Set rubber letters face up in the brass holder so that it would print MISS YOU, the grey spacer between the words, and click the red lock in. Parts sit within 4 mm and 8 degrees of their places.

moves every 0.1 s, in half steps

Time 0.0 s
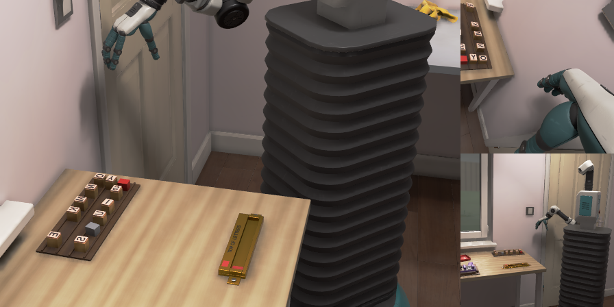C529 R446669677500600500413500450096t515488623i521606624m504606625r487607622l472604602e505658748

R502498498
Rm500498500
Ri498500500m500481499r500489501l500498501
Ri496500500m500456485r500458494l502476507
Ri495500500m502446462r502437467l506446496
Rm502461457r503451448l507440468
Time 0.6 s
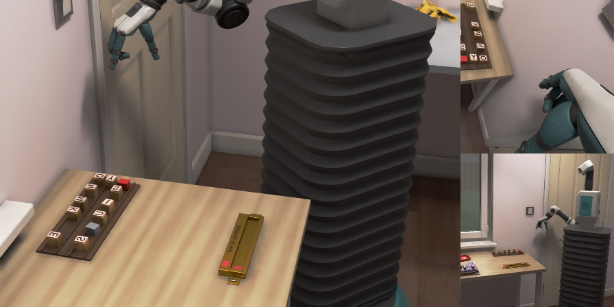C529 R446669677500600500413500450075t515488623i517605624m505552598r489548601l476560605e505658748

Ri498500500m502484471l505464455
Rl501490466
Rm500499494l500501485
Rm500500495r500500498l501500496
R502490498r500501496l500501497
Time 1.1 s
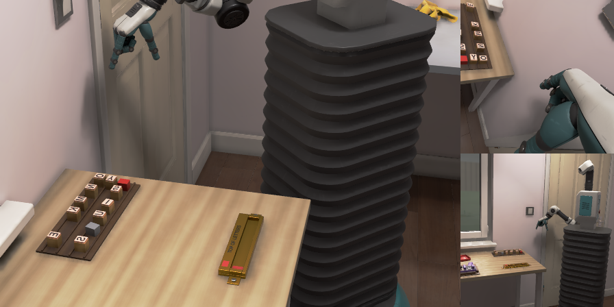C529 R446669677500600500413500450072t515488623i515606624m506543575r490539569l479538561e505658748

R502474498r500501496l500500499e498478504
R502458498l500501499e500460504
R500446498e502448504
R502454498e504450504
R502464498e508458505
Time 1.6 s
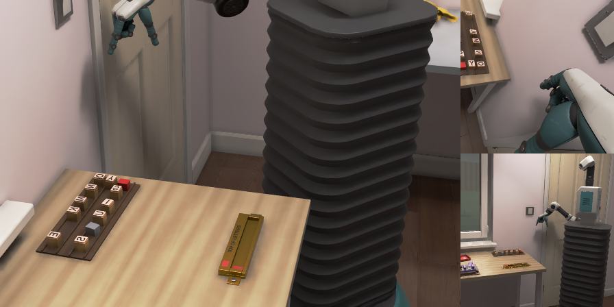C529 R446659677500600500413500450072t515488623i515606624m506544574r490540566l479539560e505650747

R502480500
hold
hold
hold
hold
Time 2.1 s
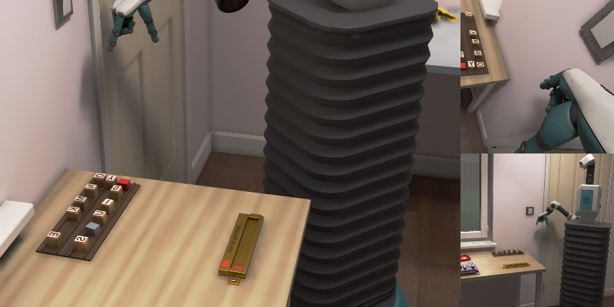C529 R446658677500600500413500450072t515488623i515606624m506544574r490540566l479539560e505647747

hold
B500501501
B499507504
B497515509
B494525514
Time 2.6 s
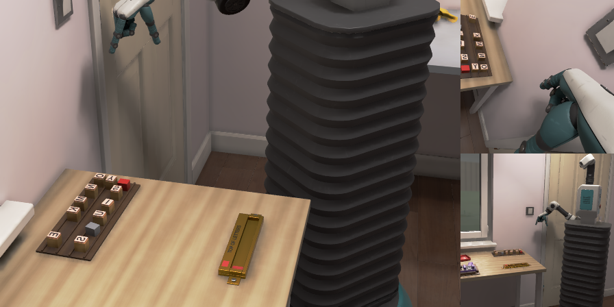C529 R448658672501600500414500449072t515488623i515606624m506544574r490540566l479539560e506647744

B492534519
R509494493 B490542523
B488548527
B487553530
B487556533
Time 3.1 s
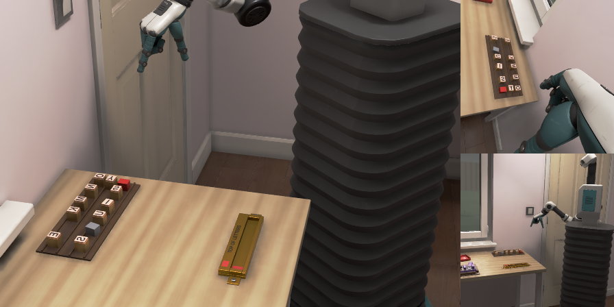C529 R468658642500600500419500441072t515488623i515606624m506544574r490540566l479539560e518647722

B486559535
B485560535
B485560534
B486558533
B487552530
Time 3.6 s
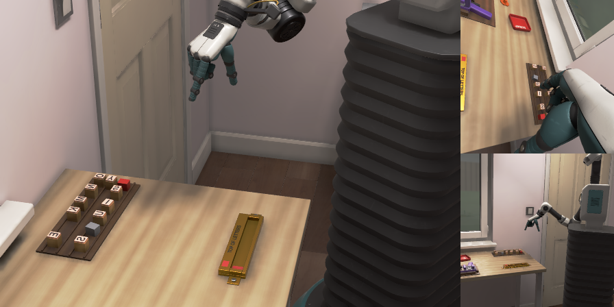C529 R497658607500600500427500431072t515488623i515606624m506544574r490540566l479539560e536647693

B489547527
B490541524
B492535520
B494526515
B497517509
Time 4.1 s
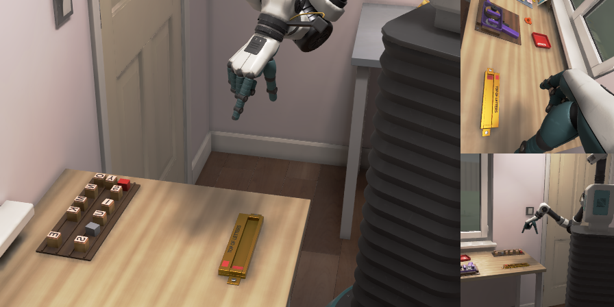C529 R516658589500600500433500426072t515488623i515606624m506544574r490540566l479539560e550647676

B499508505
B503503503
B509502506
B517505511
B525508516
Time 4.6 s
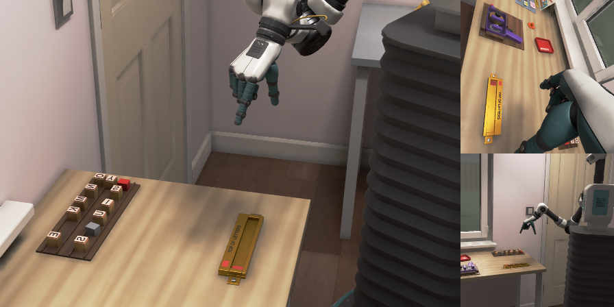C529 R516658583500600500434500424072t515488623i515606624m506544574r490540566l479539560e549647669

B531511521
B538514525
B542516528
B545516530
B549517533
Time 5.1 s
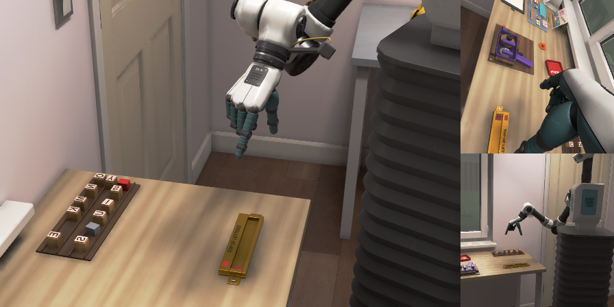C529 R514658549500600500442500418072t515488623i515606624m506544574r490540566l479539560e539647641

B550518534
B550518534
B550518534
B547517532
B545516530
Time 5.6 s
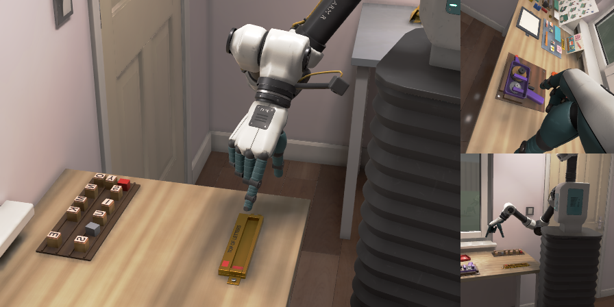C529 R515658509500600500452501412072t515488623i515606624m506544574r490540566l479539560e530647604

B540514527
B535512524
B529510520
B523508515
B515505510
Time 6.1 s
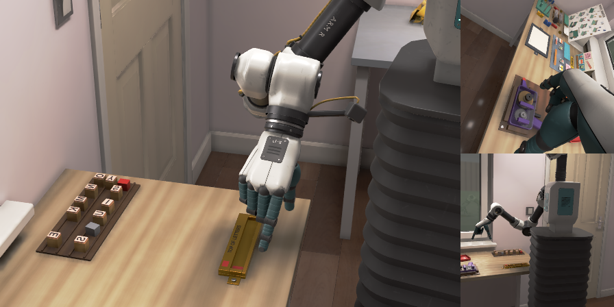C529 R519658485500600500459501409072t515488623i515606624m506544574r490540566l479539560e525647579

B508503505
hold
hold
hold
hold
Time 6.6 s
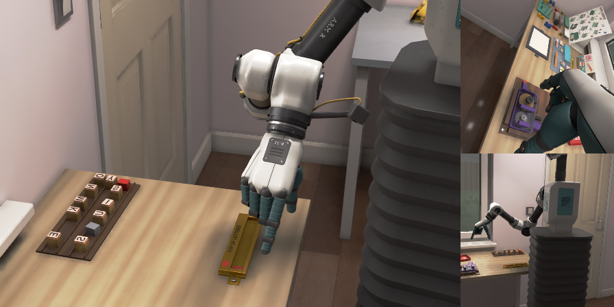C529 R519658484500600500460500409072t515488623i515606624m506544574r490540566l479539560e525647576

hold
hold
R504498498
R508496499496500496500
R515496496493502491500
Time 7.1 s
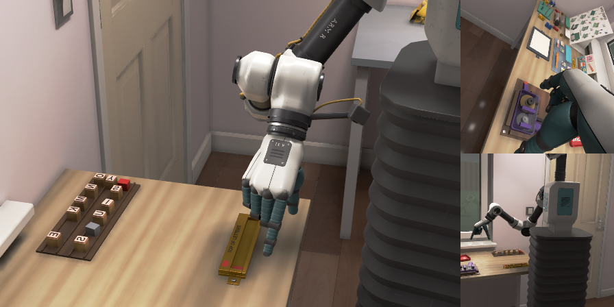C529 R520658483502600499459500409072t515488623i515606624m506544574r490540566l479539560e525647576

R521496492489504489500
R527496489488504485500
R532492485484504480500
R538490482481506474500
R544488483479508470500
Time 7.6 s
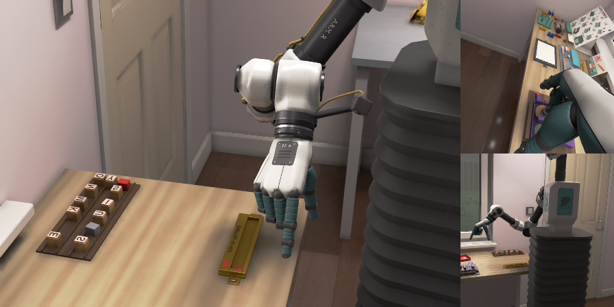C529 R528657479519597485455495411072t515488623i515606624m506544574r490540566l479539560e527648578

R548482481476510463500
R550476481475510457500
R552470484473512451500
R550464483474514445500
R550456485473516437500
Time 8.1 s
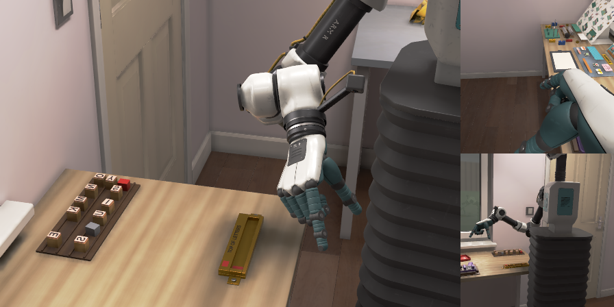C529 R541649474552576461443496418072t515488623i515606624m506544574r490540566l479539560e529649583

R545448489473518431500
R537440494474520425500
R527432497475522417500
R512428499476524411500
R496424504476524405500
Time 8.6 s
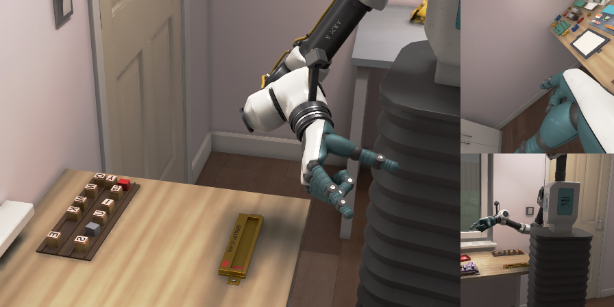C529 R548631472576516437435523428072t515488623i515606624m506544574r490540566l479539560e532651591

R475424509477526397500
R456428513480526391500
R438434517480524389500
R423444522480522387500
R409458526481522383500
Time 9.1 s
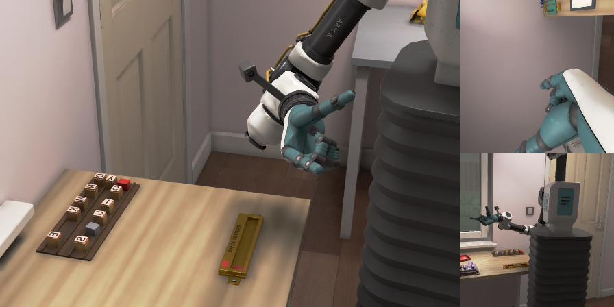C529 R532612476539443427463563431072t515488623i515606624m506544574r490540566l479539560e535651600

R398472531481522381500
R390490534481522379500
R389510538479522381500
R387532542477526381500e511498525
R390552546477528383500e507496525
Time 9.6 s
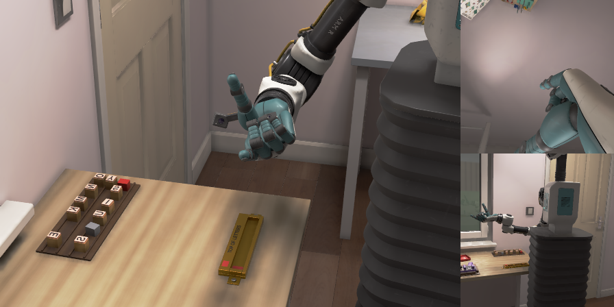C529 R500614487453434441517559421072t515488623i515606624m506544574r490540566l479539560e537650607

R396568551477530383500e505494525
R407586556475532385500
R421598560474536388500
R435604559473540394500
R449608561473542398500
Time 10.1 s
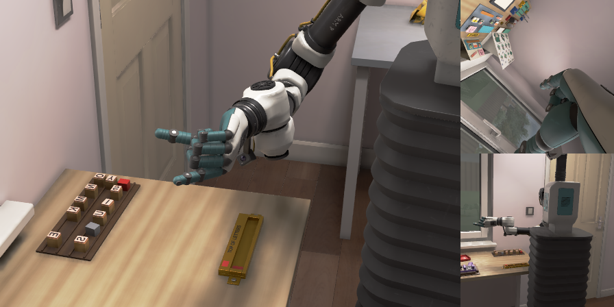C529 R476640504404498473526512404072t515488623i515606624m506544574r490540566l479539560e538648613

R466604557474542407500
R476600552474542411500
R487590543473542417500
R496578536474540425500
R505570529476540429500
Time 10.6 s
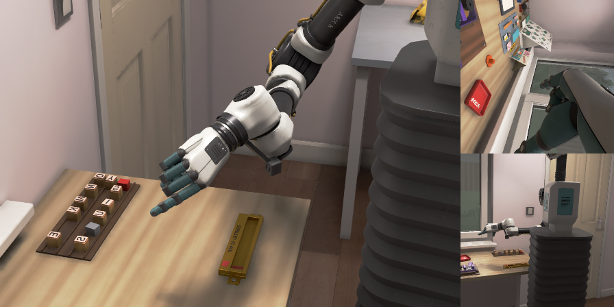C529 R473667517422562498488482402072t515488623i515606624m506544574r490540566l479539560e538646616

R510560523479538435500
R512552517481538439500
R515542514482536446500
R517538512483536450500
R519534512487532454500
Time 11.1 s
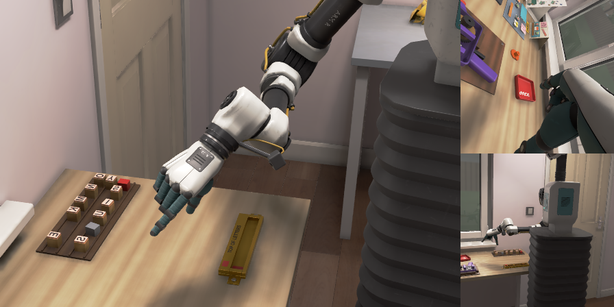C529 R477681522462592503448482417072t515488623i515606624m506544574r490540566l479539560e535645616

R519530510488530458500
R517524508492528465500
R517520508493526469500
R515518506495522473500
R514514504496518477500
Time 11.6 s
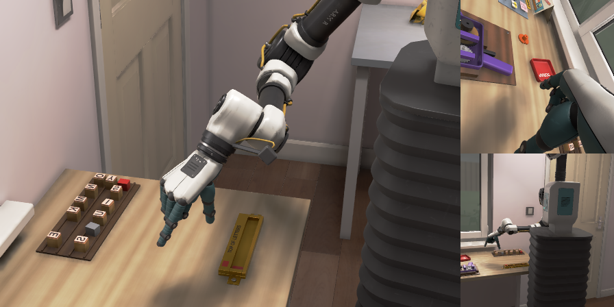C529 R483688524490600501427494432072t515488623i515606624m506544574r490540566l479539560e533644616

R512510503496516481500
R510506501498512486500
R508504501499510490500
R506502501
R504498498500502498500
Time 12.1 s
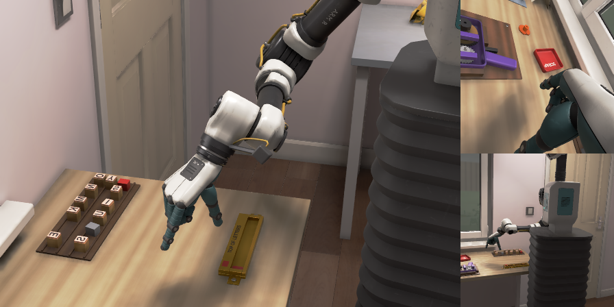C529 R485689525500600500421500438072t515488623i515606624m506544574r490540566l479539560e532643616

R502498498
hold
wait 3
R502494496
hold
hold
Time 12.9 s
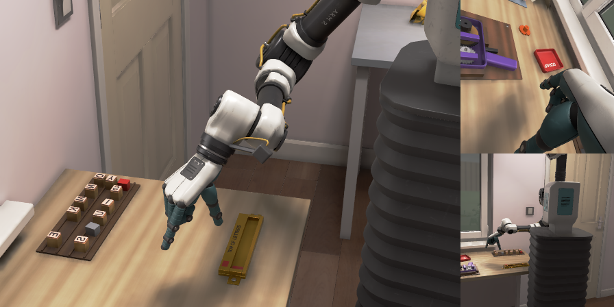C529 R485689525500600500421500438072t515488623i515606624m506544574r490540566l479539560e532643616

hold
R491502513500510502500t500505501i500495501
R479504530500518504500t500512502i500489502
R464508548499524506500t500514501i500486501
R457508558497524506500t500512500i500487500
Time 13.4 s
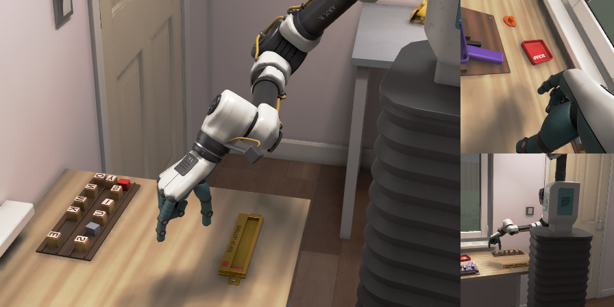C529 R480690532497600500414498448051t515501625i515592626m506544574r490540566l479539560e530639620

R448512567500524504500t500510500i500489500
R446512572500524504500t500512500i500488500
R443512574499524506500t500512500i500488500
R442512574499524506500t500510500i500488500
R442514574500524504500t500509500i500495500
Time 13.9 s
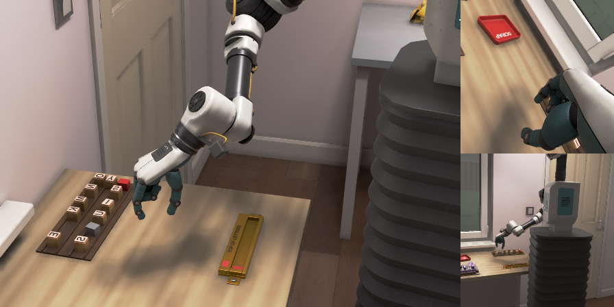C529 R465694551493600500406494467026t515518625i515573626m506543574r490540566l479539560e517618630

R442512574500524504500t500503500
R441512576499526506500t500503499i500493499m500500499r500500499l500500499
R442512574499524506500t500503500i500497500m500500501r499500500l500499500
R443512574500524504500t500507499i500494499m500500499r500500499l500500499
R443512576500524504500t500501500i500501500m500500501r500500501l500500501
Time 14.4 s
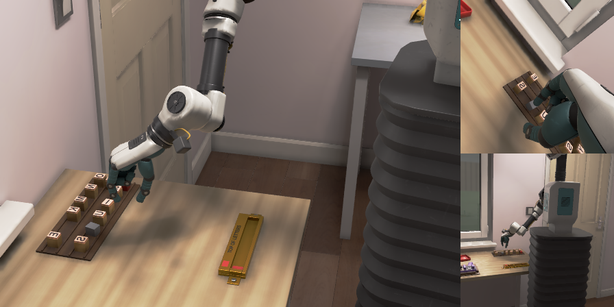C529 R450698570490599501401490487016t515525624i516568625m506543574r490540566l479539559e508602629

R443510576499524506500
R443510578499526506500
R443510574499524506500
R446510572499524506500i499501500l500500499
R450510567500524504500
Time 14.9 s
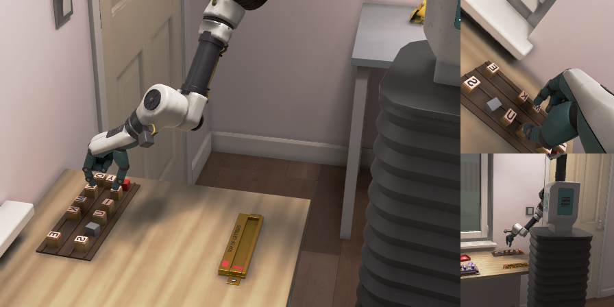C529 R435702590486599502401485509019t515523624i515570625m506543575r490540567l478539560e511606631

R457506558500524504500
R465504544499524506500
R474502531499522506500
R488500517500516504500
hold
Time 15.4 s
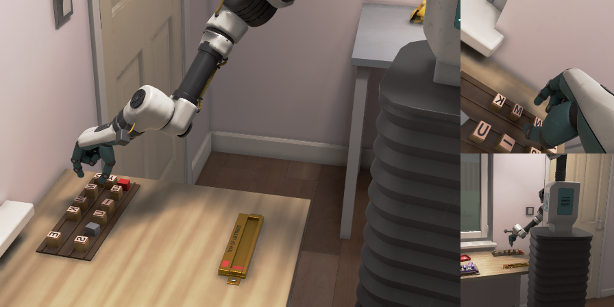C529 R428704599483598504405483526019t515523624i515571625m506543575r490540567l478539559e515614630

hold
hold
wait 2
R502494498
hold
hold
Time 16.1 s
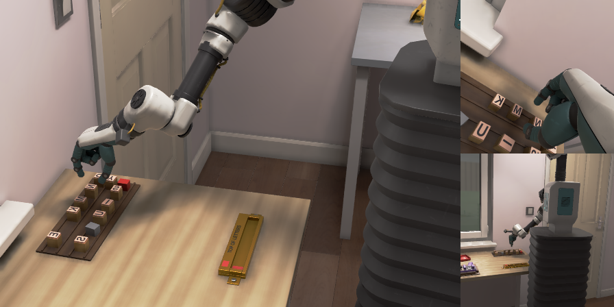C529 R428704599483598504405482526019t515523624i515571625m506543575r490540567l478539559e515614630

R502494498
hold
hold
R492506497
R482518498
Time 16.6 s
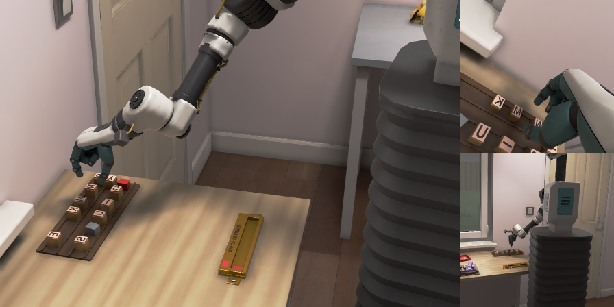C529 R427705599483598504405483526019t515523624i515571625m506543575r490540567l478539559e515615629

R478528498
R478528498502498500500
R480528498
R482526498
R490516497
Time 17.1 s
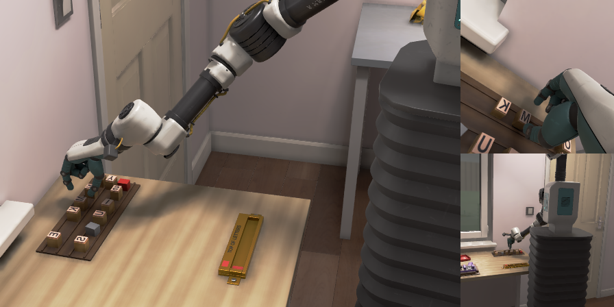C529 R422713599483599505405483525019t515523624i515571625m506543575r490540567l478539559e519630620

hold
hold
hold
hold
hold
R500510500
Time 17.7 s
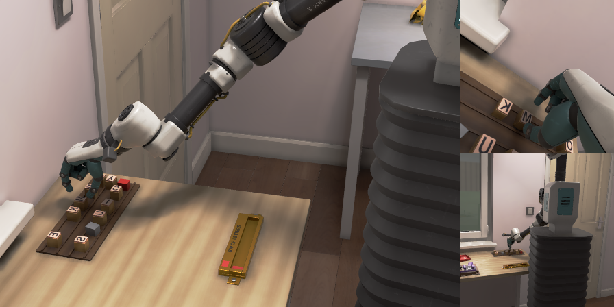C529 R421713599483598505405482525019t515523624i515571625m506543575r490540567l478539559e519631618

R500524500t500501500r500500499
R502530500t500506499i501495499m500500499
R502522498t500501500i500500501
R504510498t501507499i501493499m500500499r500500499l501500499
Rt500498500i500501500m500500501r500501500l501500500
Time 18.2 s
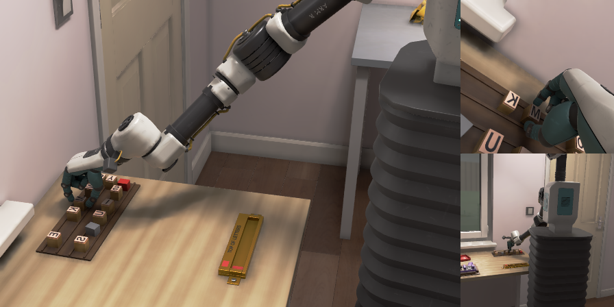C529 R421720599483598505405483525012t516528624i516566625m506543574r490540565l479539559e521637611

Rm500500501
Ri499498501r500500501l500500501
Rt500498501i500497501
R502496498i500495500
Ri500493499
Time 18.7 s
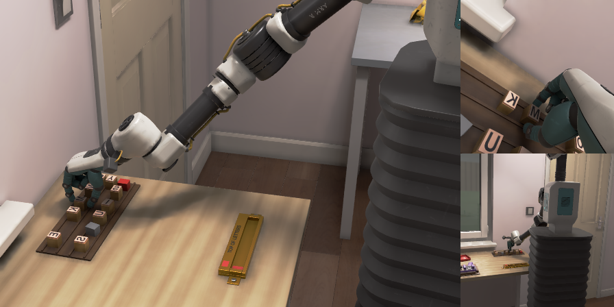C529 R421720599483598505405482525015t515524625i516564626m506543574r490540566l479539560e521636611

R502496498i500494500
Ri500495500
Rt500505499i500497499
Rt501514497i502490496m500500498r500500498l500500498
Rt502521494i503483493m500500497r500500497
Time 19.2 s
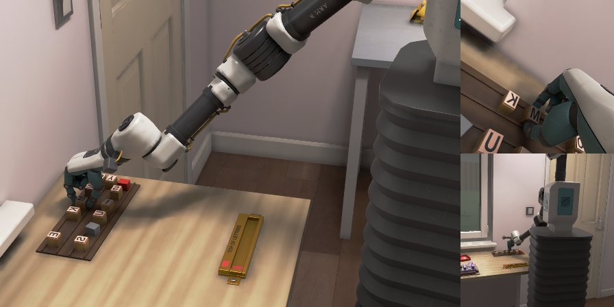C529 R421720599483598505405482525011t515525624i516560625m506543573r490540565l479539559e521637611

Rt502523493i504481492m500500497r500500497l501500497
R502492498i504480492m500500497r500500497
R502480498m500500497r500500497l501501497
R504466498t503521494m500500497r500500497
R517452496m500500497r500500497l500500498
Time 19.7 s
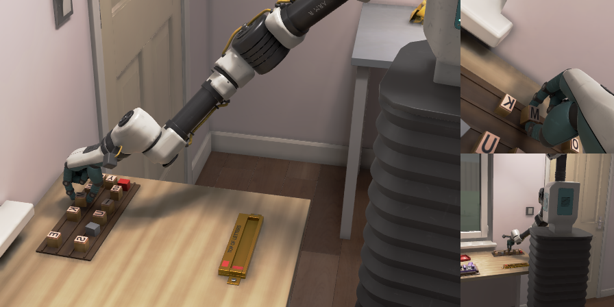C529 R421716599483598505405482525009t513527624i521559625m506544568r490540561l479540555e520634615

R535450494t506521494m500500497r500500497l500500498
R568464489498498498500
R594484484499498494500t506521494m500500497r500501498l500501498
R611494482499500492500
R611496480499500492500
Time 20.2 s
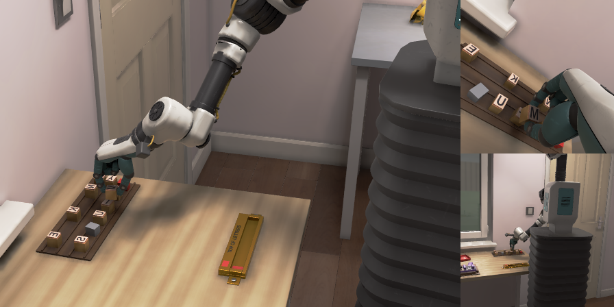C529 R442710596486599504404485525010t515527624i521559625m506544564r491541557l479541552e520619632

R609498480499500494500t506521493m500501498r499501499l500501499
R609498480499500494500
R611498480499500492500
R609498482499498492500i499479491m500501500r500502499
R609498482499498492500
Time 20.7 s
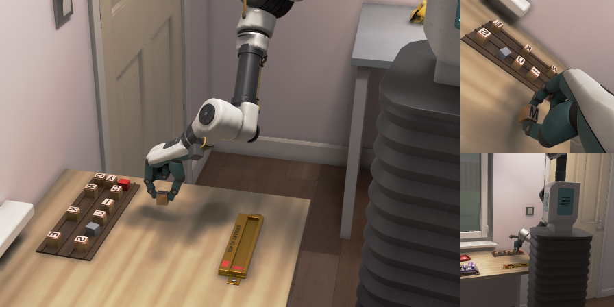C529 R469710591491600502403491524011t518527624i522559625m506545563r490542556l478542551e524614640

R609500482499500492500
R611500480499500492500
R609500480499500492500t505522494
R609498480499498494500
R605498479499498494500
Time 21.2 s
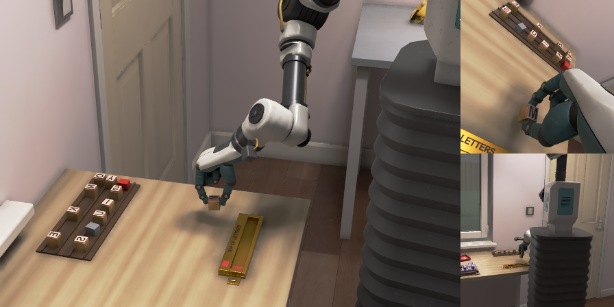C529 R497711586497600501403497524011t519526624i523559625m506545563r490543556l478542551e545624646

R598500483499498492500
R586500483499500492500
R568500487499500494500
R549498489499500494500t505522493
R527498495
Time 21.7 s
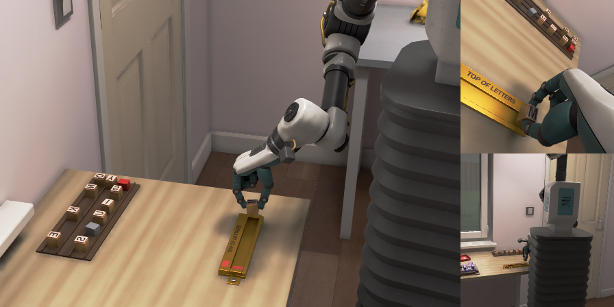C529 R515711583503600500403503523011t520526625i523559625m506545563r490543556l478542551e569633646

hold
hold
hold
hold
hold
R502500496
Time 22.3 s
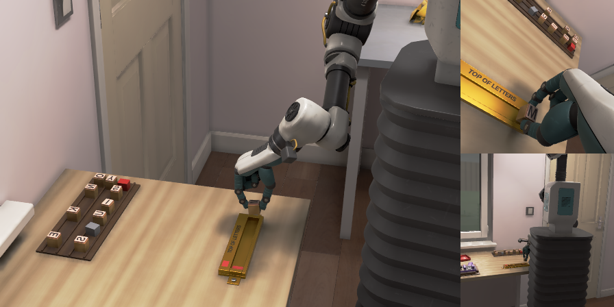C529 R515711583503600500403503523011t521526625i523559625m506545563r490543556l478542551e570633646

hold
hold
hold
R494508501509502491500
R491520505518504482500
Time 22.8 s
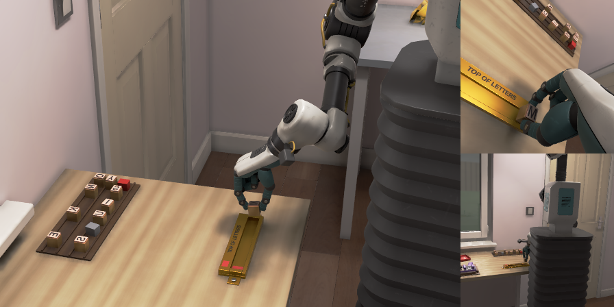C529 R515712584507600503403506524011t521526625i523559625m506545563r490543556l478542551e569634645

R492524503516502484500
R498520502
R500514500
R502510498
R500506500502500504500
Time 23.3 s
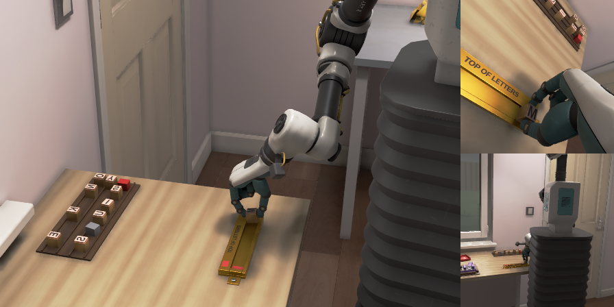C529 R514717585512599508404510525011t521526625i523559625m506545563r490543556l478542551e566637641

R498502500503500510500
R502502498504500521500
R508502497505500527500
R512504499507500527500
R512506501506500521500
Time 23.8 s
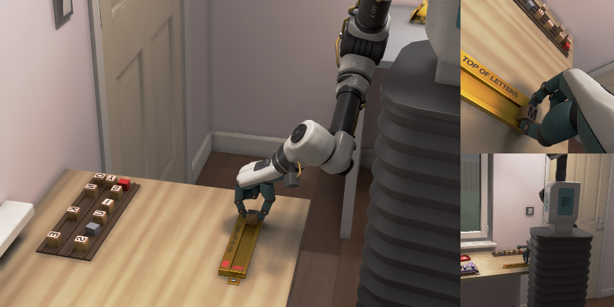C529 R515718585494599513404491525011t521525625i523558625m506545563r490543556l478542551e578641637

hold
hold
hold
Rt502512497i497489496
Rt500501500i500500501
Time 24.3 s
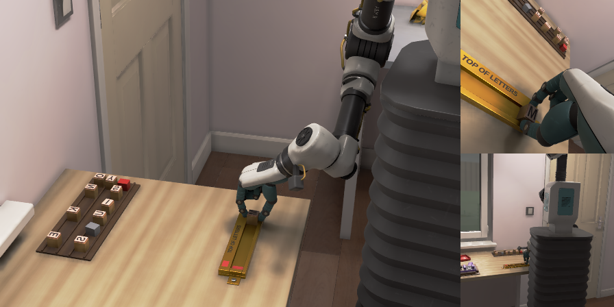C529 R515719585492599513404489525012t521526625i522559625m506545563r490543556l478542551e580642636

Rt500498500i501502500
Rt500496500i502503499
Rt498490500i500511499m500499503r500499502l500499501
Rt495490500i496513499m500499506r500500504l501497503
Rt495497500i495509500m500500506r500499503l501498505
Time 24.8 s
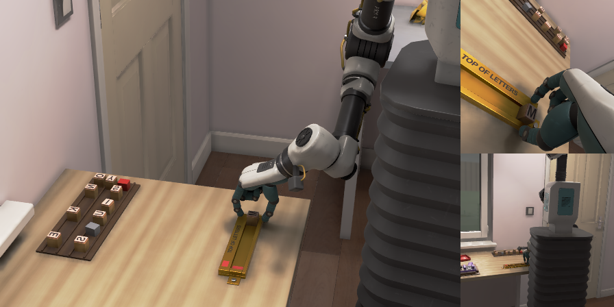C529 R515719586492599513404489525027t518517624i521573625m506544567r490542559l479539553e580642636

Rt496503500i496502500m500500506r500498506l500499503
R502488498i496499500m500499505r500498505l500500502
R502470498m500499504r500499505l500501503
R490458497500496500500t499503500i498500500l501500504
R471456493502488500500t500510498i500493499m500500499r500500501l501500502
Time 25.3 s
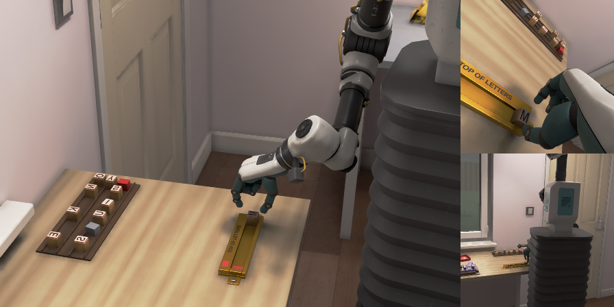C529 R514714585492599513403489524021t515522624i516573625m506543574r490540566l479539559e579640638

R443466490506478503500t500503500i500498500m500500501r500500501l500500502
R415482487508470503500t501510498i501490498m500500499r500500498l500500499
R399494485508466503500t500501500i500498500m500500501r499500500l500500501
R395496482508464503500t499496501i499502501r500500501
R401496483508464503500i499505501r500500501
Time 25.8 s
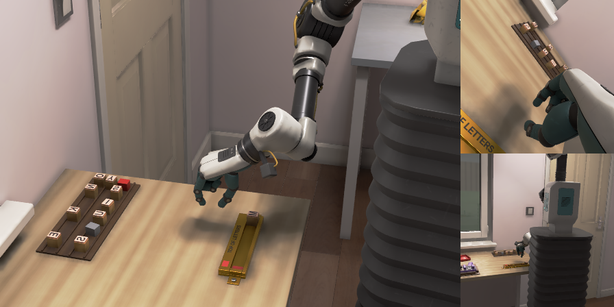C529 R491711583486598516401486496015t515526624i516569625m506543574r490540566l479539560e554632643

R403496485508464503500
R403496485506464503500
R401496485506464503500
R403496485508464503500
R407496488508466503500
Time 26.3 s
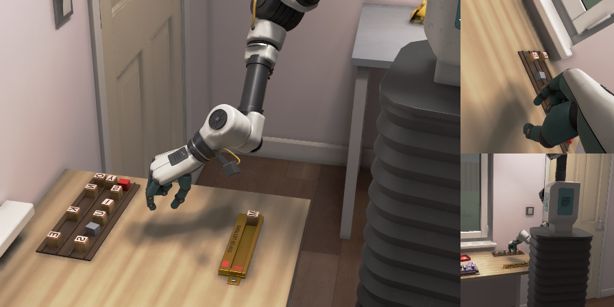C529 R466711580479596516408486464018t515523625i515570625m506543574r490540566l479539560e530621640

R407496486506466505500
R405496485506464505500
R403496487506464503500
R401496487508464503500
R414496493506468503500
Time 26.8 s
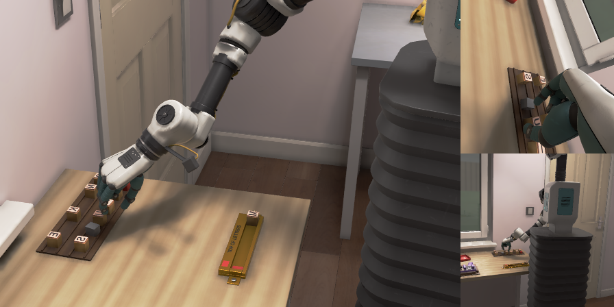C529 R441710577472595514423487437018t515523625i515570625m506543574r490540566l479539560e521620632

R439498501504474502500
R459500510504480500500
R464500512504484500500
R470498515502484502500
R487502529502480502500
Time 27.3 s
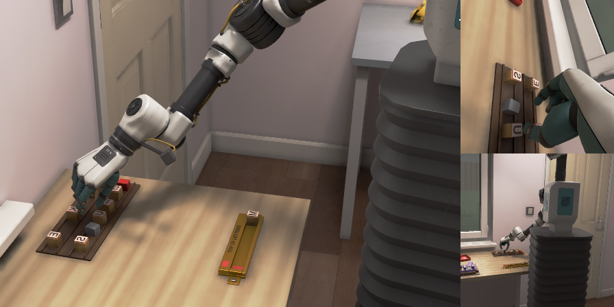C529 R430711581469594512435488425018t515523625i515570625m506543574r490540566l479539560e519625625

R505506545504476500500
R518504552504472500500
R528502553504468502500
R534500552504468504500
R533498544504472502500
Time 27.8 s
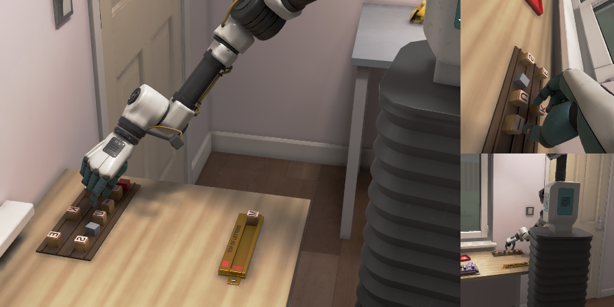C529 R434714593466594506457490410018t515523625i515570625m506543574r490540566l479539560e520621629

R527496527504480502500
R517496512502490500500
R510494501
hold
hold
hold
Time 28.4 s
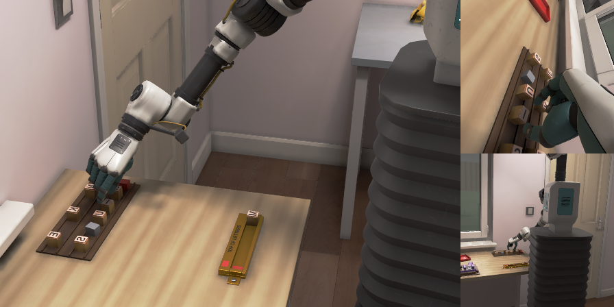C529 R436714596465594505463491408018t515523625i515570625m506543574r490540566l479539560e520620631

hold
R506490499494500503500
R508486499485500506500
R508488499487500507500
hold
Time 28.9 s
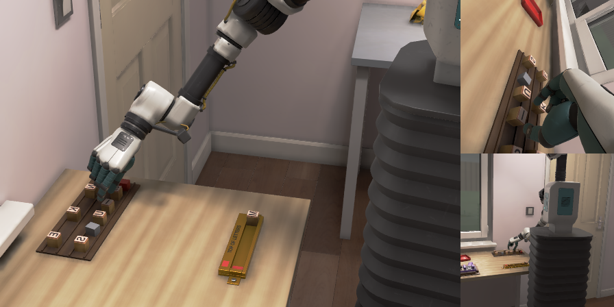C529 R436713596462592498463483408018t515523625i515570625m506543574r490540566l479539560e521619632

R506492497
hold
hold
hold
hold
R504508498
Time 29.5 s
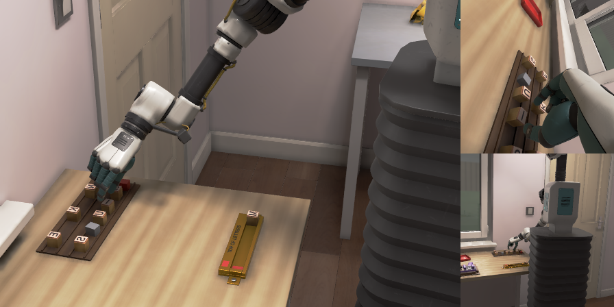C529 R436713596462592498464483408018t515523625i515570625m506543574r490540566l479539560e521619632

R504524498t500501499i499499500
R508532497
R508524497t500501500i500499500
R506510497
hold
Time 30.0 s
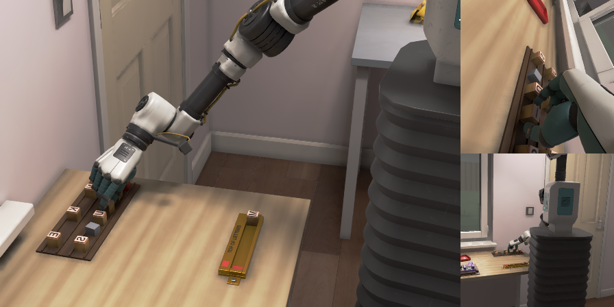C529 R437720596462592498463483408017t515524624i515569625m506543574r490540566l479539560e524630626

hold
Rt500505500i500496500
hold
Rt500505500i500496500
Rt500505500i500496500
Rt500503499i500497499
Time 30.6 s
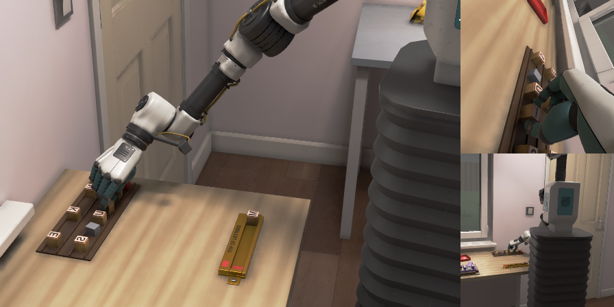C529 R437720596462592498463483408011t515529625i515566626m506543574r490540566l479539560e524629626

Rt501510497i501489497m500500498r500500498l500500498
Rt502518494i503482494m500500497r500500497
Rt502520493i503480493m500500497r500500497l501500497
R504492498t502521493i503480493m500500497r500500497
R502476498m500500497r500500497l501501498
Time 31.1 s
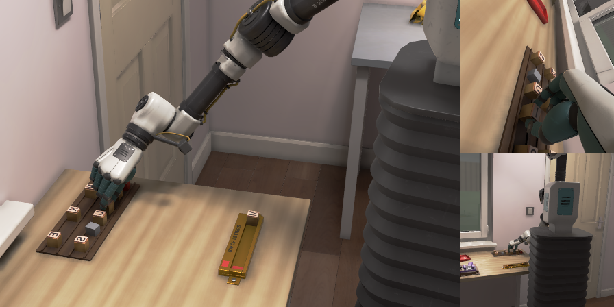C529 R437719596462592498463483409008t515531624i515564625m507544570r490540563l479539557e524629626

R502460496m500500497r500500497l501500498
R504456480500502498500m500500497r500500497l500500498
R506460466499506494500
R508466449497510490500m500500497r500501497l500500498
R510476425498512484500e473466493
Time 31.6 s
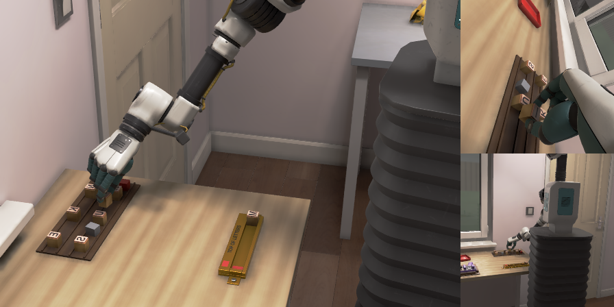C529 R436712591465594498460483410008t515531624i515564625m507544566r490540559l479540554e519617632

R513484401500516482500m500501497l500501498e478494479
R513486387500518482500
R517486385502520484500r500501499
R525488386501522488500
R532490411503524494500r499501499l500501499
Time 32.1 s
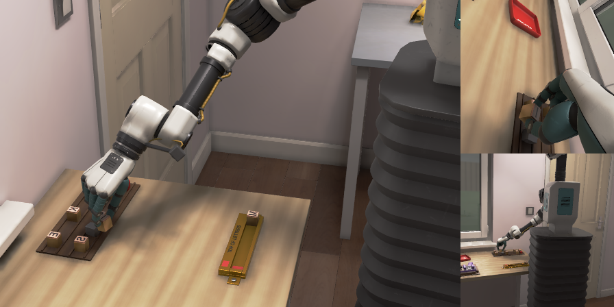C529 R439710564479598502444490418009t515531624i515564625m507545563r490542557l478541552e517623625

R537494474504522500500
R542498535504520502500
R541500569504520504500
R536500570503520506500
R531500566503520506500
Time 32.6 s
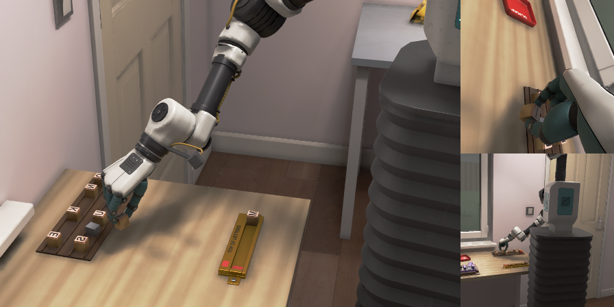C529 R448710570478597510430491429009t515531624i515564625m507545563r490542556l478542551e520619631

R532502572503522508500
R535502582505526513500
R537506585504526517500
R533514568504524517500
R521526547503520512500
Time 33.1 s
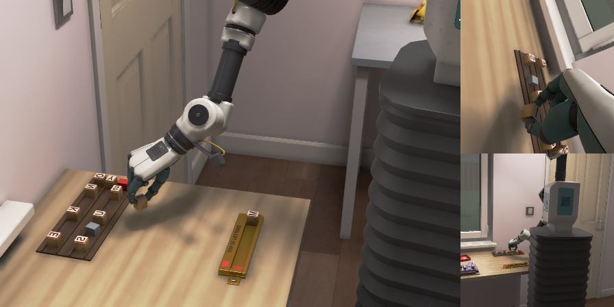C529 R456712589470594518418484445009t515531624i515564625m507545563r490542556l478542551e523612639

R510532521
R502532504
R500524496502500500500
R500518496
R502510498
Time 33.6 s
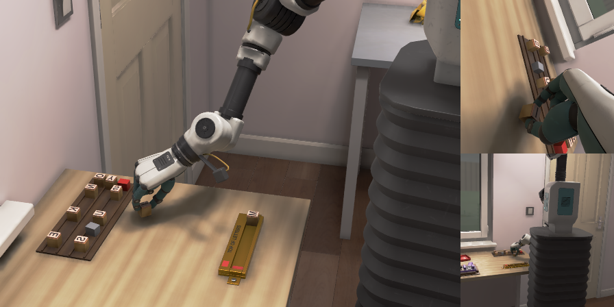C529 R457719592468592521416483449009t515531624i515564625m507545563r490542556l478542551e531624638

R502506498
hold
hold
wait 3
R500494498
Rt501520493r500501500
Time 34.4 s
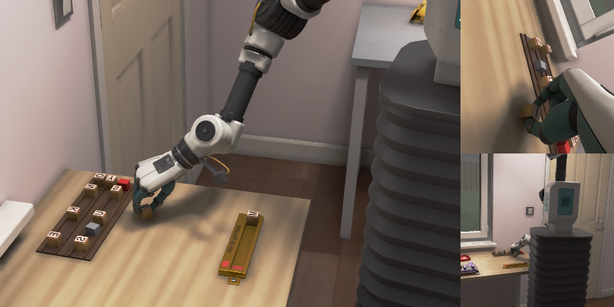C529 R457720592468592521416483448009t515531624i515564625m507545563r490542556l478542551e532625638

hold
hold
Rt501510497i502490497
Rt501500500i500499500r500499500
Rt500498500i500502500
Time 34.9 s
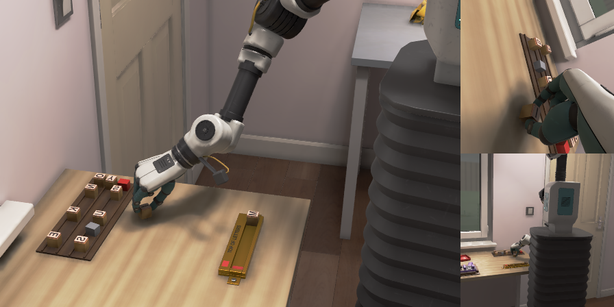C529 R457720592468592521416483448011t515529624i515565625m507545563r490542556l478542551e532625638

Rt500496500i500504500
Rt500492500i500508500m500499503r500499502l500499501
Rt500492500m500500506r500499506l501497503
Rt500495500i500503500m500500506l501498505
Rm500500506
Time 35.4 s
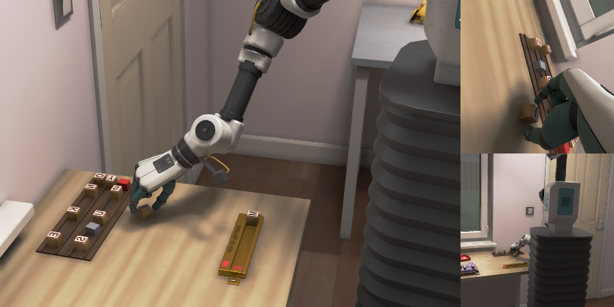C529 R457720592468592521416483448023t515521624i515573625m507544568r490541561l479539554e532625638

R500492498m500499505r500500502
R500482498r500500502l500500502
R500474496502500496500t500504500i500498500m499500502r500500504l500500504
R499472494507500489500t501510499i501491499m500500499r500500501l501500502
R496474496512500481500t500504500i500497500m500500501r500500502l501500502
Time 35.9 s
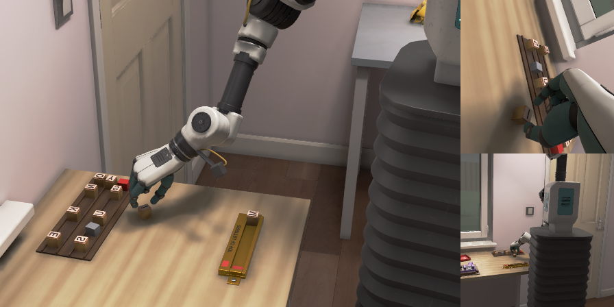C529 R457716592473593524415488448014t515526624i516568625m506543573r490541565l479539559e528619639

R497474494514500479500t501510498i501490498m500500499r500500499l500500499
R498480496512500483500t499496501i499503501m500500502r500500501l500500501
R500488496
R502494498502500496500
Rt500498500i500502500
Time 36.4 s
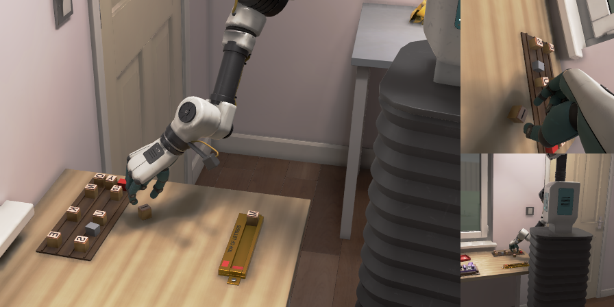C529 R457713592482594529415500448018t514524625i515570626m507543575r490541566l479539560e521612638

hold
R500498498
R500514498500498500500
R500530500i500499500
R502534500
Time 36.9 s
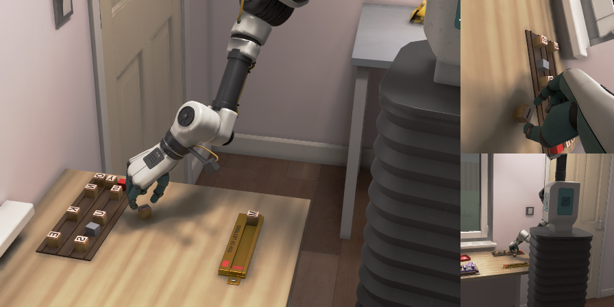C529 R457718592482594529415501447018t515524624i515570626m507543575r490541566l479539560e524617638

R502526498500498502500
R500514496
hold
hold
Rt501505500i500495500
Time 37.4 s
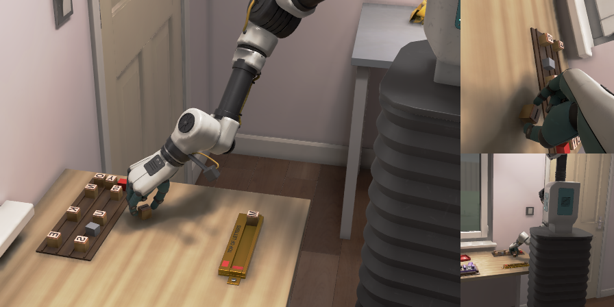C529 R457721592481594529416500446017t515524624i515569626m507543575r490541566l479539560e528623636

hold
R502496498t500505500i500494500
Rt500504500i500494500
Rt500503499i500496499
Rt501511497i502489496m500500497r500500498l500500498
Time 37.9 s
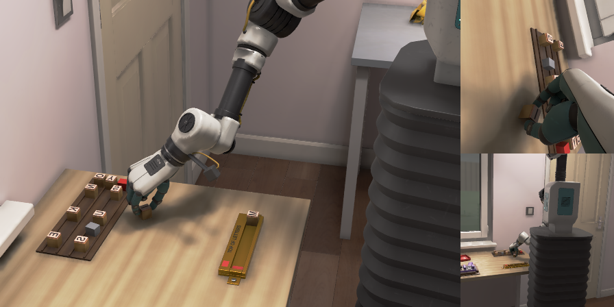C529 R457721592481594529416500446010t515528624i515564626m507543575r490541566l479539560e528623636

Rt502519494i503482493r500500497l501500497
Rt502521493i503480493m500500497r500500497
R500494498t502522493m500500497r500500497l501501497
R500482498m500500497r500500497
R502466498t502521493m500500497r500500497l500500498
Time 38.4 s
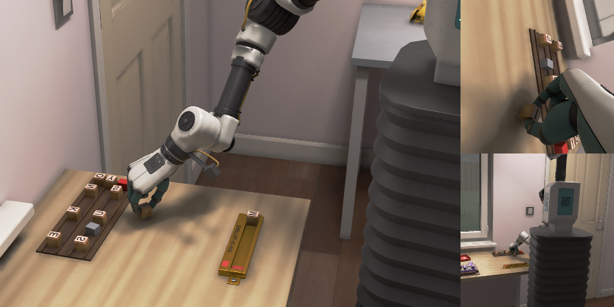C529 R457719592481594529416500446008t515530624i515563625m507543569r490541561l479540555e527622637

R510448497i504480492m500500497r500500497l500500498
R525442493500502498500
R554460484501516494500m500500497r500501497l500501498
R583482475501530492500
R602494473503538490500m500500497l500501498
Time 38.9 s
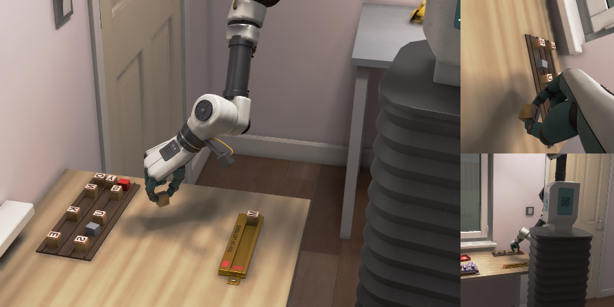C529 R469710589489595531409503458008t515530624i517563625m507544565r490541557l479541552e519608639

R604496473503538490500
R602498473503538488500i502480493m500501498r500501499l500501499
R602500473503538488500
R600500471503538488500
R598500473503538490500
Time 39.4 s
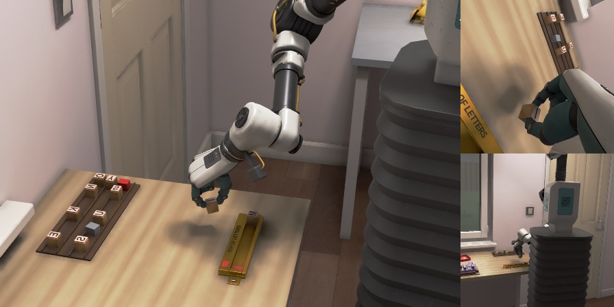C529 R495710582508594533401512490009t515530624i517563625m507545563r490542556l478542551e541630640

R591498474503538490500
R583500479503538490500
R564500483503536490500
R546500487503534490500
R525498493501522492500t504520493r499501499
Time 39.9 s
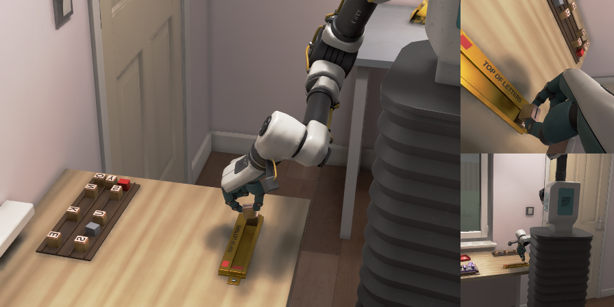C529 R513711578526592529404520521009t515530624i517563625m507545563r490542556l478542551e560646630

R508498497500510496500
hold
hold
hold
R502510498504500502500
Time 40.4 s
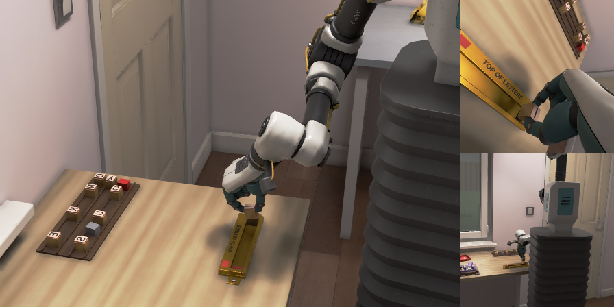C529 R513711578527592529405521523009t517530624i517563626m507545563r490543556l478542551e559646629

R504522498508498505500
R504524498
R502520498504500502500
R500516498
R498512500500500502500
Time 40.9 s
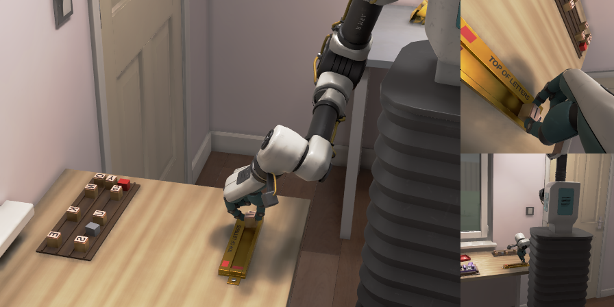C529 R514717578525591532404518523009t517530624i517563626m507545563r490543556l478542551e564650625

R498506502500500504500
R498502502501500508500
R504502498504500519500
R510502497507500529500
R512504499507500527500
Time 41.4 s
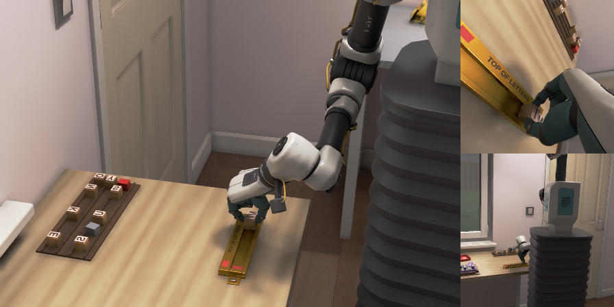C529 R514718578512593535403503524009t517529624i517562625m507545563r490543556l478542551e571651623

R512506501506500521500
hold
hold
hold
R502498498
hold
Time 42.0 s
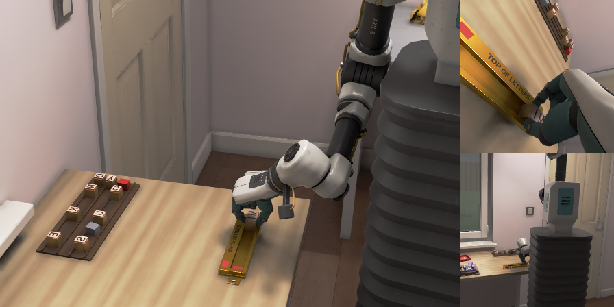C529 R514719579506593536403497523009t517530624i517563626m507545563r490543556l478542551e577652621

R502498498
R504500498
hold
hold
hold
Rt501510498i500489497
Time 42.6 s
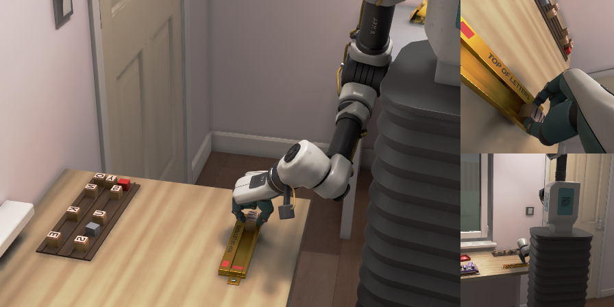C529 R515719579505593536403497523009t517530624i517563626m507545563r490543556l478542551e577652621

Rt499500500i500499500
Rt500498500i500502500
Rt500496500i501504500
Rt500491500i500508500m500499503r500499502l500499501
Rt499493500i499508499m500499506r501497503l501497503
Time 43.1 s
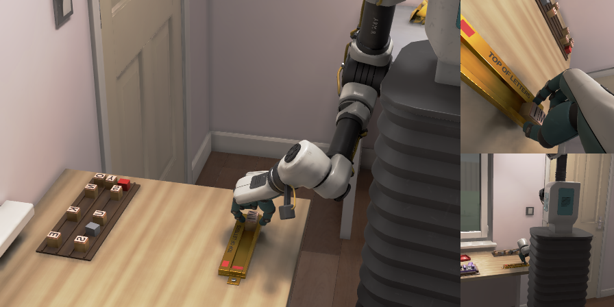C529 R515719579506593536403497524019t516523624i517571626m507544565r490542557l478541552e577652621

Ri499505499m500500506r500498506l500499504
Rm499500506r500499504l501499503
R500484498i499500500m499500505l500501504
R500462498m500500504r500500502
R484452496498500502500t500502500r500500504l501499504
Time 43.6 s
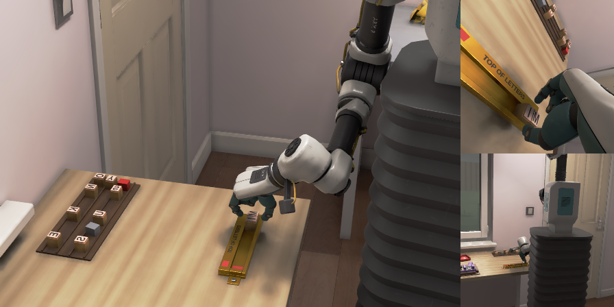C529 R515715579506593536403497524023t516521624i515574625m506544573r490540563l478540557e577652622

R455460489494500501500t500509499i501492499m500500499r500500502l501499501
R424476481490500501500t499502500i500497500m500500501r500500503l501499501
R400488477490500501500t500509498i501490498m500500499r500500499l500500499
R390498476490500503500t500502500i500498500m500500501r500500501l500500501
R388500474488500503500t500497501i499502501m500500501r500500501
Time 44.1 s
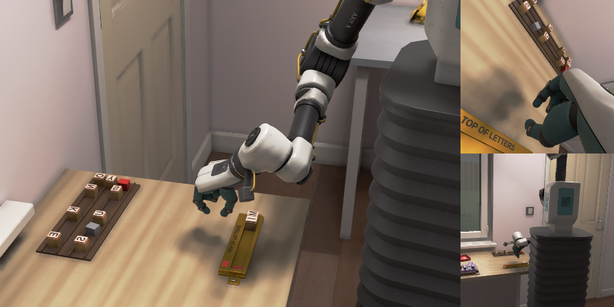C529 R492712575504596528403497524011t515529623i516566624m506543573r490540565l479539559e555648625

R392500476488502503500
R392498476488502503500
R390498476490500503500i500501500
R392500476490500503500
R390500476488500503500
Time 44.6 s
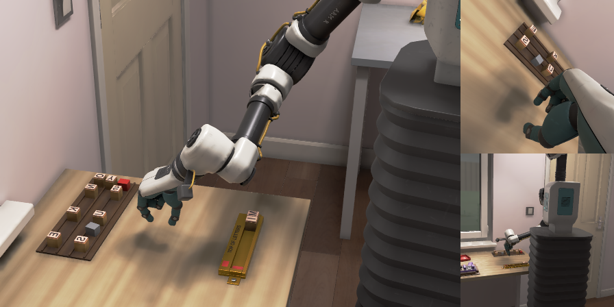C529 R464712569503598518403499525018t515524624i515570625m506543574r490540566l479539560e534643619

R390500476487500505500
R392498476487500505500
R394500476488500503500
R402500479490500503500
R416500481490500503500
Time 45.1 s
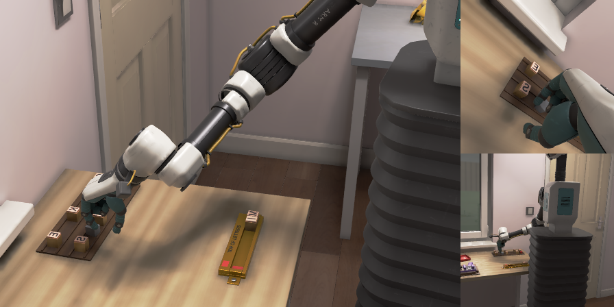C529 R437713564502600508403500525018t515524624i515570625m506543574r490540566l479539560e523642604

R433500485487500505500
R449498488487500505500
R467498492492500503500
R486498496
hold
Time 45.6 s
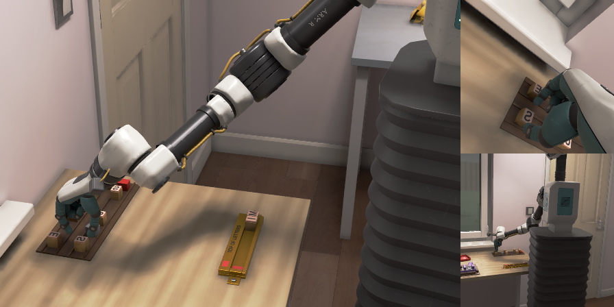C529 R427714561500600500403500526018t515524624i515570625m506543574r490540566l479539560e519641594

hold
hold
R504510500
R502524500498500500500t500501500i500499500
R502528500
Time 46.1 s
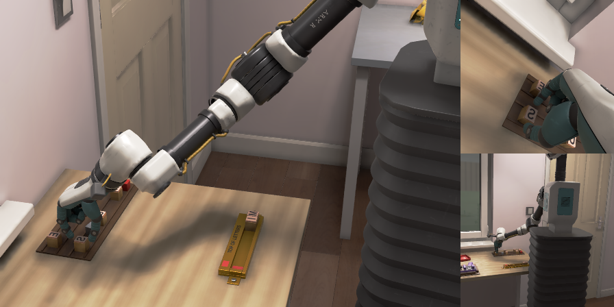C529 R427717561500600500403500526018t515524624i515570625m506543574r490540566l479539560e519641592

R502520498
R504510498
hold
hold
Rt500505500i500495500
R502496500
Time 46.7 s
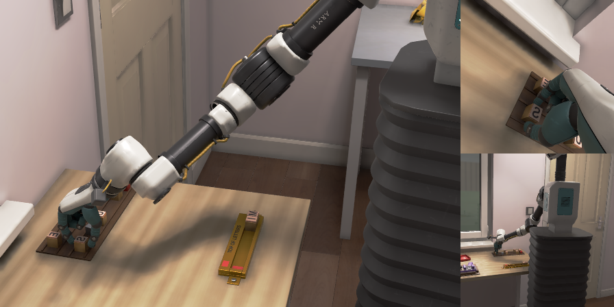C529 R427720561500600500403500526013t515527624i515567626m506543574r490540566l479539560e520642589

Rt500505500i500495500
R502496500t500504500i500495500
Rt500504499i500495499
Rt501511496i502488496m500500498r500500498l500500498
Rt502519493i503481493m500500497r500500497l501500497
Rt502521493i503480493m500500497r500500497
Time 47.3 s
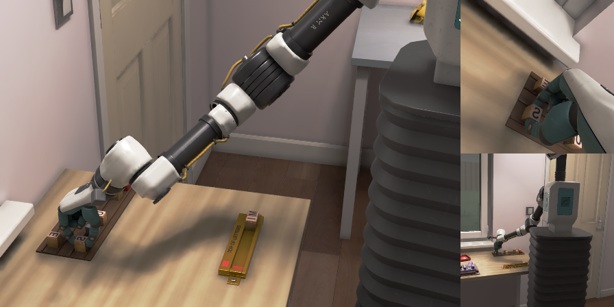C529 R427720561500600500403500526008t515530624i515563625m506544572r490540564l479539557e520642589

R502494500t502521493i503480493m500500497r500500497l501501497
R502482498m500500497r500500497
R504466500m500500497r500500497l500500498
R516450502m500500497r500500497l500500498
R536448506
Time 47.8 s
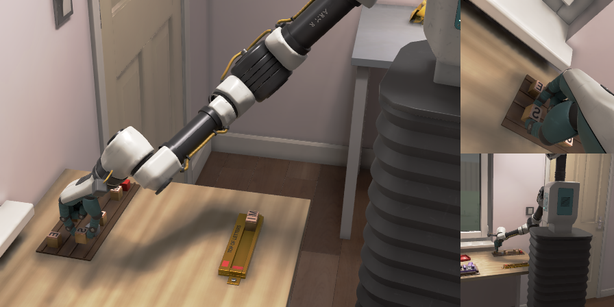C529 R429713562499600500403500526008t515530624i515563625m507544567r490540559l479540554e519641595

R567464509500498496500m500500497r500501498l500501498
R597484515499498494500
R613496517499500492500m500500497r500501498l500501498
R615498517499500492500
R615498517499500492500
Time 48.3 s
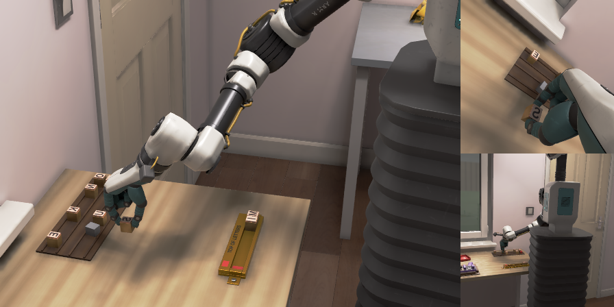C529 R453710565504600499403504525008t515530624i515563625m507544564r490541557l478541551e524635618

R615500517497500490500m500501499r499502499l500501499
R615500517497500490500
R615500517499498492500
R613500515499498492500
R615500515499500492500
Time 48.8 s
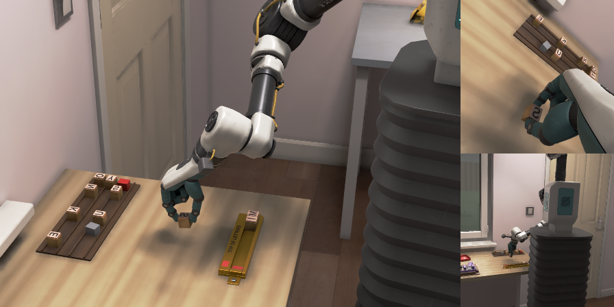C529 R479710569510599497403510524009t515530624i515563625m507545563r490543556l478542550e531630633

R613500515497500492500
R609500514499500492500
R599500513499498492500
R589500510499498492500
R570500508499500492500
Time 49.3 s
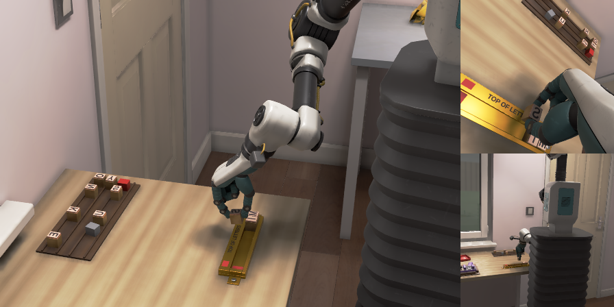C529 R508711573517598496404517523009t515530624i515563625m507545563r490543556l478542550e550634640

R550498505499500492500
R526498503499500494500
R510498499
hold
hold
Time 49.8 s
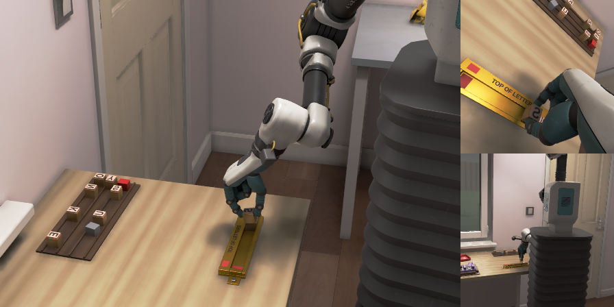C529 R512711573520598495405521523009t515530624i515563625m507545563r490543556l478542550e556634642

hold
R503510494502498500500
R503522494504498502500
R503528494
R500522496
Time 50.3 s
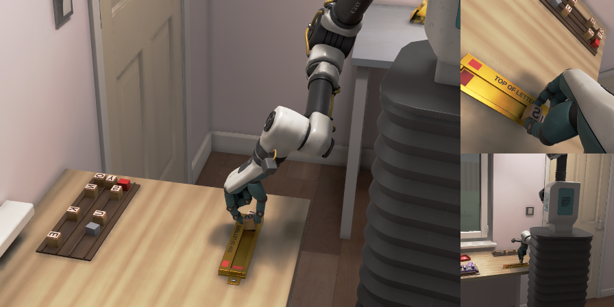C529 R513715573519598496405520523009t515530624i515563625m507545563r490543556l478542550e560638639

R500516498
R498510500
R498504500500498504500
R496502500501498510500
R504502500504500519500
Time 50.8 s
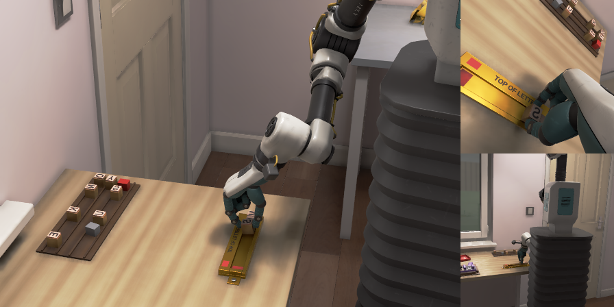C529 R512718573515599497404515522009t515530624i515563625m507545563r490543556l478542550e563640638

R510504497507502527500
R514506500507502527500
R512506501504500521500
R508504501503500510500
R504500500
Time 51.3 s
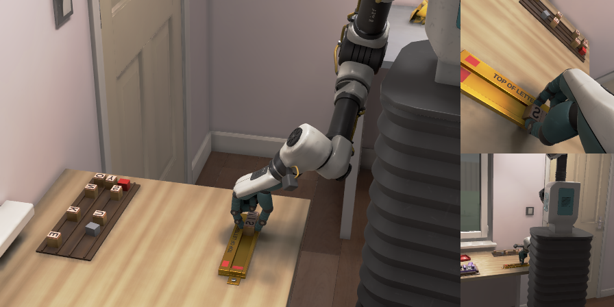C529 R513719574498600501403498523009t515530624i515563625m507545563r490543556l478542550e577644633

hold
hold
R502498498
Rt500510497i502489497
Rt500499500i500499500
Rt500498500i500502500
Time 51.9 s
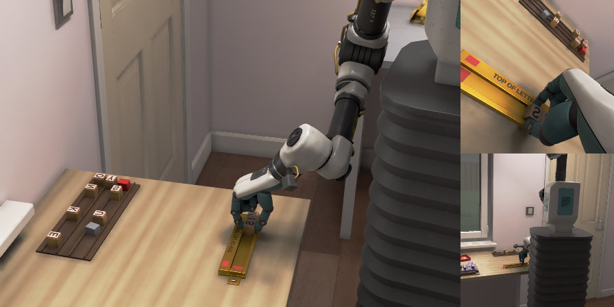C529 R514719574499600501403498523011t515529624i515565626m507545563r490543556l478542550e577645633

Rt500496500i500504500
Rt500492500i500508499m500500502r500499502l500499501
Ri500508499m500499506r501497503l501497503
Ri500504500r500498506l500499504
Rm499500506r500499504l500500505
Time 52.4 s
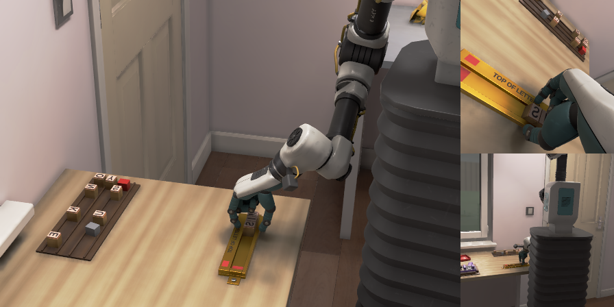C529 R514719574499600501403499523022t515521624i515573625m507544568r490540561l478540554e577645633

R500486498m499500506r500500503l501499505
R500462498r500500502
R492452503500506502500t500503500i500497500m500500503r500500504l501499503
R473456511497520506500t501509499i501491498m500500499r500500502l501500500
R456474519495532508500t500503500i500496499m500500501r500500502l500500501
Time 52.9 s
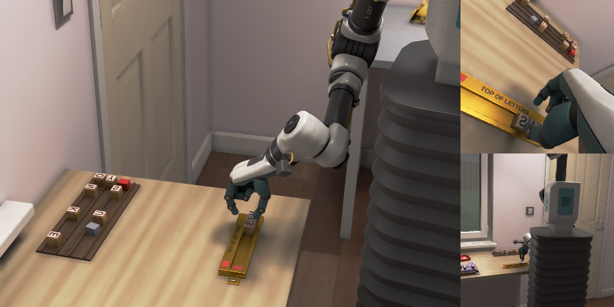C529 R510711576496600500405497532015t516526624i516568624m506544573r490540565l479539559e573642636

R445488524495538508500t501509498i501490498m500500499r500501499l500500499
R441498528495540508500t499497501i499503501m500500501r500500501l500500501
R441500528495538508500m500500501
R441500528495536508500
R441498526497538510500
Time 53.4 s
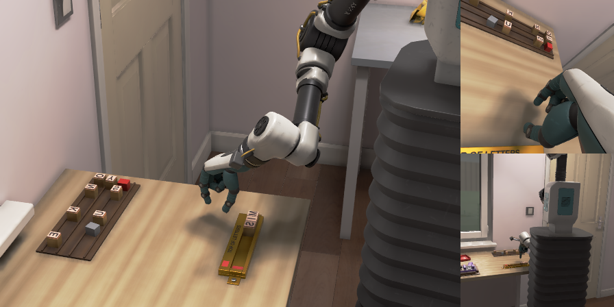C529 R495711584490599497421493561018t515524624i515570625m506543574r490540566l479539560e555639637

R441500528497538510500
R441500528495538508500
R441500526495536508500
R441498526497538508500
R441500526497538508500
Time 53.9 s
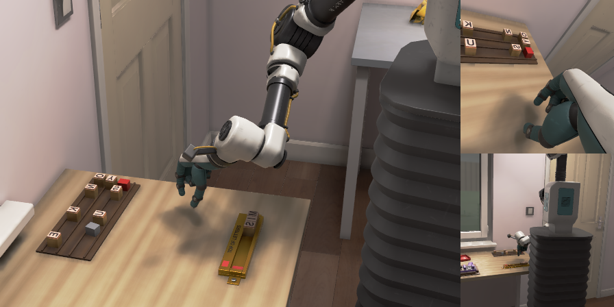C529 R479712591482598498446491584018t515524624i515570625m506543574r490540566l479539560e541635634

R441498528495538509500
R443500528495536509500
R443500526495536508500
R441500526495538508500
R439498525495538508500
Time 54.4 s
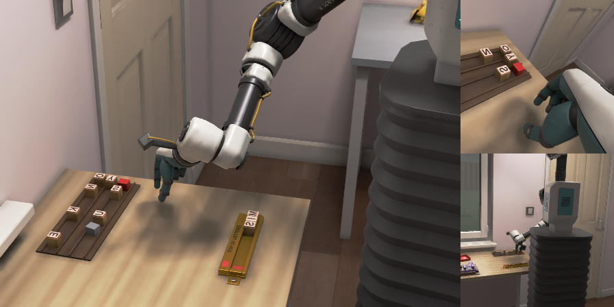C529 R465713598475597501474493596018t515524624i515570625m506543574r490540566l479539560e529632629

R441498526495536508500
R441498526497536508500
R443500528497538510500
R441500526495538509500
R445498524495538509500
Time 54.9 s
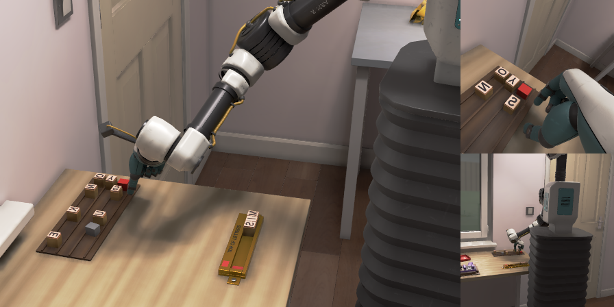C529 R448714606469595506510497599018t515524624i515570625m506543574r490540566l479539560e522634619

R452498519495536508500
R470498513497530506500
R487496505
R500496502500504502500
hold
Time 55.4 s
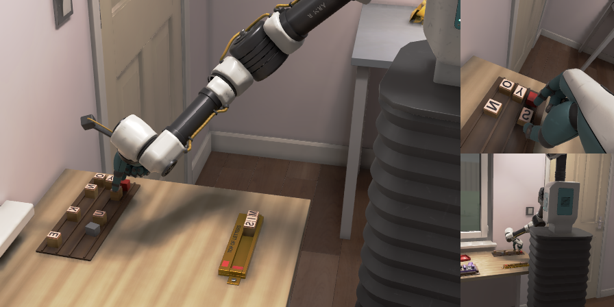C529 R442714609467594510527499596018t515524624i515570625m506543574r490540566l479539560e519636609

hold
hold
hold
R502494498
hold
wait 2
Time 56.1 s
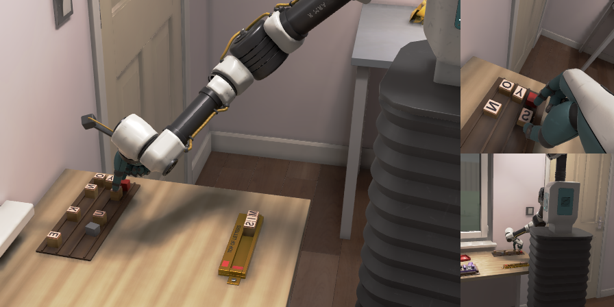C529 R442714609467594510526499596018t515524624i515570625m506543574r490540566l479539560e519636610

R494508501
R486522502t500501500i500499500
R490528501
R498520498
R502510498
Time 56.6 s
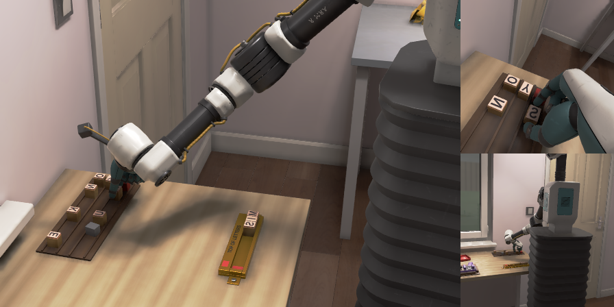C529 R440719609467594510526499597017t515525624i515569625m506543574r490540566l479539560e519639602

hold
hold
Rt500505500i500496500
hold
Rt500505500i500496500
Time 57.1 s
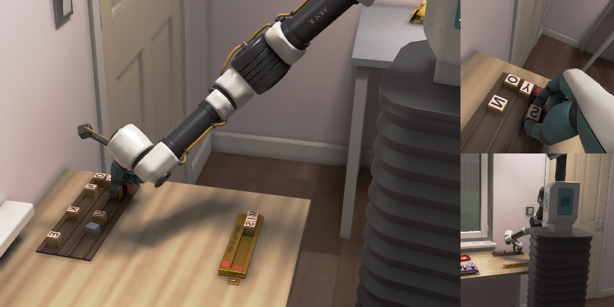C529 R440720610467594510526499596011t515528625i515566625m506543574r490540566l479539560e519639601

R504496498t500505500i500496500
Rt500503499i500497499
Rt500510497i501489497m500500498r500501498l500500498
Rt502518494i503482494m500500497r500500497
Rt502520493i503480493m500500497r500500497l501500497
R502492500t502521493i503480493m500500497r500500497
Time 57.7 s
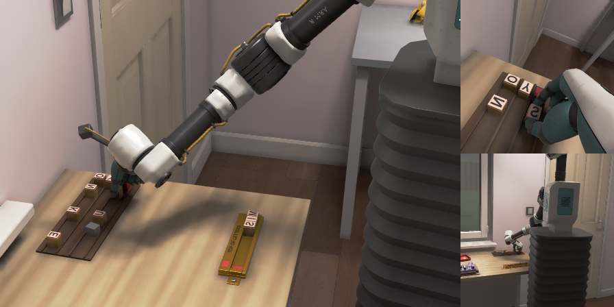C529 R440720610467594510526499596008t515531624i515564625m506543571r490540563l479539557e519640601

R502480500t502520493m500500497r500500497l501501497
R502466498m500500497r500500497
R511452495m500500497r500500497l500500498
R521450488500498500500m500500497r500501497l500500498
R538462480498486498500
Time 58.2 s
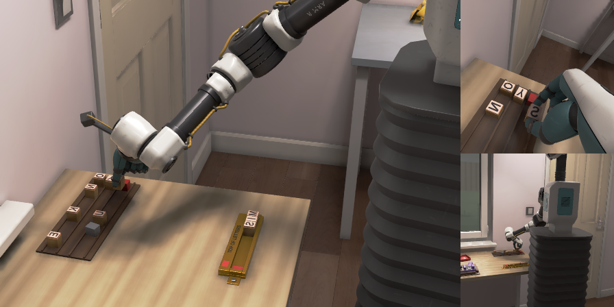C529 R442711608466594509525499597008t515531624i515564625m506544566r490541558l479540553e518635611

R553482474496472498500m500500497l500501498
R562494471496464498500r499501498
R562496469494462495500
R560496466494462495500m500501499r500501499l500501499
R560498466494462495500
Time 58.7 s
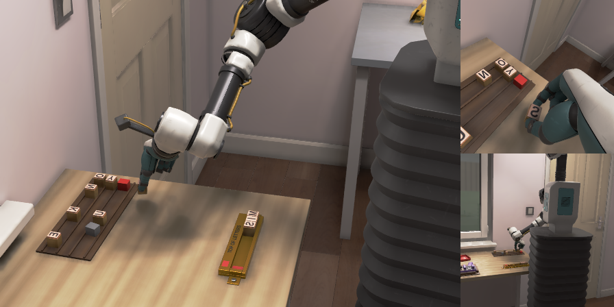C529 R457710600468595495494503600008t515531624i515564625m506544563r490542556l478541551e521625627

R560498466494462497500
R558498468494462497500
R560498468496462496500
R558498468496462496500
R560498466494462497500
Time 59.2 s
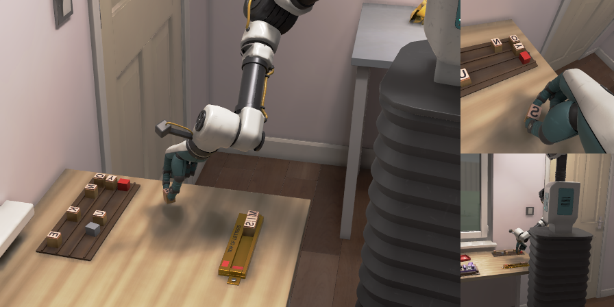C529 R472710592475595482462508592008t515531624i515564625m506545563r490542556l478541551e526622636

R558498468494462497500
R558498468494462495500
R556498466496462496500
R558500466496462498500
R558500466494462497500
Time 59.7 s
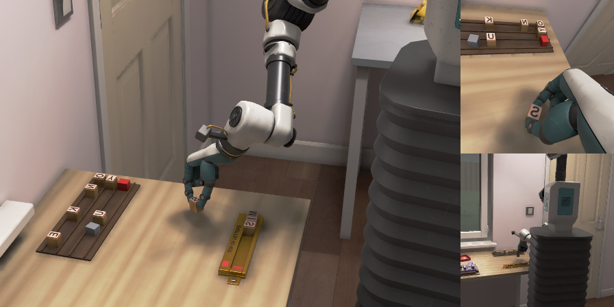C529 R487710583486595471434513574008t515531624i515564625m506545563r490542556l478541551e536623642

R558498466494464497500
R558498466494464497500
R558498464494462497500
R556500466494462495500
R556498466494462495500
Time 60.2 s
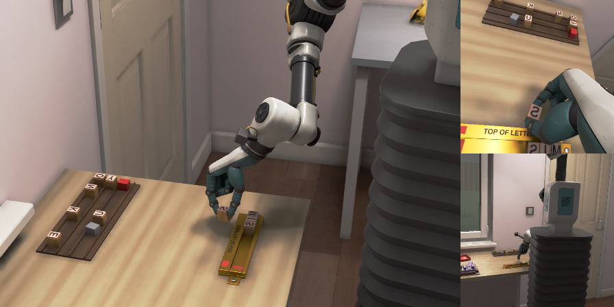C529 R501710575499593464414518549008t515531624i515564625m506545563r490542556l478541551e549626646

R556498466494462497500
R550498469494462497500
R541500474496464498500
R524498485498476498500
hold
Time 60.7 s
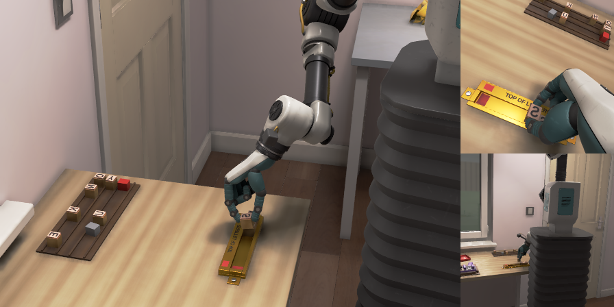C529 R512710569511592462405521523008t515531624i515564625m506545563r490542556l478541551e557627648

hold
hold
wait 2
R500500498
hold
R500500496
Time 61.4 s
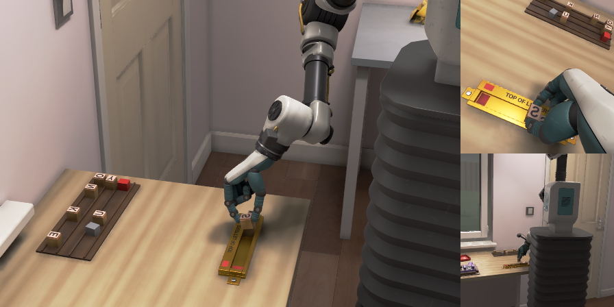C529 R511711569511592462405521523008t515531624i515564625m506545563r490542556l478541551e556626648

hold
hold
hold
R502510496502500500500
R502522496504500500500
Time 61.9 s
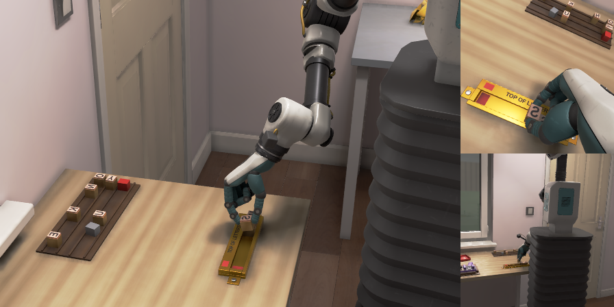C529 R511712569511592463405521523008t515531624i515564625m506545563r490542556l478541551e557627648

R502524496
R502520496502500502500
R502514498
R500510500
R496504500502500502500
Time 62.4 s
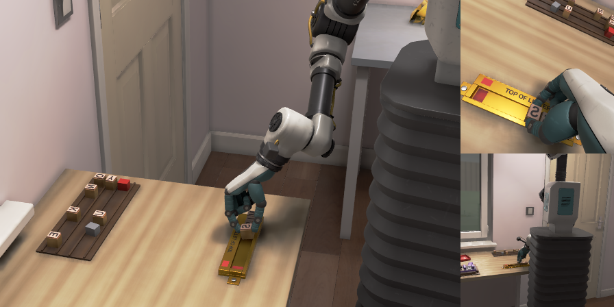C529 R511717569510593464405520523008t515531624i515564625m506545563r490542556l478541551e562632645

R496502500503500508500
R502502498504500519500
R510504499507500527500
R512506501507500527500
R512508501504500521500
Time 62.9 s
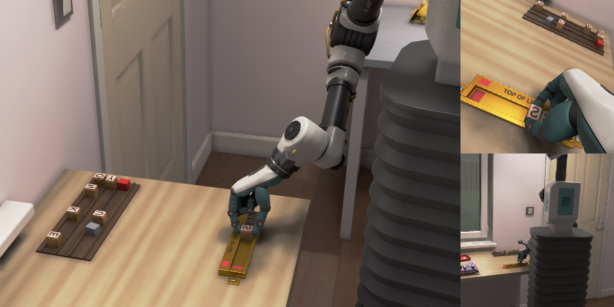C529 R512719569494595468403502524008t515531624i515564625m506545563r490542556l478541551e572637642

hold
hold
hold
Rt501510497i502490497
Rt500501500i500500501
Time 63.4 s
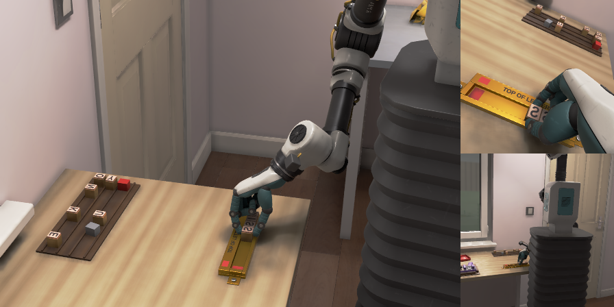C529 R512719570492594468403499524009t515530624i516565625m506545563r490542556l478541551e575638641

Rt500498500i500502500
Rt500496500i500503500
Rt500491500i500507499m500499503r500499502l500499501
Rt500492500i500507500m500500506r500497503l501497503
Ri500504500m500499507r500499506l500498505
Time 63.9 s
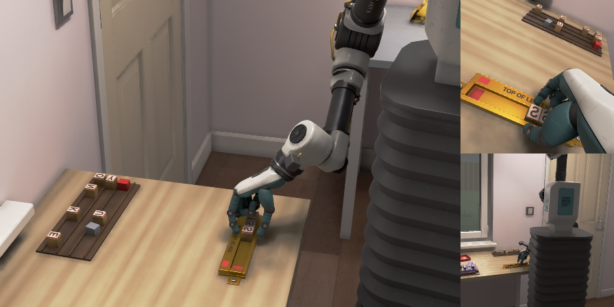C529 R513719570492594468403499524022t515522624i516573625m506544568r490540559l479539553e575638641

Rm500500506r500500504
R502484498m500500505r500499503l500500502
R502462498r500500502l501500502
R484452498504502500500t500503500i500498500r500500504l501500503
R454458499506504499500t501510499i501491499m500500499r499501502l500500502
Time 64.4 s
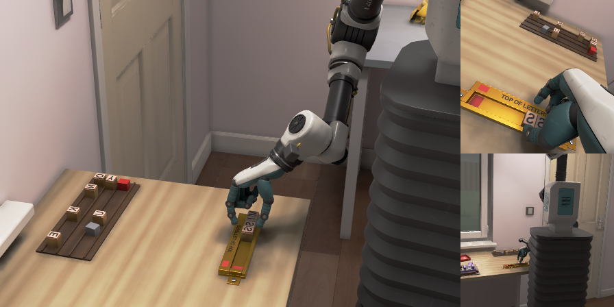C529 R511713570491595470403499525020t515522624i516572625m506544574r490540565l479539558e573635643

R426474500510508497500t500503500i500497500m500500501r500500502l500500502
R407490502511508495500t501510498i501490498m500500499r500500499l500501499
R401498501510508497500t499497501i499503501m500500501r500500501l500500501
R399500503510508497500i499504501
R401500501510510497500t499494501
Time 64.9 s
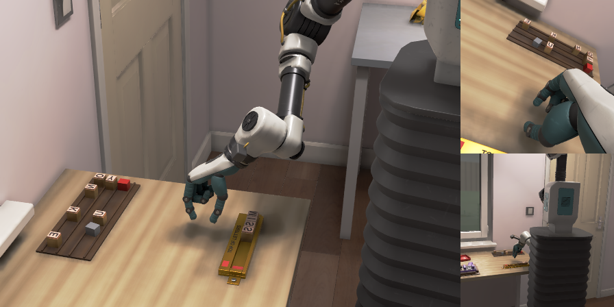C529 R487711571493597478405501531017t515525624i515569626m506544574r490540566l478539560e546631641

R401500503510508497500
R399500501510508497500
R399500503510508497500
R399500501510508497500
R401500503510508497500
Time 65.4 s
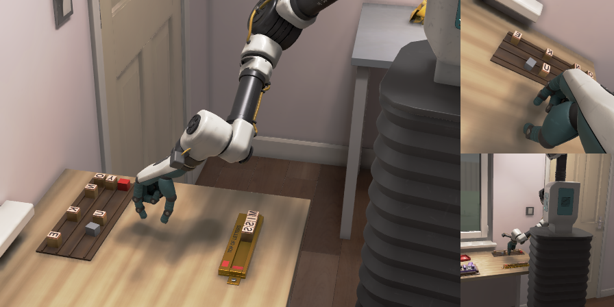C529 R461713573496599487407501538018t515523624i515570626m506544574r490540566l478539560e528628632

R401500501510508497500
R401498503510508497500
R407500502510508497500
R415500503512510497500
R430500500510510497500
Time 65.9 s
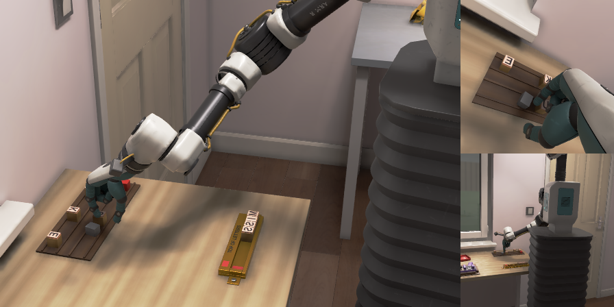C529 R437713575499600496411501545018t515523624i515570626m506544574r490540566l478539560e521635615

R444498500510508497500
R466498500508506499500
R486498498
hold
hold
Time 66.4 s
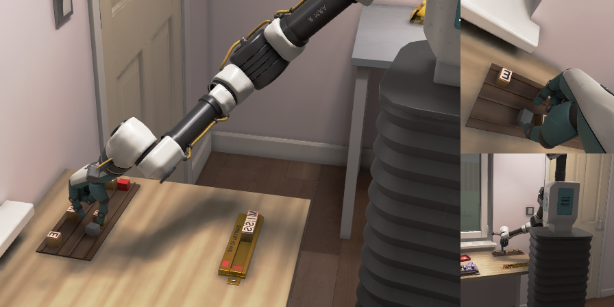C529 R431714575500600500412500548018t515523624i515570626m506544574r490540566l478539560e519638604

hold
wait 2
R504496500
hold
hold
R502494500
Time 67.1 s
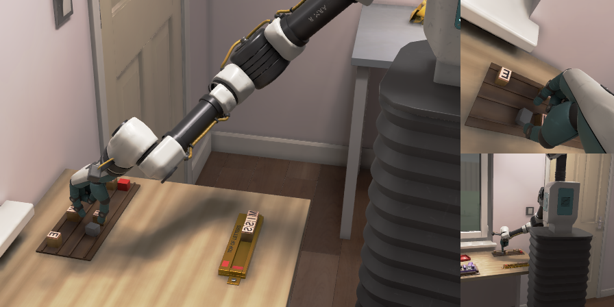C529 R431714575500600500412500548018t515523624i515570626m506544574r490540566l478539560e519638604

hold
hold
R502514498500500498500
R502530498t500501500i500499500
R502534498
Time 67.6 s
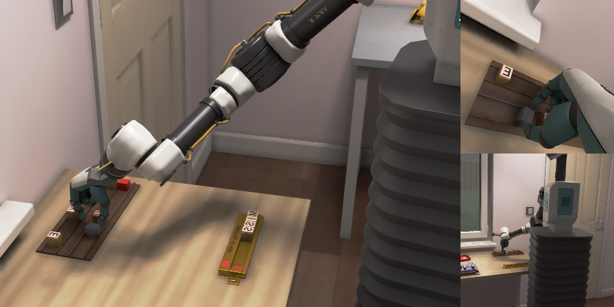C529 R431717575501600500412501548018t515523624i515570626m506544574r490540566l478539560e520640601

R502522498
R502510500
R502502500
hold
Rt500505500i500494500
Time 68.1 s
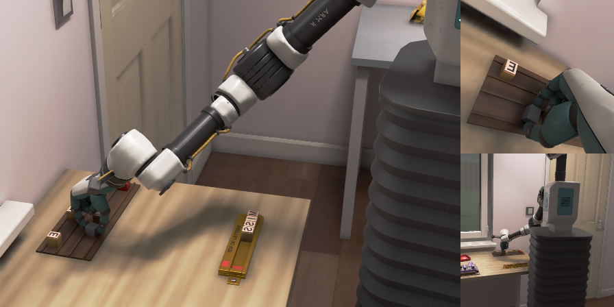C529 R431720575501600500412501548017t515524624i515569626m506544574r490540566l478539560e520641598

hold
Rt500505500i500494500
Rt500499500i500496500
Rt501507498i501491497m500500499r500500499l501500499
Rt501515495i502484494m500500497r500500497l501500497
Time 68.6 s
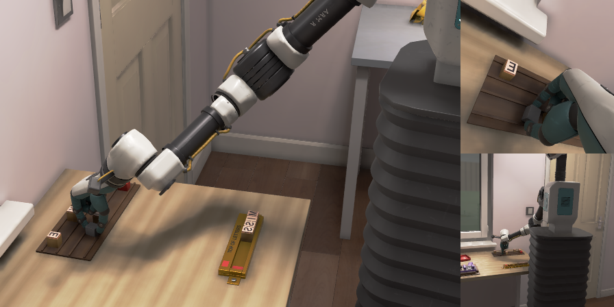C529 R431720575500600500412500548011t515528624i515563626m506544574r490540566l478539560e520641598

R504494500t502522493i503479492
R504484498m500500497r500500497l501500497
R502470500m500500497r500500497l501501497
R502458500m500500497r500500497
R506454501m500500497r500500497l500500498
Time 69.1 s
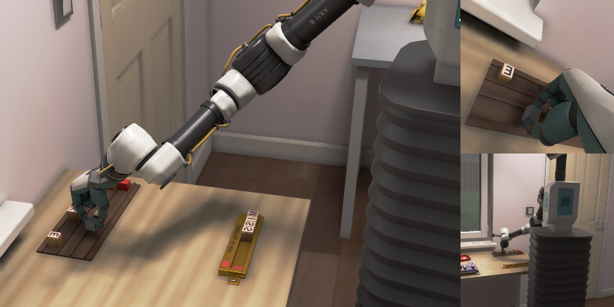C529 R431716575500600500412500548009t515529624i515562625m507544569r490540561l479540555e520639602

R533464496498496498500m500500497r500500497l500500498
R563476491499492494500
R594488486499490492500m500500497r500501498l500501498
R610494484497492492500
R619498483497492492500
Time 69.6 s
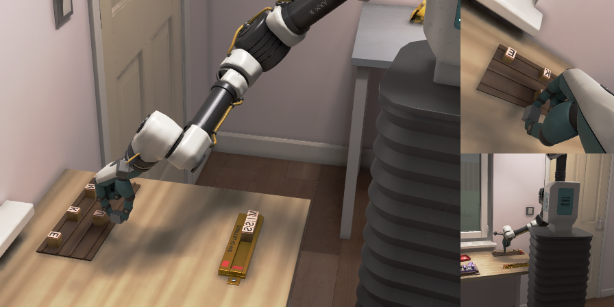C529 R447711573504600499410504543009t515529624i515562625m507544565r490541557l479540552e522633618

R617498483497490492500m500501498r499501499l500501499
R617500483497490492500
R619500483497490492500
R619500483497490492500r500502499
R617498483497492492500
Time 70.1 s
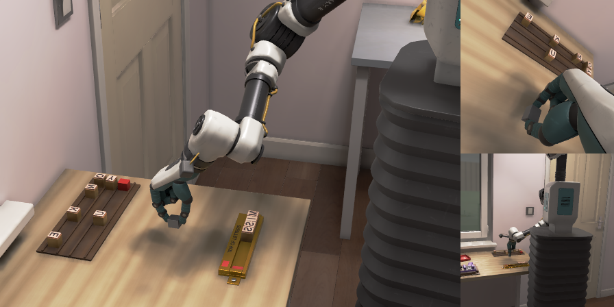C529 R477711569510599496407511535010t515529624i515562625m507545563r490542556l478541551e531633629

R615498482499492492500
R615500482499490492500
R602500483497490492500
R588500486497490492500
R568500487497490492500
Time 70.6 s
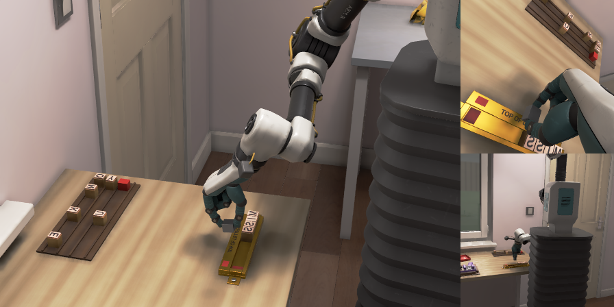C529 R504711565517598495405518527010t515529624i515562625m507545563r490543556l478541551e552642632

R549500489499492494500
R527498493498494496500
hold
hold
hold
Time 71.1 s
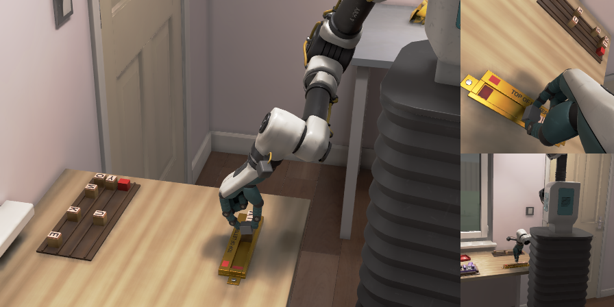C529 R510711564520598495405521523010t515529624i515562625m507545563r490543556l478541551e558644632

hold
hold
R500500496
hold
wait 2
R500510498502502500500
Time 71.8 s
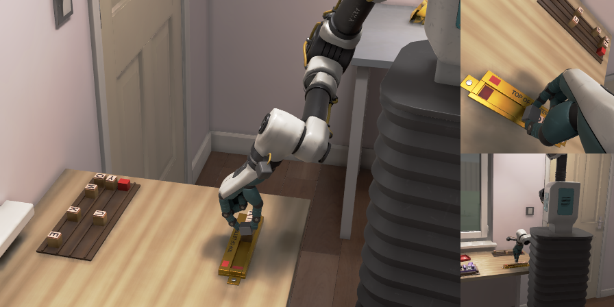C529 R510712563520598495405521523010t515529624i515562625m507545563r490543556l478541551e558644632

R500522496504502498500
R500526496
R500520498
R500514500
R500510500
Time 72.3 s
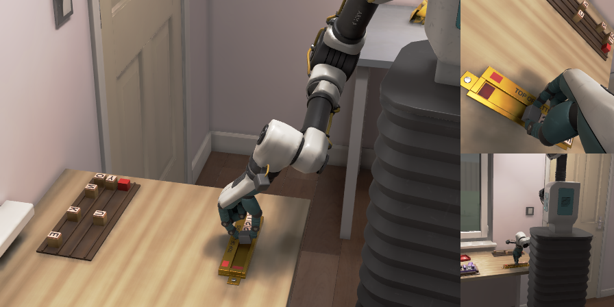C529 R510718564521598497405521524010t515529624i515562625m507545563r490543556l478541551e561647629

R498506498500500504500
R498502500501500508500
R502502498504500519500
R508502499507500529500
R512504499507500527500
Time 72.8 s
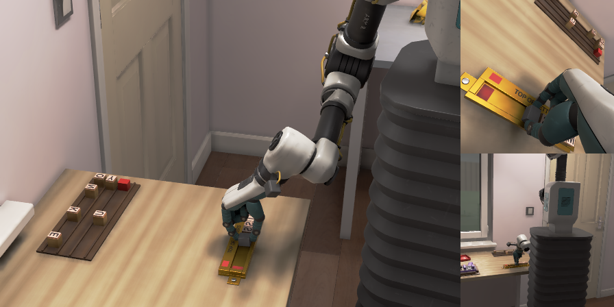C529 R510719564507600499403507524010t515529624i515562625m507545563r490543556l478541551e569649626

R512504503506500519500
R506504503503500510500
hold
hold
R502500498t501516495i503485495
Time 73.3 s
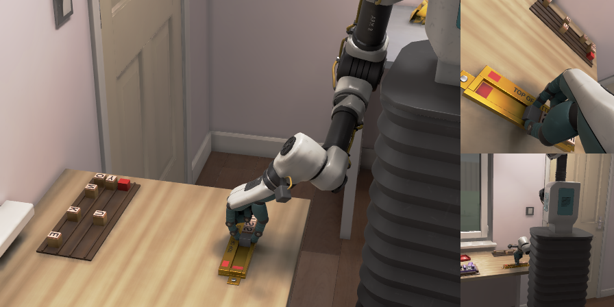C529 R511720564501600501403500524010t515529624i515562625m507545563r490543556l478541551e575651624

Rt500506499i501495499
Rt500499500i500501500
Rt500497500i499503500
Rt500495500i499505500
Rt500492500i500511500m500499505r500498504l500500503
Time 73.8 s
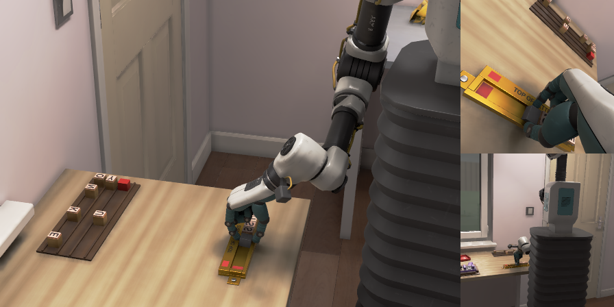C529 R511720564501600501403500524016t515524624i515565625m507545563r490543556l478541551e575651624

Rt500495500i500512500m500499504r500499504l500499503
Rt500498500i500511500m500498508r500498507l501498506
Ri500508500m499500506l500499504
Rm499500506r500501503l500500503
R500496498r500500502l500500502
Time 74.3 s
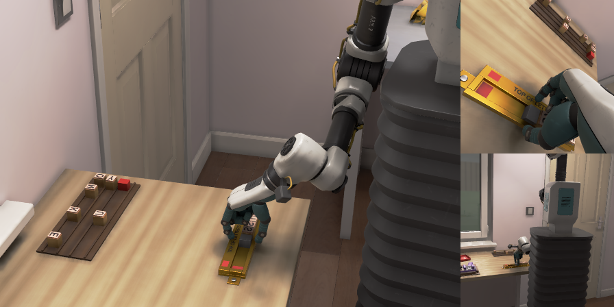C529 R511720564501600501403501524025t515520624i515577625m506543573r490541564l478540557e575651624

R500480498i499501501r500500502
R498462496t500503500i499498501r500499502l501499502
R481450486503494494500i500496500
R456452475505486491500i500494500
R428466458508478487500i500497500
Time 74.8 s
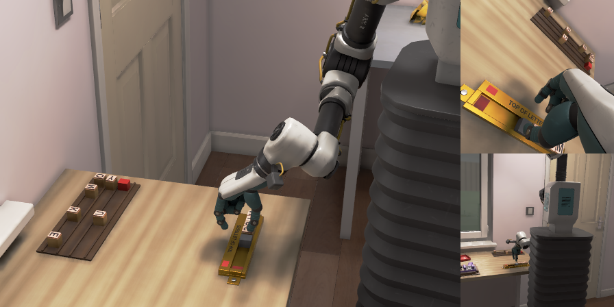C529 R505711562505600503402504519021t515523624i515574626m506543574r490540566l479539560e567649626

R415484452508476485500t501506499i501493499m500500499r500500499l500500499
R419492453506478485500t500499500i500498500m500500501r499500500l500501500
R436494463503484488500t501507498i501491498m500500499r500500499l500500499
R445494466503484490500t500497500i500499500m500500501r500500501l500500501
R447494468501484492500
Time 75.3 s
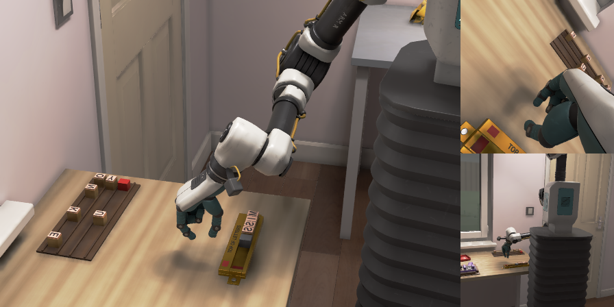C529 R487710552516598509401516502015t516526623i516568625m506543574r490540566l479539559e543647619

R432494460501480490500t499496501i499503501
R416494455501476490500
R418492455501476492500
R434494462501480494500
R445494468499482494500
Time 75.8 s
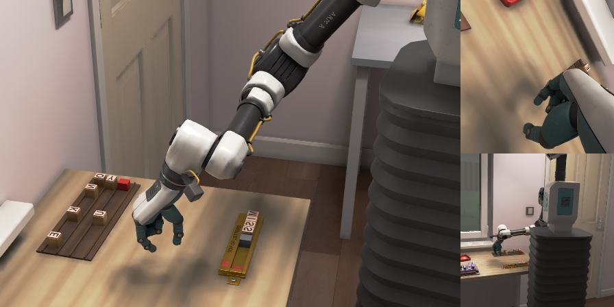C529 R470709544521597513404523485019t515523624i515571626m506543574r490540566l478539560e530645608

R447494468498482496500
R434494462498478496500
R419494453498472498500
R407494447496468498500
R407494449496466500500
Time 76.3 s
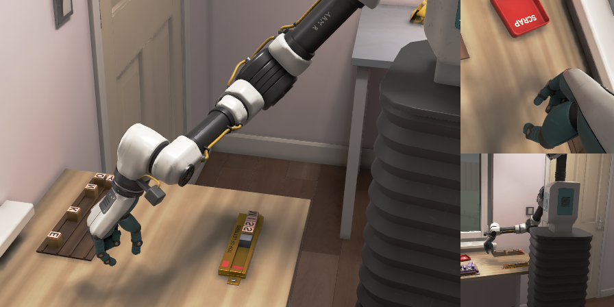C529 R449708533522596516411527462019t515523624i515571626m506543574r490540566l478539560e521643590

R409494470496466504500
R415494491497468506500
R429496526497472508500
R455498563497476508500
R478502590499482508500
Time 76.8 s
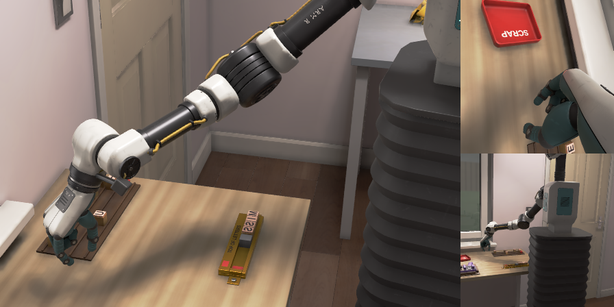C529 R431709538514597519423523441018t515523624i515571626m506543574r490540566l479539560e512635578

R497500584499486508500
R506498569499488508500
R509498561499488506500
R508500569499488508500
R508500587501484510500
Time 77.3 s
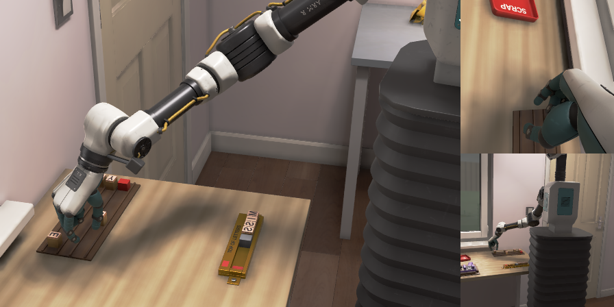C529 R432709556505598519428517432018t515523624i515571626m506543574r490540566l478539560e512632600

R511502602500480514500
R512502608500476516500
R513502598500478516500
R509500581502482514500
R509500565502486514500
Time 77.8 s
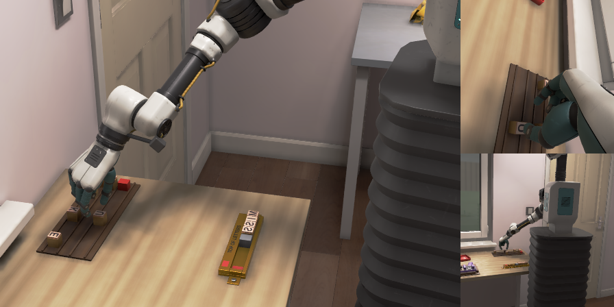C529 R433711580488597520440509420018t515523624i515571626m506543574r490540566l478539560e511617622

R510500559503486512500
R511500568502482514500
R511502586502480518500
R513502586504480521500
R513498564502486514500
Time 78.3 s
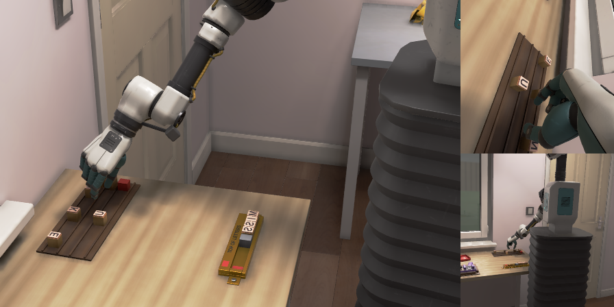C529 R434712599471594519453503412018t515523624i515571626m506543574r490540566l479539560e513611630

R512494538501490510500
R509494529501492508500
R509496527503492508500
R511496529503492508500e499492508
R513496532503492508500e499488508
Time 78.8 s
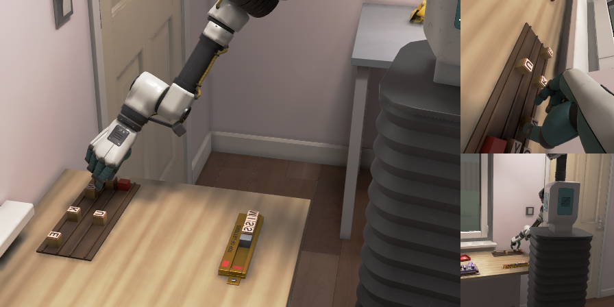C529 R434713608463591517459501409018t515523624i515571626m506543574r490540566l478539560e516611633

R512494540503490512500e509498513
R513494550502488514500e524516517
R512494552504486515500
R513496544505488511500
R511496525501492506500
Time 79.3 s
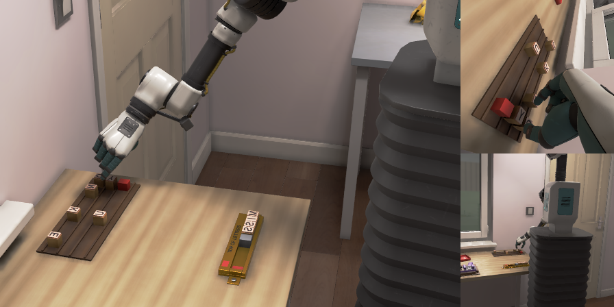C529 R435713620453587516469500405018t515523624i515571626m506543574r490540566l478539560e520613636

hold
hold
hold
hold
R506506497502500502500
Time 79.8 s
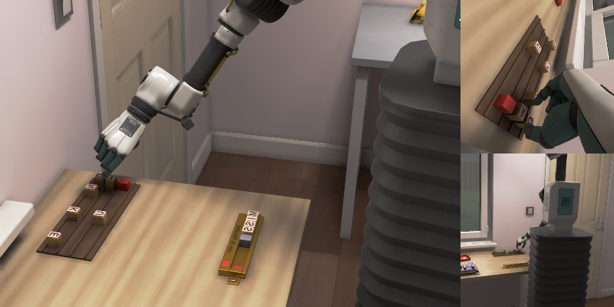C529 R435713621452586515470500405018t515523624i515571626m506543574r490540566l478539560e522615637

R506522497t500502500i500498500
R509528495t500501500
R509522495i500499500
R508510497
R506500497
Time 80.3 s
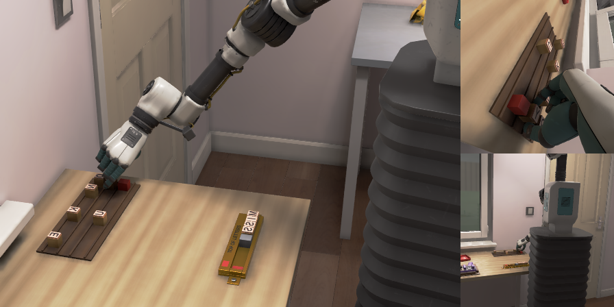C529 R436720621452586515470500405017t515524624i515570626m506543574r490540566l478539560e525626631

hold
Rt500504500i500494500
hold
Rt500504500i500494500
Rt500504500i500494500
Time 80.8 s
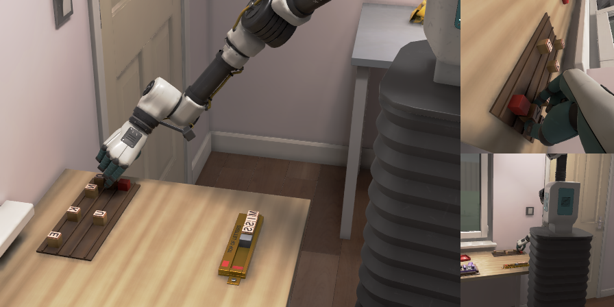C529 R436720621451586515470500405011t515528624i515565626m506543574r490540566l478539560e525626631

Rt500503499i500495498
Rt501511497i502488496m500500498r500500497l500500498
Rt502519494i503481493m500500497l501500497
Rt502522493i503480493m500500497r500500497
R504490496m500500497r500500497l501501497
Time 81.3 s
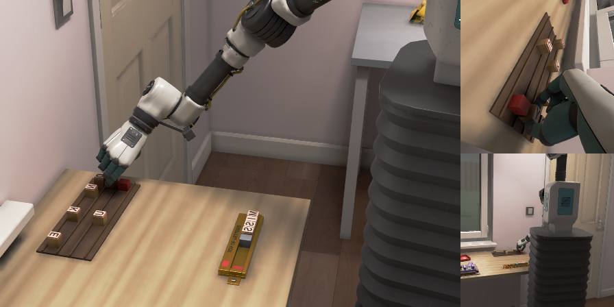C529 R436720621451586515470500405009t515529624i515562625m506543571r490540563l479539557e525626631

R504480496m500500497r500500497
R504470496m500500497r500500497l500500498
R504464496m500500497r500500497l500500498
R504464496
R504462496m500500497r500501497l500501498
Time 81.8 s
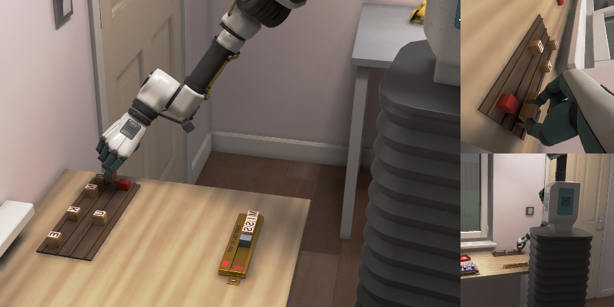C529 R435714621451586515470500405009t515529624i515562625m506544567r490540559l479540554e523617636

R507468491
R507476475502498496500m500500497l500501498
R503482452503494494500
R498480425503490492500m500501498r500501499l500501499
R496476407505488492500
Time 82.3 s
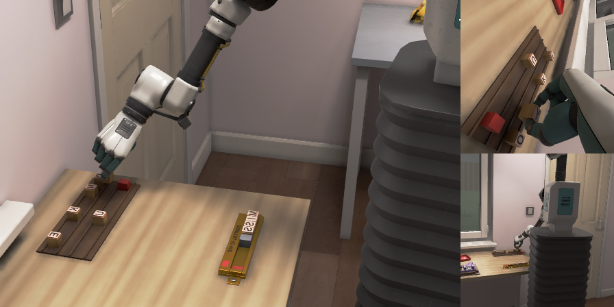C529 R435711613454587515474502404009t515529624i515562625m506544564r490541557l478541551e517608636

R495470399505488492500
R496468405507490495500r499501499
R496462407508492497500e478488477
R494456407508494499500
R493454419510498501500
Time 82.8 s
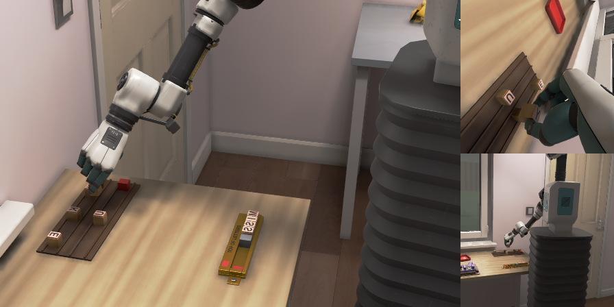C529 R431703587456588517482510402009t515529624i515562625m506545563r490542556l478542551e510605630

R494456431510502503500
R492458443509504505500
R492454449509508507500
R487448456511518511500
R485452472508528515500
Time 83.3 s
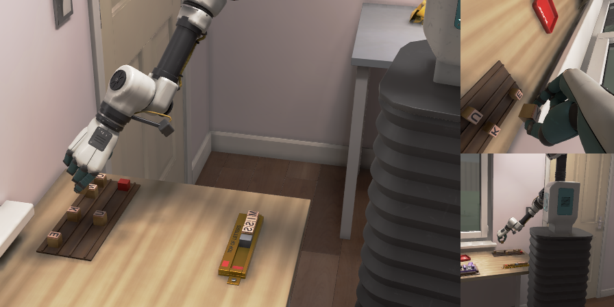C529 R427693574453583529472517406009t515529624i515562625m506545563r490542556l478542551e504598624

R487462491504530515500
R495476509503530510500e487476487
R501488524501532510500e489480489
R510498535497536510500e496490498
R517506542495534509500e507506511
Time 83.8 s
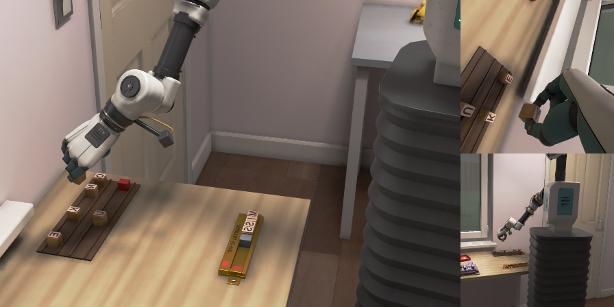C529 R426690579455578543445514418009t515529624i515562625m506545563r490542556l478542551e501593621

R529514547495532508500e517520524
R546528557493534505500
R558538561492534503500
R564542555490528501500
R571542548488522501500
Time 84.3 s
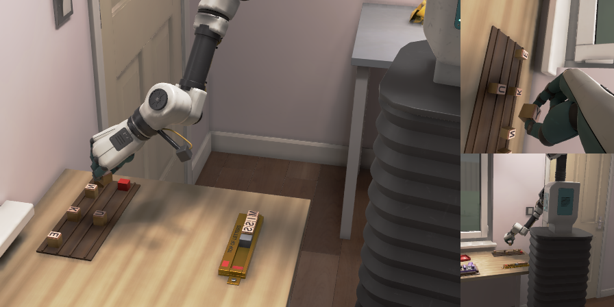C529 R439700593465580548425506435009t515529624i515562625m506545563r490542556l478542551e508601629

R576542543488520499500
R577538535488518497500
R569532528490516497500
R560526521490514499500
R551520516490512499500
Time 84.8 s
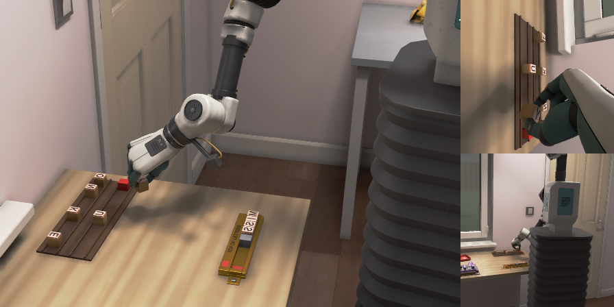C529 R456709600472585544416501446009t515529624i515562625m506545563r490542556l478542551e519608638

R539518510494508497500
R522522504
R506528499
R500530498500500500500
R500528498
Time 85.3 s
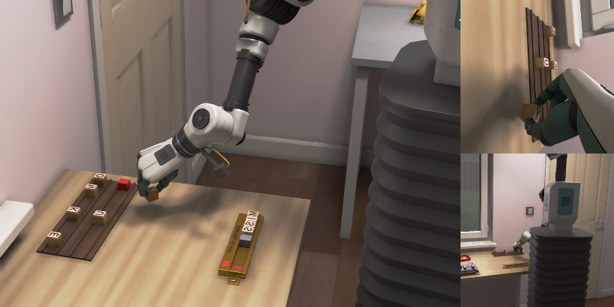C529 R460716601474586543415501448009t515529624i515562625m506545563r490542556l478542551e528617640

R500522498
R500516498
R500510498
R502506498
hold
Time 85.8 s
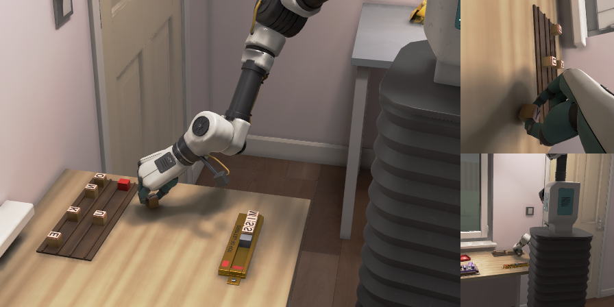C529 R460721602474586543415501448009t515529624i515562625m506545563r490542556l478542551e532624639

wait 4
R500496498
hold
hold
Rt501517495i503484495
Rt500507498i501494498
Rt500499500i500501500
Rt500497500i499503500
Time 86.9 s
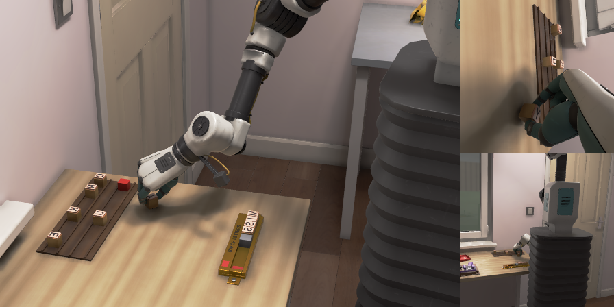C529 R460720602474586543415501448012t515528624i515564626m506545563r490542556l478542551e532624639

Rt501495500i500504500
Rt500491500i500509500m500498503r500498503l500500502
Rt500494500m500499507r500498506l501498505
Rt500497500i500504500m500500509r500499505l500499503
R500494498i500501500m500500506l501498505
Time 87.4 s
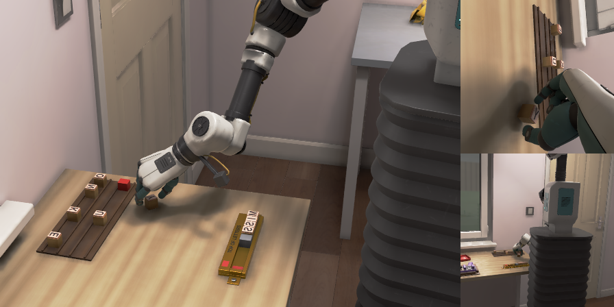C529 R460720602474586543415501448023t515520624i515573626m506543571r490541561l478540555e532624639

R500484498m500500504r500500502
R500470498t500503500i500497500m500500503r500500505l501499504
R502462498t500506500i500494499m500500501r500500503l500500502
R502462496t500503500i500498500m500500501r500500502
R502474498t500506499i500493499m500500499
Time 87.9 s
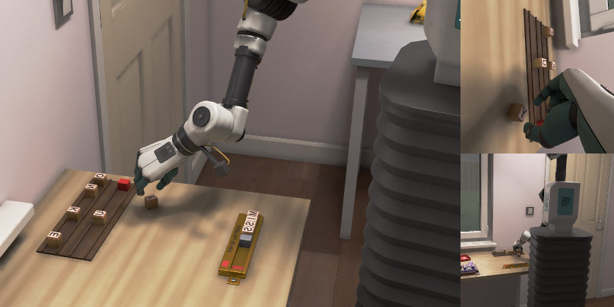C529 R460714601474587543415500448017t515524624i515570625m506543574r490540565l478539560e526615641

Rt500499500i500501500m500501500
hold
Rm500500501
hold
R500506498
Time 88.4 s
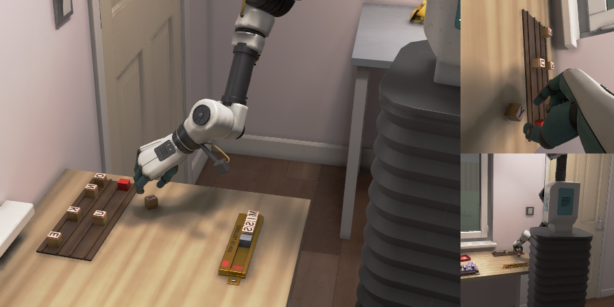C529 R460713602474586543415501448018t515523624i515570625m506543574r490540565l478539560e525613641

R502524498500498502500
R502534498500496502500t500502500i500498500
R504532498t501509499i501492499m500500498r500500499l501500499
R502520496t500504500i500497500m500500499r500500501l501500500
Rt499498500i499502500m500500501
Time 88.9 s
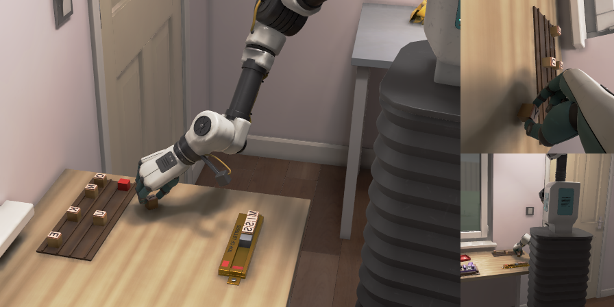C529 R460720602473586543416500447012t515528624i516566625m506543573r490540566l479539559e532623639

R500500498t499495501m500500501
hold
Rt500504500i500496500
Rt500506500i500496500
Rt500506500i500496500
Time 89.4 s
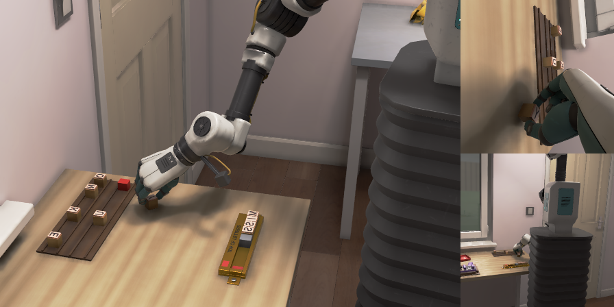C529 R460721602473586542416500446011t515528625i515566625m507543574r490540566l479539560e532624639

Rt500505500i500496500
Rt501503499i501497499
Rt501511497i502489497m500500498r500500498l500500498
Rt502518494i503482494m500500497r500500497
Rt502520493i503480493m500500497r500500497l501500497
R502490496t502521493i503480493m500500497r500500497
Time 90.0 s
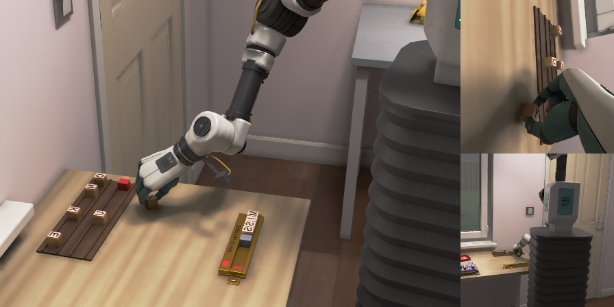C529 R460721602473586542416500446008t515531624i516564625m507543571r490540564l479539557e532624639

R502476496m500500497r500500497l501501497
R503460494t502520493m500500497r500500497
R509444491m500500497r500500497l500500498
R525448475500506498500m500500497r500501497l500500498
R549468453501518494500
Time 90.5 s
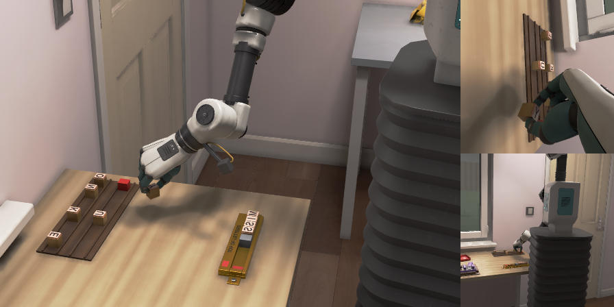C529 R462712600474587543415500447008t515531624i516564625m507543566r490540559l479540554e524612641

R567486437501528492500m500500497r500501498l500501498
R576494432503532492500
R574498432503532492500
R572500430503532490500m500501499r500501499l500501499
R572500431503532490500
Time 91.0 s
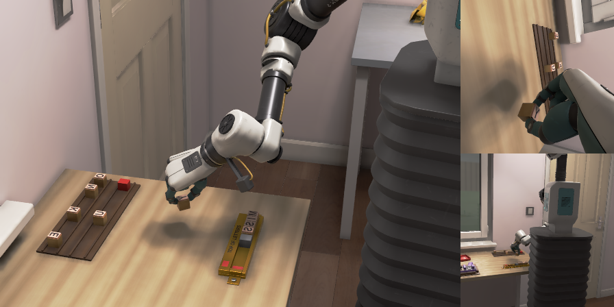C529 R480710584492587548404507471008t515531624i516564625m507544563r490541557l478541552e539634635

R572498431503532490500
R572498433503534492500r499501499
R572498433501534492500
R570500435501532490500
R565500439503532490500
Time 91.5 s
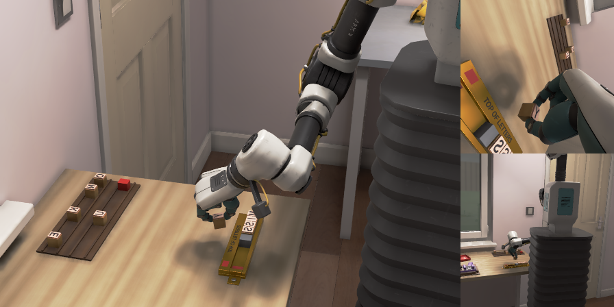C529 R499710567513587548401514500008t515531624i516564625m507544563r489543556l478542551e557655613

R556498446503532490500
R545498459503532492500
R527498473501526494500
R513500487500516496500
hold
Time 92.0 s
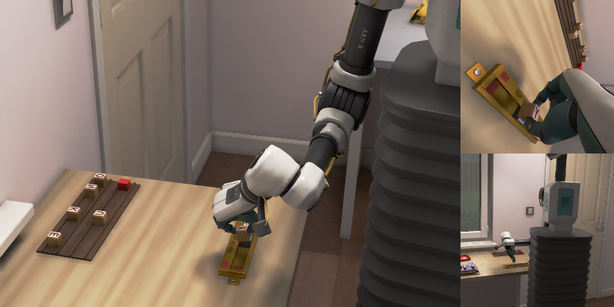C529 R509711557529585544405520523008t515531624i516564625m507544563r489543556l478542551e562660598

R502498500
hold
hold
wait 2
R500498500
hold
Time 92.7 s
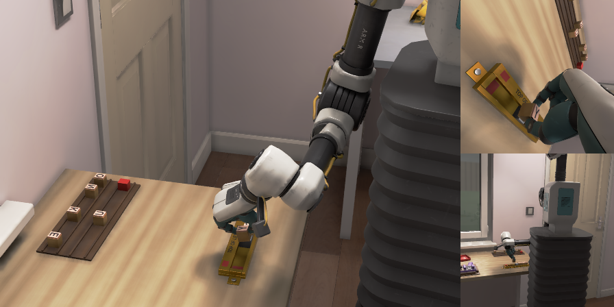C529 R509711558529585544405521523008t515531624i516564625m507544563r489543556l478542551e562660598

hold
Rt503520493m500501500
hold
R502500498
R502508500502500500500
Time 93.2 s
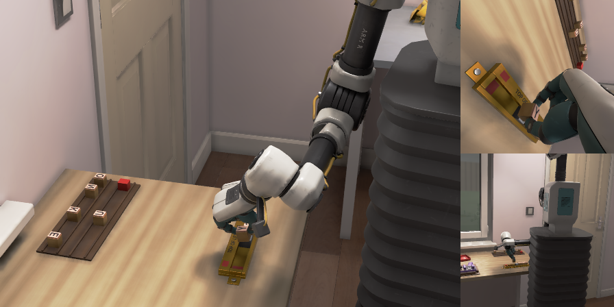C529 R509711558529585545405520523009t516531624i516564625m507545563r489543556l478542551e562660598

R504518500504500502500
R504522500
R502522498
R500516498
R500512500
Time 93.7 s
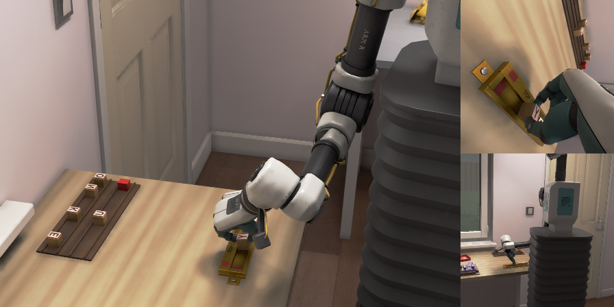C529 R509716558528584546405519523009t516531624i516564625m507545563r489543556l478542551e563660596

R498504500500500504500
R498502500501500508500
R502502500504502519500
R510504499507502527500
R512504501507500527500
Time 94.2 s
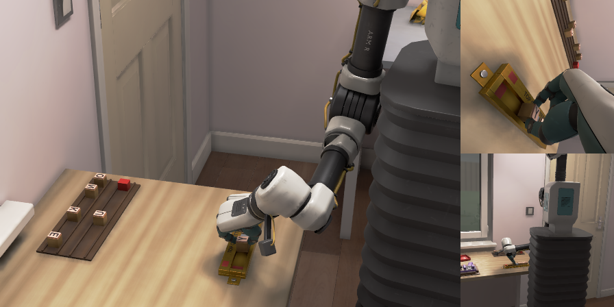C529 R509718558517586548403505525009t515531624i516564625m507545563r489543556l478542551e568661595

R512506503506498521500
R508504503
hold
hold
Rt502511497i501489497
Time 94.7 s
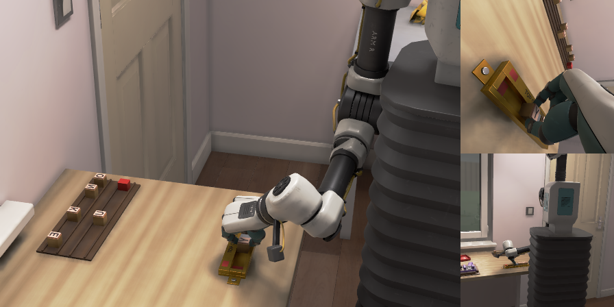C529 R510719559511586550403498524009t515531624i516564625m507545563r489543556l478542551e572661595

Rt500501500i500499500
Rt500498500i500502500
Rt500496500i501503500
Rt500491500i500507500m500499502r500499502l500499501
Ri500508500m500498506r500499504l500499504
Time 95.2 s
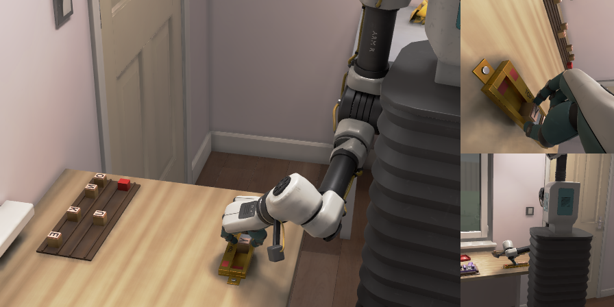C529 R510719559511586550403499524019t516524624i516570625m507545564r490542557l478541552e572661595

Ri499504500m500498507l500499503
Rm500499507r500499506l501499505
R500488498m500500505
R500466498r500499505l500500503
R489452509498500502500t500503500i500498500m499501502l501499503
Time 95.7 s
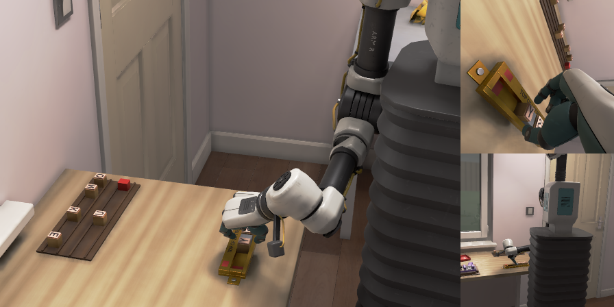C529 R510715559511586550403499524022t515520624i515573625m507543573r490540565l478540558e572661595

R467456527496500502500t500510499i500492499m499500500r500500501l501499501
R440474548492502501500t500503500i500497500m500500501r500500501l501500501
R419488561490502503500t500510498i501490498m500500499r500500498l500500499
R410496571490500503500t500497500i500502500m500500501r500500501l500500501
R408500570492500503500r500500501
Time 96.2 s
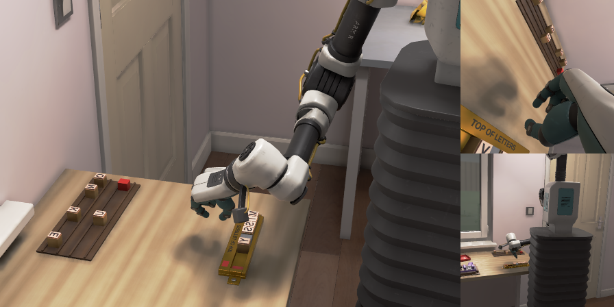C529 R495711571510589544403499525010t516529623i516565624m506543573r490540565l478539559e556655612

R408500570492500501500
R408500570490502503500
R410498571490502503500
R407498572490500503500
R406498572492500503500
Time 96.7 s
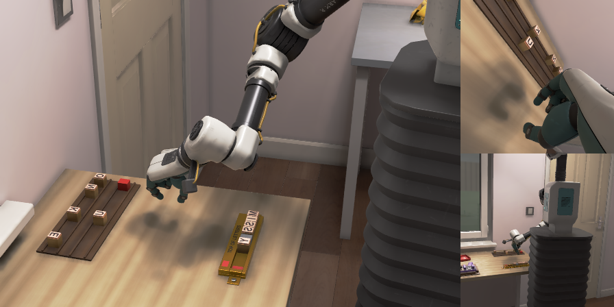C529 R469712592508593535403499525018t515524624i516570625m506543574r490540566l478539560e532634629

R408500570492500503500
R408500570490502503500
R408498570490500503500
R408498570490500503500
R412498569492500503500
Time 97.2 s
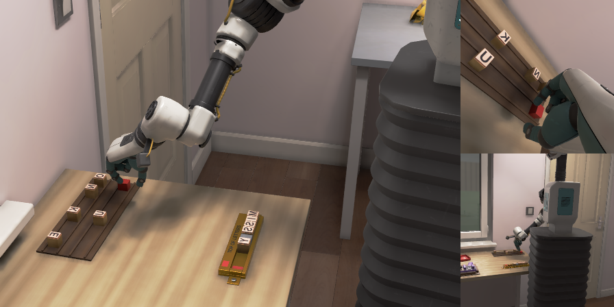C529 R447713608507596528403500526018t515524624i516570625m506543574r490540566l478539560e518618631

R421498564492500503500
R432496555492500503500
R445496544489500505500
R456498535489502505500
R473498523492502503500
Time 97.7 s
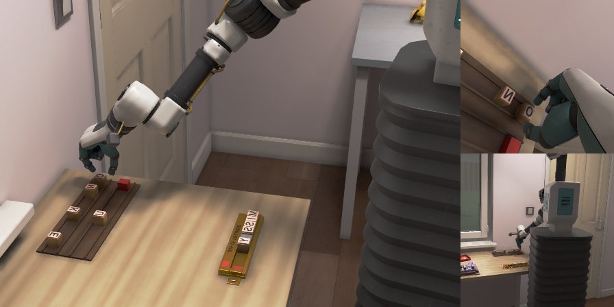C529 R429714622505598518404500527018t515524624i516570625m506543574r490540566l478539560e516620627

R489496509
hold
hold
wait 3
R504494496
hold
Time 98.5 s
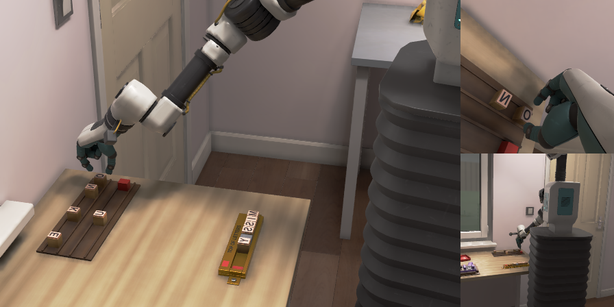C529 R429714623505598517404500527018t515524624i516570625m506543574r490540566l478539560e516620626

hold
hold
R502506498
R502518498502498500500i500502500
R502526498t500505499i500496499m500500499r500500499l500500499
R502520498t499500500i499499500m500501500l501500500
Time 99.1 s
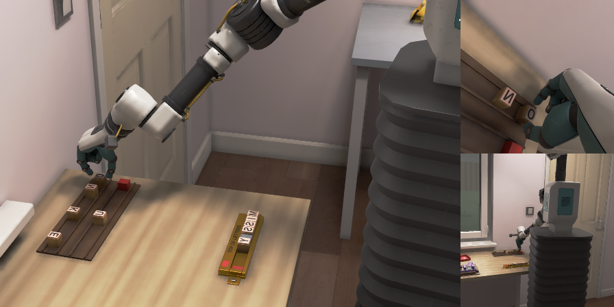C529 R429717623505598518404500527018t515524624i516571625m506543574r490540566l478539560e518625623

R504510496500500500500t500506499i500495499m500500499l501500499
R504502498t501513497i501488497m500500497r500500497l501500497
Rt500498501i500502501m500500501r500500501l500500501
Rt500503500i500497500m500500501r500501500l500500501
Rt501511497i502489497m500500498r500501498l500501498
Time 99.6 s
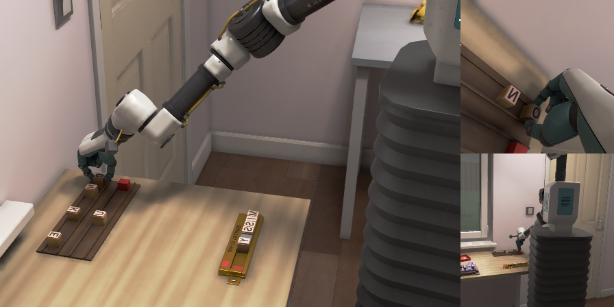C529 R429720623505598518404500527012t515528624i515567625m506543573r490540566l479539559e518628621

R502492498t502520494i503481494r500500497l501500497
R502480496m500500497r500500497l501500497
R504464496i502483495m500500497r500500497l501501498
R513450489m500500497l500500498
R526446479i502482494m500500497r500500497l500500498
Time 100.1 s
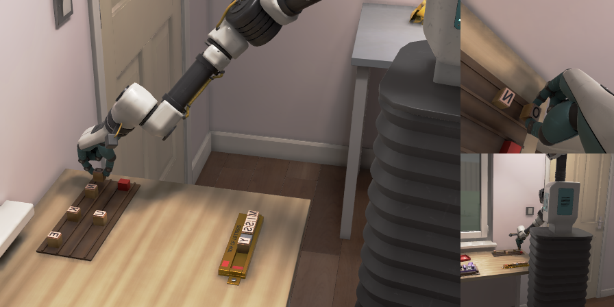C529 R429714623504598518404500527008t515531623i516564625m506543568r490541561l479540555e517621626

R551462455498500496500m500500497l500500498
R573482438499500494500m500500497r500501497l500501498
R584494429499500494500
R587496425499500494500m500501498r500501498l500501498
R585496425499498494500
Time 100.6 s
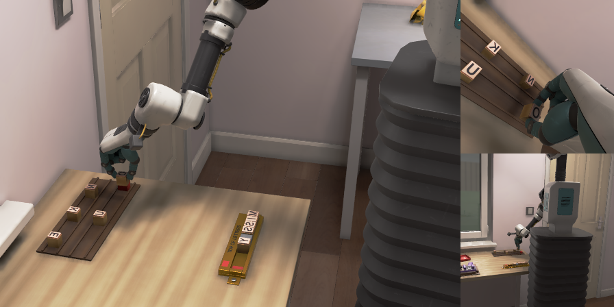C529 R446710608508598517404503526008t515531623i516564625m506544564r490541557l478541552e512605632

R585496427499498492500
R584496429499500492500m500501499r500501499l500501500
R585496427497500492500
R583496427
R585498427499498494500
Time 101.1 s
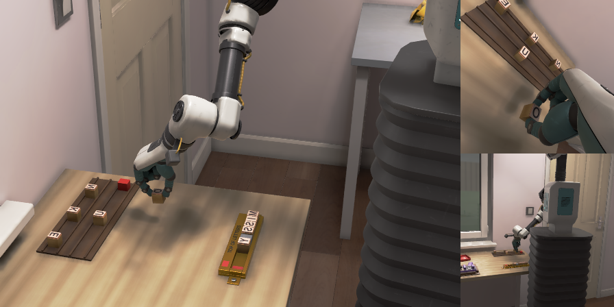C529 R467710590513598515404509525009t515531623i516564625m506545563r490542556l478542551e517612634

R585498427499498494500
R585498425499498494500
R583498425499500494500
R583500425499500492500
R583500427499498494500
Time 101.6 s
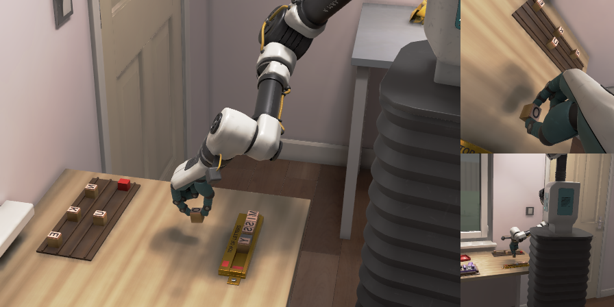C529 R488710571518597514404514525009t515531623i516564625m506545563r490542556l478542551e537637629

R582500429499498494500
R578500434499500494500
R567500441499500494500
R551500453499500494500
R538498464499498494500
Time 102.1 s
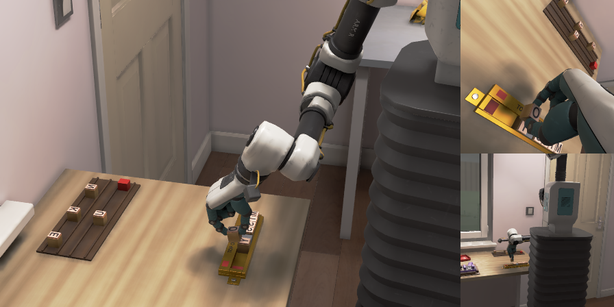C529 R505710556523597513405519524009t515531623i516564625m506545563r490542556l478542551e558654614

R520498480
R509498493498500498500
hold
hold
R500498498
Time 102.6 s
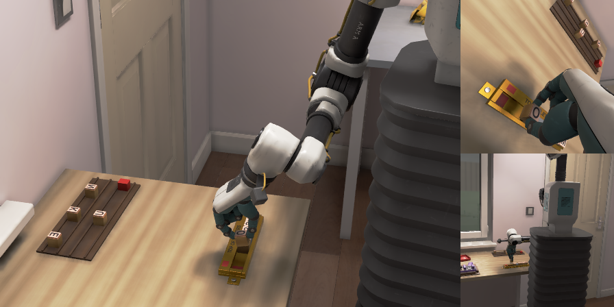C529 R508710553525596512405522523009t515531623i516564625m506545563r490542556l478542551e560656612

R500504498502502502500
R502518498504504504500
R502526498504504504500
R502526498
R500518500
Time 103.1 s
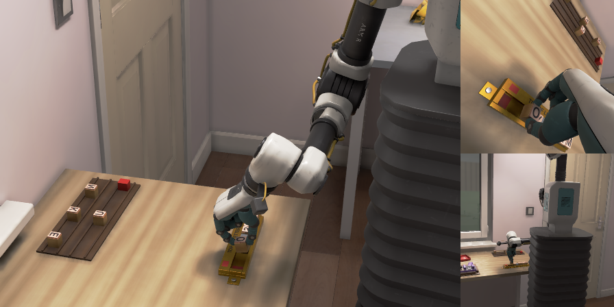C529 R508715553523596513405519525009t515531623i516564625m506545563r490542556l478542551e563657609

R500512500
R500508500500500502500
R498504500501500506500
R500502500502500514500
R506502499505500525500
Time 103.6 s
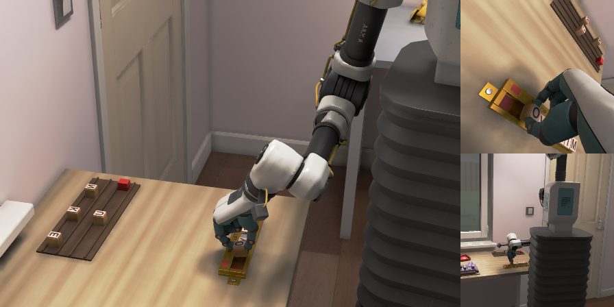C529 R507717554520597514405516526009t515531623i516564625m506545563r490542556l478542551e565657609

R512504499507500529500
R514506502506500523500
R510506503504500515500
hold
hold
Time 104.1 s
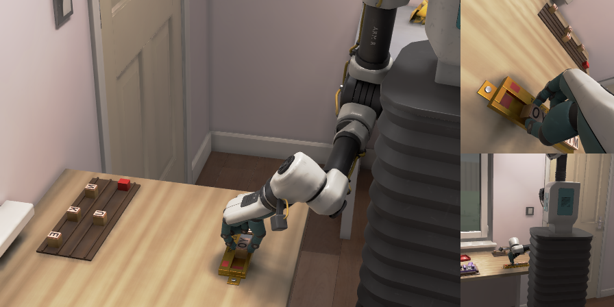C529 R509719555502598518403498526009t516531624i516564625m506545563r490542556l478542551e575659606

R502498498
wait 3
Rt502509498i501491498
Rt500499500i500499500
Rt500498500i500502500
Rt500496500i500504500
Rt500493500i500507500m500499503r500499502l500499501
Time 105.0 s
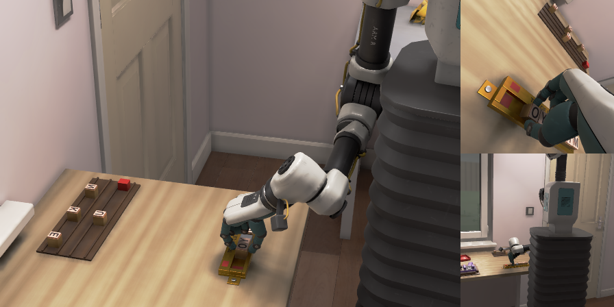C529 R509719555503598518403498526014t516527624i516568625m506545563r490542556l478542551e575659606

Rt499493500i499507500m500499506r500497503l501498505
Ri499503500m500500506r500499506l500499503
Rm500500506r500499504l501498503
R500484498m500499505r500500503l501498503
R500462498i500501500m500499504r500500502
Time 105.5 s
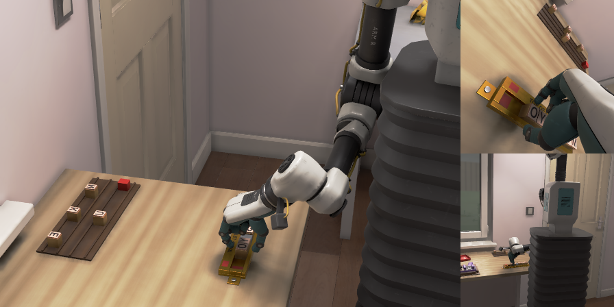C529 R509717555503598518403498526022t515521624i515572625m506543572r490540562l479539557e575659606

R485452504498500500500t500502500i500499500r500500504l500500503
R458460515496500502500t501509499i501492499m500500499r500500501l500501501
R431474527496500502500t500502500i500498500m500500501r500500502l500501502
R414490533496500502500t501509499i501491499m500500499r500501499l500501499
R410498534494500499500t499497501i499502501m500500502r500500501l500500501
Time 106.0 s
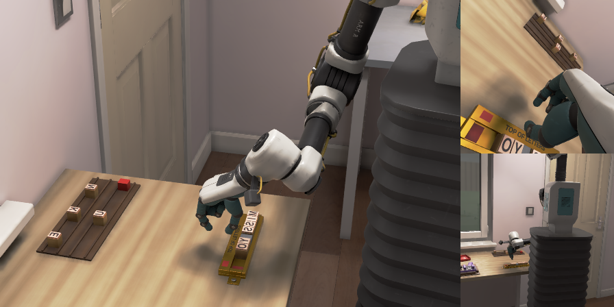C529 R497711560502599515403498526014t515527623i516568625m506543573r490540565l479539559e560654615

R408500534494500501500
R410500532494500501500
R408500534496500502500t500498500
R408500534496500502500
R408500534494500501500
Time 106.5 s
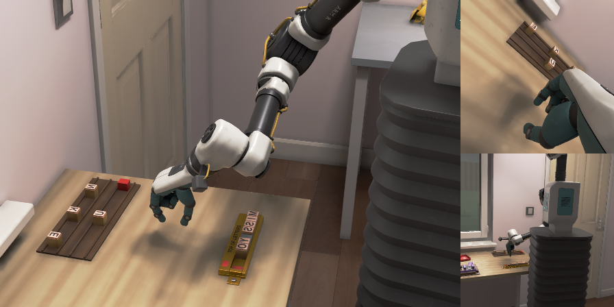C529 R471712570502600510403499526018t515523624i515570626m506543575r491540566l479539560e537641624

R407500536494500501500
R407500536494500501500
R407500536496500504500
R410500534496500504500
R412498533494498501500
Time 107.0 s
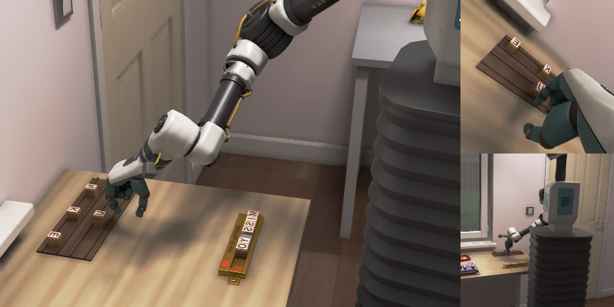C529 R448713579501600505403499526018t515523624i515570626m506543575r491540566l479539560e523630625

R422498530494500501500
R433498525494500503500
R450500519496500504500
R468498513496500502500
R487496505
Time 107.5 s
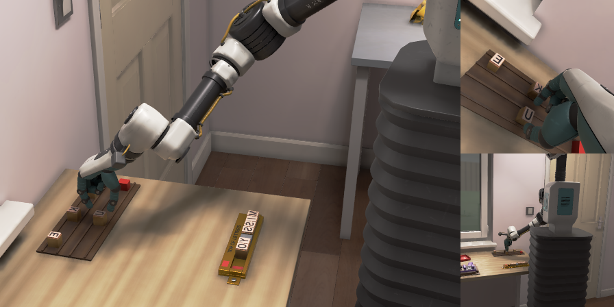C529 R434713585500600500403500526018t515523624i515570626m506543575r491540566l479539560e519629620

R498496500
hold
hold
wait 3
R500498500
hold
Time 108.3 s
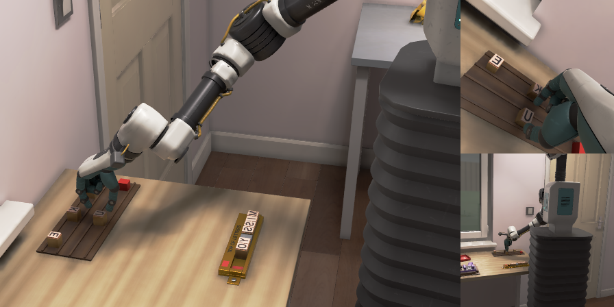C529 R433714585500600500403500526018t515523624i515570626m506543575r491540566l479539560e519629620

R502496498
hold
hold
R502510498
R502522498t500501500i500499500
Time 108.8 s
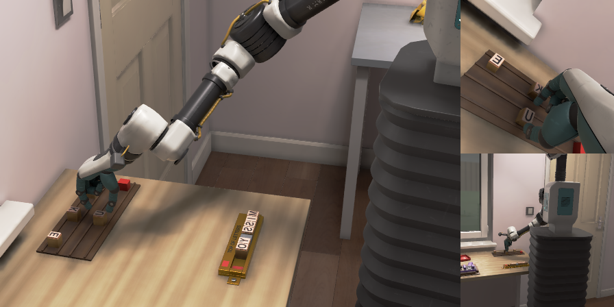C529 R433715585500600500403500526018t515523624i515570626m506543575r491540566l479539560e519630619

R502528498
R502522498500498500500
R502512498
hold
hold
Rt500504500i500494500
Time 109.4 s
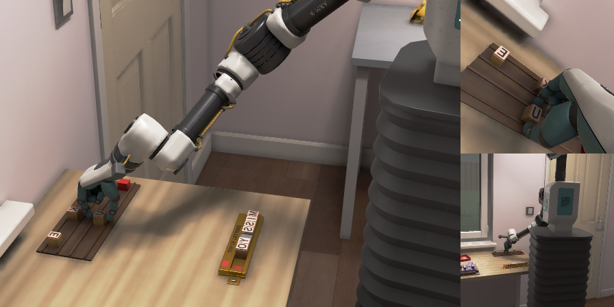C529 R434720585500600500403500525017t515524624i515569626m506543575r491540566l479539560e521635615

hold
Rt500504500i500494500
Rt500504500i501494500
Rt500503499i501494498m500500499
Rt501511497i502487496m500500497r500501498l500500498
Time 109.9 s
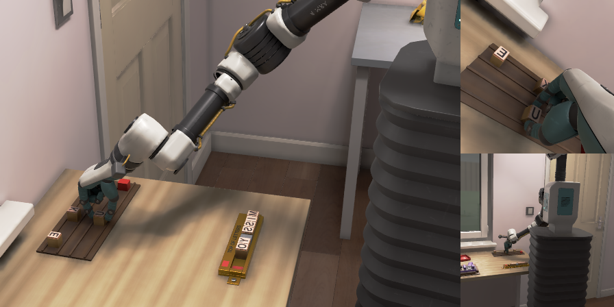C529 R433720585500600500403500525011t515527624i515563626m506543574r491540566l479539560e521635615

Rt502520494i503481493r500500497l501500497
Rt502522493i503481493m500500497
R502494500t502522493i503480492m500500497r500500497l501501497
R502482500m500500497
R502466498m500500497r499500497l500500498
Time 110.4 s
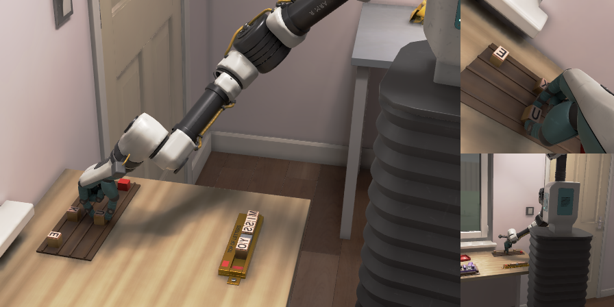C529 R433719585500600500403500525009t515528624i515562625m507543570r491540561l479540555e521634616

R513452491m500500497r499500497l500500498
R530448485
R559464472500500496500m500500497r500501497l500501498
R583484461499500494500
R598496452499500492500m500500497l500501498
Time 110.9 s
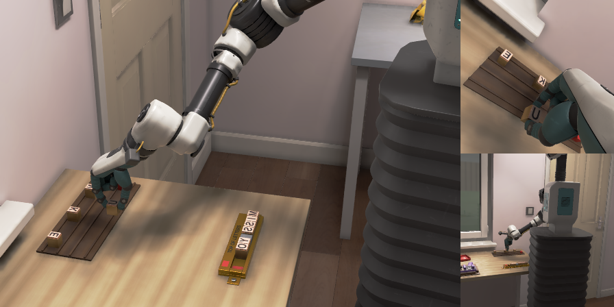C529 R444710580501600499403502525009t515529624i515562625m507544565r490541557l478541552e518624626

R598496452499500492500
R598498452499500492500m500501498r500501499l500501499
R598500454499498492500
R596500452499498492500
R596498452497498492500r500502499
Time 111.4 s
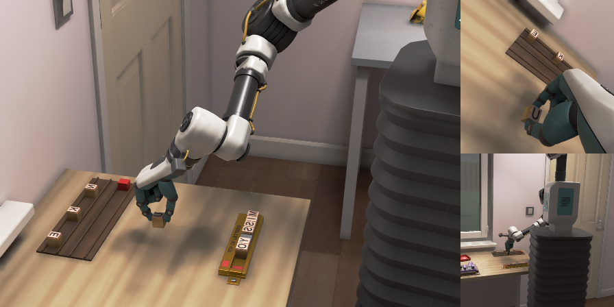C529 R468710568508600498403508524009t515529624i515562625m507545563r490542556l478542551e527630629

R596498452497500492500
R596498452499500492500
R598500450499500492500
R594500452499498492500
R587500455499498492500
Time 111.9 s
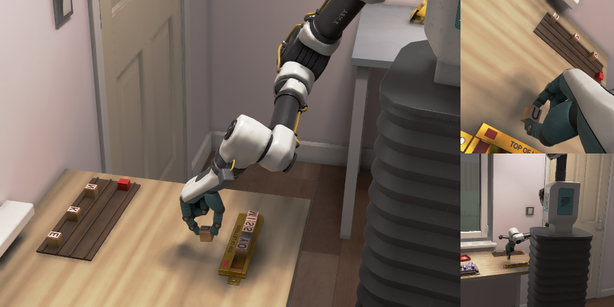C529 R492710556514599496404514524009t515529624i515562625m507545563r490543555l478542551e546646623

R579498460499498492500
R562500469499500492500
R545500477499500492500
R524500487
hold
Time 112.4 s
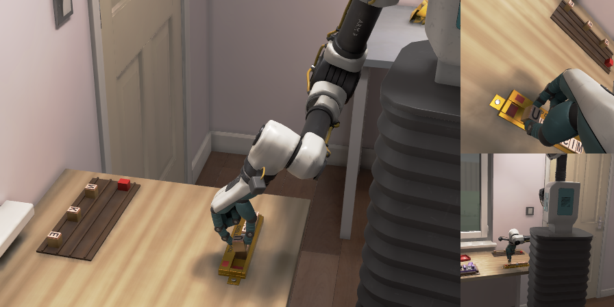C529 R506711549520598496405521523009t515529624i515562625m507545563r490543555l478542551e560654616

hold
R502498498
hold
R502504498
R498518498
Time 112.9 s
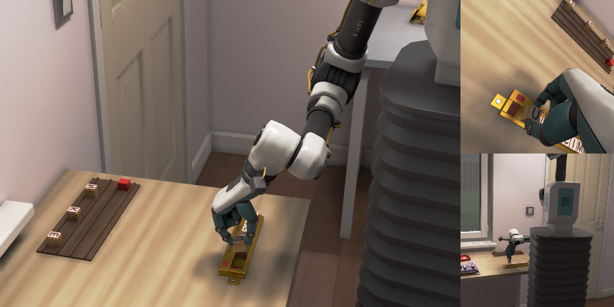C529 R507711549520598495405521523009t515529624i515562625m507545563r490543555l478542551e560654616

R498526498502500500500
R498524498
R500518498
R500512500
R500508502500500502500
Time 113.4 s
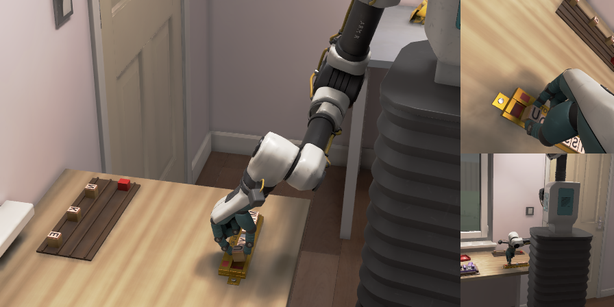C529 R506717549520598496405521523009t515529624i515562625m507545563r490543555l478542551e562655614

R498504500502500504500
R500502500503500512500
R506502499505500525500
R512504499507500529500
R512506501507500525500
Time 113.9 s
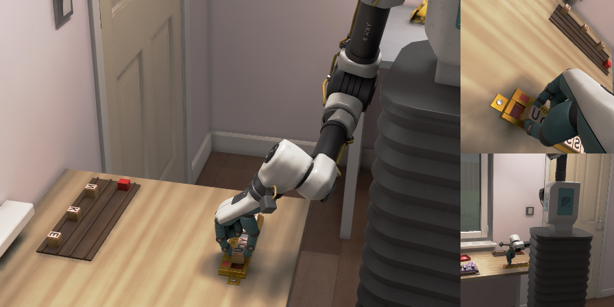C529 R506718549507600499403507524010t515528624i515561625m507545563r490543555l478542551e570657612

R508506503504500515500
hold
R502500500500500502500
R502498498
hold
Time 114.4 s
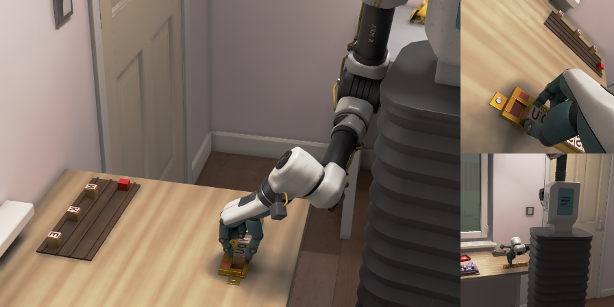C529 R507719550500600501403500523010t515528624i515561625m507545563r490543555l478542551e574657611

hold
Rt502517495i503485495
Rt501506499i501495499
Rt500499500i500501500
Rt499497500i499503500
Rt500495500i500504500
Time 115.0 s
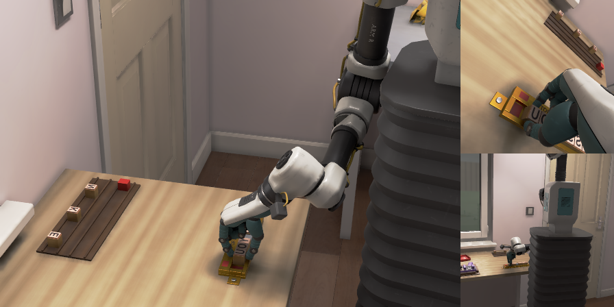C529 R507719550500600501403500523013t515526624i515564626m507545563r490543555l478542551e574657611

Rt500491500i500510500m500499505r500498504l500498504
Rt500495500i500508500m500499506l500499503
Rt500498500m499500507r500498507l501498505
Rm499500506r500499504l500500503
Rm500500505l500500503
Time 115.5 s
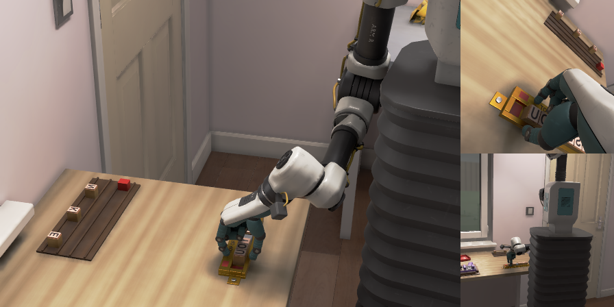C529 R507719550500600501403500524023t515520624i515573626m506544571r490541562l478540556e574657611

R500494498m500500502r500500502l500500502
R500474498m500500502
R498454502i500499500r500500503l501499502
R482452520t500506499i500494499m500500501r500500502
R459466542t500503500i500497500
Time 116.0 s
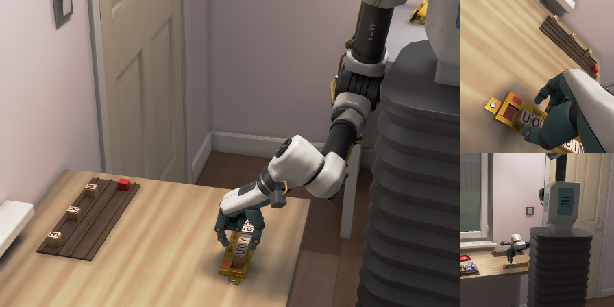C529 R506713551500600501403500524021t515521624i515571625m506543574r490541565l479539559e571656614

R441484562t500508499i500493499m500500499
R432494571500502500500t500499500i500501500m500500501
R429500575t500499500m500500501
R429500575
R429500575
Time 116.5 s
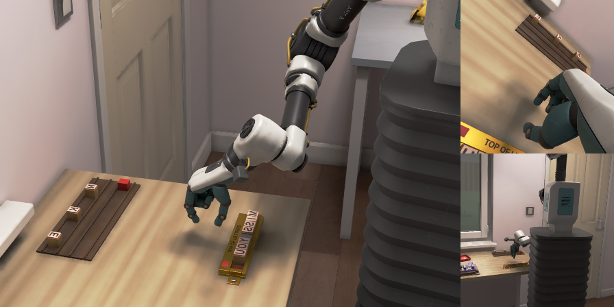C529 R489711570500600501403500524018t515524624i516570625m506543575r490541566l479539559e547639633

R430500573500502500500
R430500573
R428500572500502502500
R428500572
R429500575
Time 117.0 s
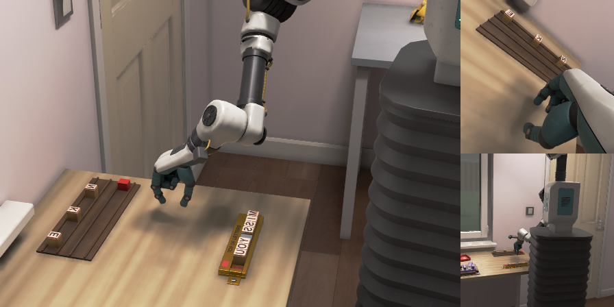C529 R471712589500600500403500525018t515524624i516570625m506543575r490541566l479539559e524614639

R430498573502502500500
R429498575
R427500574500502500500
R429500575
R438498568500502502500
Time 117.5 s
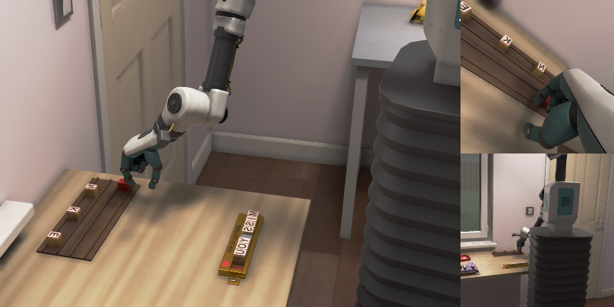C529 R455713606500600500404500527018t515524624i516570625m506543575r490541566l479539559e515603637

R447496557
R459496544
R470496533
R484496518
hold
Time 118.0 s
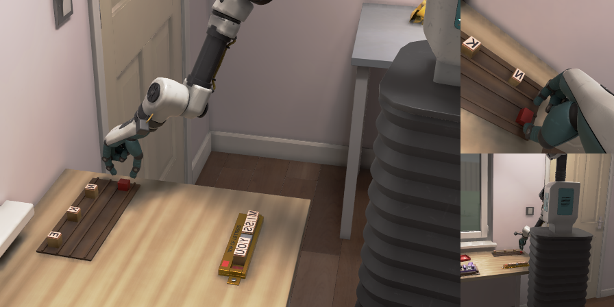C529 R443714620500600500404500527018t515524624i516570625m506543575r490541566l479539559e516606637

hold
hold
hold
R502494498500502500500
hold
R502492496
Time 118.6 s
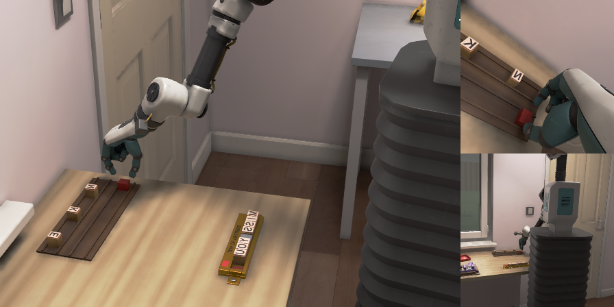C529 R442714620499600500404499528018t515524624i516570625m506543575r490541566l479539559e516606637

hold
hold
hold
R502510500
R504524500500498500500
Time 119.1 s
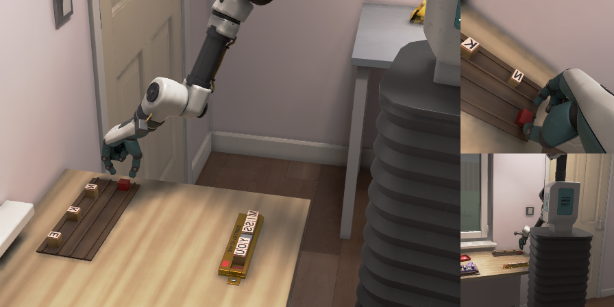C529 R442714619499600500404499528018t515524624i516570625m506543575r490541566l479539559e517607637

R504530498t500505499i500495499m500500499
R504522496t500499500i500501500
R502512496t500507499i500494499m500500499r500500499l500500499
Rt500498501i500502501m500500501r499500500l500500501
Rt500506499i500494499m500500499r500500499l500500499
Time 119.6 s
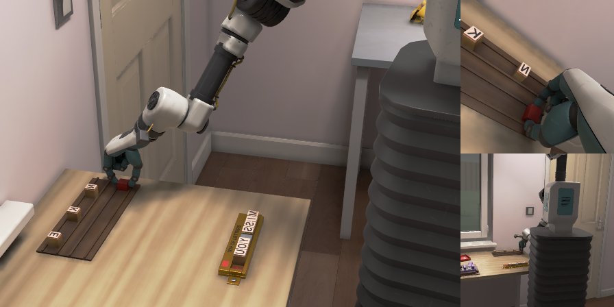C529 R443720619500600500404500527012t515528624i516567625m506543574r490541565l479539559e522617636

Rt499501501i499498501m500500501r500500501l500500501
Rt500503501i500497501
Rt500502500i500498500
Rt501510497i502490496m500500498r500500498l500500498
Rt502518494i503483493m500500497r500500497l501500497
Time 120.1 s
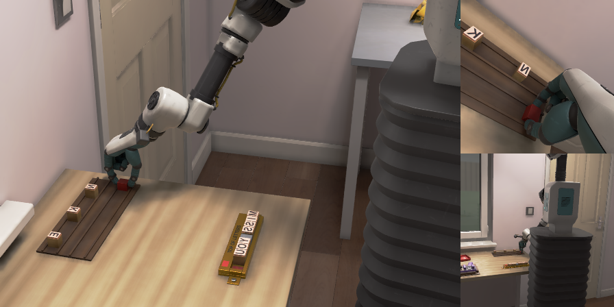C529 R443720619500600500404500527009t515529624i516565625m506543574r490540566l478539560e522617636

Rt502518494i503483494m500500497r500500497
R502492498t502519493i502482494m500500497r500500497l501501497
R502480498t502519494m500500497r500500497
R504464498m500500497r500500497l500500498
R509450487i503481494m500500497r500500497l500500498
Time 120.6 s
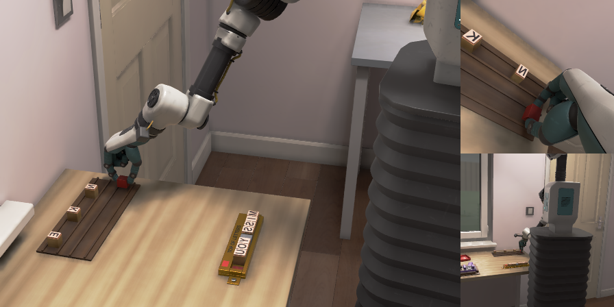C529 R443717620499600500404499527008t515531624i515564625m507543569r490540561l479540555e520612637

R521448474
R546464447500500496500m500500497r500501497l500501498
R567484425499500494500
R576494410499500494500m500500497l500501498
R576494410499498494500m500501498r499501499
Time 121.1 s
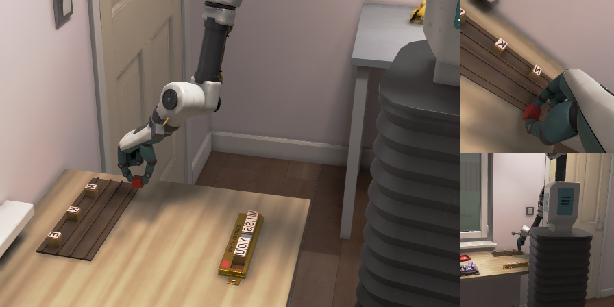C529 R454711605502600500404502527008t515531624i515564625m507543565r490541557l478541552e509596633

R576494414499498492500
R576494414497498492500
R576496410497498492500m500501499r500501499l500501499
R574496410499498492500
R574498412499498494500
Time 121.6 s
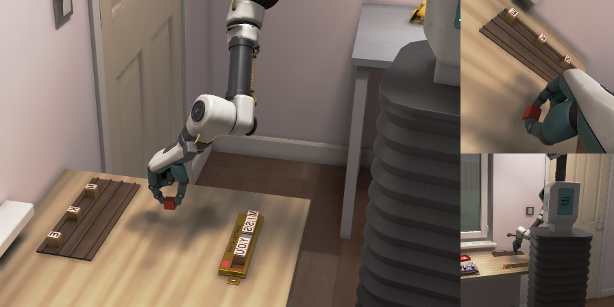C529 R473711583508600498404509526009t515531624i515564625m507545563r490542556l478542551e519611637

R574498410499498494500
R576500410499498494500
R574498410499498494500
R574500410499500492500
R572500413499500492500
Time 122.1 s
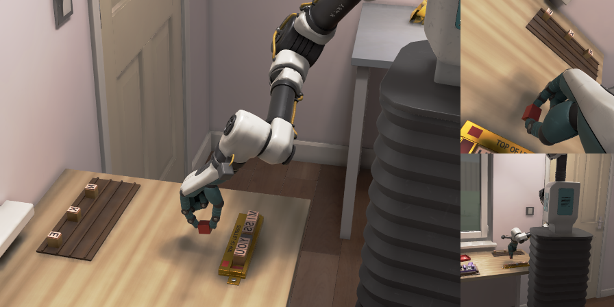C529 R492711561514599497404514524009t515531624i515564625m507545563r490543556l478542551e543642628

R567500419497498494500
R558500432497498494500
R546500447499498494500
R532500461499498494500
R519498478
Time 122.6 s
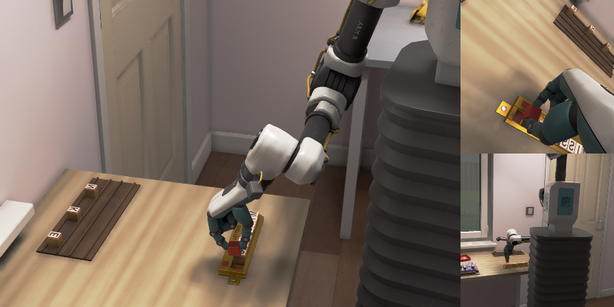C529 R505711545520598495405520523009t515531624i515564625m507545563r490543556l478542551e560656612

R507498493500500498500
hold
hold
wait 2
R500498498
R500500498
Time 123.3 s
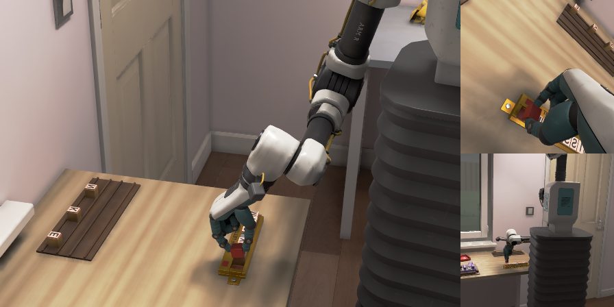C529 R506711544520598495405521523009t515531624i515564625m507545563r490543556l478542551e561656611

Rt500519494
hold
R500498498
hold
hold
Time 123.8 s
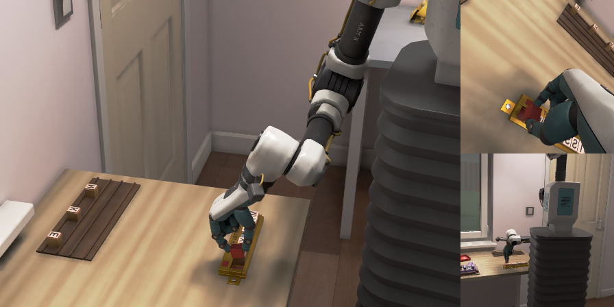C529 R505711544520598495405521523009t514531624i515564625m507545563r490543556l478542551e561656611

R502510498500504502500t503518494
R504522498502506502500
R504526500502506502500
R502522502
R502516502
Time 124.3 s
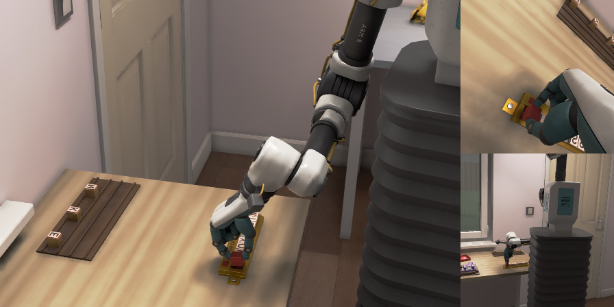C529 R506717544519598495405520526009t514531624i515564625m507545563r490543556l478542551e563657609

R500512502
R498506500500500504500
R496502500501500508500
R502502496504500519500
R509502495507500527500
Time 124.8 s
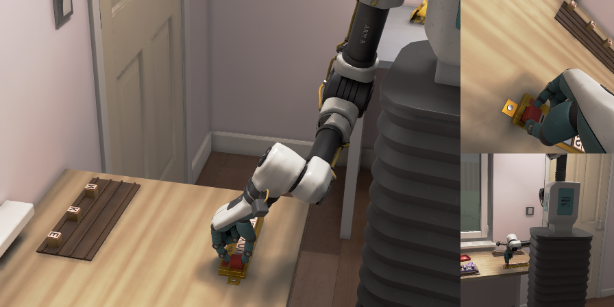C529 R505718545511599497404511526009t514530624i515563625m507545562r490543556l478542551e566658608

R511504495507500527500t503521493i503483494
R511504495506500521500
hold
hold
hold
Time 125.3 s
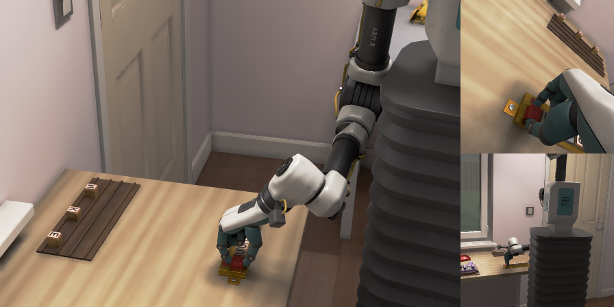C529 R506719544499600500404499526009t515531624i516564625m507545562r490543556l478542551e574659605

Rt502515496i502486496
Rt501505499i501495499
Rt500499500i500501500
Rt500497500i500503500
Rt500495500i500504500
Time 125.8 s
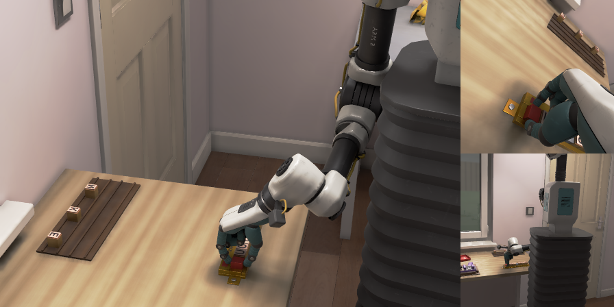C529 R506719544499600500404499526013t515528624i515567625m507545562r490543556l478542551e574659605

Rt500491500i500508500m500499505r500500503l500498503
Rt500494500i500506500m500498507r500499503l500499503
Rm500498508r500498507l501498506
R500494498m500500506r500499504l501499503
R500478498m500501504
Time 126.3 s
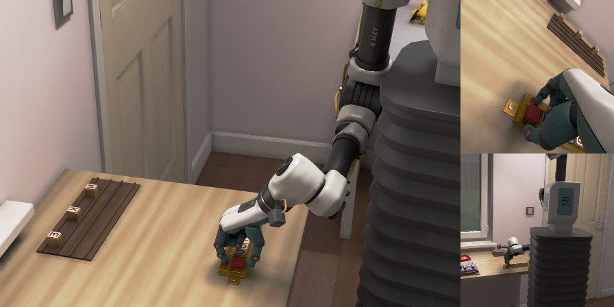C529 R506719544499600500404499527022t515521624i515573625m507543572r490541562l478540556e574659605

R502464500500498500500m499501503r500499504l500499504
R502466502500496500500t501506499i500495499m500500501r500499503l500499503
R502478502500494498500t500502500i499497500m500500501r500500503
R500488502t500506499i500493499m500500499r500501500
R500494500t500498501i500501501m500500501r500500501l501500501
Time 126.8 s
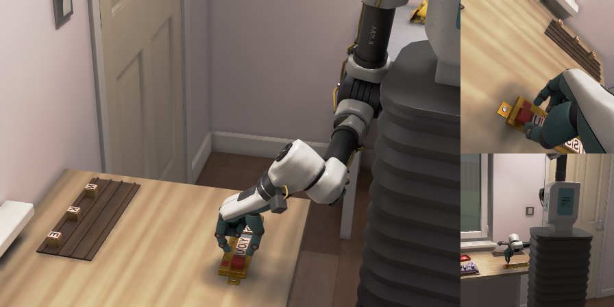C529 R506713545500600500403500523015t515526623i515568625m506544573r490541565l478539559e573658607

Rt501506499i501494499m500500499r500500499l501501500
Rt500498501i500502501m500500501r500500501
hold
Rt504498501i499504501m500500502
Rt528514498i500525499m499500514r500499507l500500501
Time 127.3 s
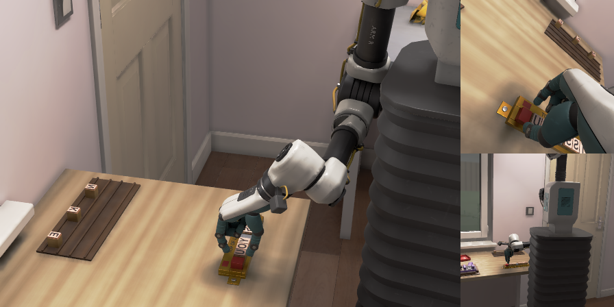C529 R506713545500600500403500524018t519525625i515572626m506543576r490540567l479540559e573658607

Rt547534485i502546491m497529545r498507532l500499514
Rt545552469i510562476m496582543r494547552l493520540
Rt519559457i509542479m499600512r490591531l481562537
Rt493548462i508521485m501572484r491588500l480581508
Rt485527479i503507494r500551481l486557487
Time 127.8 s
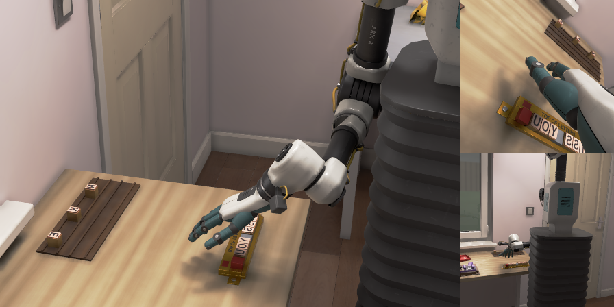C529 R506713545500600500403500524028t564599576i525638603m504645610r480632609l459610597e573658607

Rt491508496i500499501m501506495l496521486
Rt498494506i494477517m500479513r503495503l499502497
Rt495479513i491445526m499432515r503452517l503479512
Rt484466511i493423518m501405481r506412495l512442511
Rt472457502i498438505m502427454r506419461l518426479
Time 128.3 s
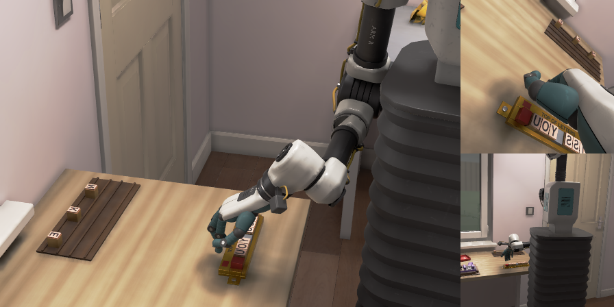C529 R506713545500600500403500524000t551583588i516585628m504574619r486583619l463591603e573658607

Rt473464494i500467497m503469456r504457448l514447459
Rt482478493l509482463
Rt492491497i500497499m500499494
Rt496495498i501496499m500500498r500500497
R500502498t497496499i501496499
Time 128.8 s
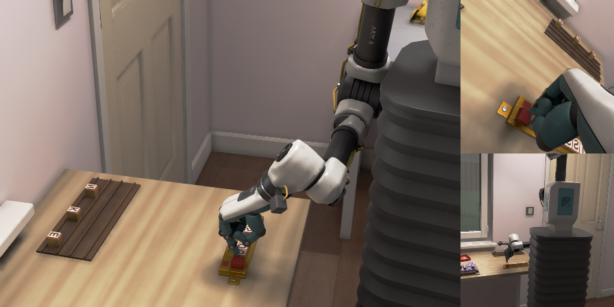C529 R506713545500600500403500524000t523546581i517550625m506544575r490540566l477539560e573658607

R500506498i501496499m500500499
R502510498i500497499
R502512498
R502512498i499500500
R500510498i500500501
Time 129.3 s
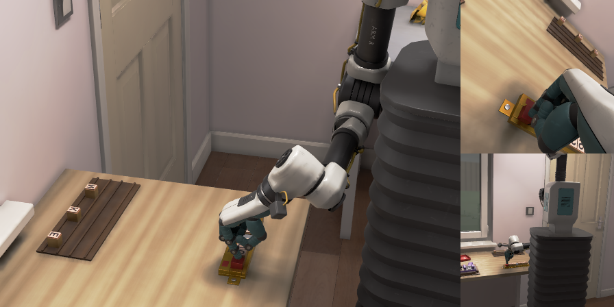C529 R507717545500600500403500524000t521544580i517547624m506543574r490541566l477539560e574658607

R502512498
R504516500
R506524503i500502501
R508530505
R509534505
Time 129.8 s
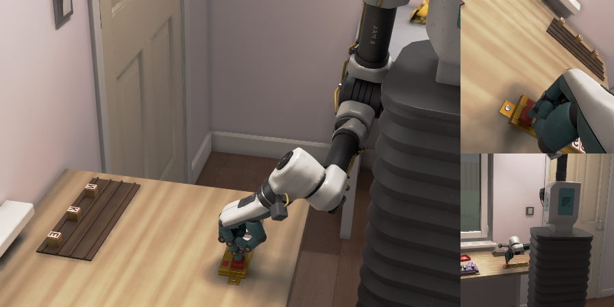C529 R506717545498600499403498523000t521544580i518544623m506543574r490541566l477539560e574658607

Ri499505502
Ri499506502
Ri498507502
R510528503i499506502
R506520503t500501500
R500512502i499506502
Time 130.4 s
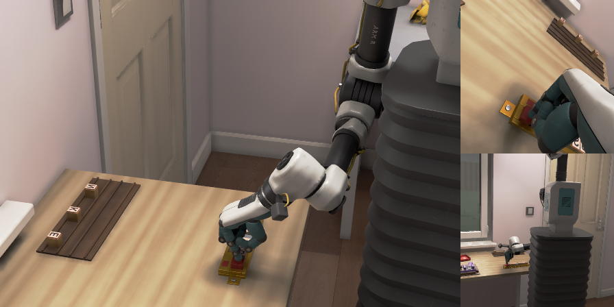C529 R506717545498600499403499523000t521543581i518544623m506543574r490541566l477539560e574658607

R494508503i499507502
R492506501i498510503
Ri498512504
R498504500
Ri498511503
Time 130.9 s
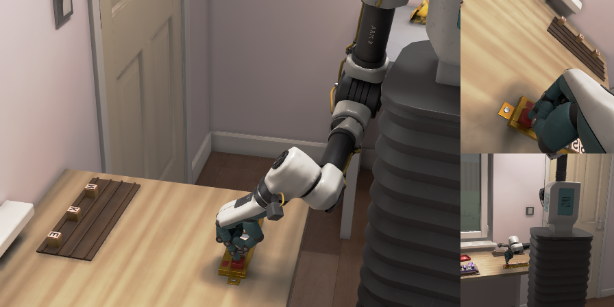C529 R505717545500600499403500523000t521544581i518543623m506543574r490541566l477539560e572658607

Ri498513504
R500502500i497514504
R500488500
R500470502i497513504
R502452502i499506502
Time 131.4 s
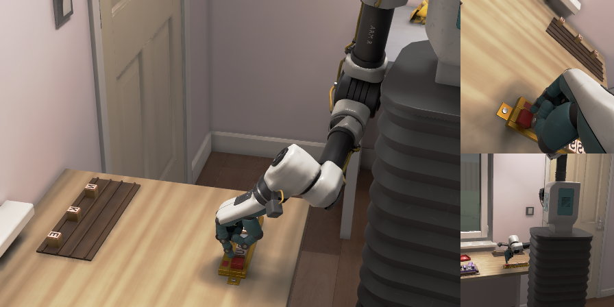C529 R505716546500600499403500524000t521544580i516555626m506543574r490541566l477539560e571658608

R506442505i500497500
R507440509i501492498
R508440515i501493498
R510442519i501495499
R510444519
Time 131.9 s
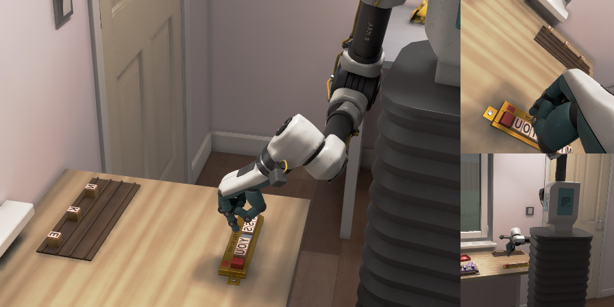C529 R506701549500600500403500524000t521544580i517550625m506543574r490541566l477539560e570656613

R510448519i500498500
R510454517
R507470509
hold
hold
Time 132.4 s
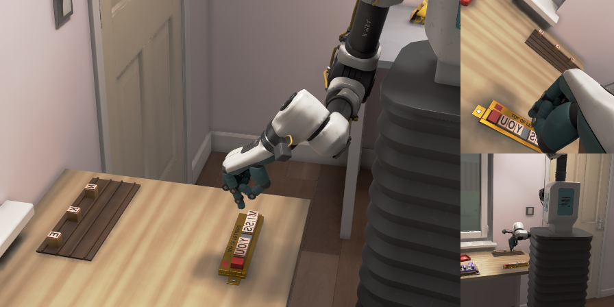C529 R508692553500600500403500524000t521544580i517547624m506543574r490541566l477539560e569654618

hold
hold
R500498498
hold
Rt500501504i499510503m500500504r500499501
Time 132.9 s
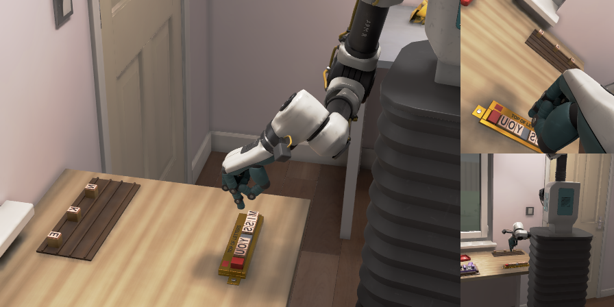C529 R508692553500600500403500524000t521544581i517547624m506543574r490541566l477539560e569654618

Rt498492529i498524505m499504522r500498513l501498505
Rt495468543i501545503m498527543r499507537l501501526
Rt495449534i504542499m498552543r498544552l497525545
Rt497456514i503529497m499550525r498561539l492560536
Rt499475500i503517496m500531506r499550515l493559514
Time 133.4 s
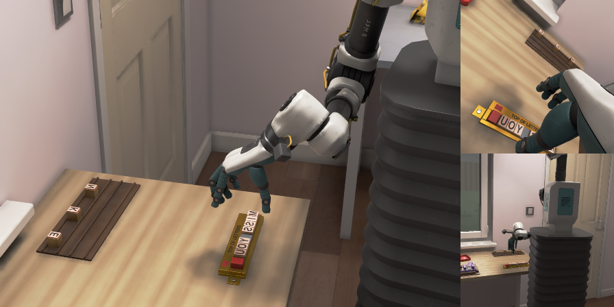C529 R508692553500600500403500524087t516495625i519600626m504595626r488588624l472580610e569654618

Rt499489498m500516500r500523500l499534497
Rm500509500r500512498l501512495
Rm500505500
Rl501503499
hold
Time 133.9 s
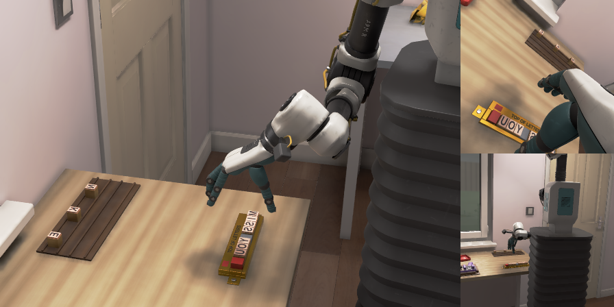C529 R508692553500600500403500524096t515488623i521606624m504606626r488606622l472602603e569654618

Rl500501500
Rl500502499
hold
hold
hold
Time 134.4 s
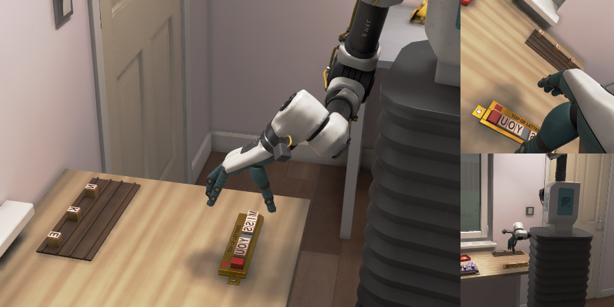C529 R508692553500600500403500524096t515488623i521606624m504606626r488606622l472604602e569654618

hold
hold
hold
hold
hold
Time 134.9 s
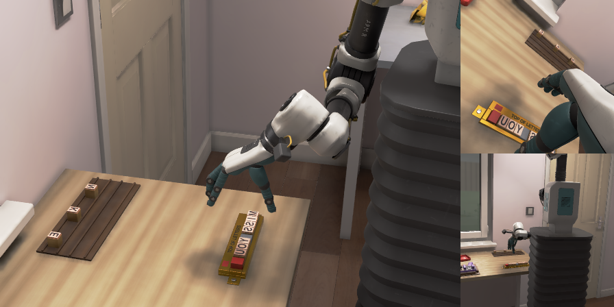C529 R508692553500600500403500524096t515488623i521606624m504606626r488606622l472604602e569654618

done
